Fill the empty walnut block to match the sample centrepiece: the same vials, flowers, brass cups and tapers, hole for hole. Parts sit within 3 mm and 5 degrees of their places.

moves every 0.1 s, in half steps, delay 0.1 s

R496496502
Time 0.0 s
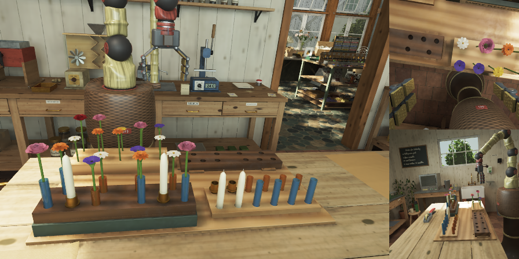C522 R473551490499600500406500466132e419426561

B500502500
B501508500
R500498503 B503516500
B504525500
B505533501
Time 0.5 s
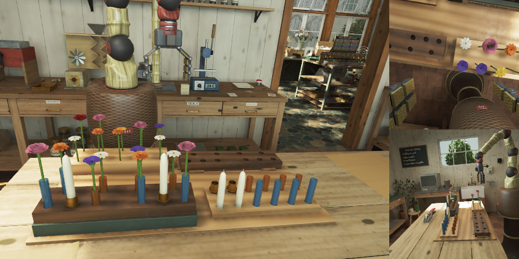C522 R477551491500600501406500466132e423426562

B506539501
B507546501
B508552501
B509556501
B509560501
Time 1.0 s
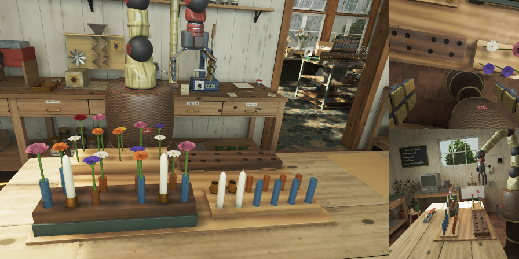C522 R502551496500600500406500466132e445426566

B510563501
B510564501
B510564501
B510564500
B509563500
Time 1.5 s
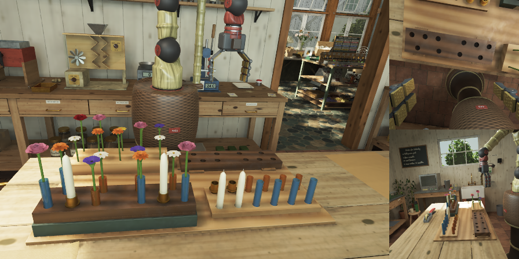C522 R537551503499600500406499465132e479426573

B509560501
B509555501
B508550501
B507545501
B506539501
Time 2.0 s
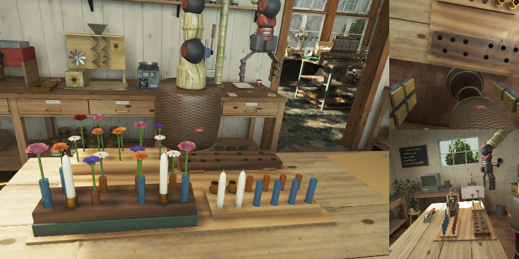C522 R567551510499600500406499465132e509426579

B505531500
B503523500
B502515500
B501507500
hold
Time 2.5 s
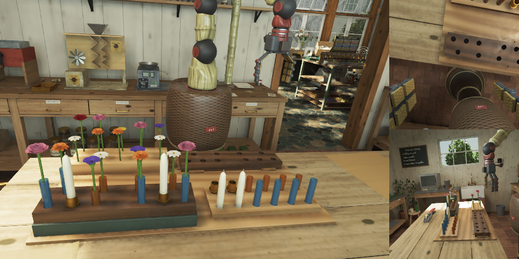C522 R580551513499600500406499465132e524426583

hold
hold
hold
R505512483
R507526460500502500460
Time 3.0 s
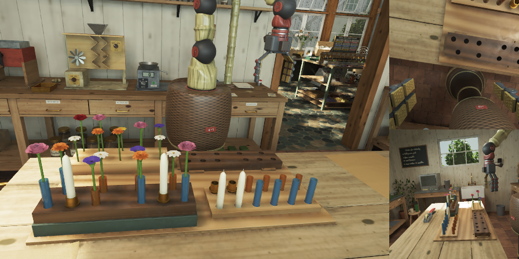C522 R580551512499600500406499465132e525426582

R511544437500504500460
R514556426500504500460
R515564421499506499500
R515562421497506497500
R515560424496508499460
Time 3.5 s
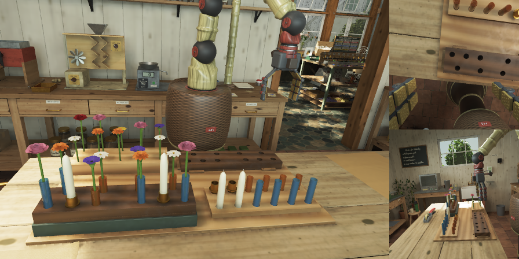C522 R585566493499600502405500469125e536434565

R514560426497508500460
R513562423497508500460
R515564421497508497460
R515564421497508497460
R515562421496508499460
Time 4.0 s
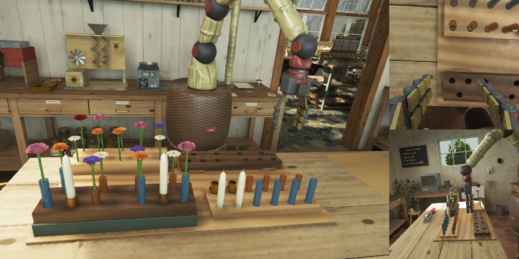C522 R590584472499600502403499476080e546448544

R516562423496508499460
R515562424499508499468
R513562423499506499500
R515560424496506499500
R513552439
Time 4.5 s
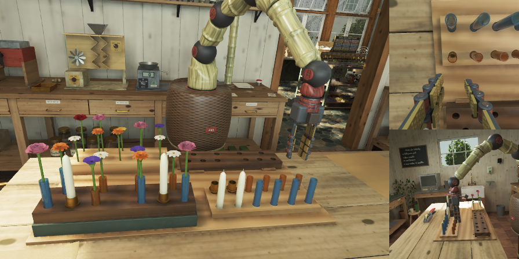C522 R595602451499600502401499483035e554467525

R508536456
R503516479
hold
R497494503
hold
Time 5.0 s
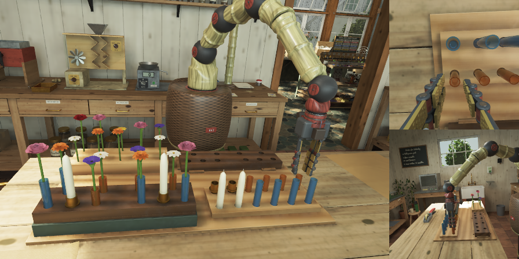C522 R597610443499600501401499484034e556478518

R497498500
hold
R497496500
R496494502
hold
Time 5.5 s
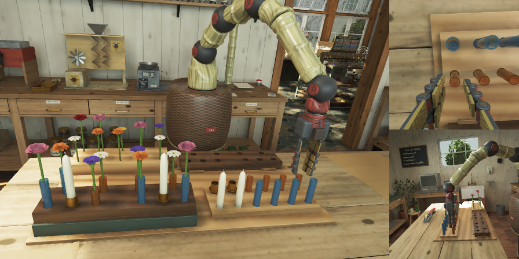C522 R597610442499600500401499484034e556478518

hold
hold
R496516502501502499500
R497536503
R496548504
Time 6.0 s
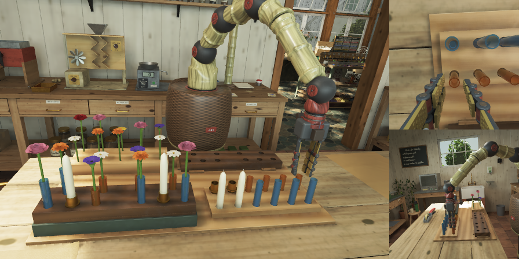C522 R597612443500600501401500485034e556479517

R497544500
R496532502
R499518501
R497506503
R497500503
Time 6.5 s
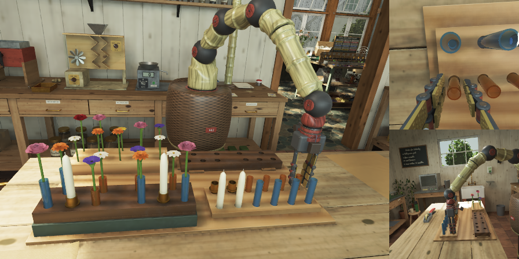C522 R597622443500600501401500485034e558485514

hold
R497496500500500500478
hold
hold
hold
R497496503
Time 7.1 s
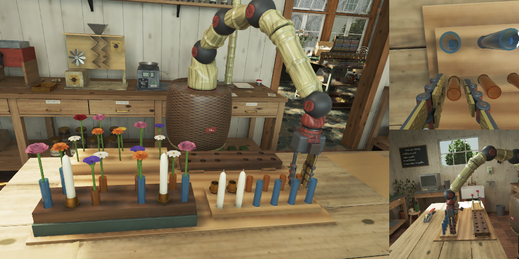C522 R597622443500600501401500485034e558486514

hold
hold
hold
hold
R499496501500500500490
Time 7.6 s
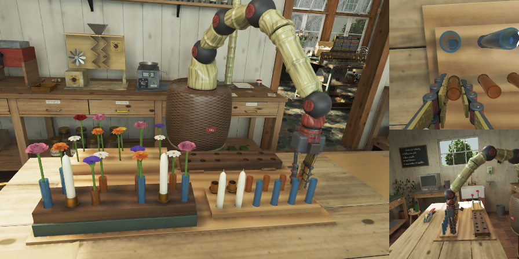C522 R597622443499600501401500485020e558486514

R499494501
R497482500
R496466502
R496442502
R497422503
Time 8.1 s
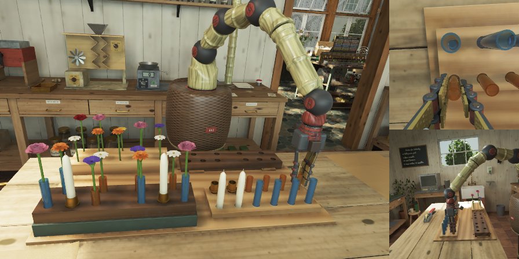C522 R597619443499600501401500485020e557483515

R497406506500498500500
R494408519
R484434547500496500500
R474466579501494501500
R469492596501492501500
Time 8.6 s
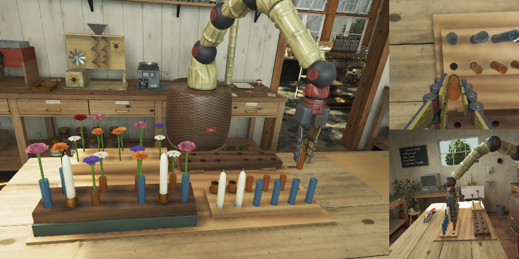C522 R595599447500600500401500483020e553468524

R471502598503492500500
R471510598503490500500
R470514595501490501500
R469516596501490501500
R471516598501492499500
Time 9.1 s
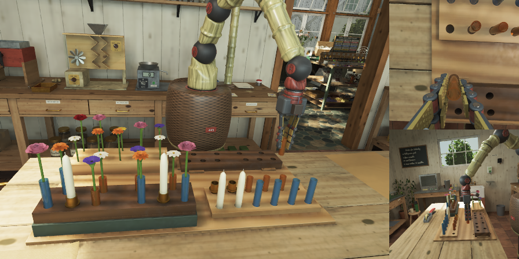C522 R587600473499600500403499475020e549456537

R471514598501492499500
R470514592501494501500
R474514576501496501500
R481514556503496500500
R489508530
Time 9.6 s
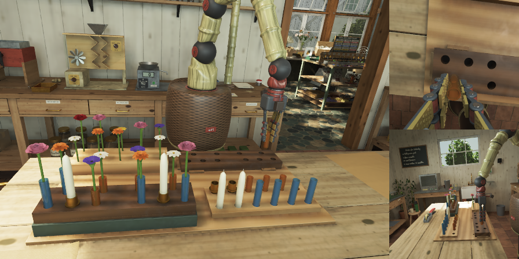C522 R580605498499600500405499469020e547450548

hold
hold
hold
hold
hold
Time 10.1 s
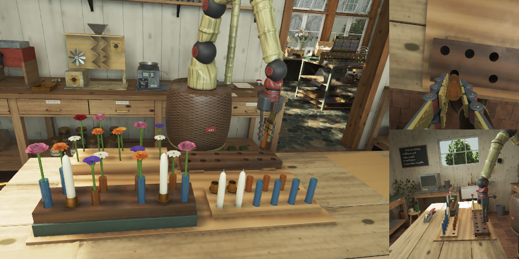C522 R579607501499600501405500468020e546449548

R497494503
R497494503
R497496503
hold
hold
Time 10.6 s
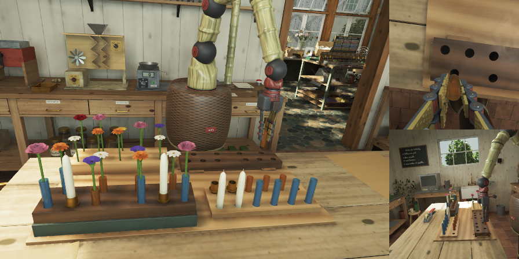C522 R579606502500600501405500468020e546449549

hold
R497514500
R496532499
R494532500
R497520500500502500500
R497514503499514499500
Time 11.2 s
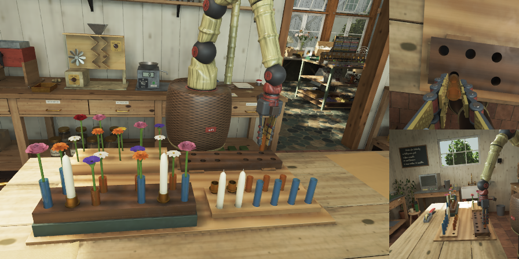C522 R578612501499600502405500468020e548453546

R496512504499526499500
R497508503500532500500
R497508500500532500500
R499512501500530500500
R499516501500526500500
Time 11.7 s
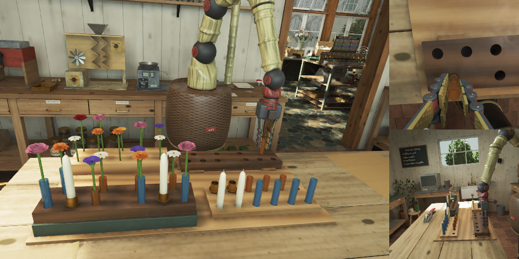C522 R578616502500600501401500489020e549455544

R497518500500516500500
R496520502
R497512503
hold
hold
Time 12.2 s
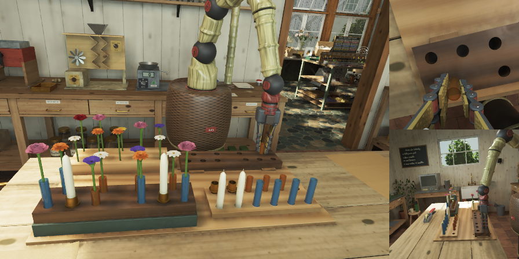C522 R578620502500600501400500502020e551458541

R497502503501500499514
hold
hold
hold
hold
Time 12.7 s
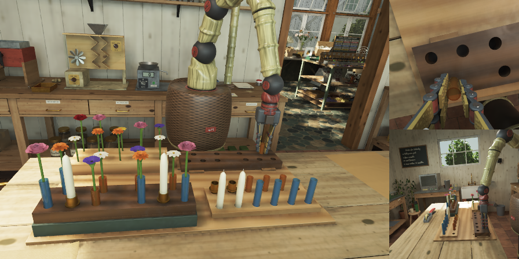C522 R578620502500600501400500502020e551458541

hold
hold
hold
R497482500
R497460500
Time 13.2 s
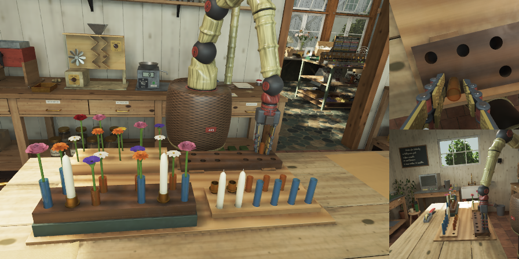C522 R578621502500600501400500502034e551458541

R497432500
R497410500
R499414477
R500440441500498500500
R503472408501496501500
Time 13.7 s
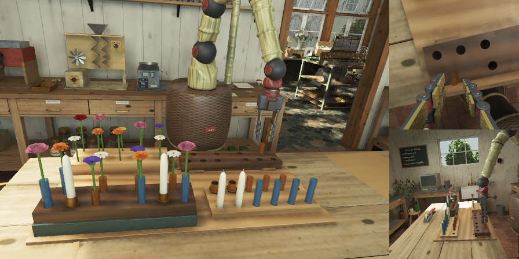C522 R578604500500600501400500502034e545448549

R504496395501492501500
R502508397500490500500
R501510401497490500500
R501510404497490500500
R500512402497490500500
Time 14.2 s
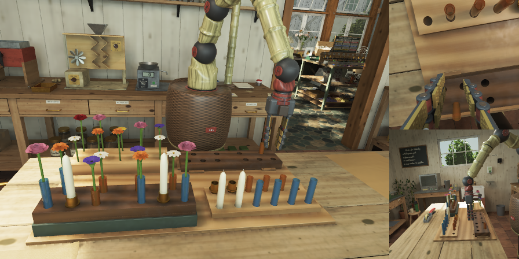C522 R580603473500600502400500495034e546456535

R501516401497490500500
R501518401497490500500
R502516412497492500500
R501514431497494500500
R499508456
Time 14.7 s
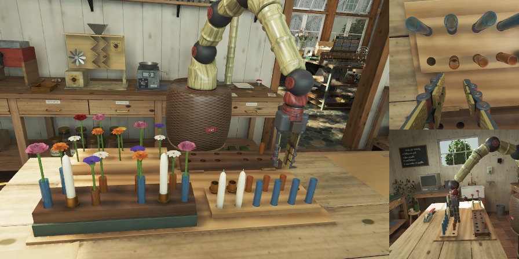C522 R581608447499600502401499486034e548471520

R498502485
hold
hold
R499496501499500499500
R499500501
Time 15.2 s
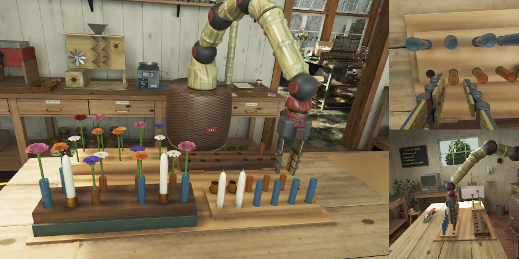C522 R582609441499600501401499485034e548475517

R499518501
R499536501
R499546501
R499544501
R497536503
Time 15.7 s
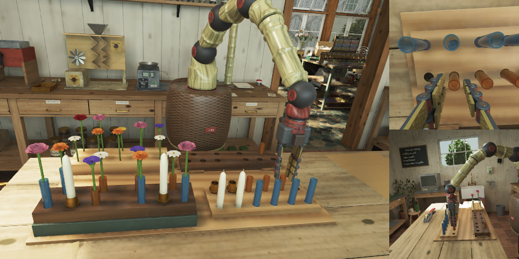C522 R582616440499600501401499485034e549479514

R496522502
hold
R497498503
hold
R499496501499500499479
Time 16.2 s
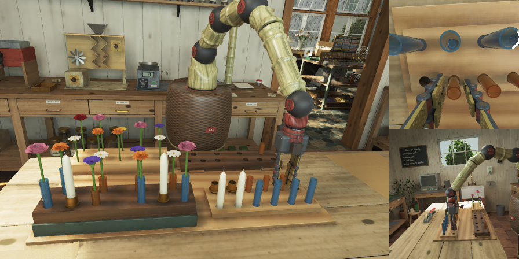C522 R582622441499600501401500485034e550483513

hold
hold
hold
hold
hold
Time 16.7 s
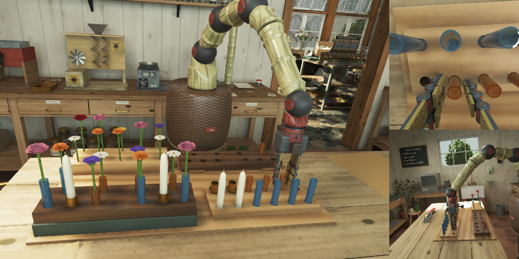C522 R582622441500600500401500485032e550482513

hold
hold
hold
hold
R499494501500500500490
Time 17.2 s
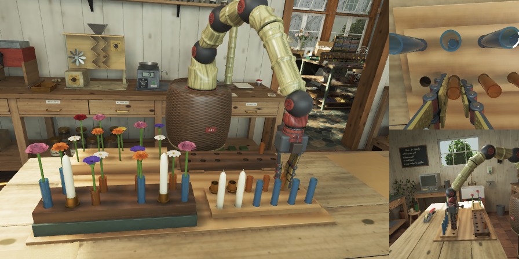C522 R582622441500600500401500485020e550482513

R497484500
R497468500
R497440503
R496420504
R495404509500498500500
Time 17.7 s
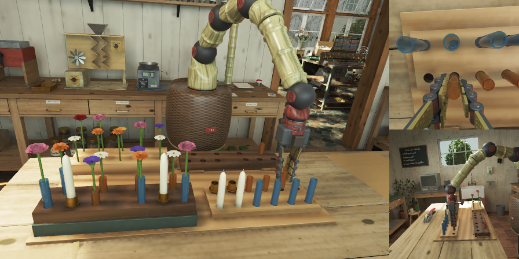C522 R582613441500600500401500485020e549478515

R488406519
R475434548503496500500
R461470578503494500500
R453494593501492501500
R452502594501490501500
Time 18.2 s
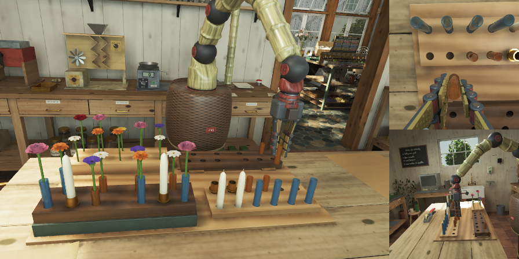C522 R576598453500600500402500481020e544462526

R453512596501490501500
R455516594501490501500
R453516593501492501500
R453514593503492500500
R453516593503492500500
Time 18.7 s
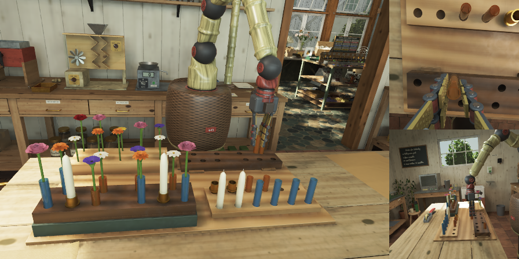C522 R564602478500600500404500473020e538452539

R456516590501494501500
R461514575500494500500
R471512555
R484508529
hold
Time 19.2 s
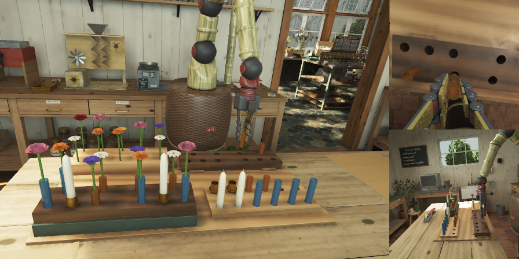C522 R554606498500600500405500468020e533447547

R497496500501500501500
hold
R497496503
R497500503
R497514503501500499500
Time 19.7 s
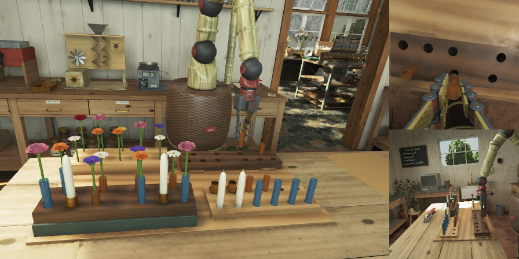C522 R554606498499600500405500468020e533447547

R497530500
R497532500501500499500
R497522500500502497500
R497514503499512499500
R497510503499526499500
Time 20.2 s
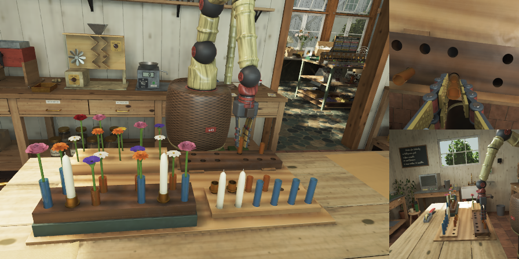C522 R554613498501600502405501469020e535451543

R497508503500532500500
R496508502500532500500
R497512500500530500500
R499516501500526500500
R499520501500516500500
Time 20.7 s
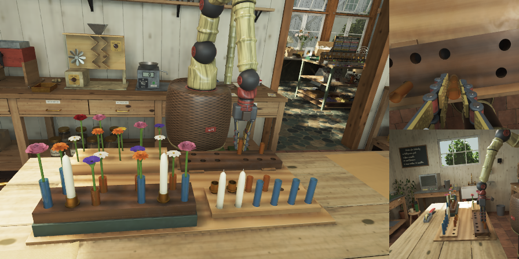C522 R554617498501600501400501497020e535453540

R497520503
R496512502
hold
hold
R497504503500500500514
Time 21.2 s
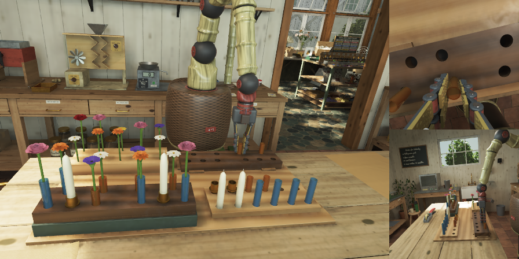C522 R554620498501600501400501502020e536456538

hold
hold
hold
hold
hold
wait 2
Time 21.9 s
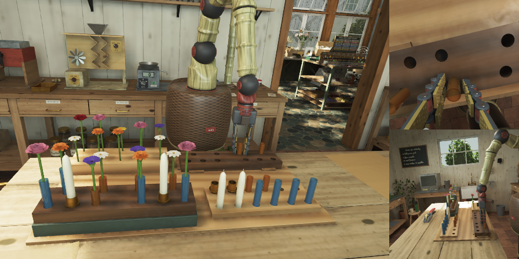C522 R554621498501600501400501502034e537457538

R497482500
R497460500
R497432500
R497410500
R503414479
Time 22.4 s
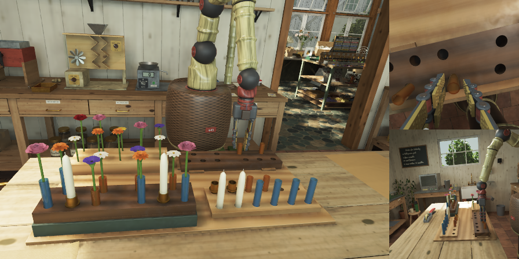C522 R554613498501600501400501502034e534451543

R510440441501498501500
R516472411501494501500
R519496399501492501500
R519508399500492500500
R518512403499490499500
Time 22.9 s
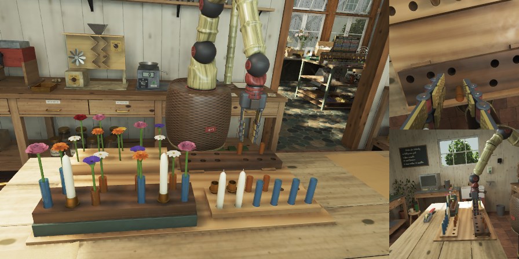C522 R557601481500600502400500498034e534449541

R517512404497490500500
R517512404497490500500
R518514403497490500500
R518516403497490500500
R516516414497492500500
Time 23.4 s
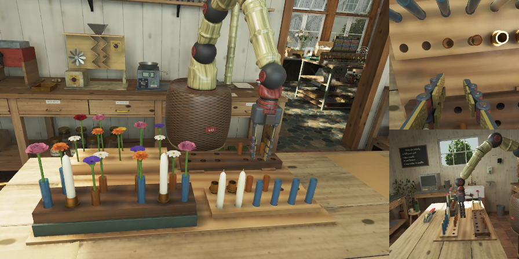C522 R563605454500600502401500489034e538463525

R512514433497494497500
R507508457
R501502484
R499496499497500500500
hold
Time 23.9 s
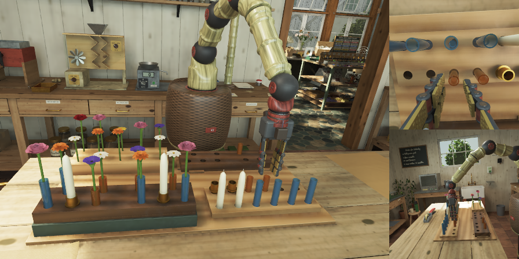C522 R567609438500600501401500485034e540473515

hold
hold
hold
R499498501
R499498501
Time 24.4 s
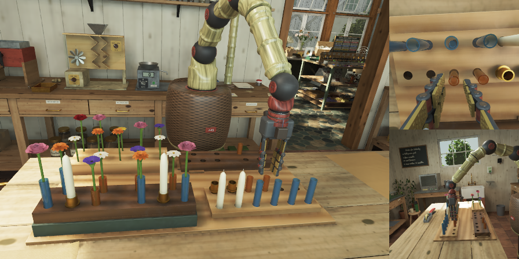C522 R567609438500600501401500485034e540473515

hold
hold
R499516501
R499538501
R497550503
R497544500
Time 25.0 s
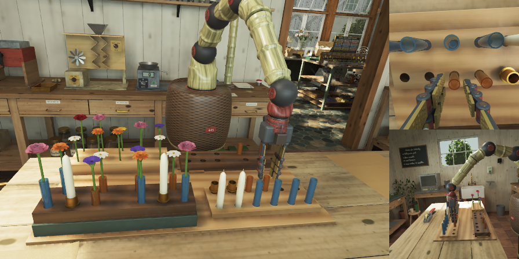C522 R567615438500600501401500485034e541476514

R497534503
R497520503
R497508503
hold
R499496501
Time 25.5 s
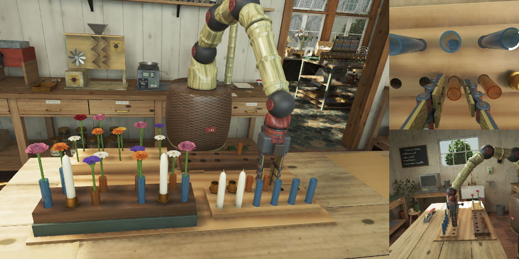C522 R567623438500600501401500485034e542481511

R499496501500500500478
hold
hold
hold
hold
hold
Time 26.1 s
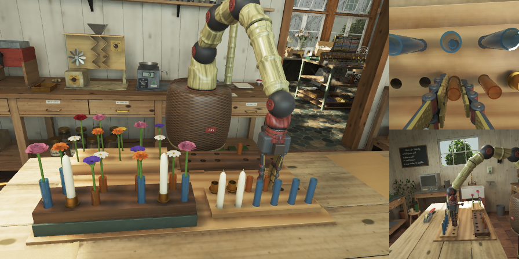C522 R567623438500600501401500485021e542481511

hold
hold
R499494501
R499484501
R499466501500500500490
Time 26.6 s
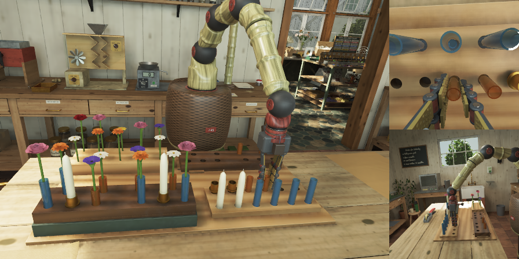C522 R567622438500600501401500485020e542481511

R499438501
R496414504
R491398510500498500500
R483398522
R468422547503496500500
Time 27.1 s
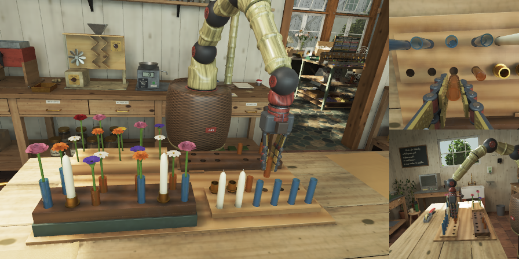C522 R566603439500600500401500484020e540470518

R451456572503494500500
R440492586501492501500
R438512592501490501500
R438520592501490501500
R439520591501492501500
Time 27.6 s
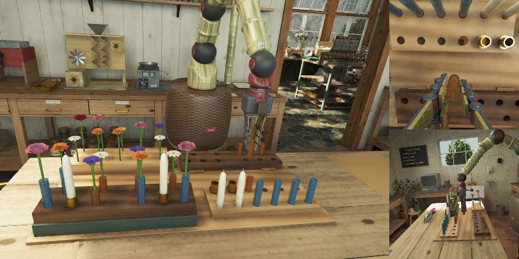C522 R552597460500600500403500477020e532455531

R438520592501492501500
R438520592501490501500
R438520592501492501500
R440520589503494500500
R451520574501496501500
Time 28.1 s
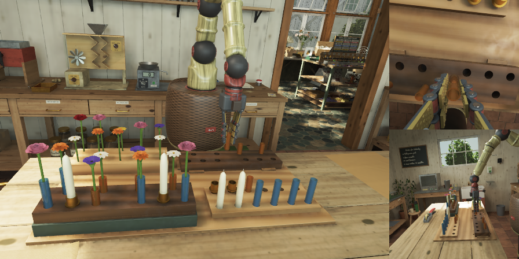C522 R536603484500600500405500469020e524448542

R463516556501496501500
R480508531
R493500510
hold
hold
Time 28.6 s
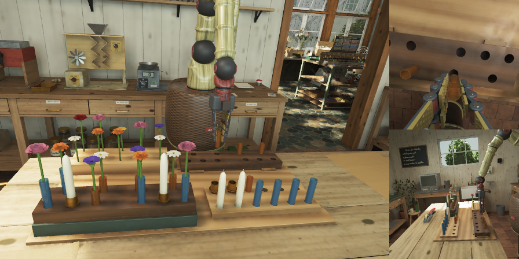C522 R529606494500600501405500467020e520447545

hold
hold
hold
R499496504
hold
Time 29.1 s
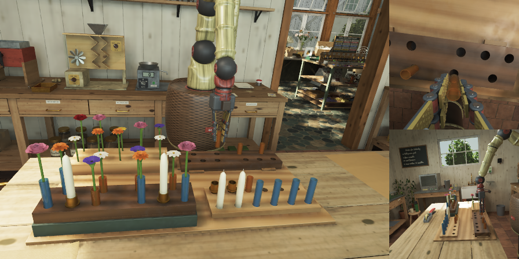C522 R529606494500600501405500467020e520447545

hold
hold
R497516500500500497500
R499532499
R497534500
R499522501500502500500
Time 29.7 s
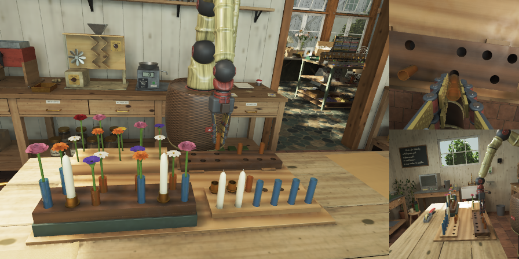C522 R529610494501600502405501467020e520449542

R499514504499514499500
R499510501499526499500
R499508501500532500500
R499508501500532500500
R499512501500530500500
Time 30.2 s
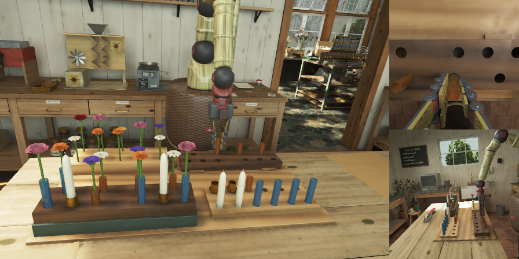C522 R529615494501600501401501483020e521452539

R499516501500526500500
R497520503500516500500
R499520504
R500512503
R499502501
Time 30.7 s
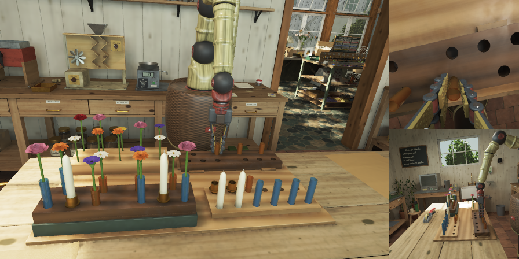C522 R529620494501600501400501502020e521455536

hold
hold
R499502501500500500514
hold
hold
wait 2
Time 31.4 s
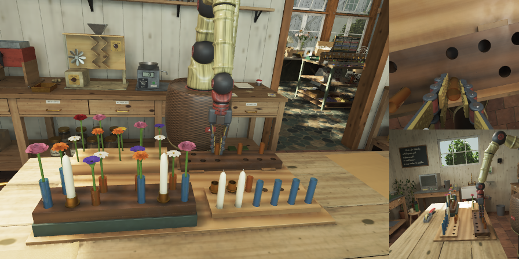C522 R529620494501600501400501502020e521456535

hold
hold
hold
hold
hold
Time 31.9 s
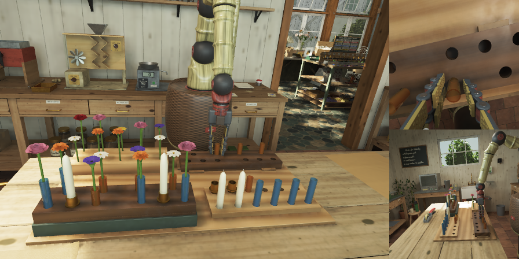C522 R529621494501600501400501502034e521456535

R499484501
R499460501
R500432500
R500410503
R511410483
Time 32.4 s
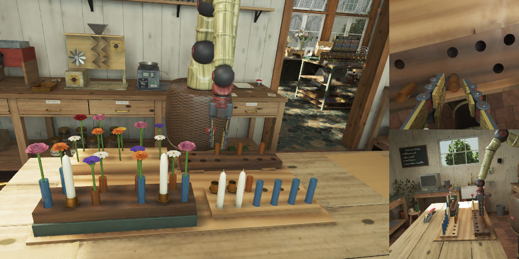C522 R529611494501600501400501502034e520451541

R526432451500498500500
R542460422
R548482409503496500500
R549492407501494501500
R548496411500492500500
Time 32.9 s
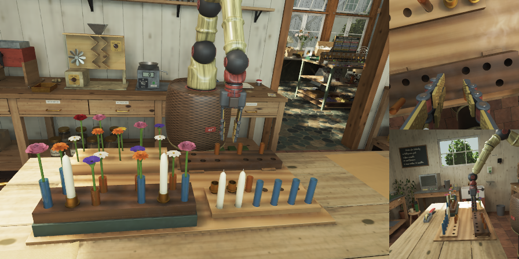C522 R539599476501600502400501499034e523447542

R547496413499492499500
R546498414497492500500
R545498412497492500500
R548500411499492499500
R550502410497492497500
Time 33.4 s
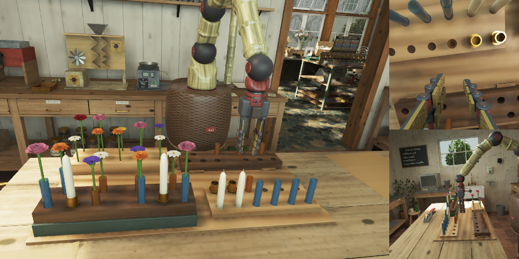C522 R552599452500600502400500492034e531457528

R547502410496492499500
R545500412497492500500
R545500412497494500500
R542502422497496500500
R533504438
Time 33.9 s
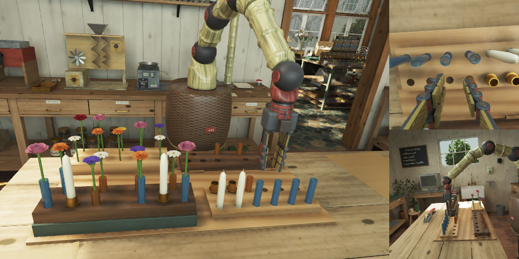C522 R566600427499600502401500485034e538473514

R519502461499498499500
R508500485
hold
hold
hold
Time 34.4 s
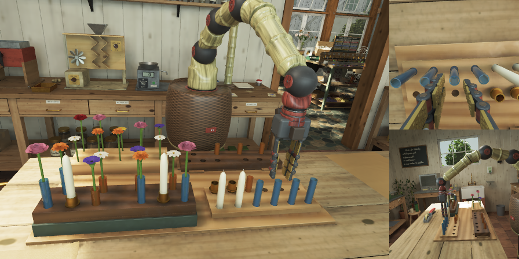C522 R570601420499600501401500484034e541482508

R497528500499500499500
R497558500
R496574502
R497566500
R497550503
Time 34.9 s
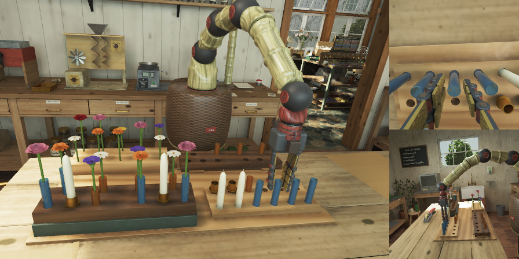C522 R570613420500600501401500484034e542488506

R499532504
R497512503
hold
hold
R499496501500500500479
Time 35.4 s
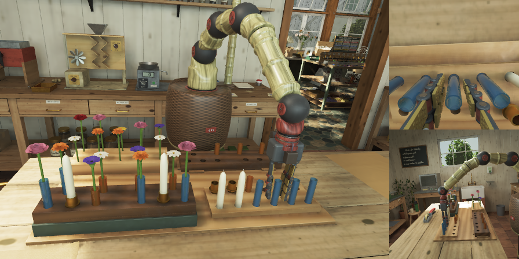C522 R570620420500600501401500484034e542492504

hold
hold
hold
hold
hold
hold
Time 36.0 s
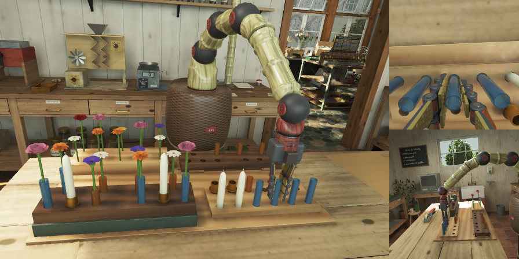C522 R570620420500600501401500484021e542493504

hold
hold
R497484503499500499490
R497466503
R497438503
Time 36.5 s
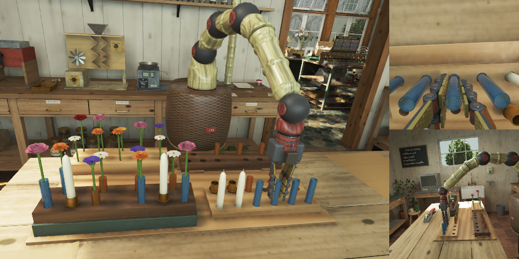C522 R570619420500600500401500484020e542492504

R497418503
R495402506501500501500
R485402516
R468416535501498501500
R449442556500496500500
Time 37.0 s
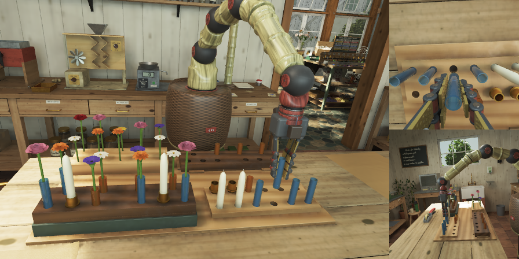C522 R569598421500600500401500484020e540478510

R435474571501496499500
R430498577503496500500
R427512577503494503500
R428514576501494501500
R430512577501494501500
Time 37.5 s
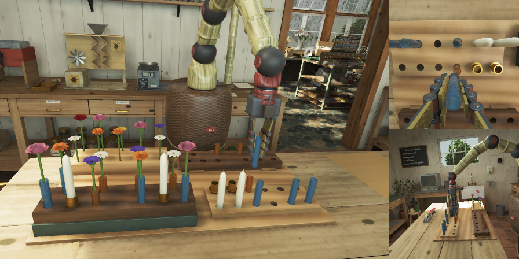C522 R552593439500600500402500480020e531461522

R430510580501494501500
R430512580501492501500
R430512580501492501500
R430512577501494501500
R430512577501494501500
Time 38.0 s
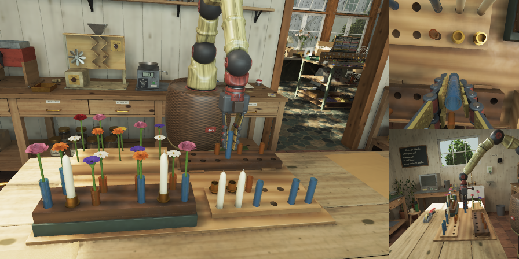C522 R533597460500600500404500474020e521452533

R430512577501494501500
R430512577501496501500
R431512578501496501500
R433512577501496501500
R444514565
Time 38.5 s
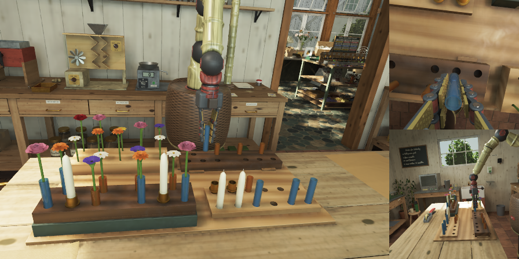C522 R514601480501600500405501469020e512447542

R458512546
R478506524
hold
R501496501
hold
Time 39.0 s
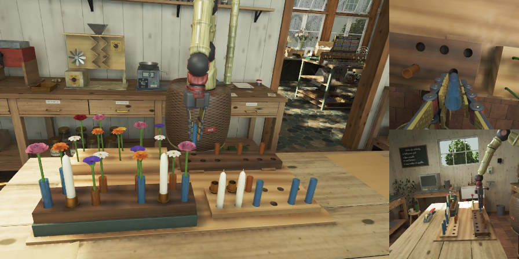C522 R504604490500600501405500468020e508446545

hold
hold
R500514503499498499500
R500532503500498497500
R500532503
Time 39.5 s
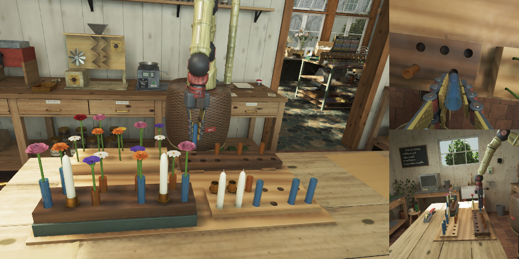C522 R504605490500600501405500468020e508447545

R499522501500502500500
R500514503500514500500
R500510503499526499500
R500508503497532500500
R500508503500532500500
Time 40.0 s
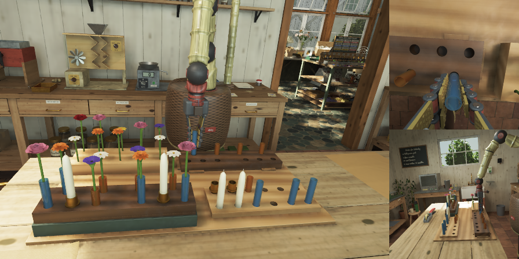C522 R504612490501600501403502477020e507451540

R500512503500530500500
R500514503500526500500
R500520503500516500500
R500520503
R500512503
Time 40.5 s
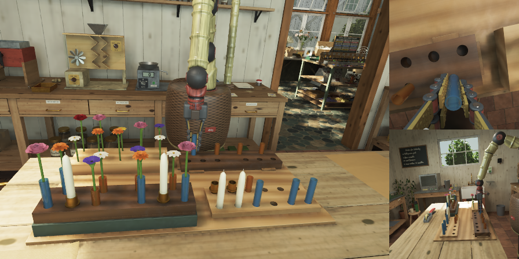C522 R504617490501600501400501501020e507454537

R500502503
hold
hold
R500502503500500500514
hold
hold
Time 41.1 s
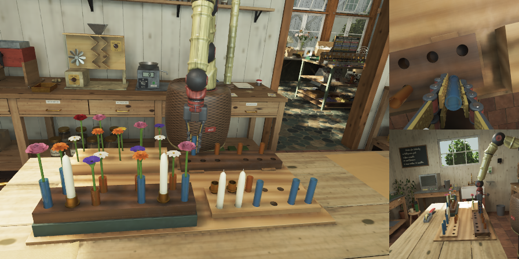C522 R504618490501600501400501502020e507455536

hold
R499500501
hold
R500482503
R500456503
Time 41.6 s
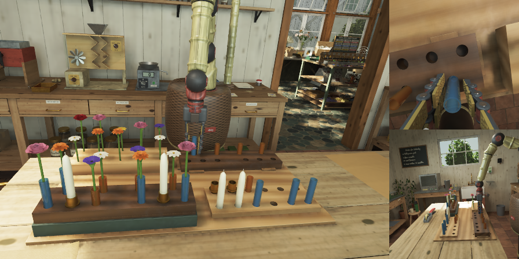C522 R504619490502600501400502502034e506455535

R501426501
R502404504
R506392500
R514392494
R534416477501498501500
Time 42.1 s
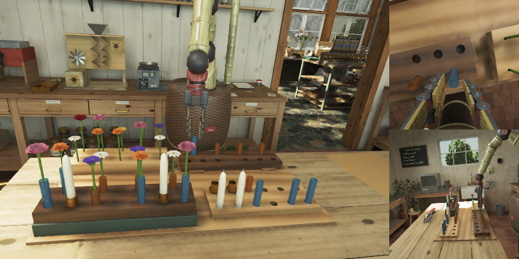C522 R505599490501600500400501502034e508443549

R563456455
R584488441503496500500
R590504436501496499500
R591510439499496499500
R589510441499494499500
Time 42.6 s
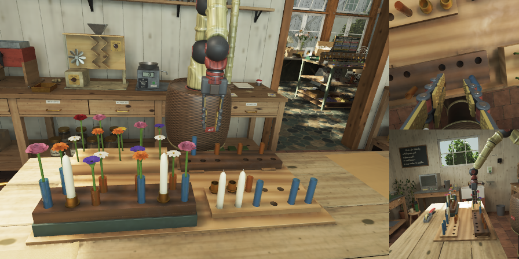C522 R522589478500600501400500499034e515442548

R588508442499494499500
R589510441499494499500
R591510439499494499500
R589510438499494499500
R589510438497494497500
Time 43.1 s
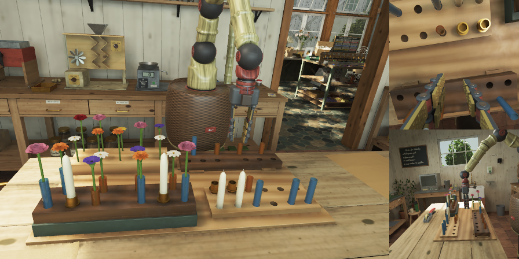C522 R546592461499600501400499494034e528451535

R588510439497494497500
R586510441500494497500
R588510439499494499500
R588512439499494499500
R588512439
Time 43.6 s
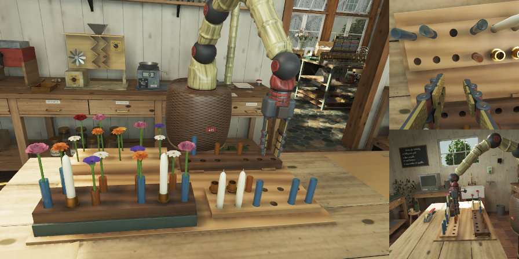C522 R570595445499600501401499489034e540463523

R586510438497496497500
R585510439497496497500
R575512447
R560512458499498499500
R538508473
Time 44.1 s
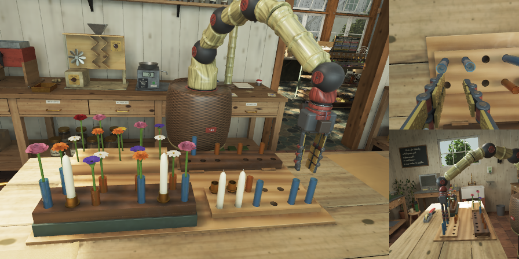C522 R594599428499600501401500485034e553482513

hold
R497496500
R494494503
hold
hold
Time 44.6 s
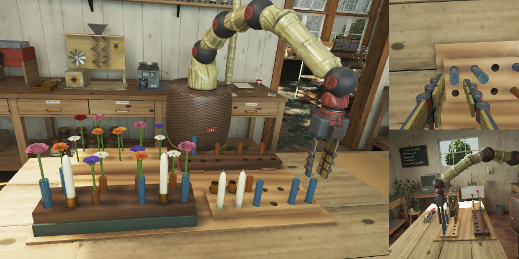C522 R600601425500600501401500485034e556487511

hold
R499498499
hold
hold
R496496502
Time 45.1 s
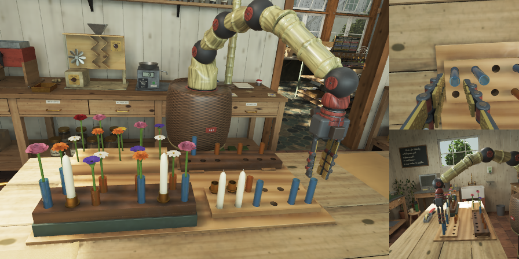C522 R600601424500600500401500485034e556488510

hold
R496502502
R497526503
R497554503
R497570503
R496566502
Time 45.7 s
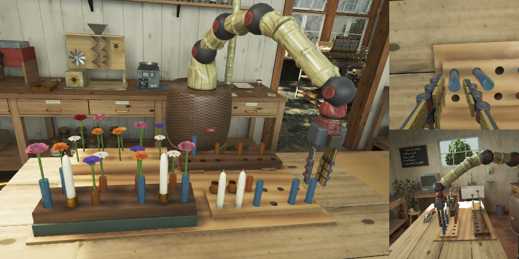C522 R600609424500600501401500485034e557492509

R496550502
R494532503
R497514503
hold
hold
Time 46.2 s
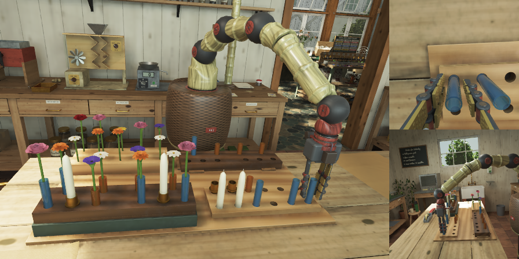C522 R600620424500600501401500485034e558499507

R497496503500500500479
hold
hold
hold
hold
hold
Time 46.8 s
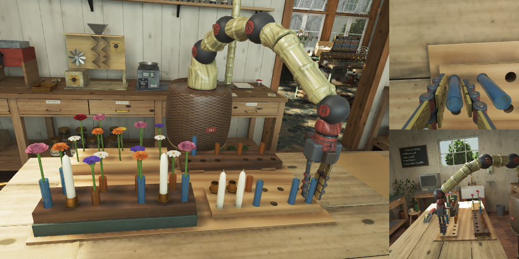C522 R600620424500600501401500485024e558499507

hold
hold
R496494502
R496482502500500500490
R496466502
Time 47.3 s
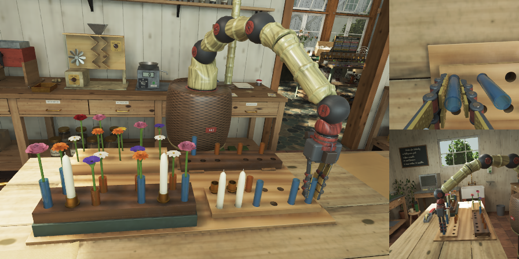C522 R600620424500600501401500485020e558499507

R499438501
R497414503
R496398507500498500500
R495400520
R491430551500496500500
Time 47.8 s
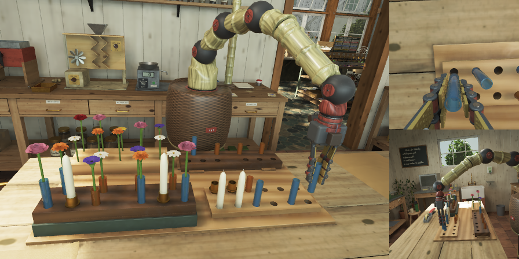C522 R599603425500600500401500484020e556488511

R483468587501494501500
R479498606501492501500
R482508606501492499500
R482514606503490500500
R481514604503490500500
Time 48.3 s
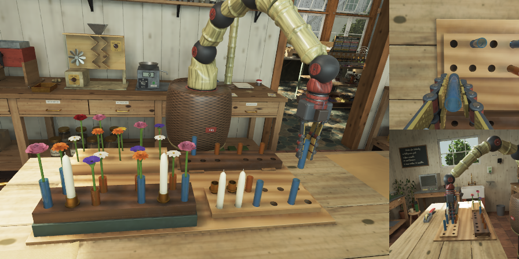C522 R596596446500600499402500479020e553468524

R481514604501490501500
R479516606501492501500
R481514607503492500500
R482516603503494500500
R484514586503496500500
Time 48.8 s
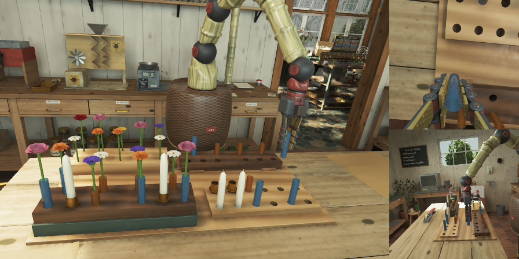C522 R591601475500600500405500470020e551457538

R489512563501496501500
R492506533
hold
R497496500501500499500
hold
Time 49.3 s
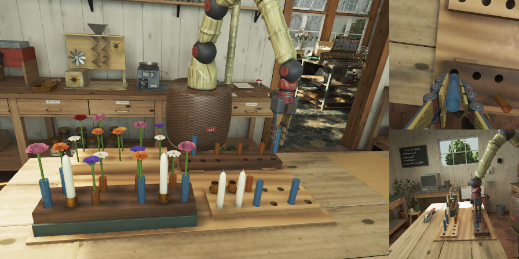C522 R588604489499600500405499467020e550454544

hold
R497496503
hold
R497496503
R497496503
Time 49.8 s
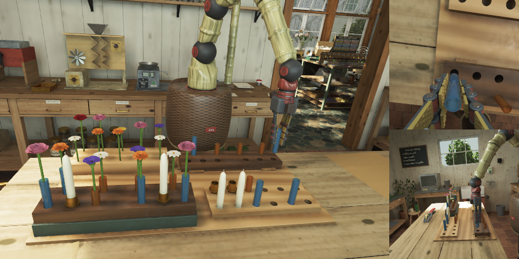C522 R588604489500600501405500467020e550454544

hold
hold
R496514502500500497500
R494532500
R494534500
R497522500499502499500
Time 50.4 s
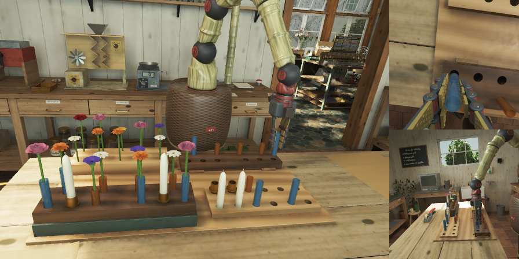C522 R588609489501600501405501467020e551456542

R497514503499514499500
R496510504500526500500
R496508504500532500500
R499508501500532500500
R497512503500530500500
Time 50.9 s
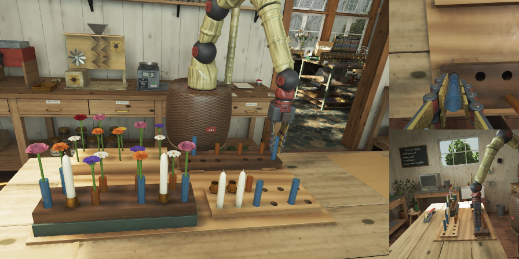C522 R588613489501600500401501486020e552459540

R496516502501526499500
R496518502501516499500
R497520503
R499512501
hold
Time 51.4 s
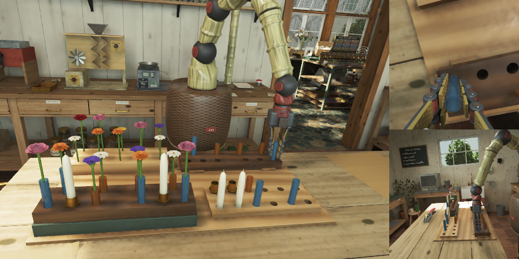C522 R588618489501600500400501502020e553462538

hold
R497502503500500500514
hold
hold
hold
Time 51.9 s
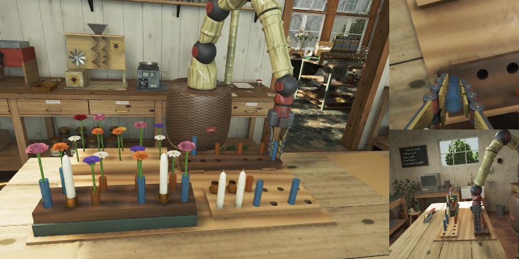C522 R588618489501600500400501502021e554462538

hold
hold
R497494500
hold
R497484500
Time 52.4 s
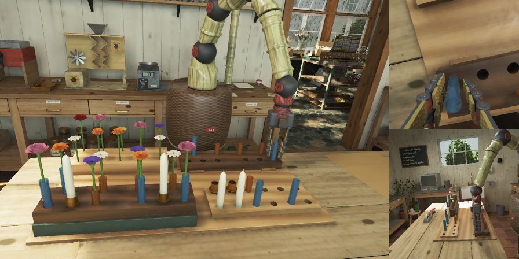C522 R588619489501600501400501502034e554463538

R499460501
R499432501
R497410503
R494400500
R491396495500498500500
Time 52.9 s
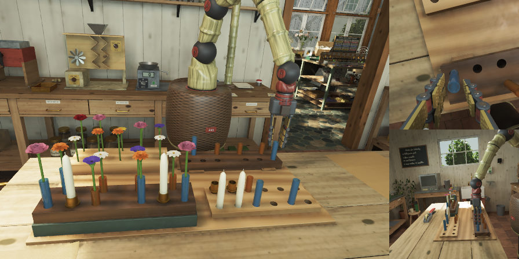C522 R588604489501600500400501502034e550455544

R478406480500498500506
R458422459501498501500
R444444443501496501500
R433466431501496501500
R429486427501494501500
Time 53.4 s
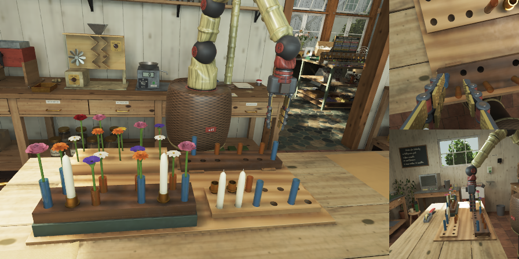C522 R579583479501600500400501499034e540445549

R429498427499494501500
R429502427499494501500
R427504428499494501500
R427508428499492501500
R427510428499492501500
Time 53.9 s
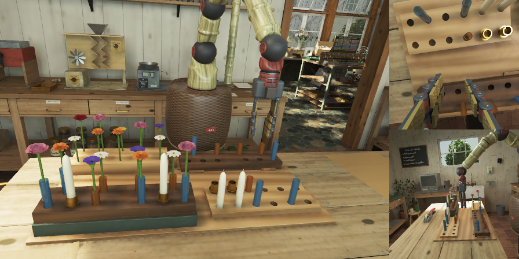C522 R560584458501600501400501494040e533449538

R429514430499494501500
R430522431497494500500
R435536435499494501500
R442552442497494503500
R456570457
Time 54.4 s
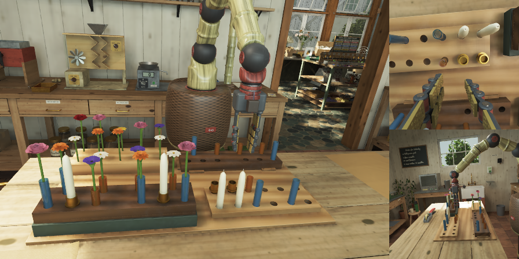C522 R542591439501600502401501487040e526459524

R473586476497496500500
R490586491
R497570500
R502544504
R502516504499498501500
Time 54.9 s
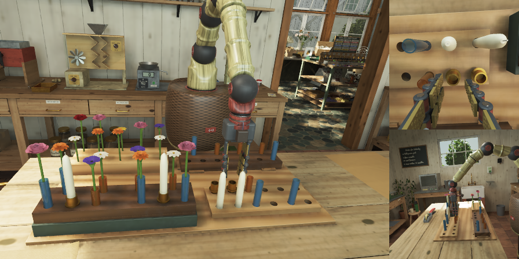C522 R537612433501600501401501485040e524473513

R502500504
hold
Re505498486
hold
hold
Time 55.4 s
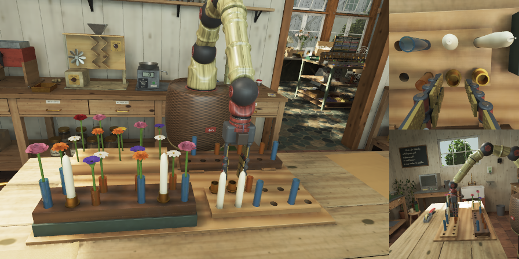C522 R537613434500600501401500484040e525474511

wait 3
R500496503
hold
hold
R501514501
R501532501
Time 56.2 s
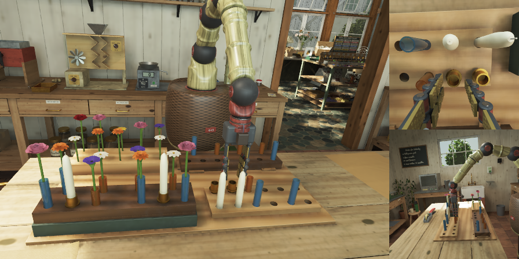C522 R537614433500600501401500484040e525474511

R500538503
R500528503
R499514504
R500500503
hold
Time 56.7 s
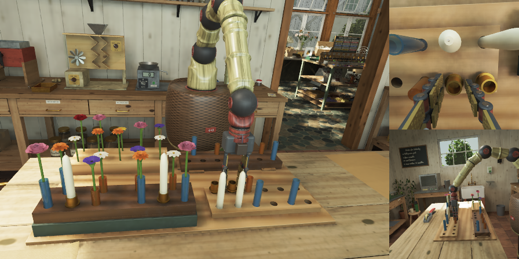C522 R538622433500600501401500484040e526479508

R500496503500502500478
hold
hold
hold
hold
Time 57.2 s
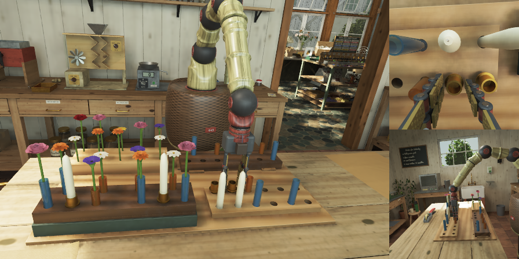C522 R538622434500600501401500485038e526479508

hold
hold
hold
hold
hold
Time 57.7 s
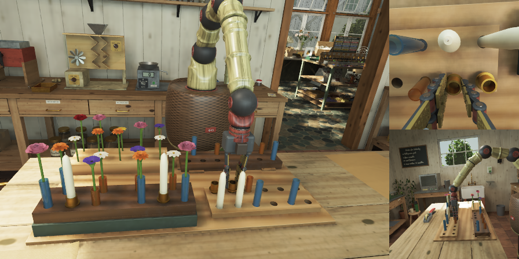C522 R538622434500600501401500485026e526479508

R500494503
R500482503
R500466503
R499440501
R499418504
R505404507500498500500
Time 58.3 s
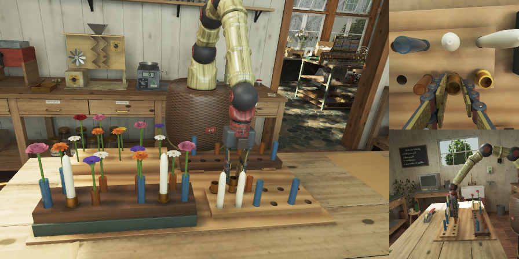C522 R538615434500600501401500485026e525475511

R511404518500496500500
R530434544500496500500
R550468573501494501500
R561494588501492501500
R562502586501492499500
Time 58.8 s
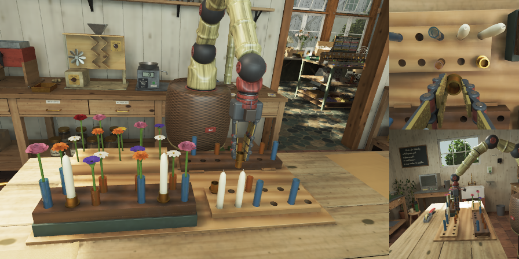C522 R543597443500600500402500481026e527460523

R559510586501492499500
R556514587501490499500
R556514587501490499500
R556514587501490499500
R556514584501492499500
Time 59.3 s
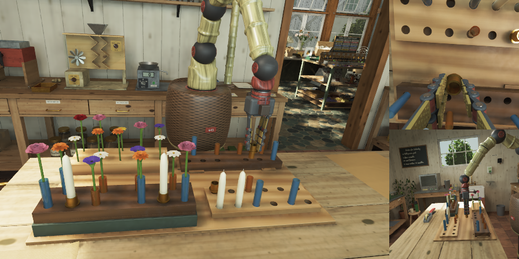C522 R560600466500600500404500473026e535454534

R553516581503494500500
R544514567
R532512551501496499500
R515506528
hold
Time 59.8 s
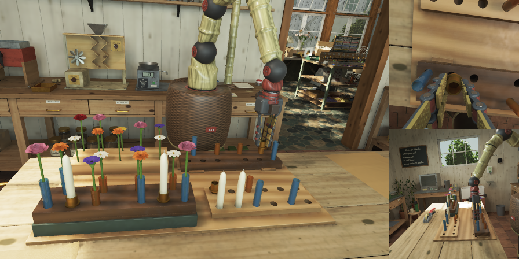C522 R573605486499600500405499468026e543452541

hold
hold
hold
hold
hold
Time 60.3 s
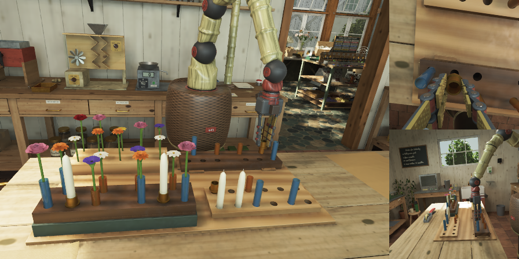C522 R573606486500600501405500467026e543452542

R496496502
hold
hold
hold
R497516500
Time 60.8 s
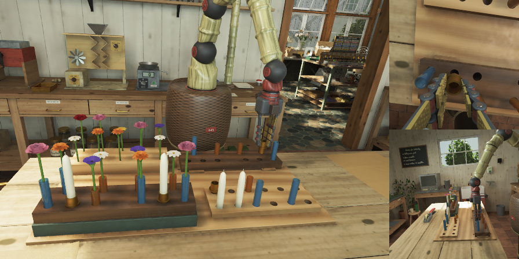C522 R573606486500600501405500467026e543452542

R496534499501500499500
R494534500
R497520500500502497500
R497512503499514499500
R496508504499526499500
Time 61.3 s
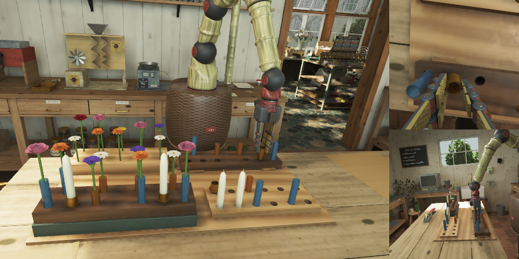C522 R573613486501600502405501469026e544456538

R497508503500532500500
R497510500500532500500
R497512500500530500500
R497514500500526500500
R497518503500516500500
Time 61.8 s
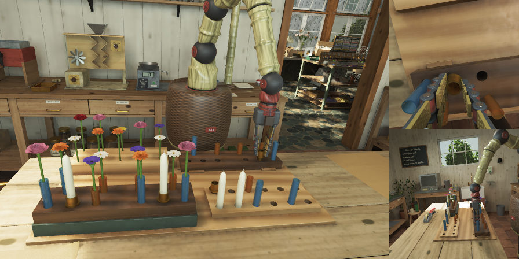C522 R573617486501600501400501497026e545459536

R497520503
hold
R496504502
hold
hold
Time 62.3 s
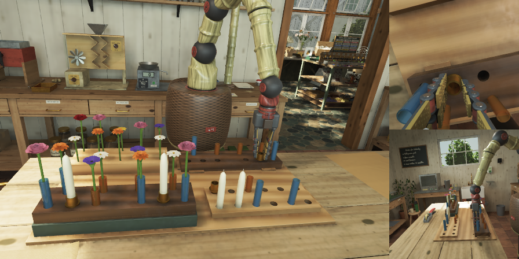C522 R573620486501600501400501502026e546461534

R497504500500500500513
hold
hold
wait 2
R497502503
hold
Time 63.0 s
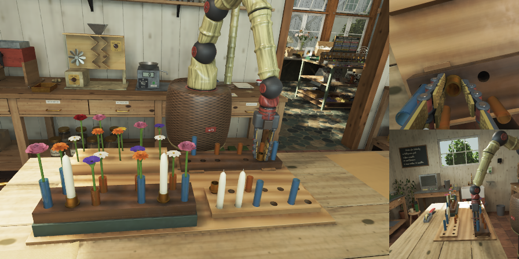C522 R573620486501600501400501502036e546461534

hold
R497484503
R497460503
R497428503
R497404503
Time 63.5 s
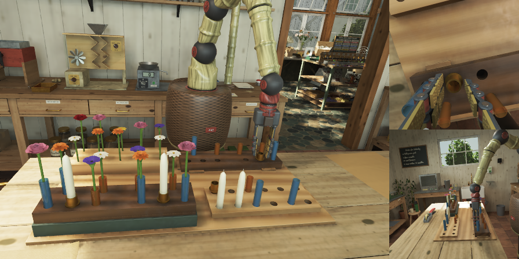C522 R573615486501600501400501502039e545459536

R497392497
R498390493500498500500
R504412466500496500495
R511452429501494501500
R515488400503494503500
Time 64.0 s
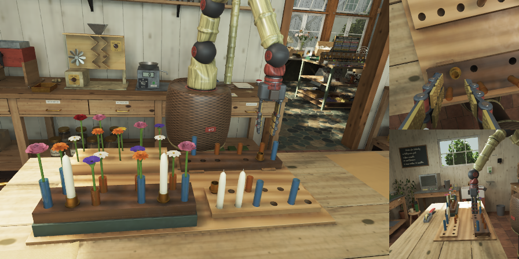C522 R574590482502600500400502500039e539445547

R516508390501492501500
R515514395499492499500
R512514400496490499500
R511514402496490499500
R512516400497490500500
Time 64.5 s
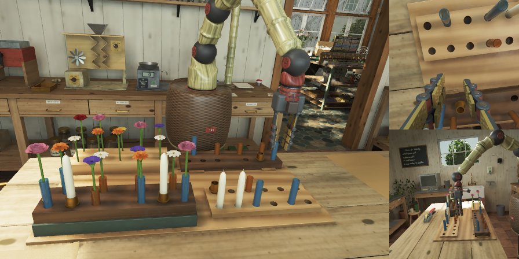C522 R579594453500600502400500492034e543458530

R515520397497492500500
R516522396497492500500
R514520407496494499500
R509518427496496499500
R504510457
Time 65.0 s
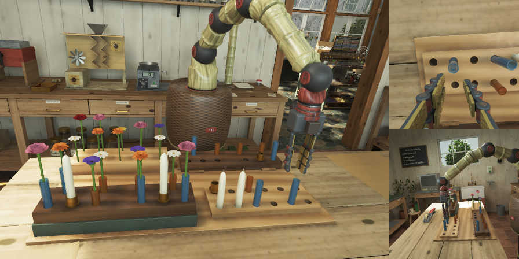C522 R584600426500600502401500485034e548478513

R499500483
hold
hold
hold
R499530501
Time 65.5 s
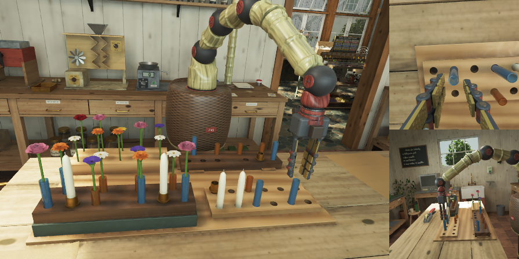C522 R585601422500600500401500485034e548483509

R499558501
R497574503
R499566501
R497550503
R497530503
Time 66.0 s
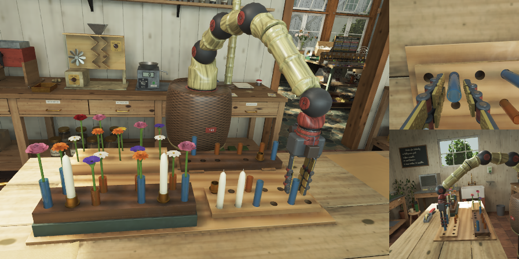C522 R585617422500600501401500485034e550492506

R497512503
hold
hold
R497496500500500500478
hold
hold
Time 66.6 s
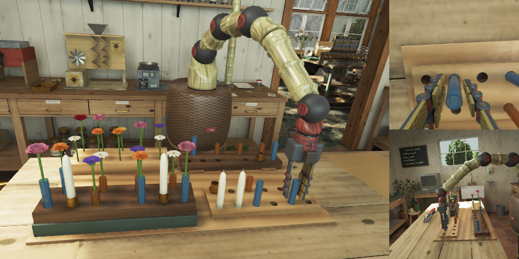C522 R585620422500600500401500485034e550495505

hold
hold
R497496503
hold
hold
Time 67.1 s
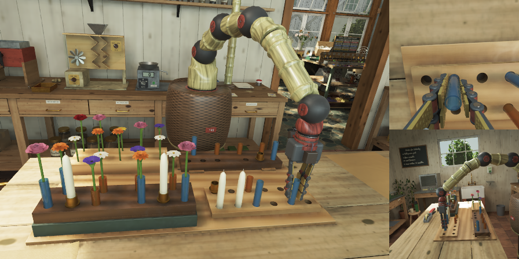C522 R585620422500600500401500485021e550495505

hold
hold
R497494503500500500490
R497482503
R499466501
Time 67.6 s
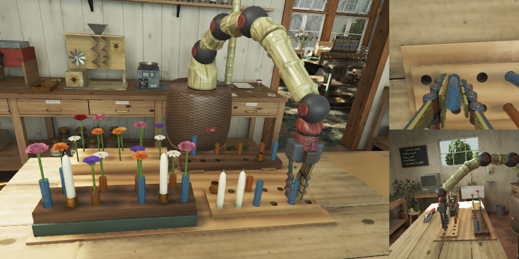C522 R585620422500600500401500485020e550495505

R497438500
R496414504
R492394512500498500500
R488396525500496500500
R477422552501496501500
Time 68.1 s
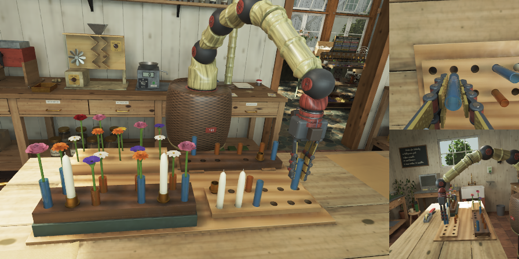C522 R584600424500600499401500484020e548483510

R465458579501494501500
R458492597503492500500
R457510601503492500500
R457520601501492501500
R457520601501490501500
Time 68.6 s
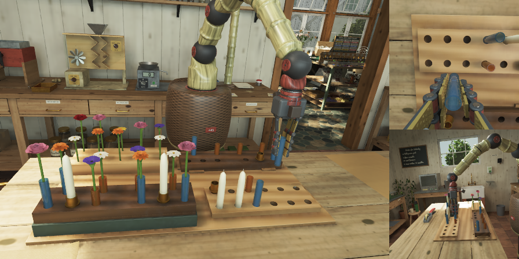C522 R575594446500600499403500478020e543463524

R458520602503490500500
R457520601503492500500
R457520601501492501500
R458520597501492501500
R464518584
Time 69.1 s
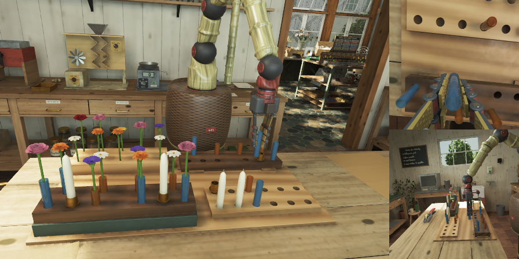C522 R563601473500600500405500469020e537453537

R473516562503498500500
R484508532
R493502510
R497496503500500500500
R499496501
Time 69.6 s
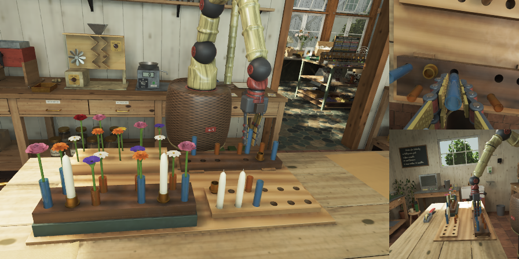C522 R558604484500600501405500468020e535450541

R497498503
R496514502
R496530502500500497500
R497532500
R496522502
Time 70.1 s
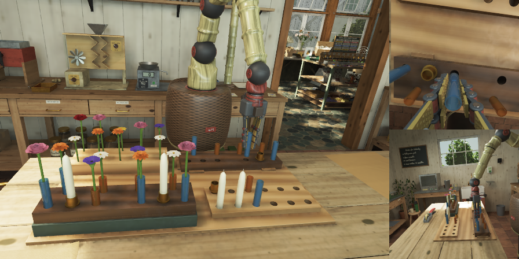C522 R558609484501600501405501468020e536452540

R496514502500512500500
R497510503500526500500
R499508501500532500500
R499508501499532499500
R497512500499530499500
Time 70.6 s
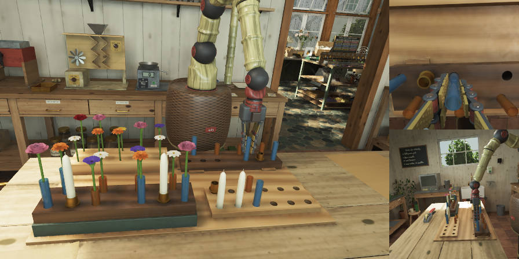C522 R558613484501600501401501486020e537455537

R497514500500526500500
R499518501500516500500
R497520503
R497514503
hold
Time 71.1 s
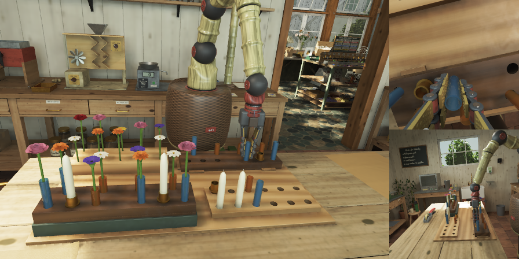C522 R558618484501600500400501502020e538458534

hold
R496504502500500500514
hold
hold
hold
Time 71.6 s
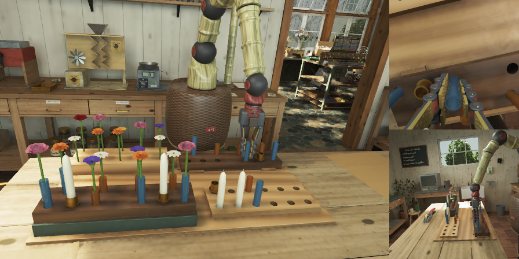C522 R558618484501600500400501502022e538459534

hold
hold
R499482504
R499460501
R497432500
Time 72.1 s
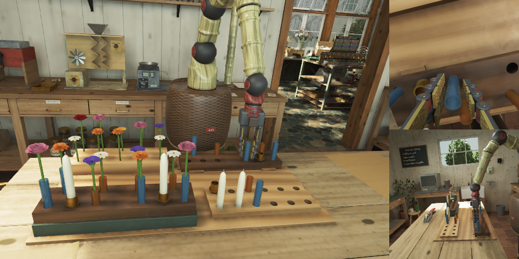C522 R558617484501600500400501502034e538458534

R496410502
R497400497
R497400492503498500500
R493426466503496500500
R488472430501494501500
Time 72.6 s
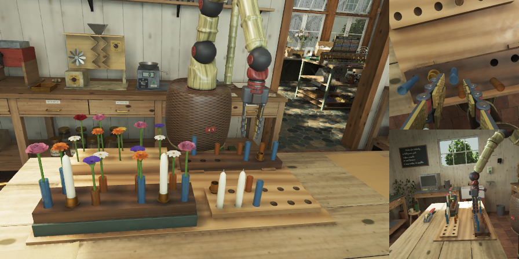C522 R558593483501600500400501500034e532446546

R484510404501492501500
R484530399500490500500
R484536404499488501500
R483536412499488501500
R483536412497490500500
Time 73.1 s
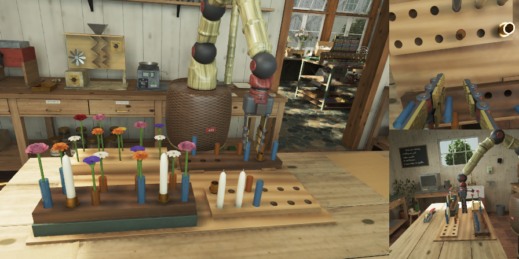C522 R555599458500600502400500491034e533455532

R483538412497490500500
R485538421497492500500
R490532437
R494522462496498499500
R497506486
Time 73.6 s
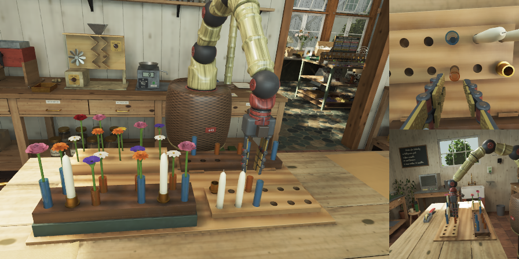C522 R552609437500600502401500485034e533471516

Re505504483
hold
hold
hold
hold
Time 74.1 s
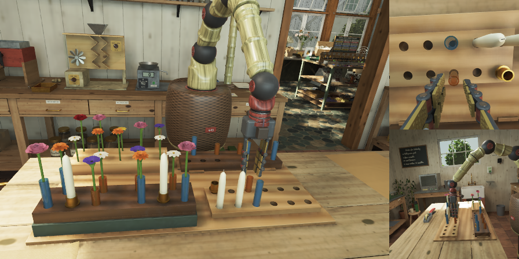C522 R552609436500600500401500485034e532471514

R500518503
R500538503501500501500
R499548504
R500544500
R499534501
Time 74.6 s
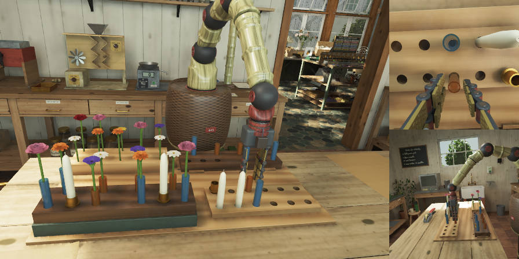C522 R552618436499600501401500485034e533476511

R497522503
R497508503
hold
hold
R499496501499500499478
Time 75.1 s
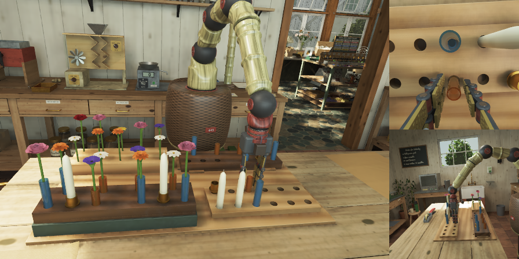C522 R552623436499600501401500485034e534480509

hold
hold
hold
hold
hold
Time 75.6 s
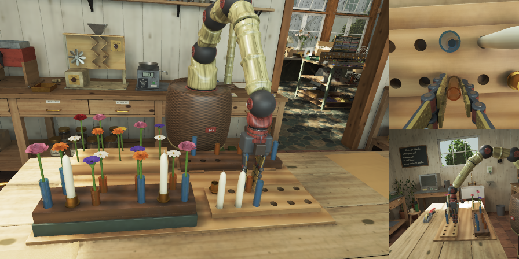C522 R552623436500600500401500485021e534480510

hold
hold
R499494501
R499484501
R499466501
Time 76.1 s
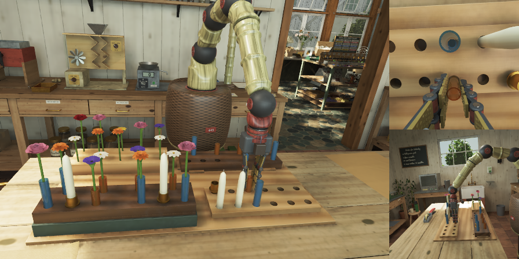C522 R552622436500600500401500485020e534480510

R500442503
R500422503
R497408506501498501500
R492408515501496501500
R477434544500494500500
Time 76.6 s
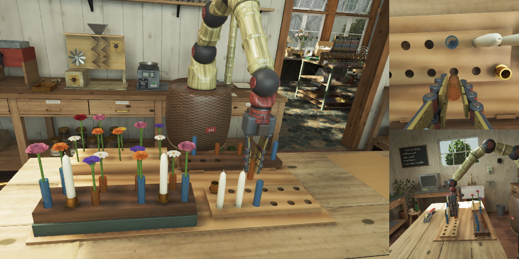C522 R552604437500600500401500484020e532470515

R461468573501492499500
R453496590503490500500
R453506590501490501500
R453516590501488501500
R455518588501488501500
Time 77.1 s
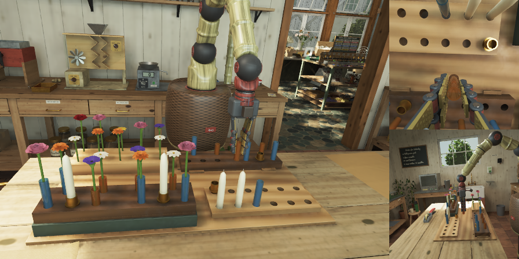C522 R541600457500600500403500475020e527456528

R455520588501490501500
R456518584501492501500
R462518571501494501500
R474516552500496500500
R487508526
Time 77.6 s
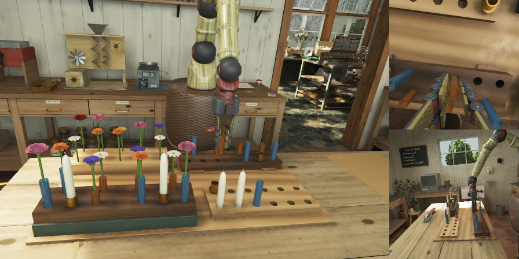C522 R530605478500600500405500468020e521450537

hold
R499496501
hold
R499500501
R499514501500500500500
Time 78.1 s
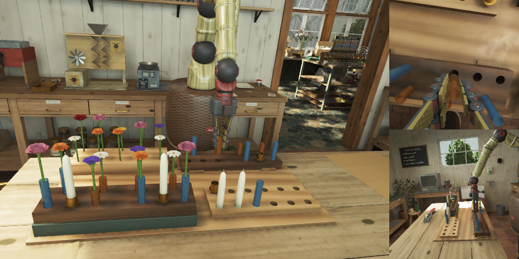C522 R529607480500600500405500467020e520450538

R499530501
R499532501
R499522501500502500500
R497514503500514500500
R497512506500526500500
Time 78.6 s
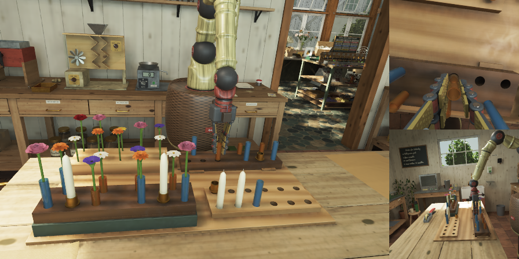C522 R529614479500600501405500469020e521454533

R499510504499530501500
R500508503499532501500
R500514503500530500500
R499522504501526499500
R497526500501516499500
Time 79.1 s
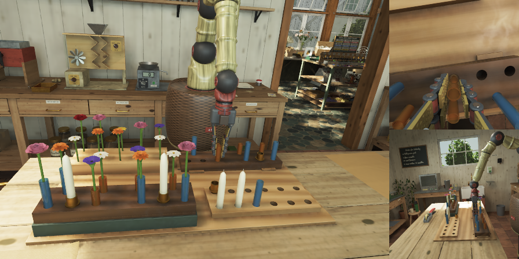C522 R529617480499600500400499497020e522456532

R497522500500506500500
R499512504
hold
hold
hold
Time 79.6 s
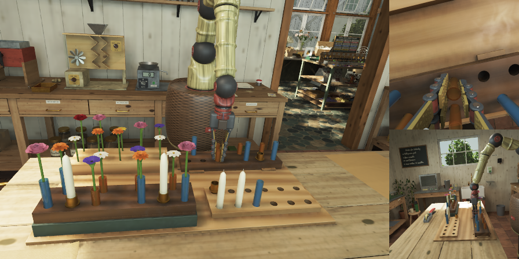C522 R529621480499600500400499502020e522459529

R499504504503500500514
hold
R499504504500500500500
hold
hold
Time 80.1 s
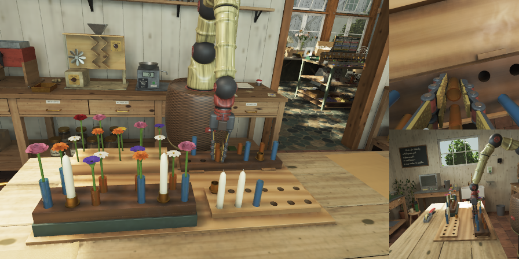C522 R529622480499600501400499502028e522460528

hold
R499482501
R499458501
R499430501
R499408501
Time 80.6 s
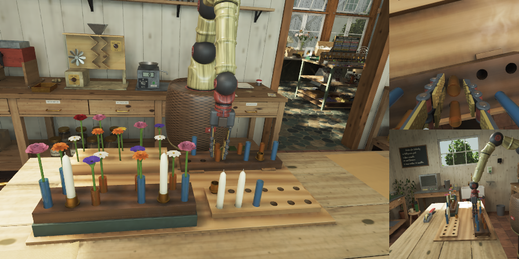C522 R529616480499600501400499502034e521457531

R496414478500498500506
R490446440
R487480407503494500500
R485506395503490500500
R484518396500488500500
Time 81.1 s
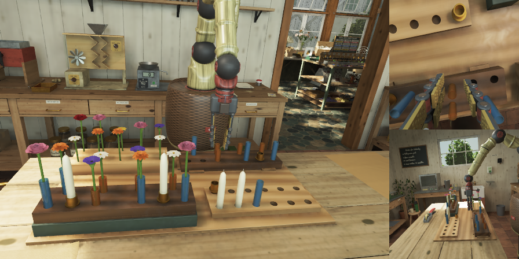C522 R527602465499600501400499498039e519451534

R483520403497488500500
R484520407497488500500
R487526407497488500500
R488530418497490500500
R490534440497492500500
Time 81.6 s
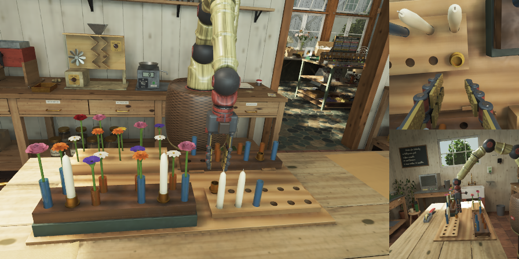C522 R524609438499600502401500487040e518467516

R495524463
R499510489
hold
hold
hold
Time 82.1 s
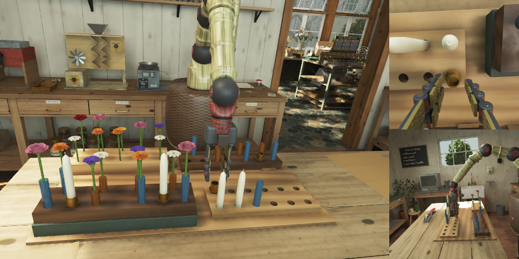C522 R522614431499600501401500485040e517475510

hold
hold
R504498501
hold
hold
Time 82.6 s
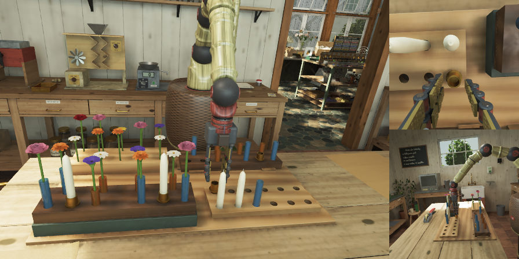C522 R523614431499600501401499484040e518475510

hold
R500514503
R499532504
R499536504
R500526500
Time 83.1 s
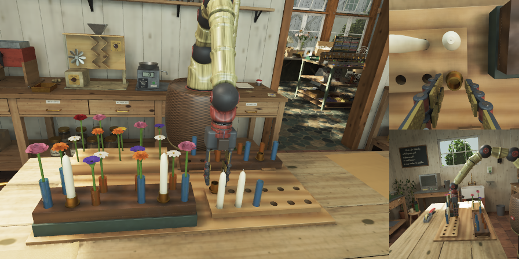C522 R523619431499600501401499485040e518477509

hold
R500500503
R502496504499500499478
hold
hold
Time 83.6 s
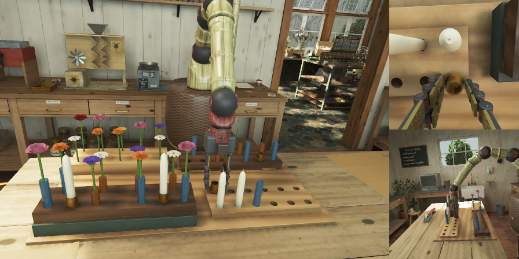C522 R523622431500600500401500485040e518480507

hold
R499496501
hold
R500496503
hold
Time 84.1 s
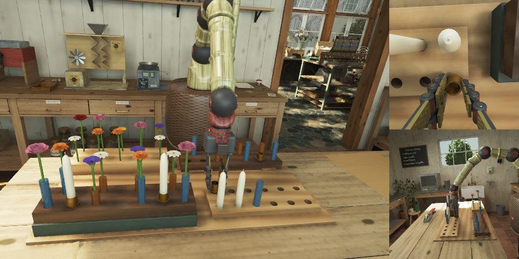C522 R523622431500600500401500485027e517480507

R500494503
R500482503
R501466501
R501442501
R502424504
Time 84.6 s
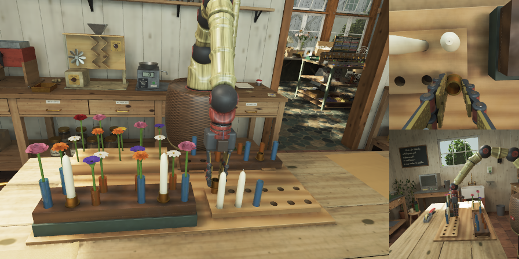C522 R523618431500600500401500485026e517477509

R500410506
R498408514
R492432544503498500500
R489466577503494500500
R485494594500492500500
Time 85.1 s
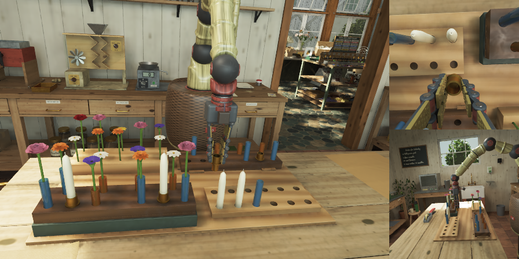C522 R522598437500600501401500483026e516464518

R485504597500490500500
R485512597501488501500
R485518594501488501500
R485520594503488500500
R486520590503488500500
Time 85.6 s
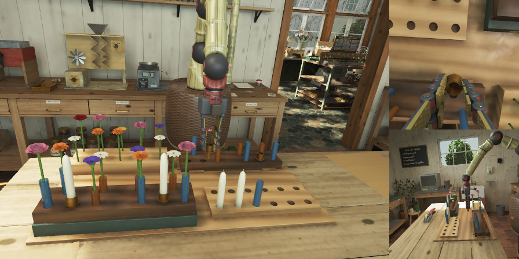C522 R517602463500600500404500473026e514453531

R486516574501490501500
R491514554501494501500
R496508529
hold
hold
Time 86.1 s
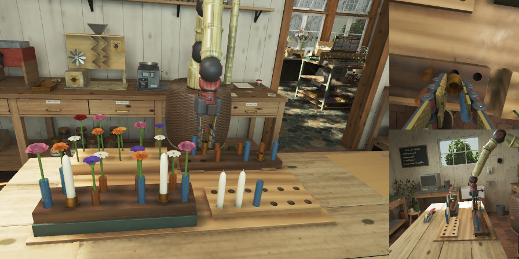C522 R514606477500600501405500467026e513450537

R500496503
hold
hold
R499494504
R499494504
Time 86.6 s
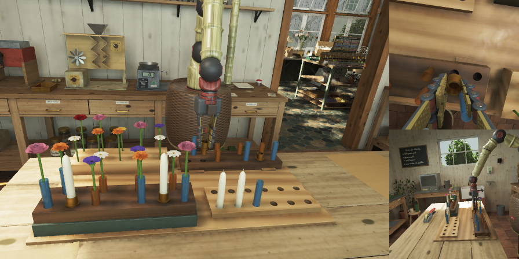C522 R514606477500600501405500467026e513450537

hold
hold
R499516501500500497500
R499534501
R499534501500500497500
R499522501499502499500
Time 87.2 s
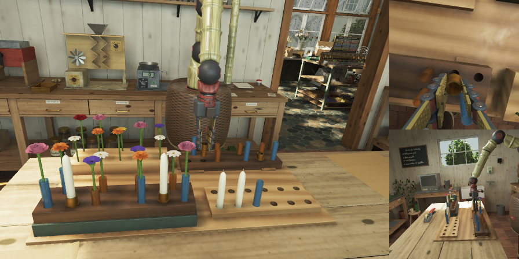C522 R514610478501600501405501467026e512453534

R500512503499514499500
R500510506500526500500
R500508503500530500500
R500510503500532500500
R500512503500530500500
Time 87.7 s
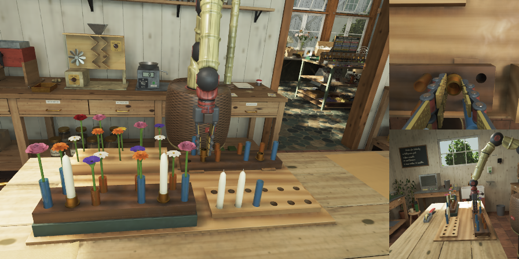C522 R514615477502600500402502483026e512456532

R500514503500526500500
R500518503500516500500
R500520503
R500512503
hold
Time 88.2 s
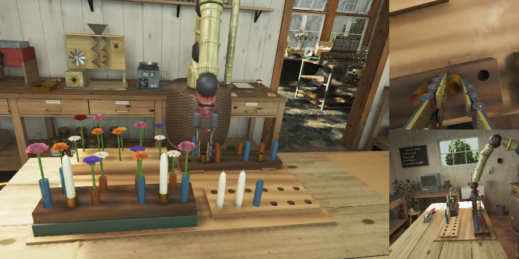C522 R514620477502600500400502502027e512459529

hold
R500502503500500500513
hold
hold
hold
hold
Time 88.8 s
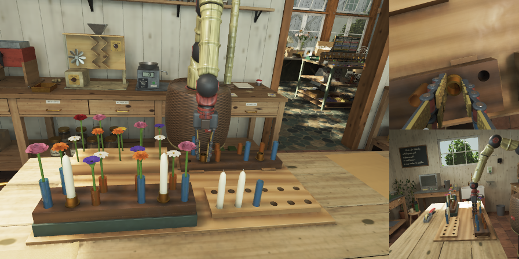C522 R514620477501600500400501502028e512459528

hold
hold
hold
R500488503
R500466503
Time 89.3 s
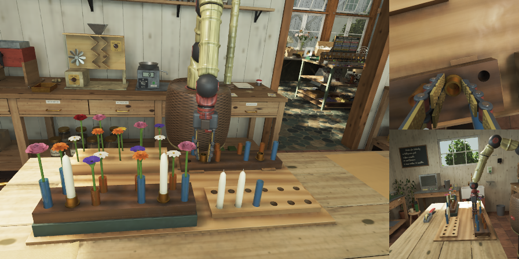C522 R514620477502600500400502502038e512459528

R500438503
R499416504
R500402503
R501398501
R501410501
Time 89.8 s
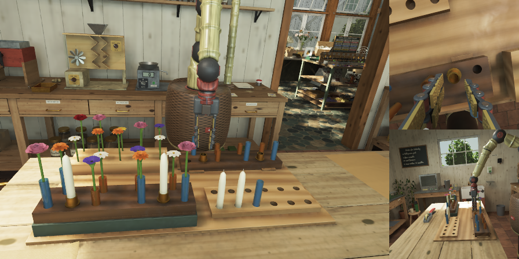C522 R514604478502600499400502502039e512449539

R500428500
R507454490
R521478468
R539496446503498500495
R552498423500496500500
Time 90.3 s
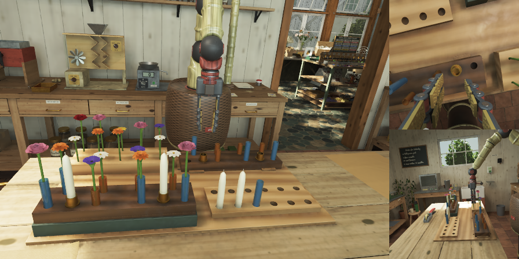C522 R516588475502600500400502502039e513442546

R558498415500494500500
R560496414500494500500
R560496414497494500500
R560494414497494500500
R558496415499492499500
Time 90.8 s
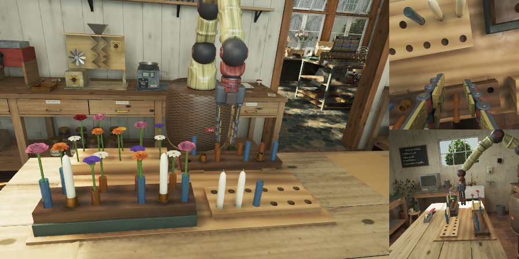C522 R532588451500600501400500497034e520452531

R560496414499492499500
R560498414497492500500
R558496412497492500500
R553496421497494500500
R544496437496494499500
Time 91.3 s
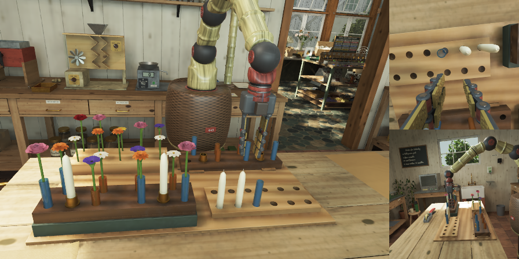C522 R549588427500600502401500490034e529466516

R527510462497494497500
R511534485499496499500
R500552500499496499500
R497556503
R497542503
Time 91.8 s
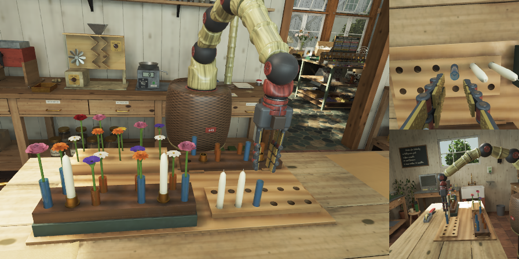C522 R556595418500600501401500485034e533477509

R497520503
hold
hold
hold
R499526501
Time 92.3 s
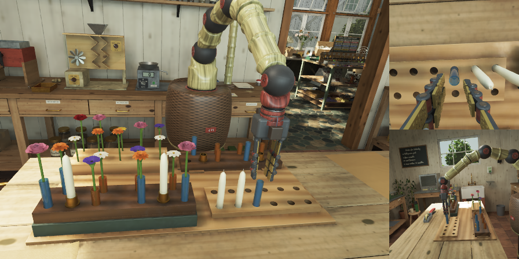C522 R555601418500600501401500485034e533480507

R499556501
R500574503
R500566500
R499550501
R499532504
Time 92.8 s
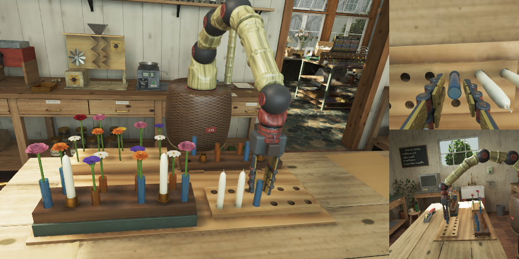C522 R555615417500600501401500485034e534488503

R499512504
hold
R499496501
R497498503500500500478
hold
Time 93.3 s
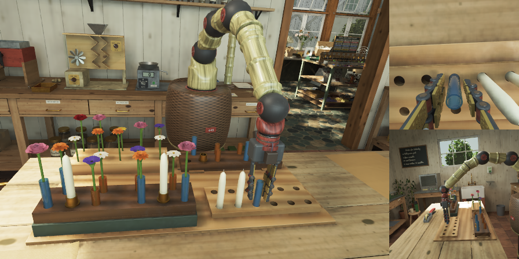C522 R555620418500600501401500485034e535491503

hold
R500496503
hold
hold
hold
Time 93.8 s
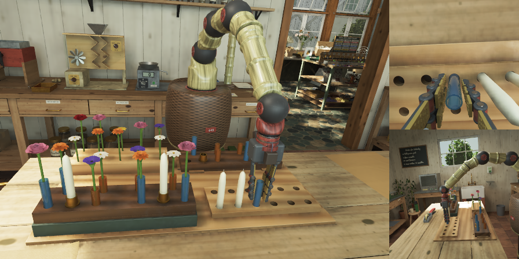C522 R555620418500600501401500485025e535491503

hold
hold
hold
R499494501
R499482501
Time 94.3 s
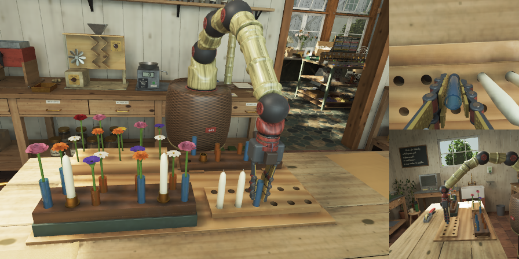C522 R555620418500600501401500485020e535491502

R499466501
R499442504
R499424504
R495406506499498501500
R488402513
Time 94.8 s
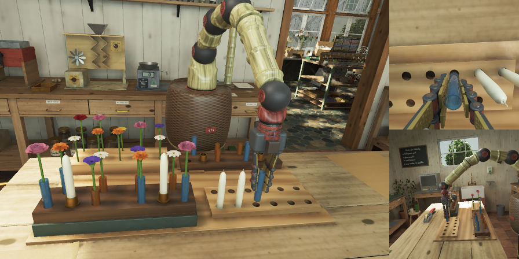C522 R555609418500600500401500485020e534484506

R472416531501498501500
R454438550503496500500
R439472564501494499500
R433500571503494500500
R430514574501494501500
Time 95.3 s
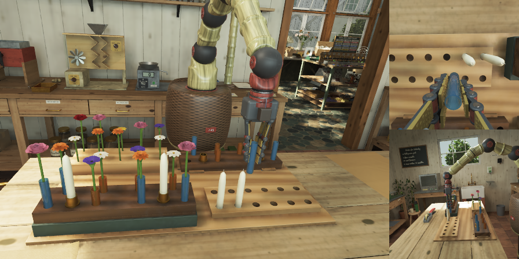C522 R546591427500600500402500481020e528466516

R431514573501494501500
R433514574501492501500
R433514574501492501500
R433514574501492501500
R430514574501494501500
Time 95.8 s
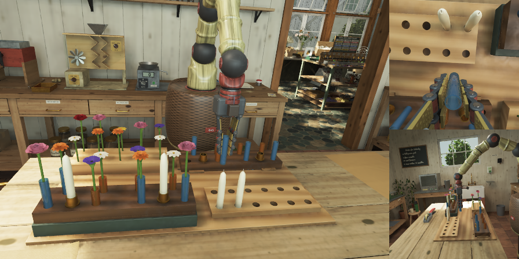C522 R527596447500600500403500475020e519457526

R430516574501494501500
R433514574500494500500
R434516575501494501500
R435514571501496501500
R446514559501496501500
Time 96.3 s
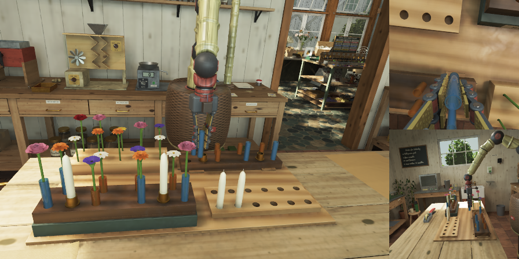C522 R508601466500600500405500469020e510451534

R461512543
R480508525
hold
hold
hold
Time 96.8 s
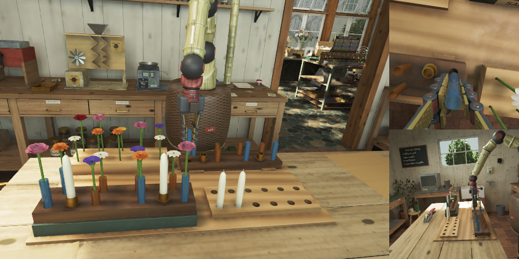C522 R499604475500600501406500467020e505451537

hold
Re499492486
hold
hold
R500514503501500499500
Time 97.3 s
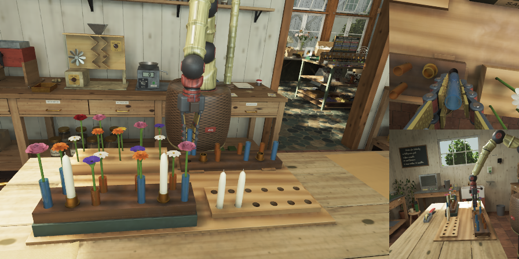C522 R499604475500600501406500467020e505450536

R500530503
R500532503500500497500
R500522503499502499500
R500514506500514500500
R502510504500526500500
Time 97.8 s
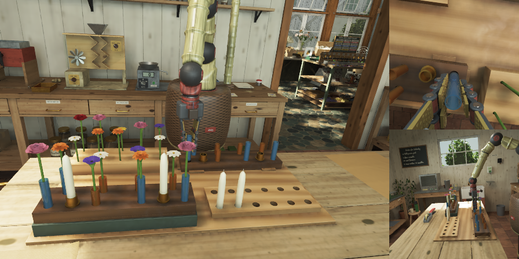C522 R499611475501600501405502468020e504454532

R503508503499532501500
R502510504499532501500
R502514504500530500500
R500522506501526499500
R499528501500516500500
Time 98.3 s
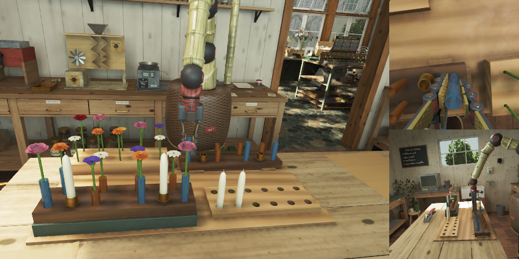C522 R499613475501600501400501494020e504456531

R499522501500506500500
R500510503
R500502506
hold
hold
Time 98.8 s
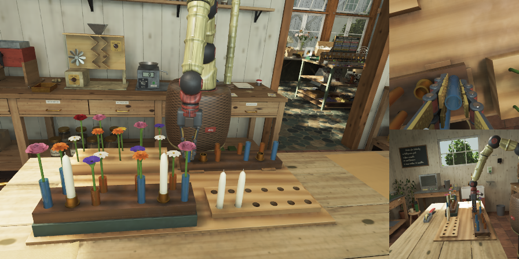C522 R499618475501600500400501502020e504458528

R500502506500500500514
Re499504483
hold
hold
hold
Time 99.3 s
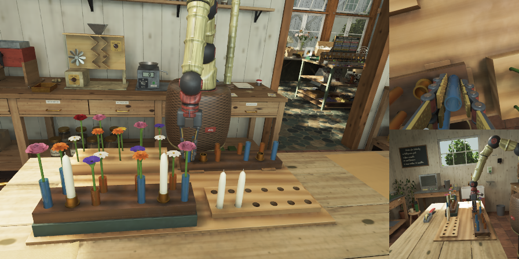C522 R499619476501600500400501502028e504458528

R500496503
R500492503
R501472501
R501448501
R503422503
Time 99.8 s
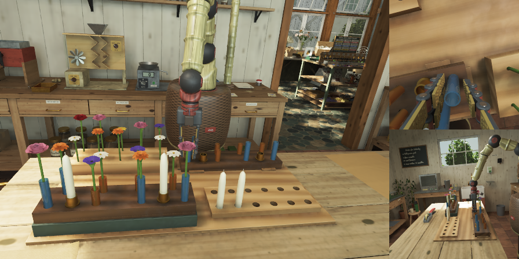C522 R499615475501600500400501502034e504457529

R502404504
R504396498
R509404490503498500500
R528430460503496500500
R545458433501496501500
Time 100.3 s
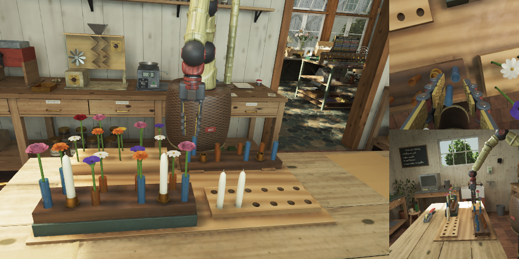C522 R501591474501600500400501501034e506444542

R556482418501494501500
R558492415500492500500
R557498419499492499500
R556498421499492499500
R556502421499492499500
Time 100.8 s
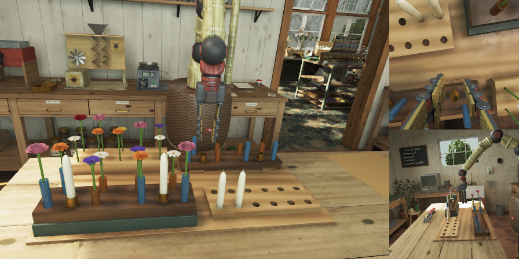C522 R516588451500600501400500494034e512449532

R556502418497492500500
R556504418497492500500
R557504417497492500500
R557506419497494500500
R553504424497494500500
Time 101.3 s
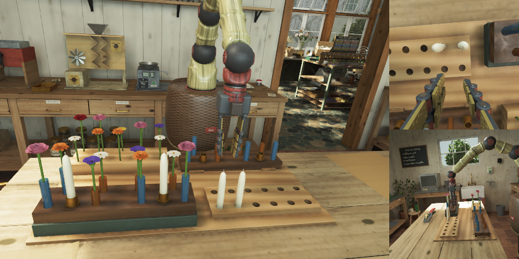C522 R531590428500600501401500487034e520462518

R544504437
R533506455499498499500
R516502477
hold
hold
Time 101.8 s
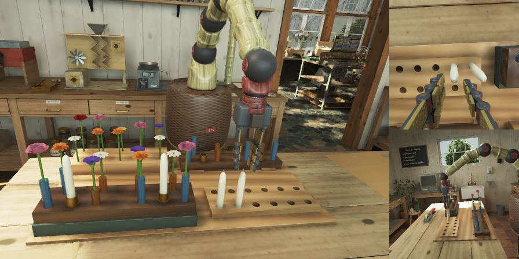C522 R541592415499600501401500485034e526475508

hold
R500526503
R500558500
R501574501
R500568500
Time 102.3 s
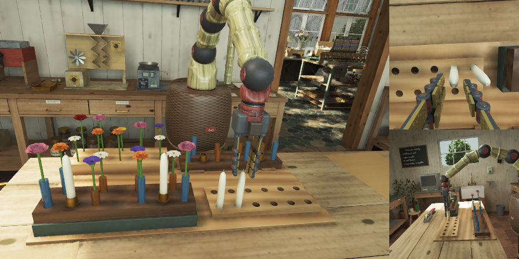C522 R540600415500600501401500485034e526478506

R499550504
R497532506
R499512504
hold
hold
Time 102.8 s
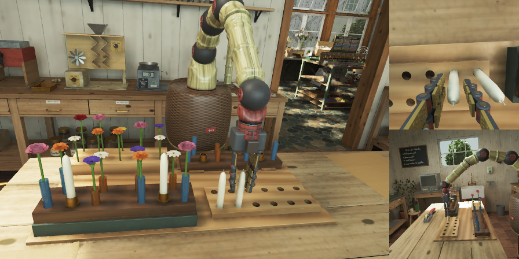C522 R540611415500600501401500485034e526484503

R501496501500500500477
hold
R500496503
hold
hold
hold
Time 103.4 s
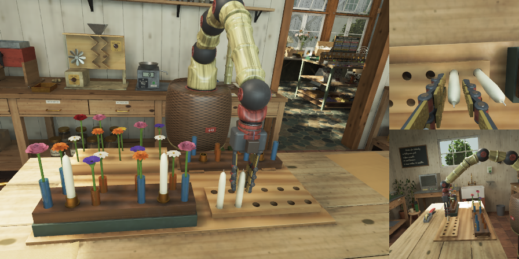C522 R540611415500600501401500485027e526484503

hold
hold
hold
hold
R500494503
R500482503
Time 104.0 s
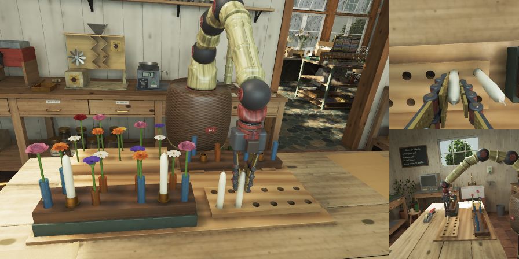C522 R540611415500600501401500485019e526484503

R500466503
R500438503
R499414504
R503396511500498500500
R508398524
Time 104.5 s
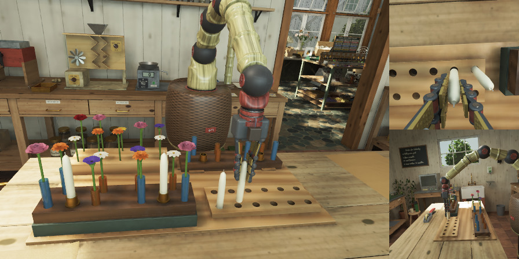C522 R540599415500600500401500485019e526477507

R523416548500496500500
R537444575
R545476593501494501500
R546496598503492500500
R547508600503492500500
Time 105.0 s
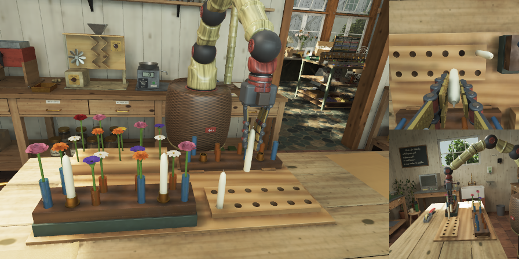C522 R547581430500600499402500481019e528460521

R547506600501492499500
R546506601501492499500
R544506600503492500500
R544506600503492500500
R546508598501492499500
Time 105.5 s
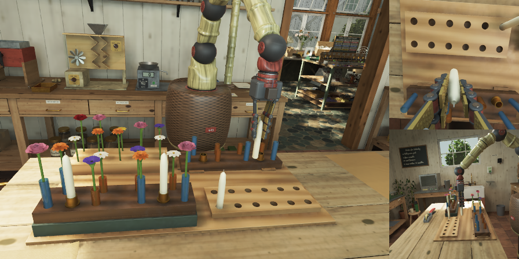C522 R560584457500600500404499473019e533449536

R546508601501494499500
R544508597503496500500
R535508580503496500500
R525508558
R511504532501498499500
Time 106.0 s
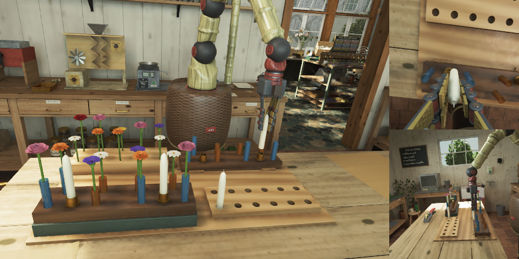C522 R572587483499600500405499468019e538443549

R501500511
hold
hold
hold
hold
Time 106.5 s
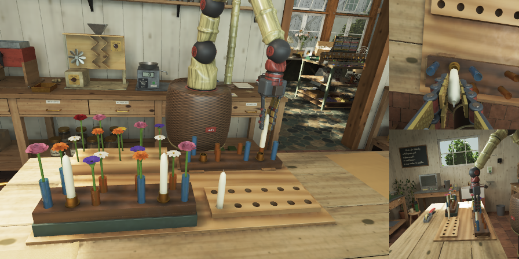C522 R573588487500600501405500467019e538443551

R497496500
hold
hold
hold
R496514502
R496532502
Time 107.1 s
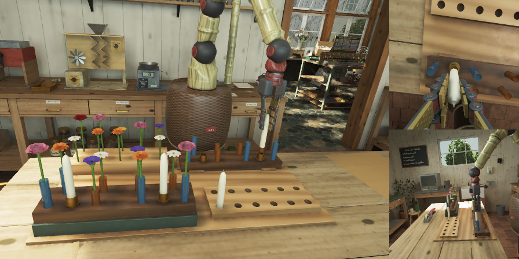C522 R573588487499600501406500467019e538443551

R496532502
R497520500499502499500
R494514503499514499500
R496512504500526500500
R497508503500532500500
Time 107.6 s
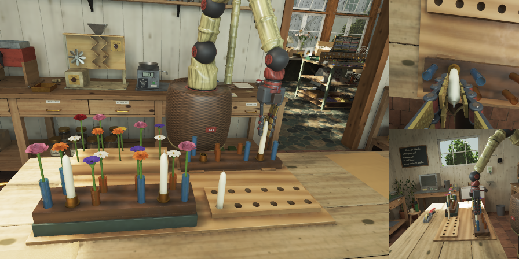C522 R573595487500600500404500471019e540446547

R499508501500532500500
R497508500500530500500
R497510500500526500500e509508484
R496514502499516499500
R497516503
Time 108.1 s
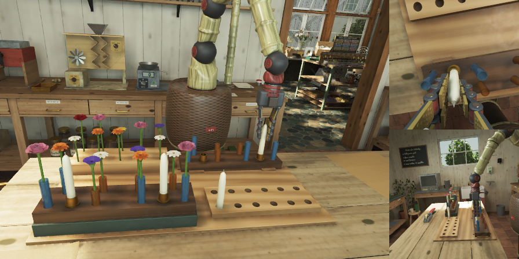C522 R573599487499600501400499499019e541448545

R497510503
hold
hold
R496504502500500500514
hold
R497504503
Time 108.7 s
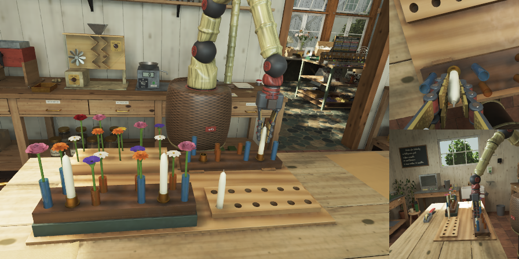C522 R573601487500600500400500502019e542449544

hold
hold
hold
R497480503500500500500
R496456502
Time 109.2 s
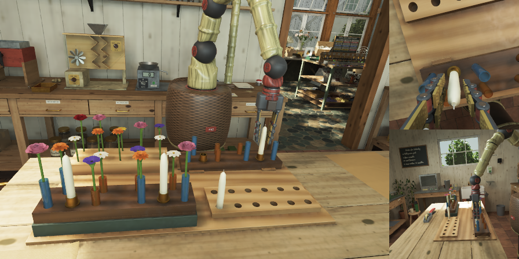C522 R573602487500600500400500502033e542449543

R497428500
R497406503
R496394499
R491394489
R476420467501498501500
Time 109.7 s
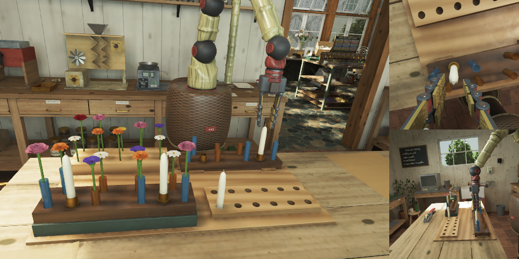C522 R573582487500600500400500502033e537440554

R457462437501496501500
R444498416501494501500
R439516409500494500500
R439522412500494500500
R438524417500494500500
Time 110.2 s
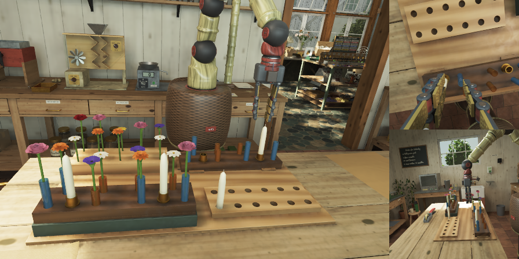C522 R562574469500600501400500498033e532441547

R438522417497492500500
R438522417497492500500
R439522415499492501500
R441526414499492501500
R441526414497492500500
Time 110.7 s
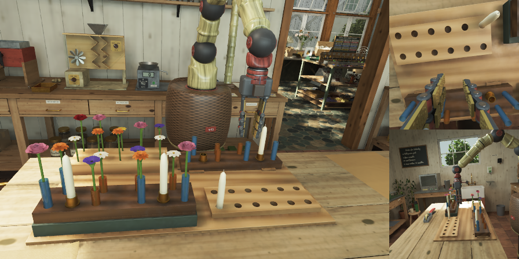C522 R547581446500600502400500491033e527451530

R439524415497494500500
R438522417496494502500
R439524415496494502500
R447524425
R458522440499498501500
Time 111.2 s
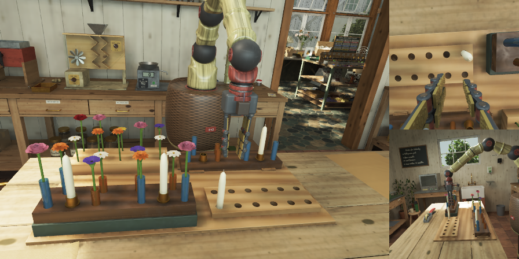C522 R531588422500600501401500485033e521467513

R474514463
R491504486
hold
R503494506497500500500
hold
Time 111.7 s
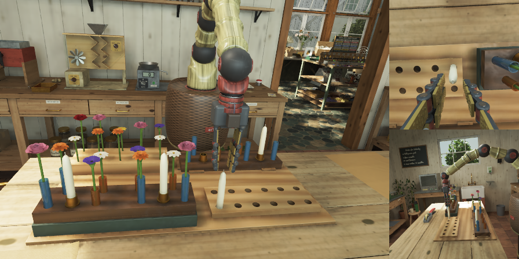C522 R525592412500600501401500484033e518475507

hold
hold
hold
R503496503
R504496504
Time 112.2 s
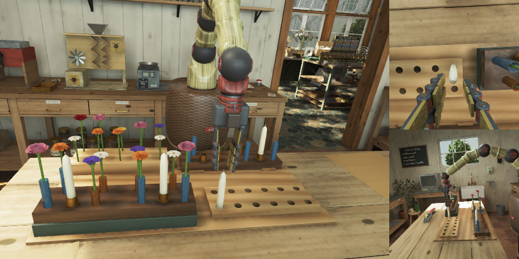C522 R525592412500600500401500484033e518475507

hold
hold
hold
R500526503
R500556503
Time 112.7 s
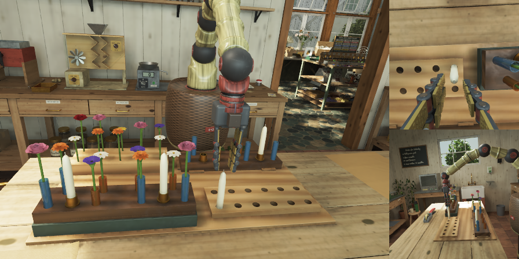C522 R526592412500600500401500484033e518475507

R500572503
R501566501
R502550504
R500532506
R499512504
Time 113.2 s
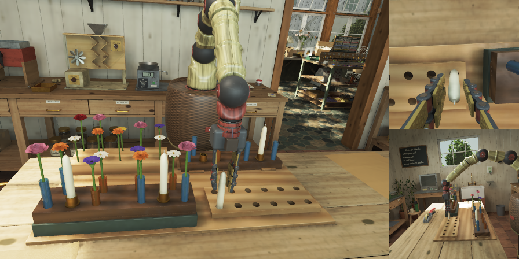C522 R526609412500600501401500484033e519484502

hold
R501496501
R503496503500500500478
hold
R500496503
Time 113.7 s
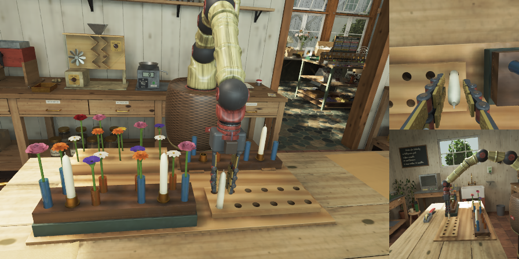C522 R526611413500600501401500484033e519485502

hold
hold
hold
hold
hold
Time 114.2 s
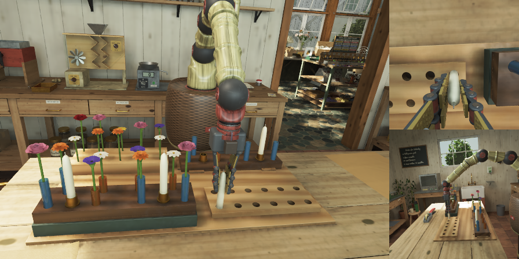C522 R526611413500600501401500484019e519485502

R500494503
R500482503
R502466504
R502440504
R502418504
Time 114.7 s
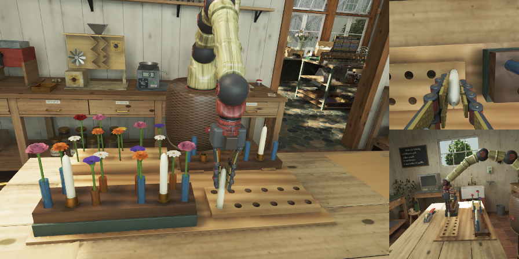C522 R526607413500600500401500484019e519483503

R499402510500498500500
R498404523
R493428556501496501500
R487458588503494500500
R484482604501492499500
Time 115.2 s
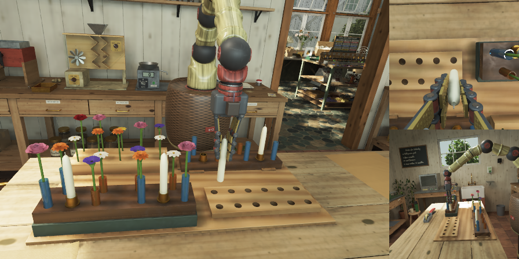C522 R524586421500600500402500482019e518467512

R484492607500492500500
R484500607501490501500
R484502607503490500500
R484504604503490500500
R482504606503492500500
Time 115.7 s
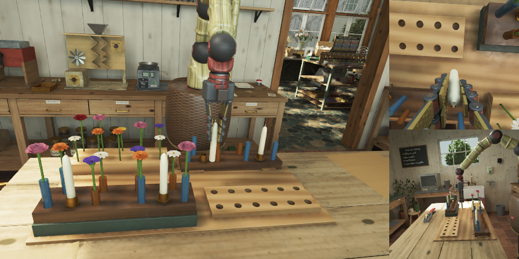C522 R519585449500600499404500474019e515451530

R482504606501492501500
R484504604501492501500
R488506587
R492506563503498500500
R494504533
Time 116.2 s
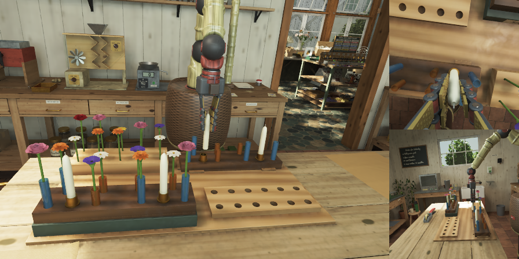C522 R515587475500600500405500468019e513442546

R496500510
hold
hold
hold
hold
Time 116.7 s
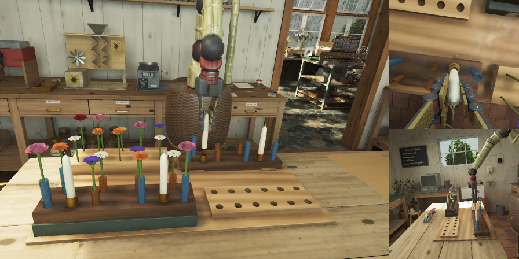C522 R514588477500600501405500467019e512441547

hold
R499496504
hold
R500496503
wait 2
R499516504497500500500
R497532503
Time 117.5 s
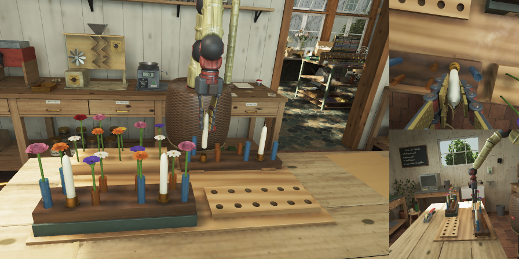C522 R514588477500600501405500467019e512441548

R499532504499500499500
R499522501499502499500
R499514504500514500500
R499510504500526500500
R500508503500530500500
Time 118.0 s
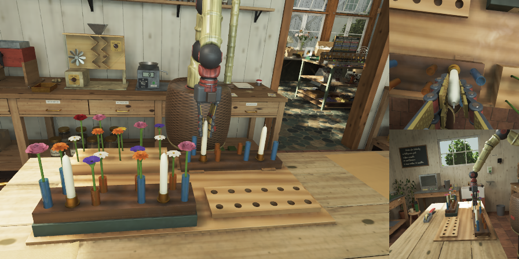C522 R514595478500600500404500472019e512444544

R500510503500530500500
R500510503500530500500
R500510503500528500500
R500514503500516500500
R500516503
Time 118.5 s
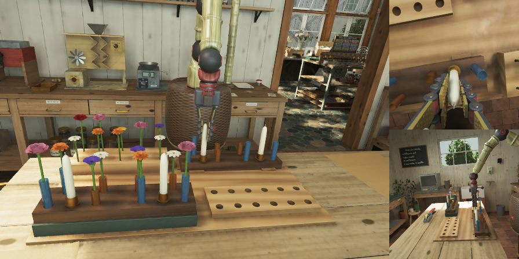C522 R514599478500600500400500499019e512446542

R500510503
hold
hold
R500502503500500500514
hold
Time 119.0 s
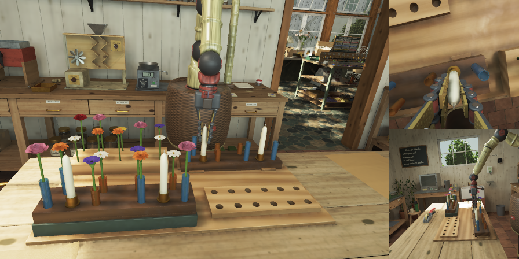C522 R514601478500600499400500502019e512447540

hold
hold
hold
hold
hold
hold
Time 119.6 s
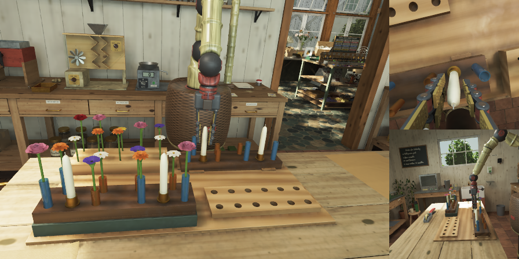C522 R514602478500600500400500501033e512447540

R499484501
R499464501
R500438503
R502416504
R497402503500504500500
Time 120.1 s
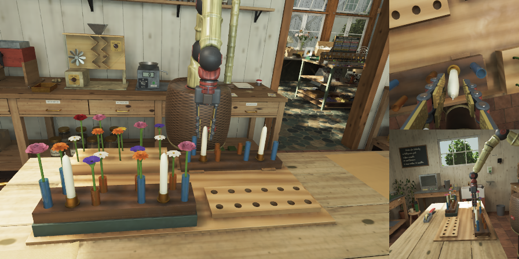C522 R514595478500600499400500501033e512444544

R493398502500510500500
R473416497501518501517
R443446491503524500500
R420482487503530500500
R410516486503534500500
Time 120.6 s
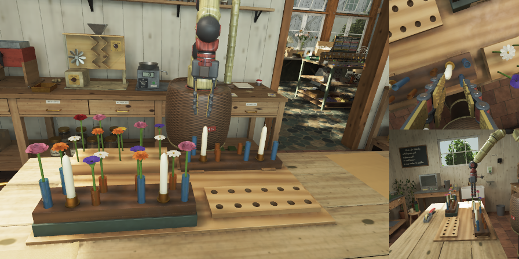C522 R508573477500600499401500514033e510435557

R412538487501536501500
R415546490499536501500
R418548492499534501500
R420550492500532503500
R430546493500526503500
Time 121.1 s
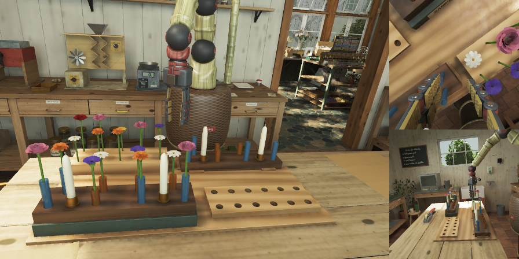C522 R485582472501600500411501545050e500441547

R447540493499520501500
R469526496499514501500
R489510503
hold
hold
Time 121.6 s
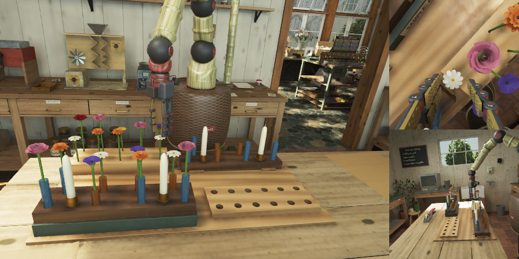C522 R472592470501600501419500559050e493447540

hold
hold
R500498500
R501498499
hold
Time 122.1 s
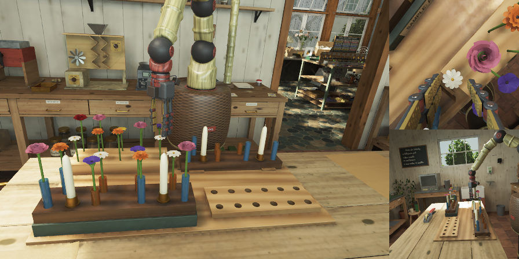C522 R472592470500600501419500559050e493447540

hold
hold
R501518501
R503542500
R503554500
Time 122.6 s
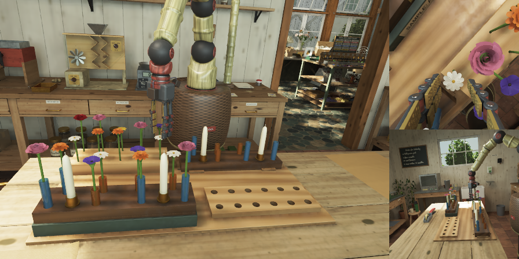C522 R472595470500600501419500559050e493448539

R501548501
R502536504
R502524504
R502508504
hold
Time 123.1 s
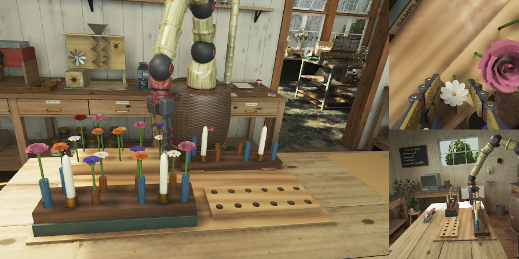C522 R473606470500600501419500559050e491455533

hold
R500496503500500500483
hold
hold
hold
hold
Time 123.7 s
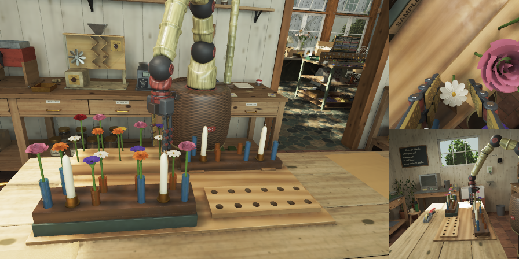C522 R472606470500600501419500559050e491455533

hold
hold
hold
R501496501
R501486501500500500497
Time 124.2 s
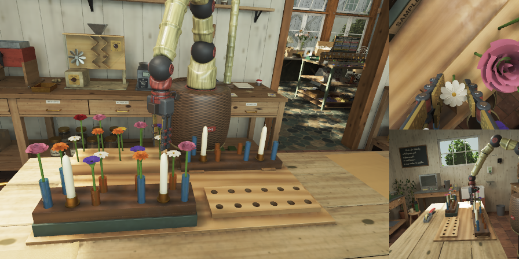C522 R472606470500600501419500559035e491455533

R501472501
R500452503
R502436504
R502426504
R502420504500500500500
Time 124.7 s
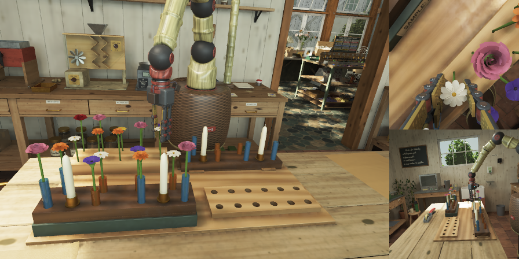C522 R472595470500600500419500559035e492450537

R504410504
R513404506500498500500
R533410514501494501500
R554426524501492501500
R575454530500490503500
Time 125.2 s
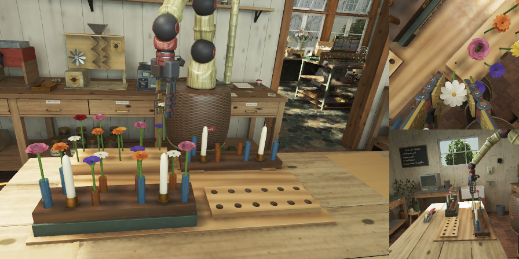C522 R477572472499600500417499556035e498439550

R588480537500490503500
R594496540500488500500
R592498538500488500500
R591498540500486500500
R591500540500486500500
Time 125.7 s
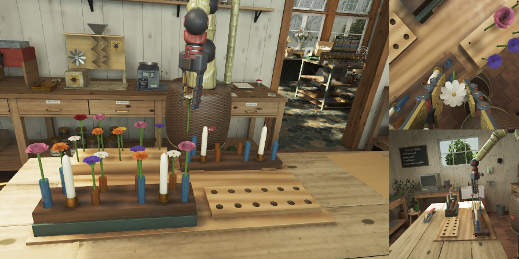C522 R500568481497600499412498548035e508433562

R591504540500488500500
R592510538500490500500
R588518537500490500500
R581530533500490500500
R558538526
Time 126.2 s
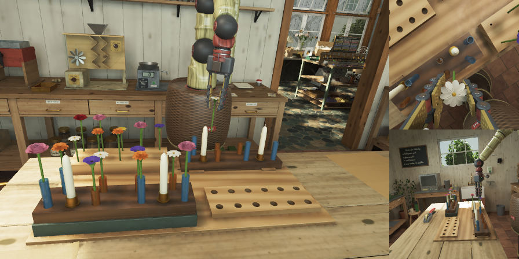C522 R524572491494600498408496538035e515431569

R532540516500496497500
R510526507
hold
hold
hold
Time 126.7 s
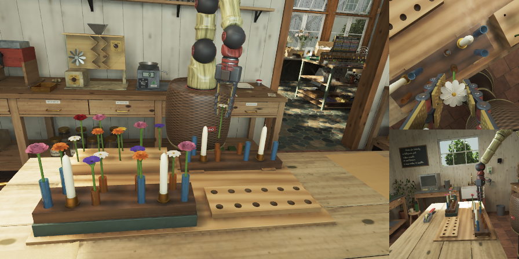C522 R531579494495600498407496536035e519433566

hold
hold
R500516503
R500532503499500501500
R497530503
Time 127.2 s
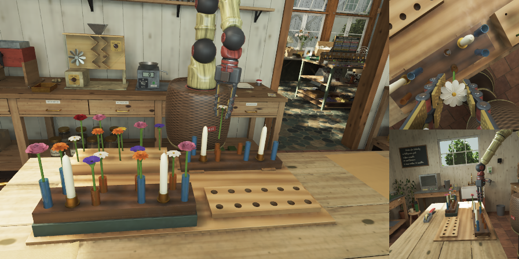C522 R531581494495600498407496536035e519434565

R496522502
R494530503
R497544503
R500554500
R501556501
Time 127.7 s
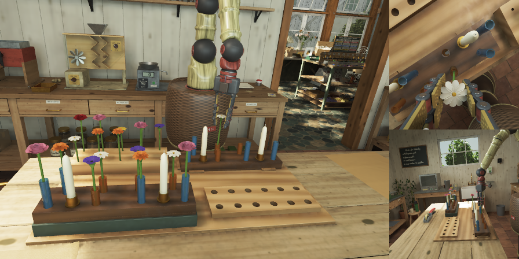C522 R531592494495600497407496536035e520438558

R501546501
R499536504
R497522503
R497512503
R499504501
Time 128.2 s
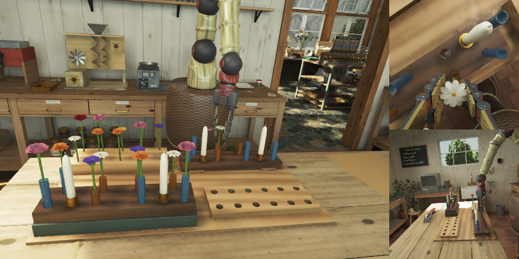C522 R531603494495600497407496536035e522444550

hold
hold
R500500500
R501502501500500503500
R501502501
R500502503500500500514
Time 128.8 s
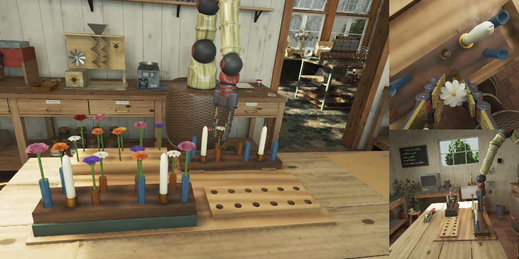C522 R531603494494600497407495536035e523444549

hold
hold
hold
hold
hold
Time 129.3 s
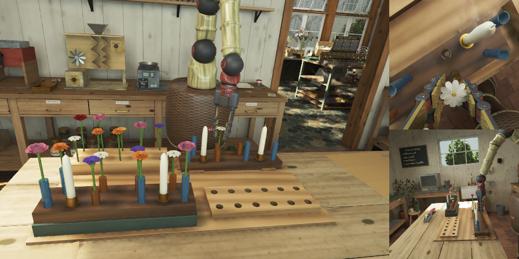C522 R531603494493600497407495536036e523445549

hold
hold
R497494503
R500482503
R501468501
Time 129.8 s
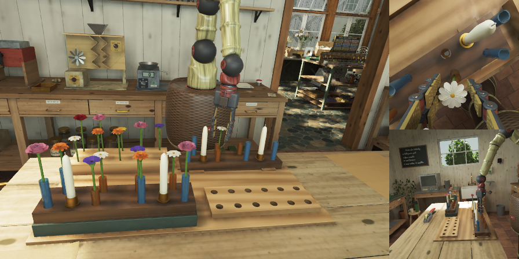C522 R531603494494600497407495536049e523445549

R503448503
R502432504
R500416503
R490416502
R456432498501502499500
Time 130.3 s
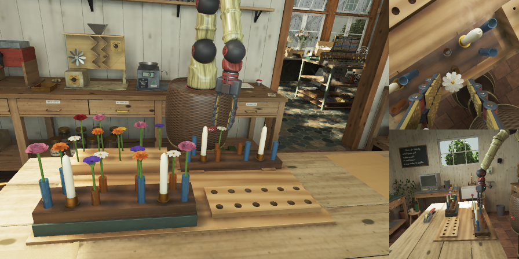C522 R532589495494600497407495536049e521437560

R420458495
R398484493501504499500
R391502492501506499500
R389512494501508499500
R392516494501510499500
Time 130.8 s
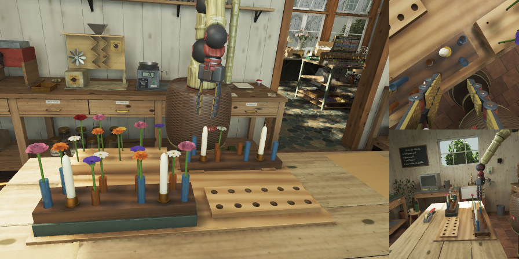C522 R512580493496600498408497538049e512433565

R392518494501510499500
R392518494501508499500
R392518497503508500500
R395518496503506500500
R413518497500504500500
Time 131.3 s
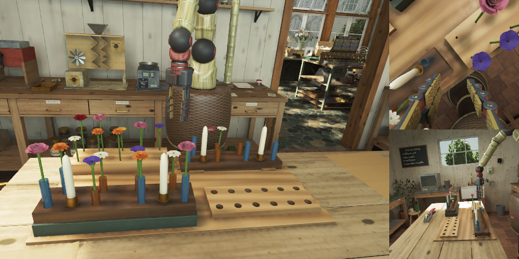C522 R484585490500600500411500545049e501437558

R436516499499504501500
R466508502
R490500502500500503500
hold
hold
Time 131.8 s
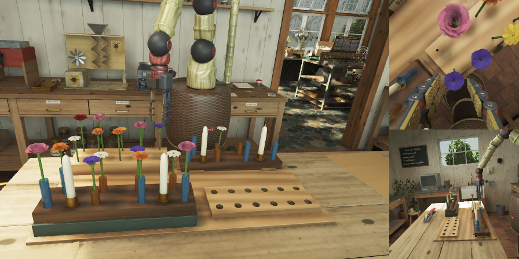C522 R469588489501600500412500548049e494440554

R500520503
R500544503
R500554503
R501550501
R502538504
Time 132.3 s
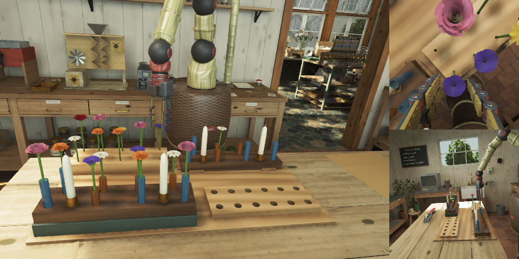C522 R469596489500600501412500548049e492444549

R503524506
R502510504
hold
hold
R500496503500500500483
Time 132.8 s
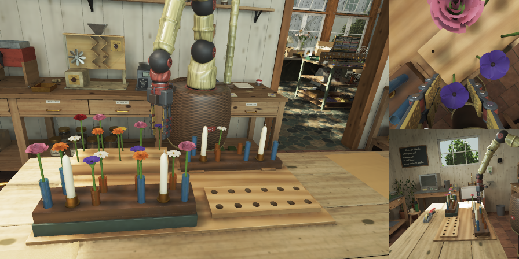C522 R469603489500600501412500548049e490447545

hold
hold
R503496503
hold
hold
hold
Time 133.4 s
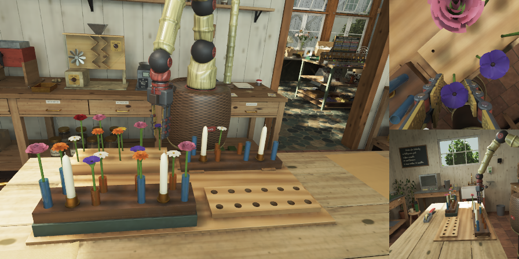C522 R469603489500600501412500548034e490447545

hold
R500494503
R500484503
R501472501
R501454501
R502438504
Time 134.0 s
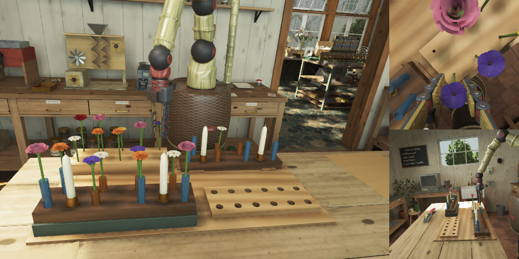C522 R469599489500600501412500548034e491446547

R502422504
R503410503
R507398501
R517392499500498500500
R539398495500496500500
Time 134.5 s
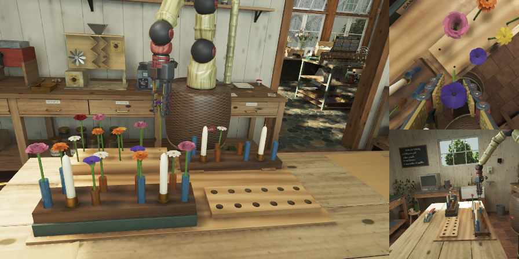C522 R470576489500600500412500547034e496436559

R562410491501494501500
R582426488501492501500
R593438484500492500500
R598448484500490500500
R603458485500488500500
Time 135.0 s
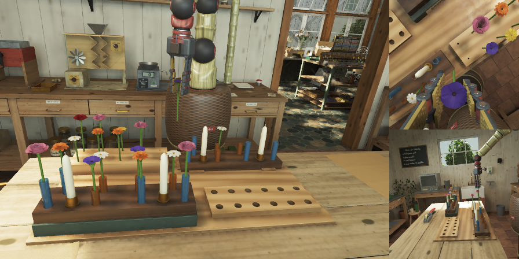C522 R490555486498600499409498542034e506429572

R605462485500488500500
R607466484500490500500
R607478484500490500500
R605496485499488499500
R591528486499488499500
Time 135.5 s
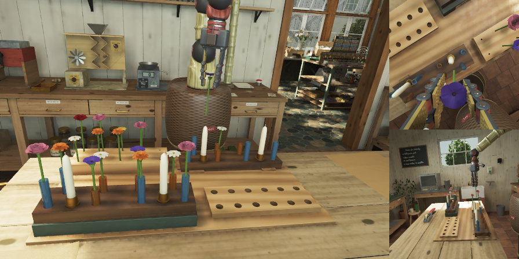C522 R518548482495600499405496532034e513427574

R569562490499490499500
R538592494500492500500
R513602498499494499500
R500592503499496499500
R496570504499496499500
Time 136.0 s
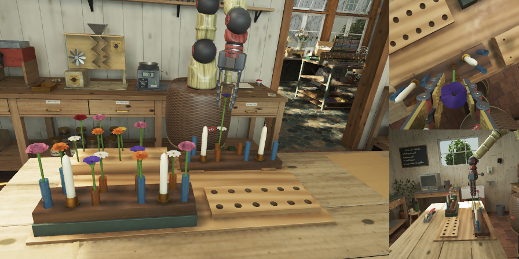C522 R531568479495600498403495525034e518433563

R499538504
hold
hold
hold
hold
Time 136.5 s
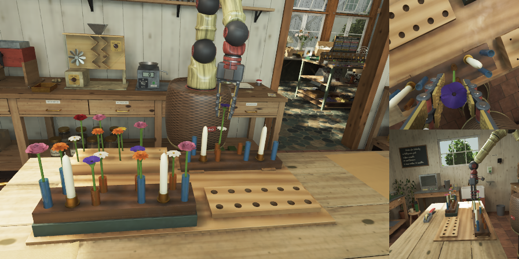C522 R531575480495600498403496523034e519435558

R497498500
hold
R496498502
hold
hold
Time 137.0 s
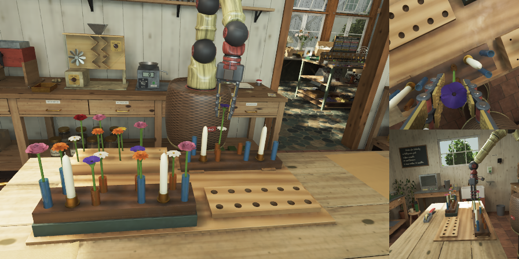C522 R530576479495600498403496523034e519436558

hold
R499514501
R499530501499500499500
R496532502
R494522500
R497530503
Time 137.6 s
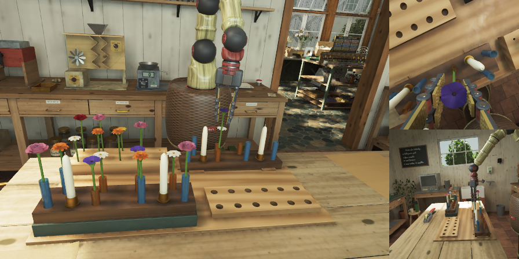C522 R530581479496600497403496523034e520438555

R499544504
R500554503
R501556501
R500548503
R500536503
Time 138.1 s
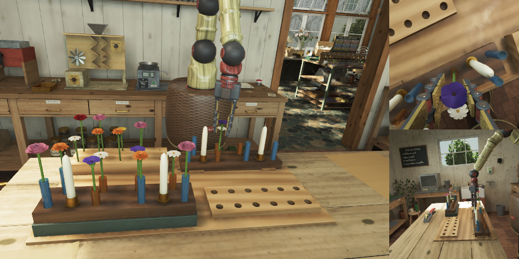C522 R530594479496600498403496523034e521443547

R499520501
R499512504
R499504501
R499500501
hold
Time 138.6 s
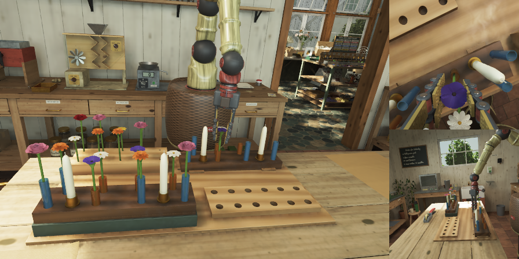C522 R530600480496600497403496523034e522446543

hold
R503500503499500504500
R506500503497500506500
R504500504
R502500504499500501515
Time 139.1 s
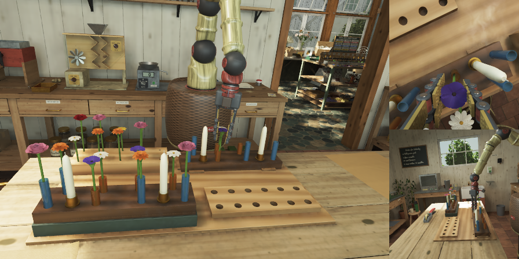C522 R531600480493600496403494523034e523446543

hold
R499500501
hold
hold
hold
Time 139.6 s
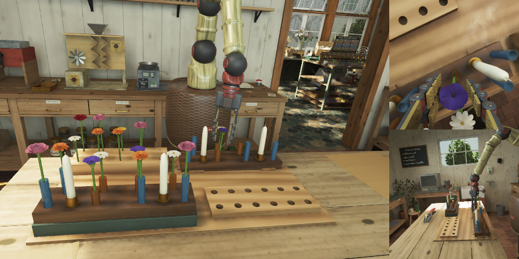C522 R531601480493600496403494523049e523447543

R497494503
R500482503
R502468504
R502448504
R502432504
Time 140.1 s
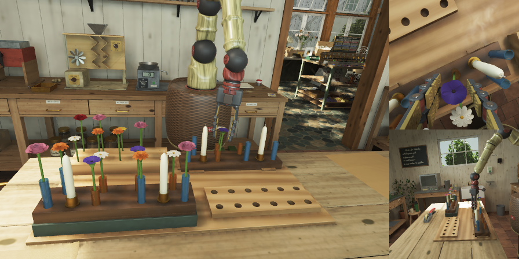C522 R532596480493600496403494523049e523445546

R499422504
R492420500501500501510
R462434495
R430450488501502499500
R407472486503506497500
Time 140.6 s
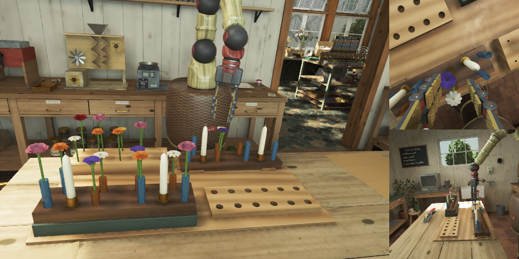C522 R527578480492600496403494524049e520437557

R400486485501508499500
R400496485501510499500
R402496486501510499500
R402496486501512499500
R402496486501512499500
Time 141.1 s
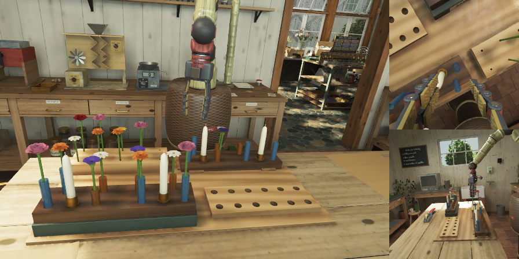C522 R501575475496600498405497531059e509436555

R402496486501512499500
R403494485501514499500
R403494488501512499500
R403496488500510500500
R406498487500510500500
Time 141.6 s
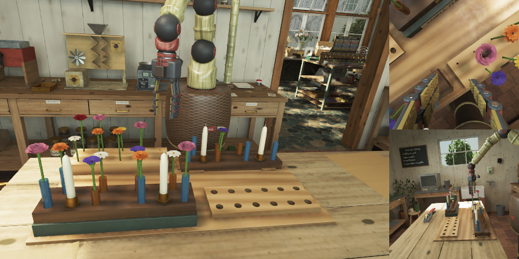C522 R474574470499600500409499542059e498439550

R412502487500510500500
R430512490
R453520495499504501500
R479514500
Re494502483
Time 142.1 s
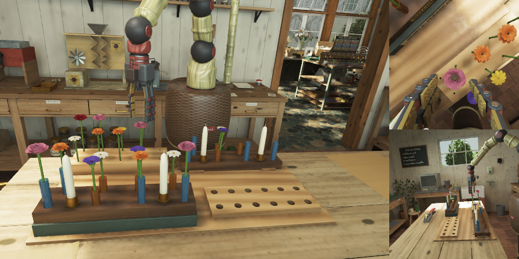C522 R455578466501600500412500548059e488444544

hold
hold
R504522504501500501500
R504546504
R504558504
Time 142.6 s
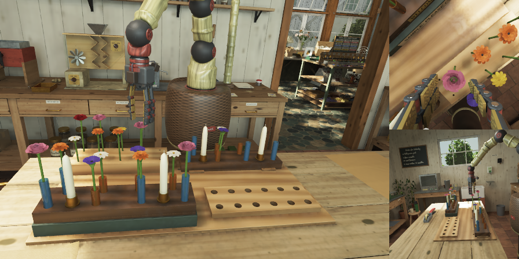C522 R455581467500600501412499548059e487445542

R501550501
R502540504
R502524504
R502508504
R502500504
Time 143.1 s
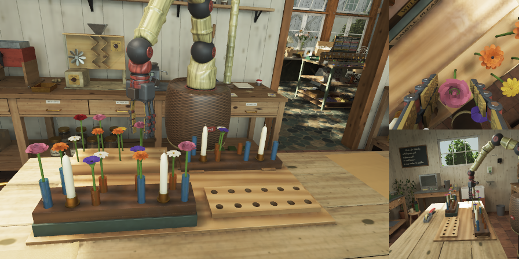C522 R455593466500600501412499548059e485451537

hold
R500498503500500500483
hold
hold
hold
hold
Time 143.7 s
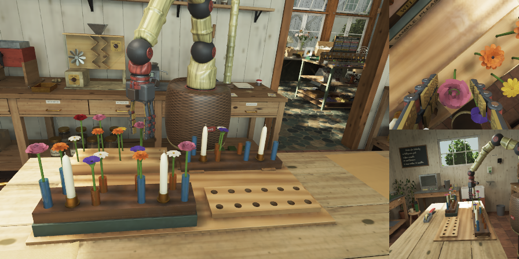C522 R455593466500600501412499548059e485451536

hold
hold
hold
R501494501
R501484501
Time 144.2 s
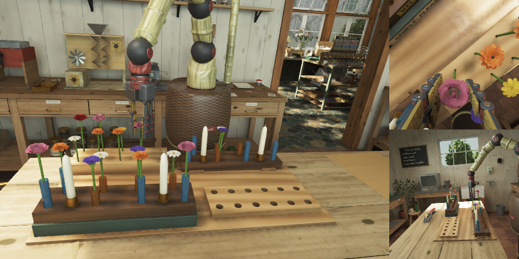C522 R455593467500600501412499548043e485451536

R503470503
R502452504
R502436504
R500420503
R502412504
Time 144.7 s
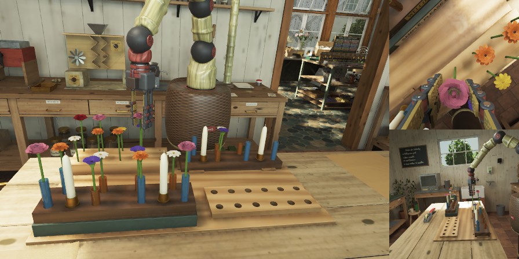C522 R455582466499600501412499548043e486447541

R510402504
R523402507500502497500
R554424512501506496500
R586452516501508496500
R606472518501510496500
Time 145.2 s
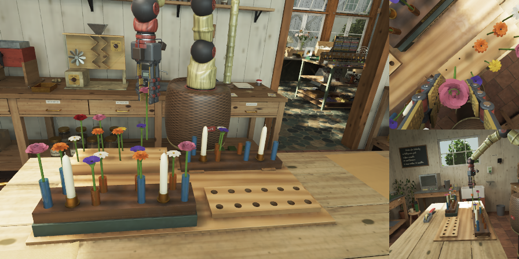C522 R463560468501600500414501550043e493437552

R610482522500510494500
R610490522500510494500
R604494522500510494500
R587498517500506494500
R566500514500504494500
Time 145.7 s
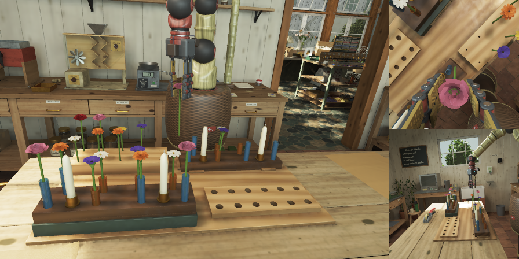C522 R491557473504600500418503558043e503432561

R537502510
hold
hold
hold
hold
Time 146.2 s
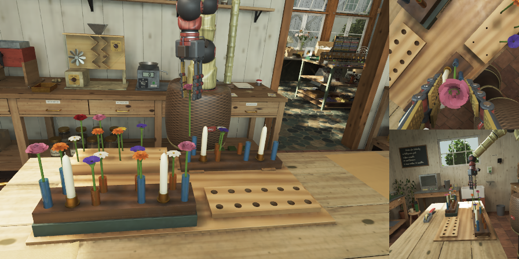C522 R498558475506600500419505559043e506431562

R501496501
R503496503
R506494503
R504494504
hold
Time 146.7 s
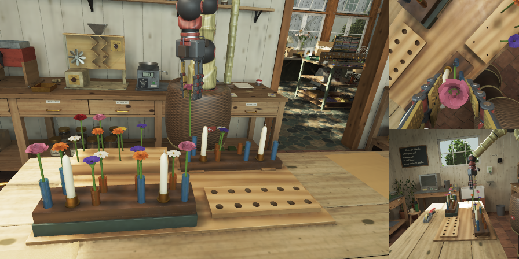C522 R499557474506600500419505559043e506431562

hold
R500498503
R500504503
R497520503
R497532503
R497530503
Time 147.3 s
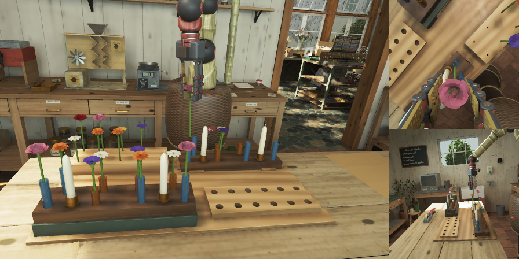C522 R498559475506600500419505559043e506432561

R500524503
R500536503
R502558504
R502580504
R503588503
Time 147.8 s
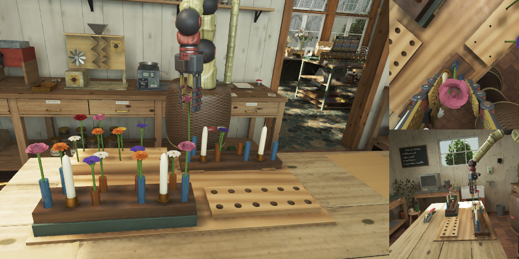C522 R498571475506600500419505559043e505435555

R501578501
R500558503
R500532506
R500514506
hold
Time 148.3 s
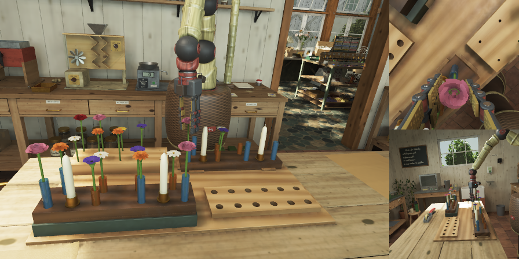C522 R498590475506600500419505559043e503443545

hold
R501498501
hold
hold
R500498500501500499500
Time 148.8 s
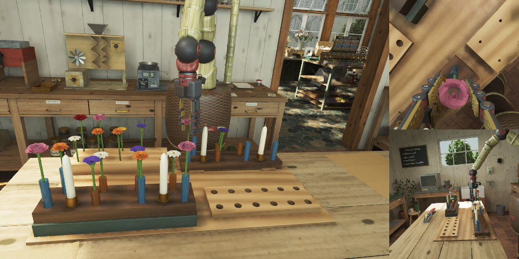C522 R498590475506600500419505559043e503443545

R497500497
R496500499500500497500
R500500503500500497516
hold
hold
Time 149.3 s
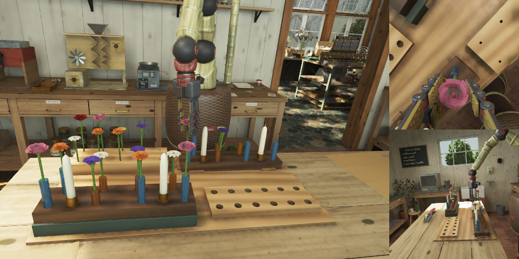C522 R497590474508600500419506559043e503444544

hold
hold
hold
R500494503
R500482503
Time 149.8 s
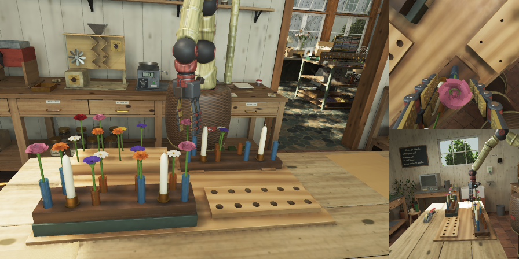C522 R498591474508600501419506559059e503444543

R497466503
R497446503
R497430503
R499418504501500501500
R493414502501500501491
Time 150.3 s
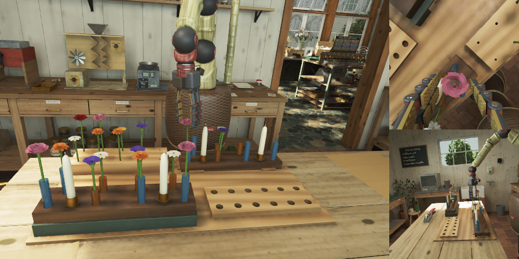C522 R497581474508600500419506559059e503439550

R462434495
R425462491501498501500
R402496489501496501500
R395518485499494504500
R396528486499492507500
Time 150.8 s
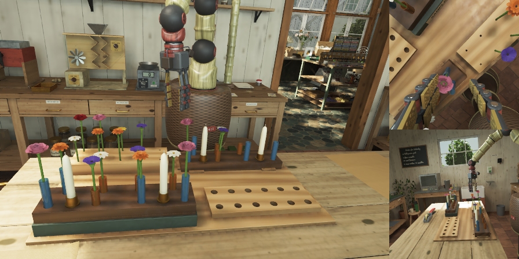C522 R483567472507600501418505558056e499436553

R397530488499492507500
R399530489499492507500
R399532489499492507500
R400534488499492507500
R403534488499492507500
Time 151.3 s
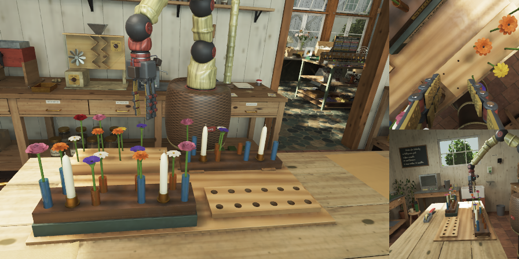C522 R455576467504600501414502552050e486444544

R419530491497494506500
R442524496
R470512500499498504500
R493502502
hold
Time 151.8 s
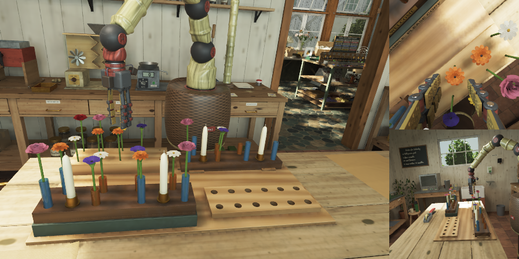C522 R436584464501600501412500548050e477452538

hold
R499522499
R496546496
R497558497
R499554499
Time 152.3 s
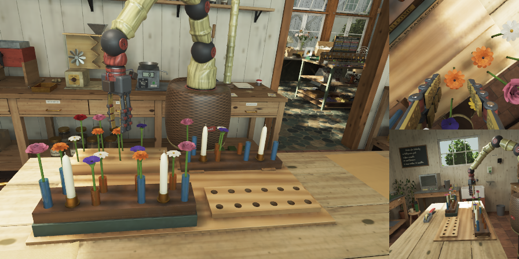C522 R436589464500600501412499547050e475455535

R503542503
R503526506
R503508506
R502500504
hold
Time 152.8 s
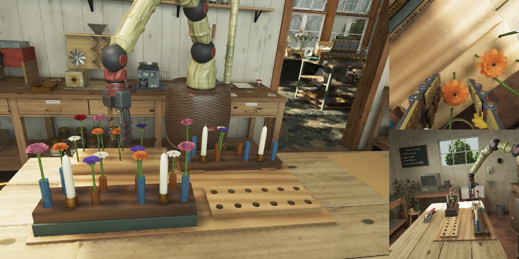C522 R436600464500600501412499547050e473460532

R501496501500502500483
hold
hold
hold
R500496503
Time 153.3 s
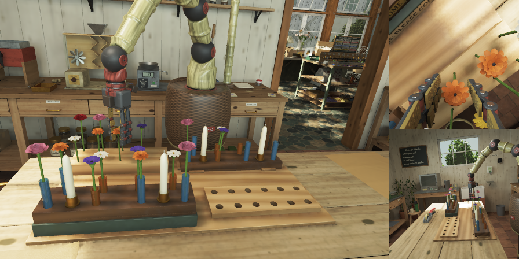C522 R436600463500600501412499548049e473460532

hold
hold
hold
hold
R502486504
R502472504
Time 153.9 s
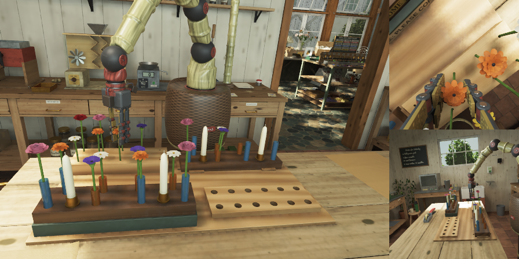C522 R436600463500600501412499548034e473460532

R500452503
R502436504
R501418501
R503408503
R501398501
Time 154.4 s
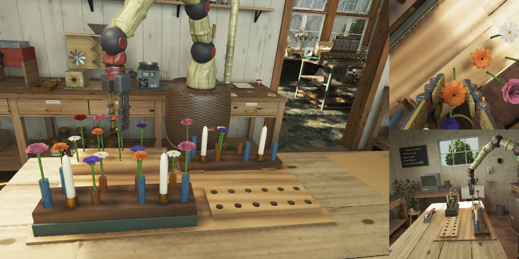C522 R436584464500600501412499548034e476453537

R500392503
R500386503
R503386503
R516390504500498500500
R534398507500496500500
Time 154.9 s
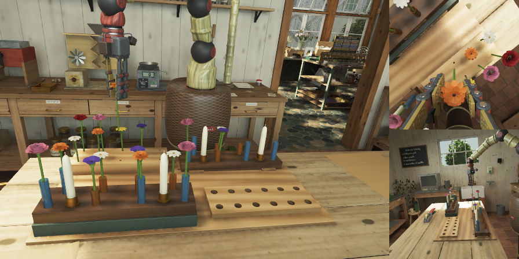C522 R436555464500600500412499548034e482442546

R563416511501494499500
R586440516501492499500
R601462517500490500500
R607478519499490499500
R609490520500486497500
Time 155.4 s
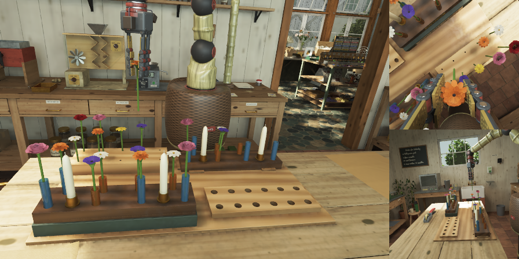C522 R456538467499600500409499542034e493433557

R607496519500484497500
R608500518500484497500
R610500519500484497500
R610500519500482497500
R610498519500480497500
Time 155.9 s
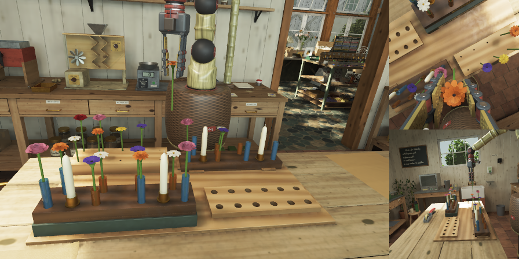C522 R485538472500600499404500528034e504429567

R610498519500480497500
R610498519500480494500
R610498519500480494500
R610500519500480497500
R608500518500480497500
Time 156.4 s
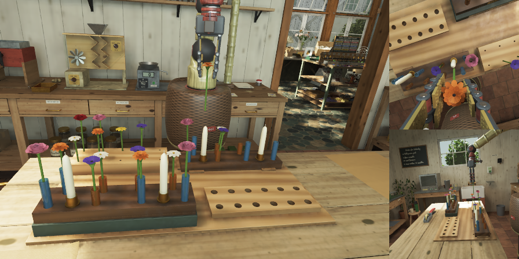C522 R515538477501600499400502509034e511427573

R608500518498482496500
R607506519498484496500
R607512519500484497500
R601526517500486497500
R593546514500486497500
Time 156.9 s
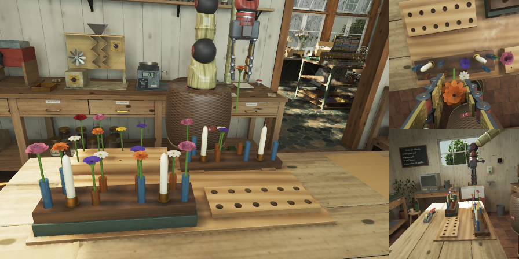C522 R544541482502600499400502493034e517427575

R568572511500488497500
R541588508498492496500
R516584504498496496500
R501568501500496497500
R496536502
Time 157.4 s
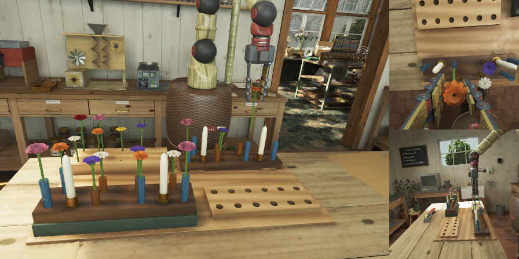C522 R558561484503600499401503485034e524431567

hold
R497496503
hold
hold
hold
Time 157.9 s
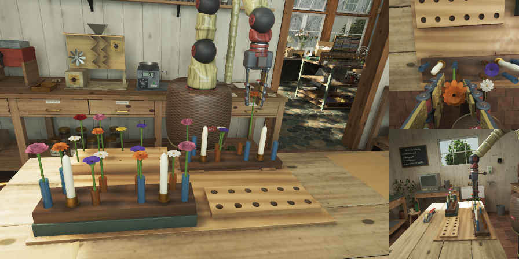C522 R557564484504600499401503485034e525433564

R496498499
R493498499
hold
R496498502
hold
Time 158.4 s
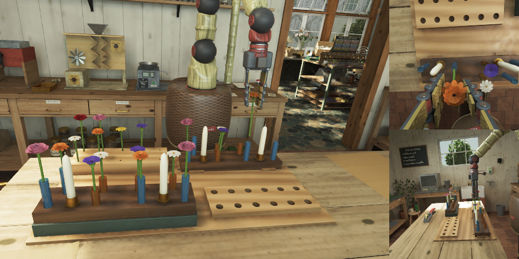C522 R557564484504600499401503485034e525433564

hold
R499516501
R497534503501500499500
R497534503
R497524500
R496532502
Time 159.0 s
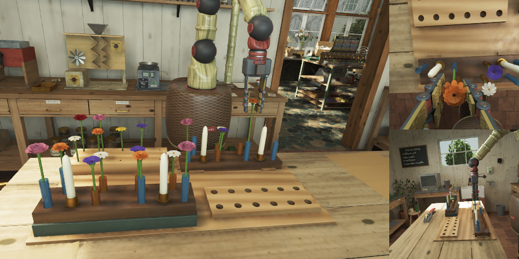C522 R557571484504600500401504485034e526435561

R497552503
R497576503
R499590501
R497582500
R496564502
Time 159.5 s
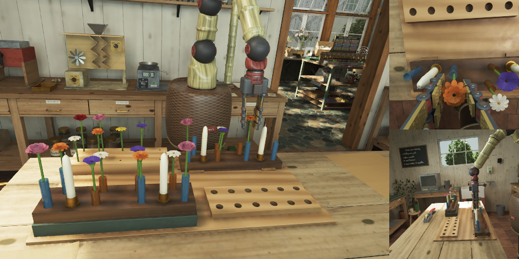C522 R557589484504600500401504485034e529441551

R497538503
R497516503
R497504503
hold
hold
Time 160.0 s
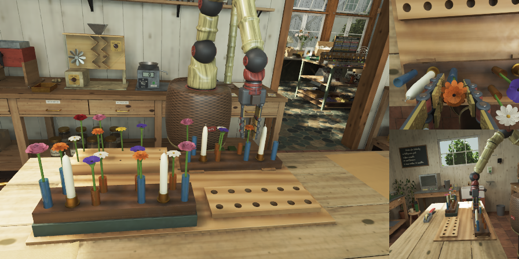C522 R557597484504600499401504485034e531446546

hold
R496504504499500499500
R495504509497500497500
hold
R495502506500500500515
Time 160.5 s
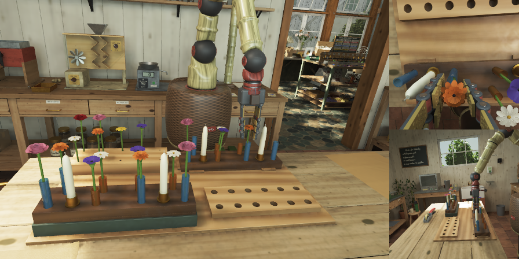C522 R557597484505600498401505484034e531445547

hold
hold
hold
hold
R497496503
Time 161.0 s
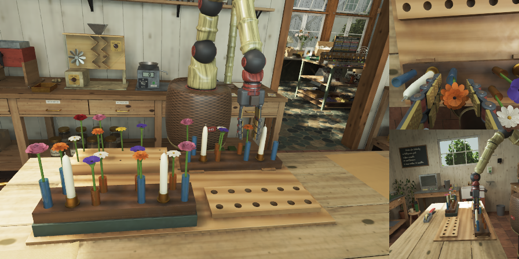C522 R557598484505600498401505484050e531446546

R497494503
R497484503
R496468502
R496446502
R494428503
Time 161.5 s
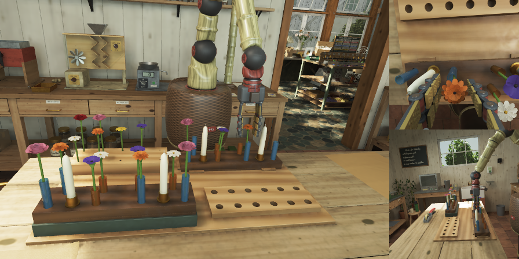C522 R556593485505600498401505484050e530444548

R494416503
R489412503
R466412502
R436420502
R409446501
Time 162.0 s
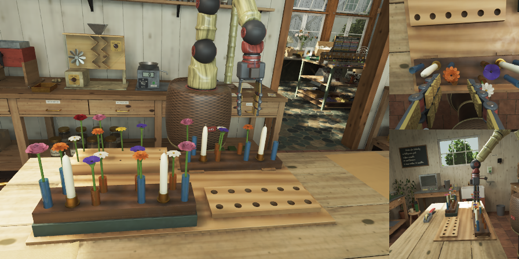C522 R552571485505600497401505484050e524435561

R394474503501500501500
R388496504502500504500
R388506504
R388514504502500504500
R387516505502500504500
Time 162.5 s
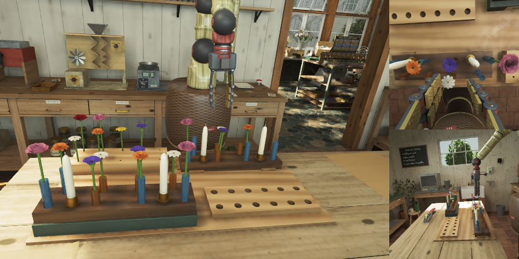C522 R524568485505600498401505484050e515431567

R388516507502500504500
R388514507502500504500
R388514507500500506500
R388516507500500506500
R390516505502500504500
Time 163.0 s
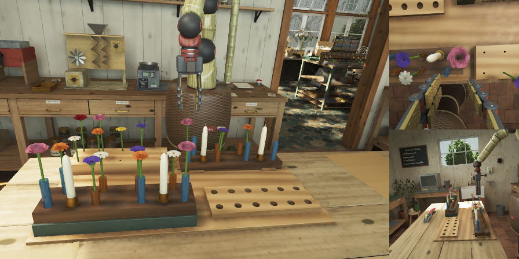C522 R494572486503600499401503484050e506433564

R390516505502500504500
R390518505500500506500
R391522506500500506500
R395530505
R404540504502500504500
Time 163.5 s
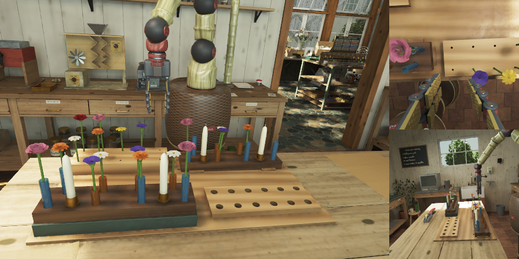C522 R465578486502600500401502484050e495437558

R432550506
R461550505
R485530505499500504500
hold
R502496504
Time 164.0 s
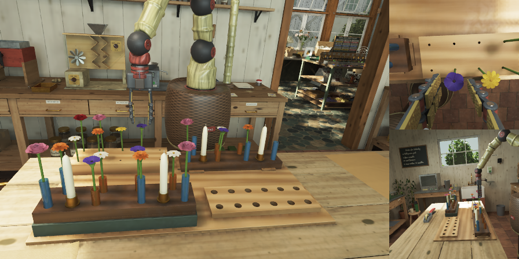C522 R452589486500600501401501484050e485444550

hold
hold
hold
hold
R504498504
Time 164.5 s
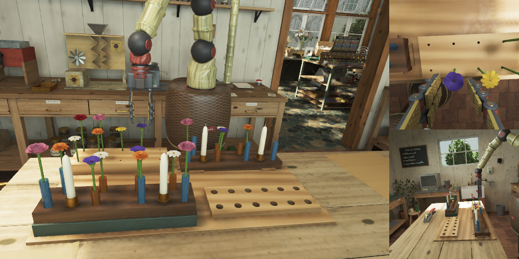C522 R452588486500600501401500484050e485444550

hold
R502496504
hold
hold
R500520503
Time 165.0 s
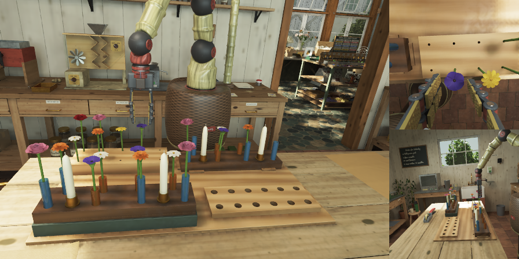C522 R452588486500600501401500484050e485443551

R500542503
R500552506
R500548503
R502538504
R502524504
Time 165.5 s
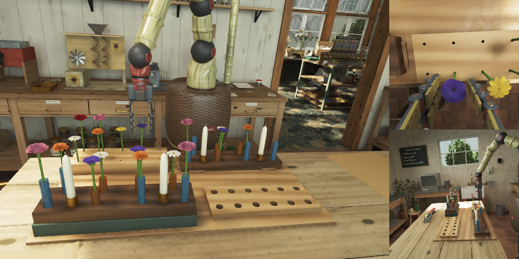C522 R452600486500600501401500484050e482449545

R502510504
hold
hold
R501496501500500500483
hold
hold
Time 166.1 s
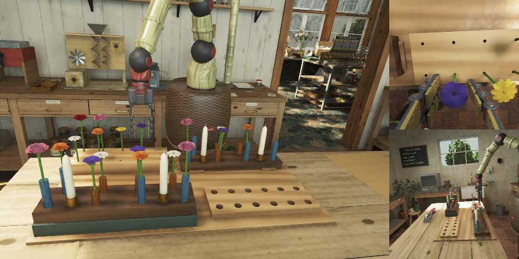C522 R452603487500600501401500484050e482451543

hold
hold
hold
hold
hold
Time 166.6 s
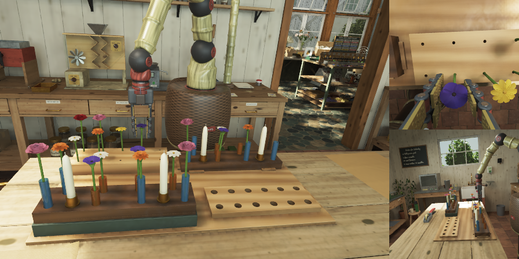C522 R452603486500600501401500484034e482451543

R500494503
R500484503
R500472503
R503454503
R503438503
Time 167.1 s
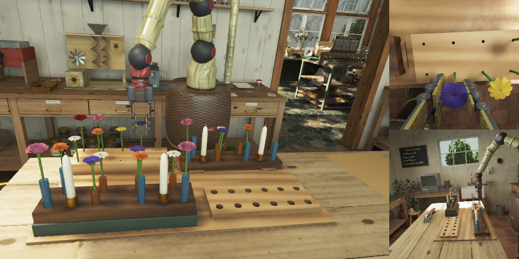C522 R452599486500600501401500484034e482449545

R503424503
R500414503
R506406503
R514402502
R546418506
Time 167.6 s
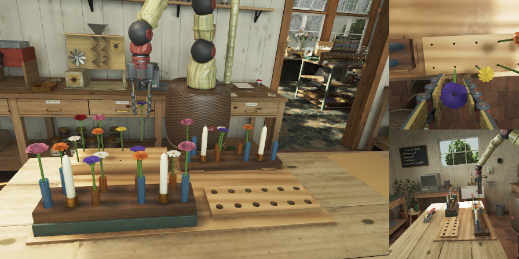C522 R453577487500600500401500484034e488440555

R575438509500500497500
R595458511
R601468511
R603476512
R603478512501500496500
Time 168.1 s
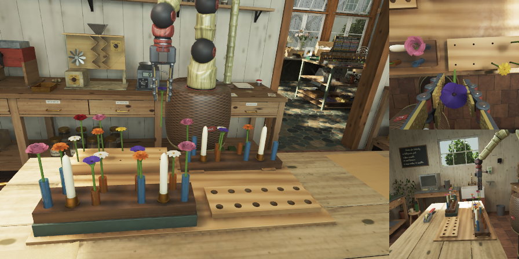C522 R474564489500600500401500484034e499432567

R603480512
R604480511
R604480511498500496500
R605480512500500494500
R604480514
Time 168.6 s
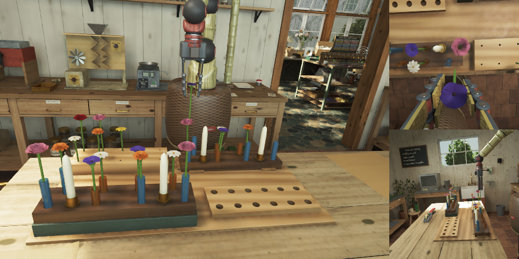C522 R501559492501600500401501485034e508429576

R603480512
R603482512500500494500
R603482512
R603486512
R603494512
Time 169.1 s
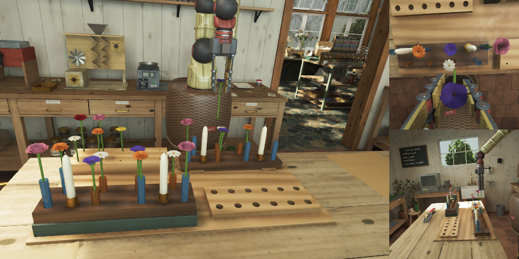C522 R529555495503600500401503485034e514427581

R600514512501500496500
R591534510500500494500
R567562507
R538580505
R514578502
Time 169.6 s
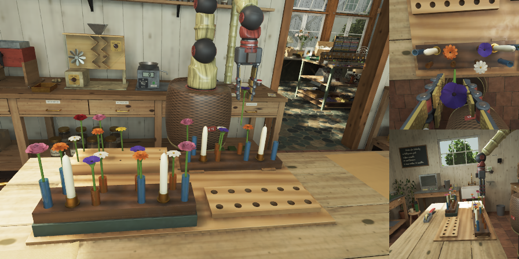C522 R552564498504600500401504485034e520429576

R501562501
R497532503
R497508503
hold
R499498501
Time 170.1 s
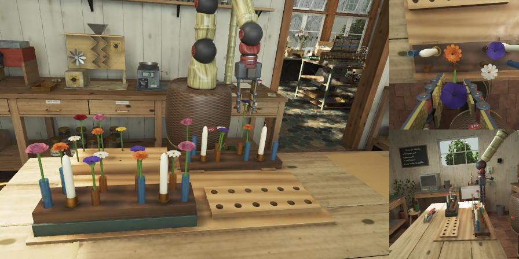C522 R553575498505600500401505485034e523433568

R497502500
R496516499
R493530499
R496530502
R499524501
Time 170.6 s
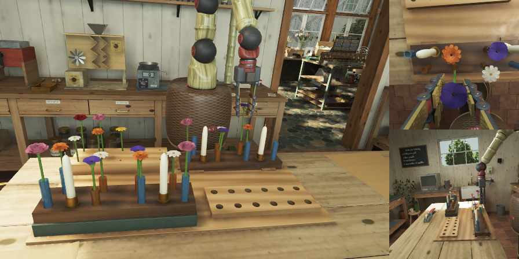C522 R553580497505600500401505485034e524434566

R499530501
R497544503
R496554502
R496556502
R496548502
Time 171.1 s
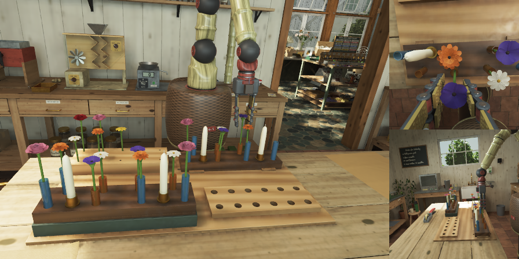C522 R553592497505600500401505485034e527439558

R496536502499500499500
R497522503
R497512503
hold
hold
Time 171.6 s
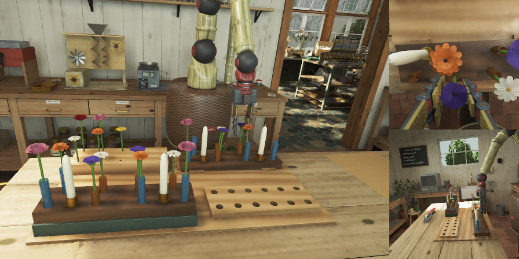C522 R553600497505600500401505485034e529443552

R496500499503500497500
R493502496504500496500
R494502497
R496502502503500500515
hold
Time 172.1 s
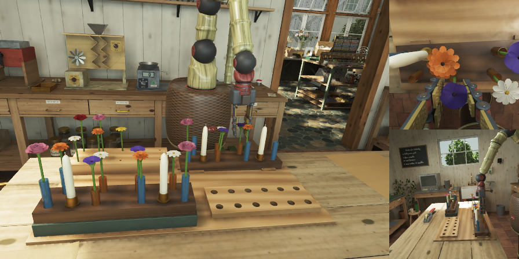C522 R552600496507600501401507485034e528444551

hold
hold
hold
hold
hold
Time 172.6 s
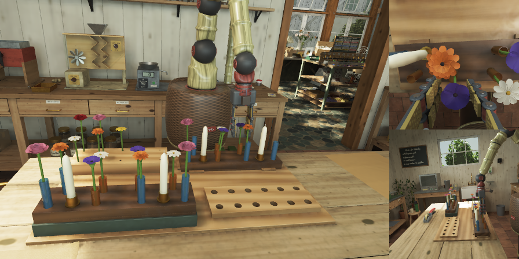C522 R552601497507600502401507485049e528444550

hold
R499494501
R497482500
R494468500
R493448502
R493432502
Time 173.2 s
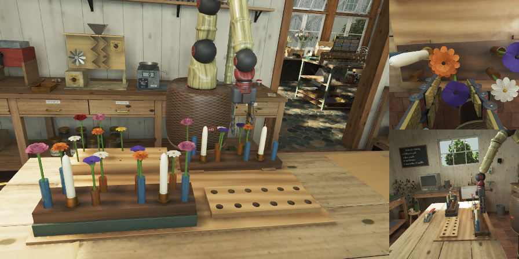C522 R552597496507600502401507485049e527443553

R494418500
R490416502
R463426499500498500500
R430442493500496500510
R406464490501492501500
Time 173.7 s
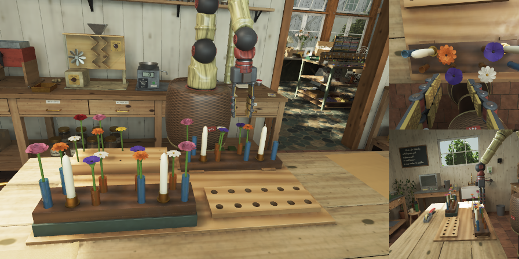C522 R548578497507600501402507484049e522434566

R396480489501490501500
R393492489500488503500
R392496491500484503500
R393498492499480504500
R393500492499478504500
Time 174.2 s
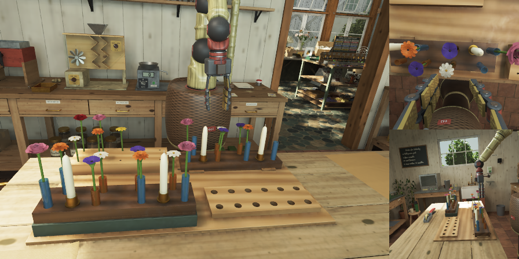C522 R522573493507600502404508474059e513432568

R393500492499476504500
R393500489499476504500
R395500491499474504500
R393500492497472506500
R393500492497472506500
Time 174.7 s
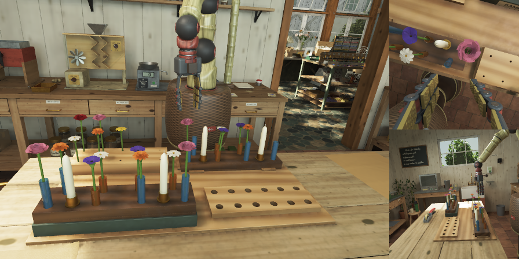C522 R494573490506600503412506453059e504434565

R393498492499472504500
R395498494499472504500
R396500492499474504500
R395500491497474506500
R395500491497474506500
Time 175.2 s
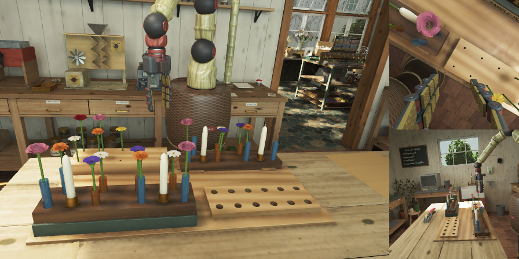C522 R465573487504600502427504432059e494436559

R396498492497476503500
R398498493497478503500
R395498494499480504500
R396500492499482504500
R396502492499486504500
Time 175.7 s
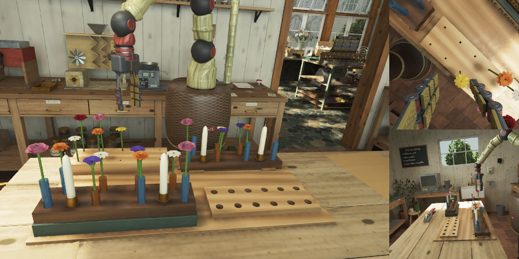C522 R437573484502600501443502418059e481441554

R401506493499488504500
R423516495500490503500
R450522498
R477516501
hold
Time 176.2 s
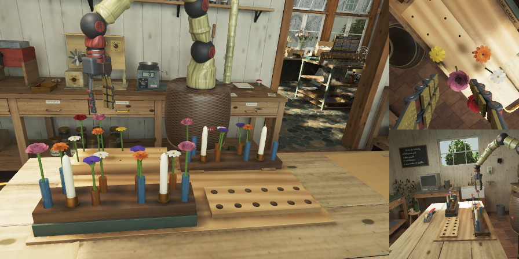C522 R414577481501600502452502412059e469449548

hold
hold
hold
hold
Re493494493
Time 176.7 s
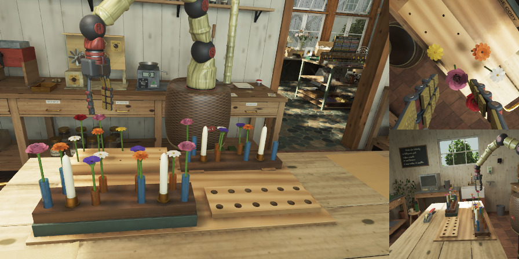C522 R414578481500600501452501412059e469449548

hold
hold
hold
R500520500
R497546497499498499500
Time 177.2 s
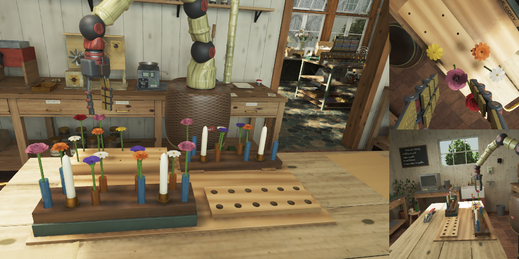C522 R414578481500600501452501412059e468449548

R499558499
R500554500499500501500
R501540501
R503526506
hold
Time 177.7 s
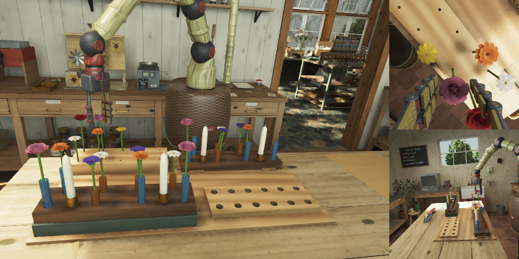C522 R413592480500600501452501412059e464455543

R502500504
hold
R501496501500500500483
hold
hold
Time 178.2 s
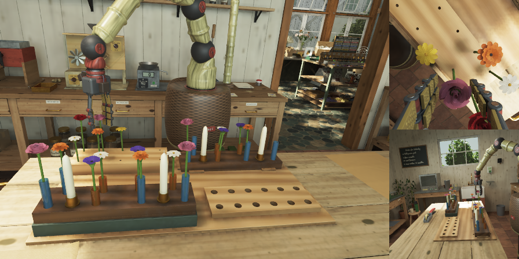C522 R413593480500600501452501412059e464456542

hold
hold
hold
hold
hold
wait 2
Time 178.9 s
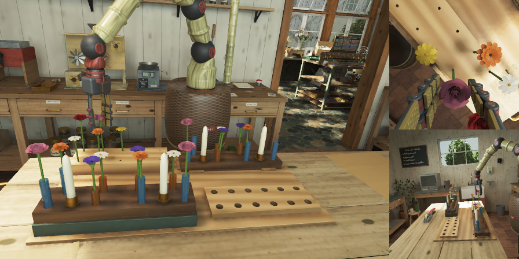C522 R413593480500600501452501412049e464456542

hold
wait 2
R500486503
R500470503
R502452504
R503438506
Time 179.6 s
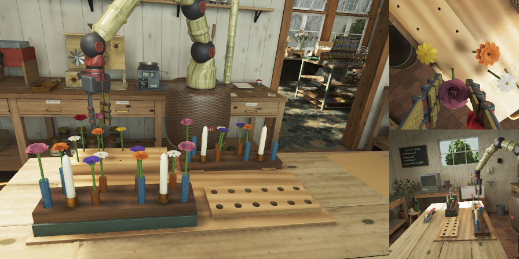C522 R413591480500600501452500412043e465455543

R503422503
R501408501
R503396503
R507390504
R524392503
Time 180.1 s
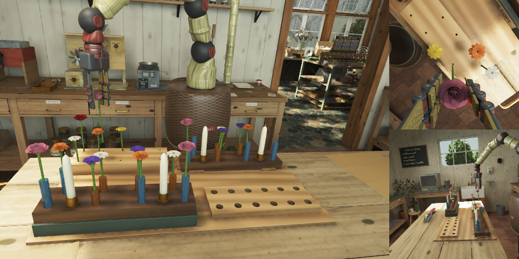C522 R413570480500600500452500412043e470446550

R548404503
R577426505
R595446506500502500500
R605466506500504500500
R609478508
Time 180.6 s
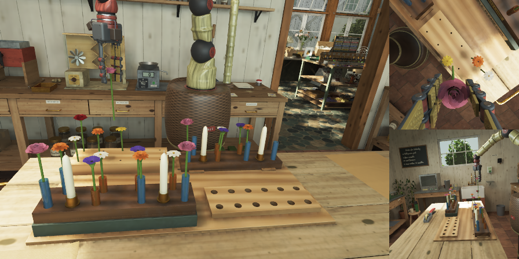C522 R428547481499600500452500412043e484435560

R609486508501504499500
R611490506
R611492506500504497500
R612492508499504499500
R612490508500506500500
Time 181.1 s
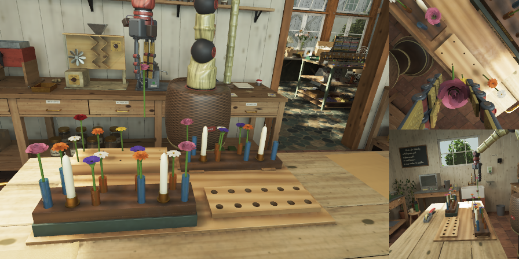C522 R458544482498600500449499414043e497429569

R612490508500506500500
R614492506500506497500
R614492506500506497500
R611492506499506499500
R611492506499506499500
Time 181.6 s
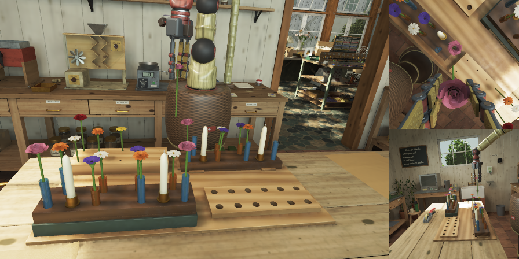C522 R488542484497600500444498417043e507427577

R612492508500506497500
R614492506501506499500
R612492505500506500500
R612492505499506499500
R611490506
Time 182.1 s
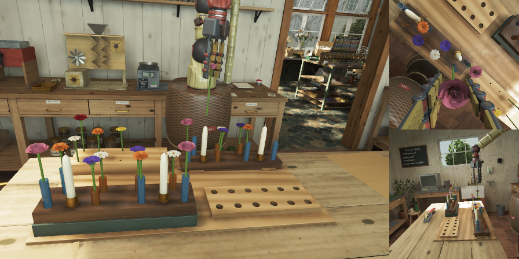C522 R518540486495600499440497420043e513426580

R611490506500504497500
R611492506501506499500
R609494505500506500500
R611492503499506499500
R611492506500506497500
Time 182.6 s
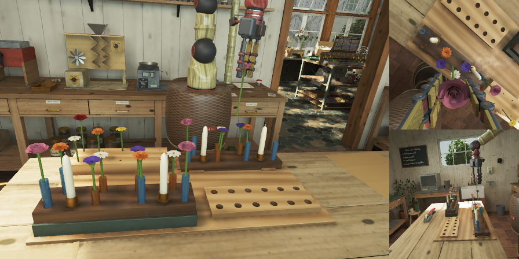C522 R548538487494600499436495423043e519426578

R611490506500504497500
R609494505500504497500
R606504505
R596524504500502497500
R572558504499504499500
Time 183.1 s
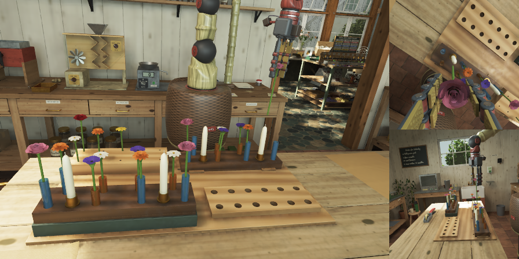C522 R578537489493600499433495426043e530429572

R544584502
R518586501
R503568500
R496538502
R496510502
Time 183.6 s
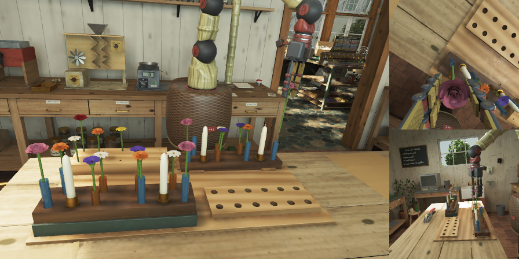C522 R590556489493600499432494427043e539435564

hold
hold
hold
hold
R496498499
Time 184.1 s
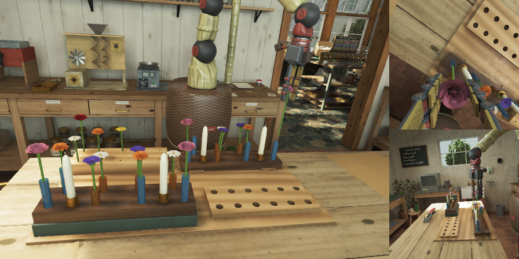C522 R590558489494600498432494427043e539435563

hold
R494496500
hold
hold
hold
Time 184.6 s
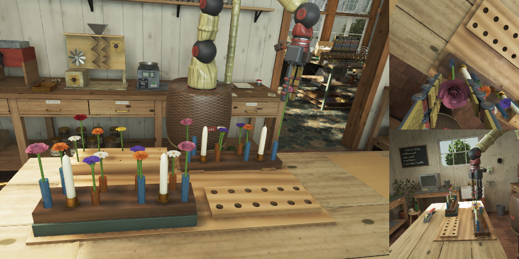C522 R590558489494600498432494427043e539435563

R496516502501502501500
R496532502
R496532502
R497522503
R497532503
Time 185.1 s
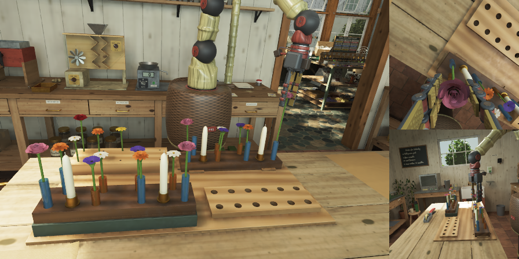C522 R590564489493600499431495428043e541437560

R496552502
R496576502
R497590500
R497582500
R496564502
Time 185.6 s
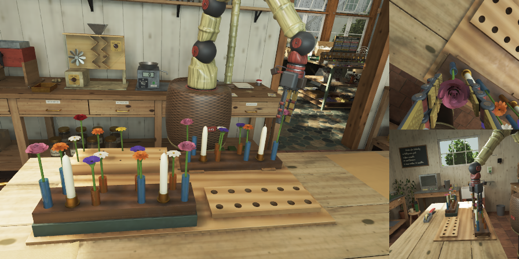C522 R589583489493600500431495428043e546443554

R496536504
R496516504
hold
R496500502
R497500500
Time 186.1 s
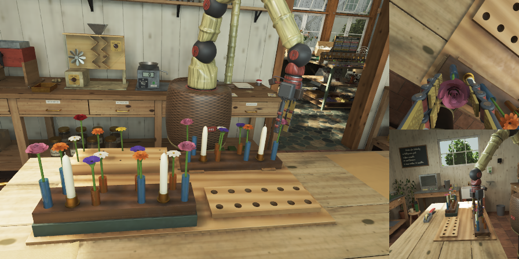C522 R589590489493600499431494428043e549447550

hold
hold
R500500503499500501500
R502502504
R500502506500500503500
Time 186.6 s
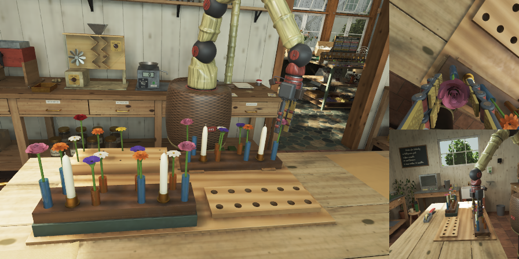C522 R590590489493600498431494428043e549448550

R497502503501500501515
hold
R494500503500500500500
R494500503
hold
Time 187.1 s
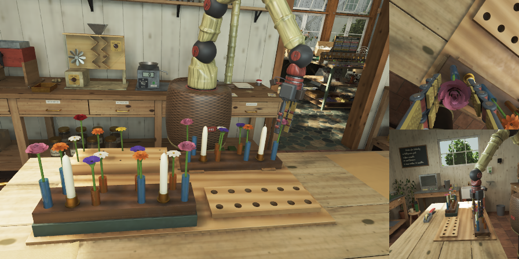C522 R590591489492600498431493428051e550448550

hold
R496494502
R499484501
R500468503
R500446503
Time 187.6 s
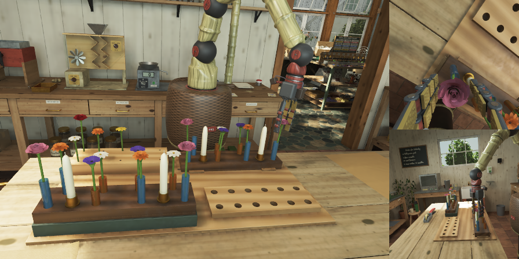C522 R590589489492600498431493428059e549447550

R502428504
R501416501
R493416502
R462426495
R427446491
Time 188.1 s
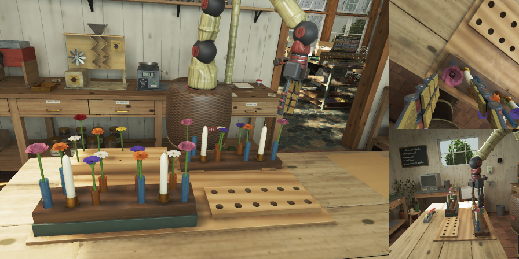C522 R590570489492600498431493428059e544440558

R404470486
R395488485500502500491
R392500485
R393506487
R393510487500502500500
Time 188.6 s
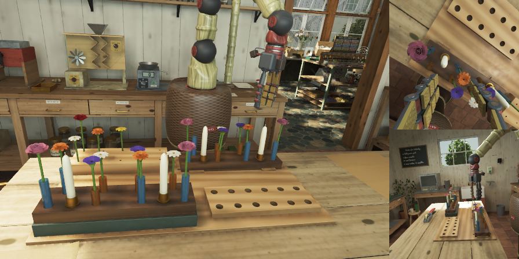C522 R564565485493600499431494428058e531434562

R393508487
R392508485500502500500
R392508485
R392508485500502500500
R392508485500504500500
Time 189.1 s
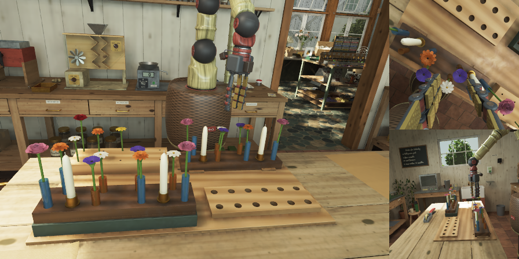C522 R535568480495600499429496429050e521434562

R392510485
R395508485499504501500
R395508485499504501500
R393508487500504500500
R393510487
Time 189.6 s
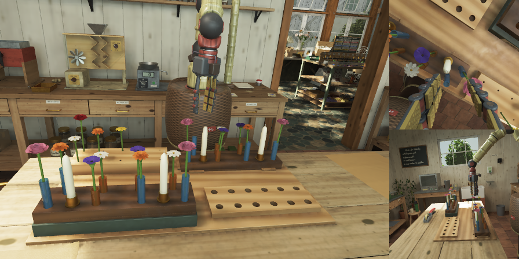C522 R507571476497600500427497432049e511435558

R393508487499502501500
R395508485499504501500
R396508486500504500500
R396508486
R396508486499502501500
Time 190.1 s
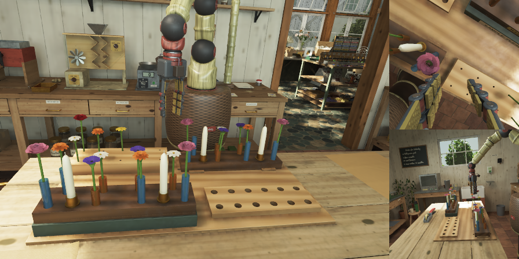C522 R478574471499600500425499434050e500438551

R396508486499504501500
R396508486
R396508486500502500500
R396508486500502500500
R396508486
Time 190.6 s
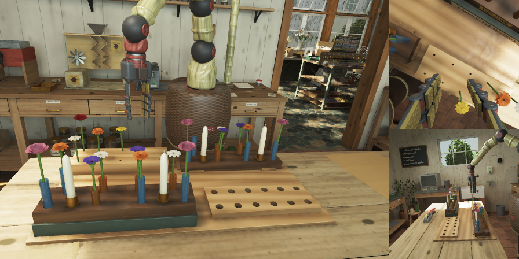C522 R450577466500600501423501436049e486445544

R397510488500502503500
R397514488
R402518489499502501500
R422522491
R446524494
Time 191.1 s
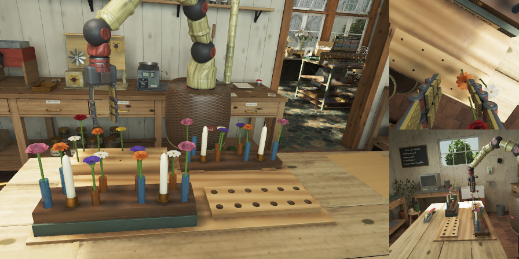C522 R422581462501600501422501437049e471455537

R474514498
R494502500
hold
hold
hold
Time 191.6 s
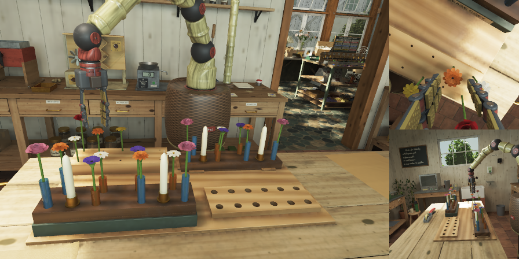C522 R417584461500600500422500437050e467459535

hold
R503498503
R504496504
hold
hold
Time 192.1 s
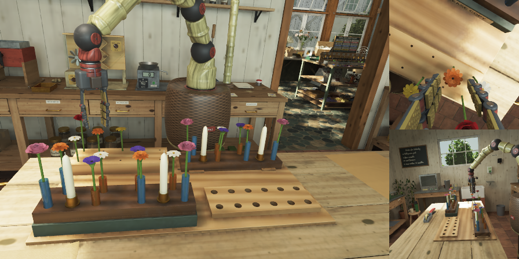C522 R417584461500600500422500437050e467459535

hold
hold
R504520501
R508544500
R508558500
R503552500
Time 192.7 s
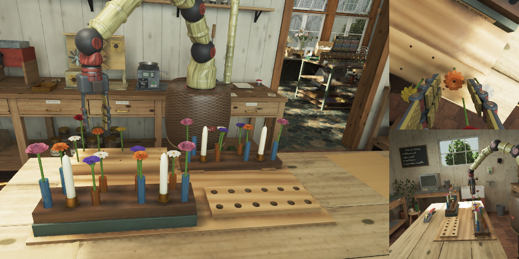C522 R418590461500600501422500437050e466461533

R502542504
R502524504
R502508504
Re492506488
hold
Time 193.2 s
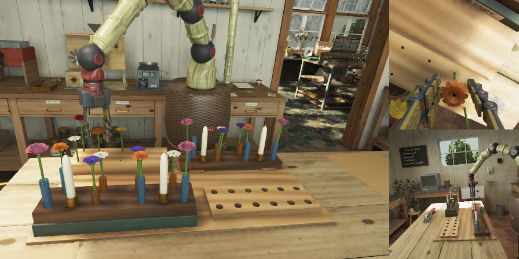C522 R418600461500600501422500437050e464466530

R501496501500500500484
hold
hold
hold
hold
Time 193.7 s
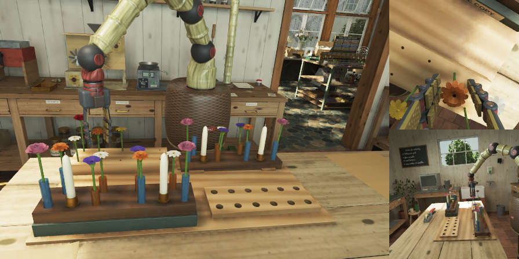C522 R418600461500600501422500437049e464466530

hold
hold
R500496503500500500497
hold
hold
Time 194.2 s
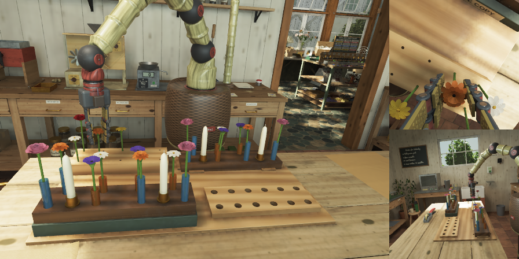C522 R418600461500600501422500437035e464466530

hold
R503486503
R503470503
R500450503
R502436504
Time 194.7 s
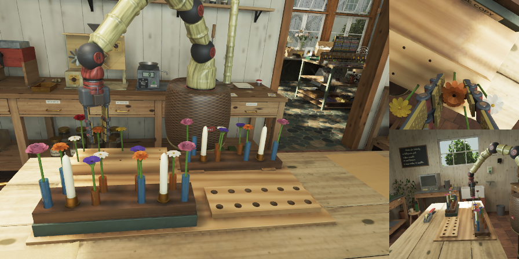C522 R418597461500600501422500437034e465464531

R500422503
R503412503
R509404505501502499500
R520402508
R552424517501504499500
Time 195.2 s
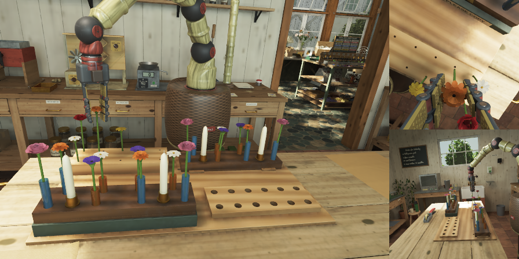C522 R418577461500600501422500437034e469455537

R585452529500506497500
R601472535500508497500
R605482536500508497500
R602492536500510497500
R602496536501512496500
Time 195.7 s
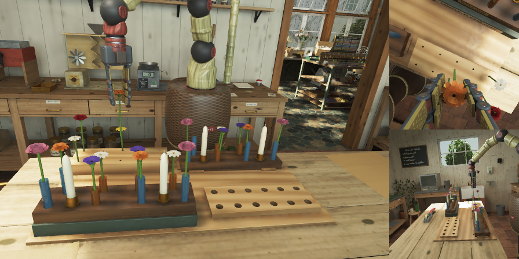C522 R440564468501600500419501442034e483442548

R604496535501512496500
R604494535501510496500
R605494536501510496500
R605494536501512496500
R605496536500510497500
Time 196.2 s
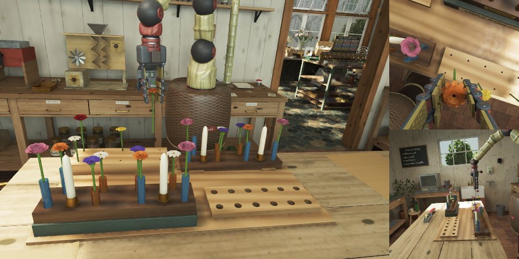C522 R467564477503600500413502451034e496435558

R604496535498508496500
R602496536500508494500
R599498534501508496500
R585500529
R563502523500502497500
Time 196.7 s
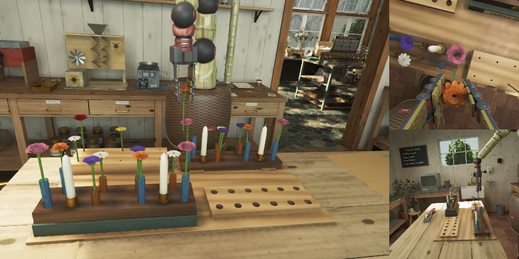C522 R495563487504600499409504458034e506430569

R535502513
hold
R499498501
hold
R499496501501500499500
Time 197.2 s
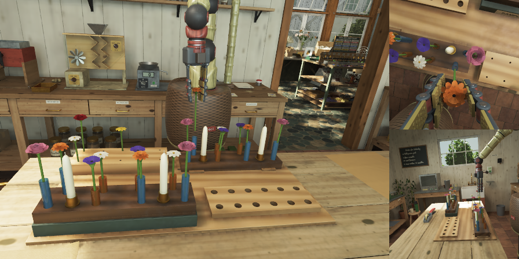C522 R504564490505600499409504459034e508430572

hold
R500508503
R500526503
R497532503
R499524501
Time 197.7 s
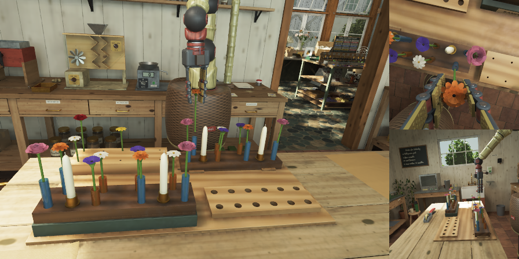C522 R503567490506600500409505459034e508431570

R499526501
R500542506
R500566503
R501586501
R501588501
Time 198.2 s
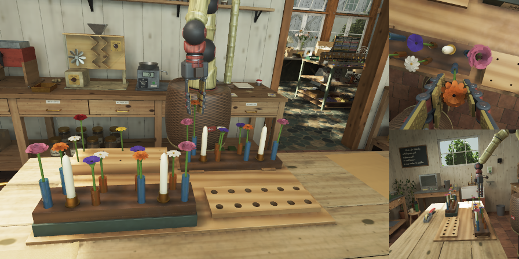C522 R503579490506600500409505459034e507434562

R500574503
R499550504499500499500
R500526506
R500508503
hold
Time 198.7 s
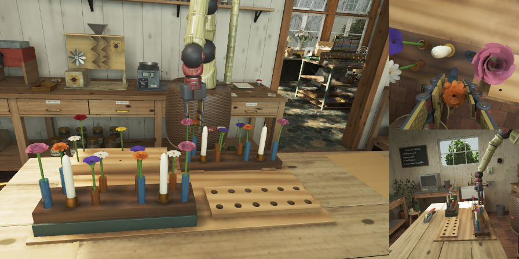C522 R503597490507600500409506459034e505442550

R500500503
hold
hold
R500502503
R499502504499500499500
hold
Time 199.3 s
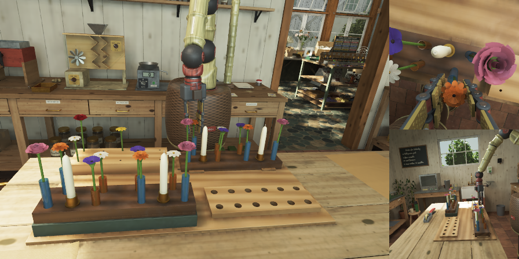C522 R503597490507600500409506459034e505442550

R499502504500500500515
hold
hold
hold
hold
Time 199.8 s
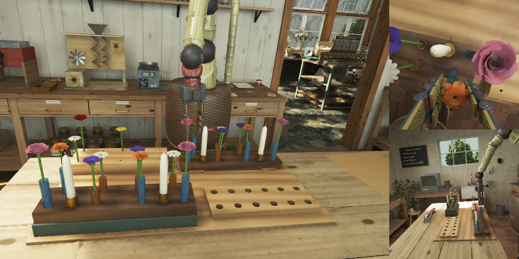C522 R503598490507600500409506459044e505443550

hold
R500494503
R500484503
R497468503
R497446503
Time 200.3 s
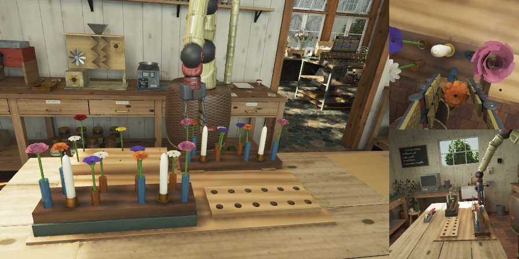C522 R503596490507600499409506459050e505442551

R496430504
R497418503
R493414502
R464428492
R431452481501502501500
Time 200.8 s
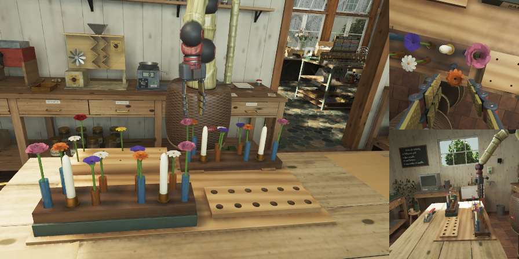C522 R501576490507600499409506459050e506434563

R407480472501504501500
R395500469501506501500
R394514471501506501500
R397518474500508503500
R398518475500508506500
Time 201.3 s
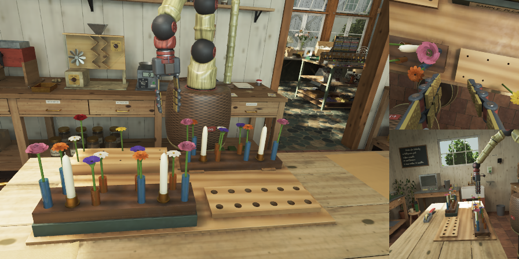C522 R475574481507600500407507463050e498436558

R398518475500508506500
R400518474500510506500
R398518472500512506500
R398520472500510506500
R400520474499510504500
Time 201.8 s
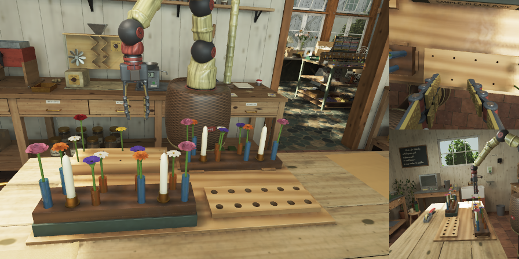C522 R448580473504600501404504472050e484444547

R398518472499510504500
R397518474500510506500
R398520475500508506500
R398520472499508504500
R398520472499508504500
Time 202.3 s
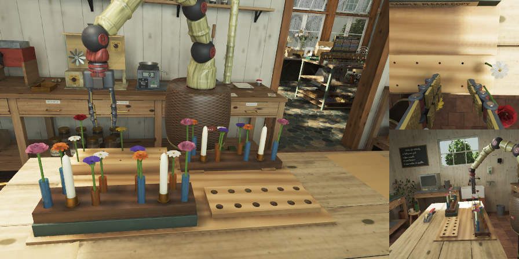C522 R420586465502600501402502480050e469456537

R402520473499506504500
R420520478
R440516486499502504500
R470508494
R493498499
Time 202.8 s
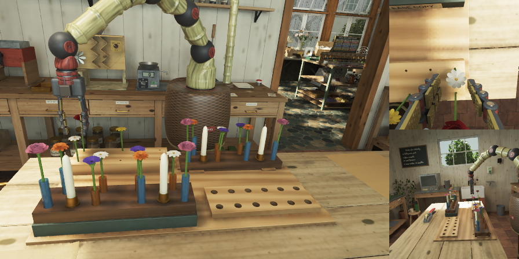C522 R398592458501600502401501484050e456470530

hold
hold
R500498503
hold
R500510503
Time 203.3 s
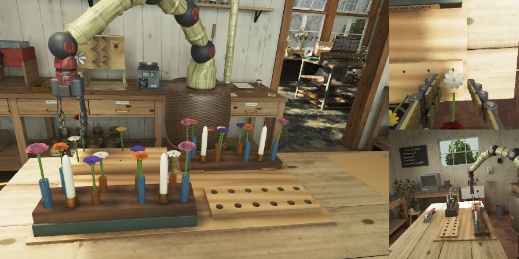C522 R398592458500600501401500484050e455471530

R501530501
R503546503499500499500
R501552501
R500544503
R503532503
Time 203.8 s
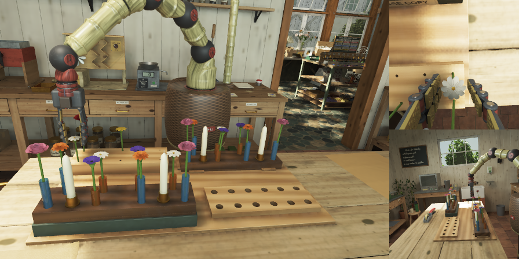C522 R398602458501600501401501484050e453476528

R503514503
hold
hold
R500496503500500500483
hold
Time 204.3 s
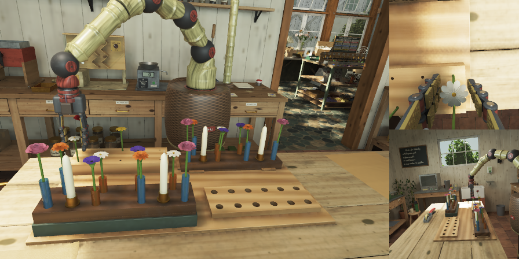C522 R398606458500600500401500484050e453478527

hold
hold
hold
hold
R503494503
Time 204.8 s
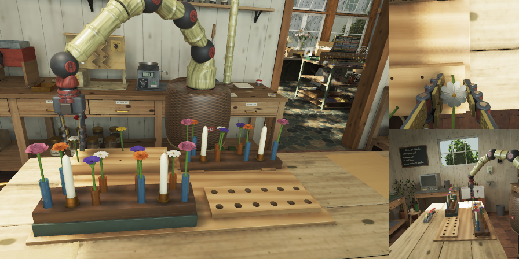C522 R398606458500600501401501484034e453479527

R503484503
R500472503
R500452503
R502436504
R502420504
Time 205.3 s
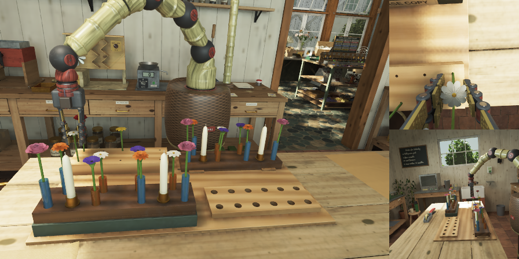C522 R398599458500600500401500484034e454476528

R502410504
R501398501
R501390501
R503388503
R507388504
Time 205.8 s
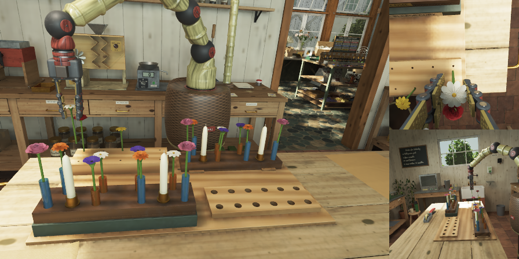C522 R398574458500600500401500484034e458464533

R524396509
R543404512
R570424518
R590446523500498500500
R603468526
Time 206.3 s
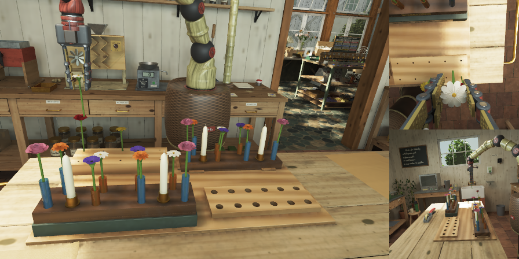C522 R409550460500600500401500484034e467451541

R606482526
R606490526
R606494526501498499500
R606496526500498500500
R607496528500498500500
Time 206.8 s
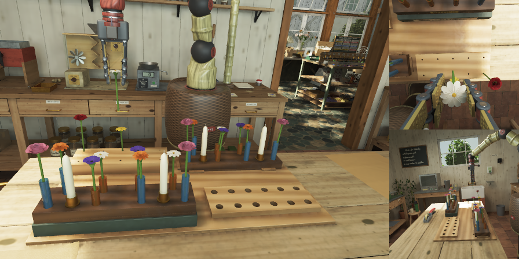C522 R438547467499600500401499483034e484438552

R607494528
R607496525501498499500
R607496525501496499500
R606496526500496500500
R606496526
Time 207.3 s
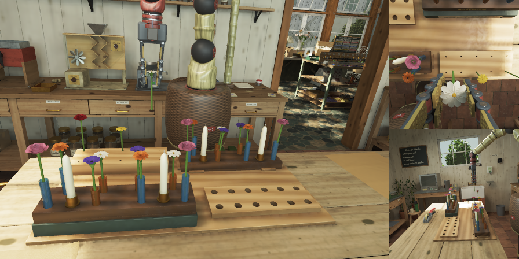C522 R467546474498600500402498481034e498432563

R607494528501498499500
R606494526501496499500
R607496525
R607496525499498499500
R606496526499496499500
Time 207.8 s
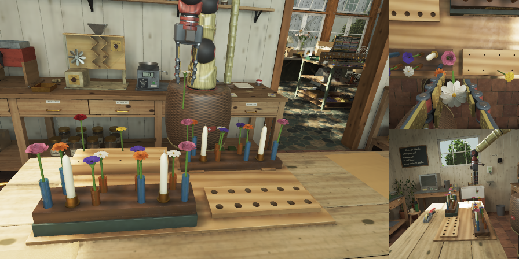C522 R495546481496600500402496479034e507428573

R606496526
R606496526
R606496526501498499500
R606494526501496499500
R606494526500496497500
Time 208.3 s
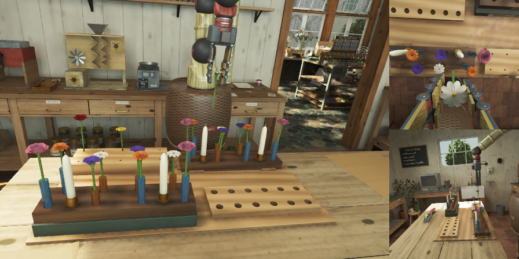C522 R524545488495600499403495476034e514427580

R605496525
R605496525500498497500
R606496523
R606498523501498499500
R606504523501498499500
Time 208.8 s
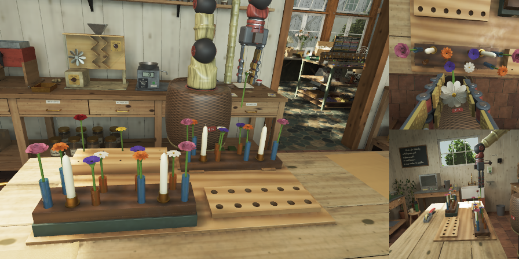C522 R552545495495600498404494474034e519426582

R603518524500498497500
R596534522500498497500
R576558518
R553580513500498497500
R527598506
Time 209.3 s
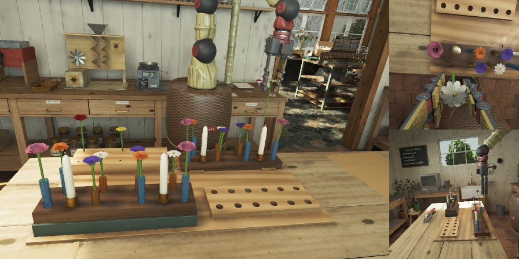C522 R577555501494600498404494473034e528429576

R509600502
R499588501
R497566500499498499500
R496536502
Re515502481
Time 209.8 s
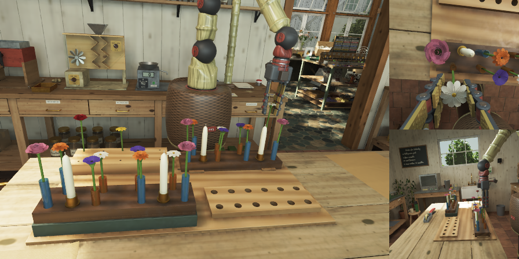C522 R580578502494600498404494472034e537437565

hold
hold
R499516499
R497532500499500499500
R494532500
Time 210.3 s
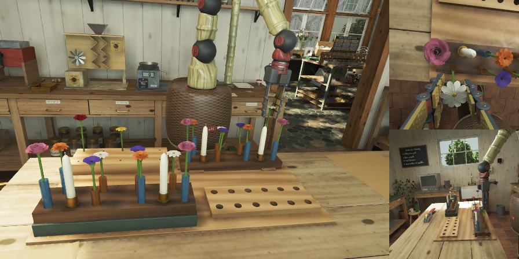C522 R580581502494600498404494471034e539437563

R494522500
R496530502
R497544503
R499554501
R499556501
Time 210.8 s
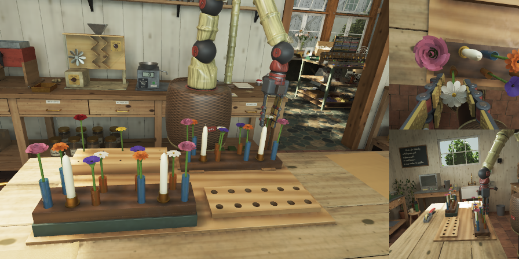C522 R579592502495600498404494471034e542441558

R499548501
R499534501
R497522503
R496512502
hold
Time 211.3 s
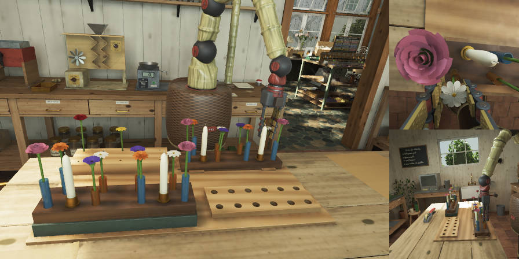C522 R580603502495600498404494471034e547448552

hold
R499502501499500501500
hold
hold
R497502503501500501515
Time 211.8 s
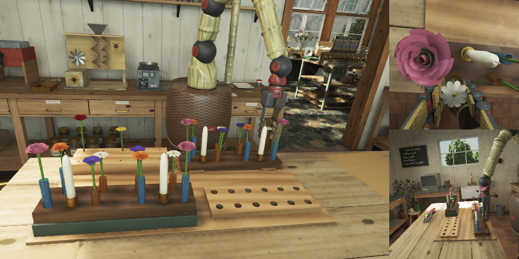C522 R580603502494600497404494471034e547448552

hold
hold
hold
hold
hold
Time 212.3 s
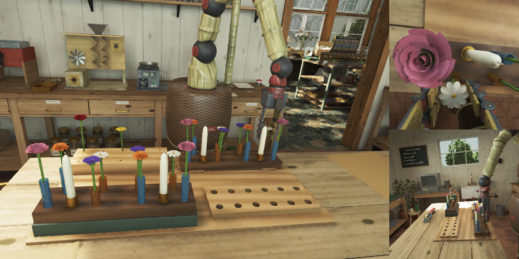C522 R580604502493600497404493471049e548449552

R497494503
R497482503
R499468501
R500446503
R502430504
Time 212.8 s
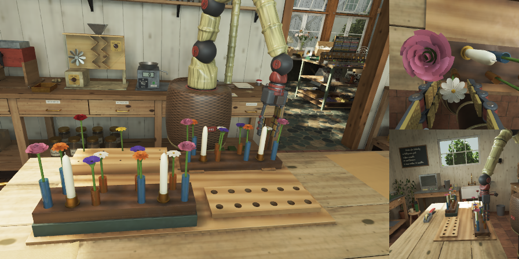C522 R580600502493600497404493471050e547447553

R500428503
R499432501500502500540
R497420500501504499540
R496404499501504499540
R481396494501506499540
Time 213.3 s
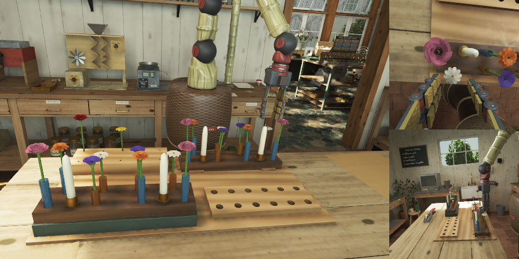C522 R581579502495600497404494473053e540438563

R464400489503506497540
R442414480503506497540
R425428472501506499540
R414442467501506499540
R411448467501506499540
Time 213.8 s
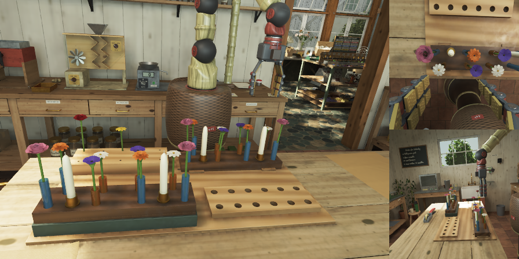C522 R567556497497600498402497478094e527430574

R408456467503506500533
R409460466501506499500
R421468471501506499500
R438476479500506500500
R465488487
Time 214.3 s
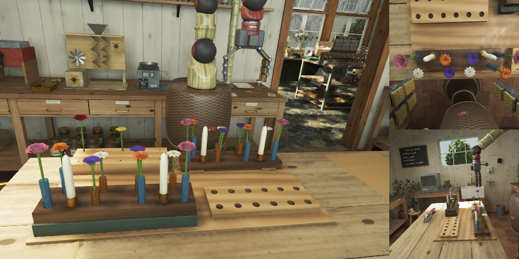C522 R546546488501600501401501483132e519427576

hold
R499498501
hold
hold
hold
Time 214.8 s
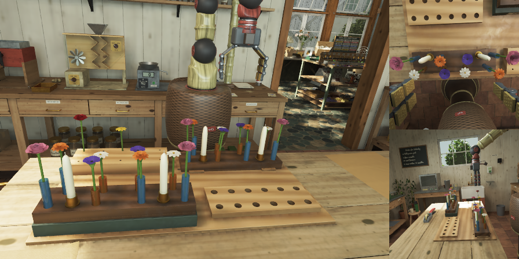C522 R543546487500600500401500484132e518427576

R496498502
R493498502
hold
hold
R499496501
hold
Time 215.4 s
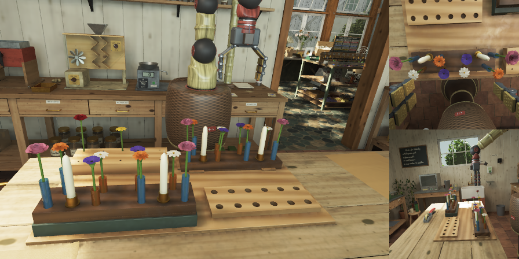C522 R543546487500600500401500484132e518427576

hold
hold
hold
hold
hold
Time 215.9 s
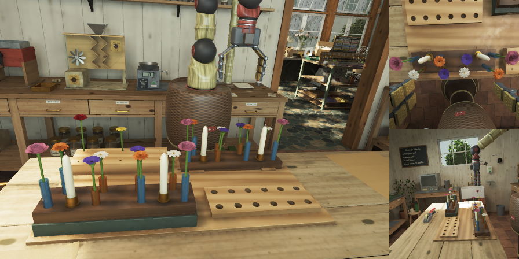C522 R543546487500600500401500484132e518427576

hold
hold
hold
hold
hold
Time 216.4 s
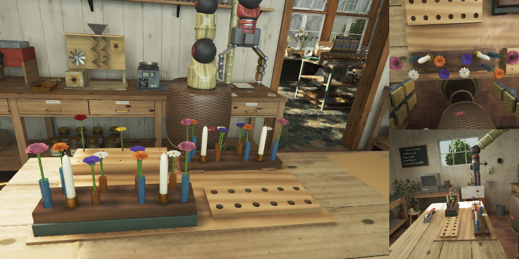C522 R543546487500600500401500484132e518427576

done
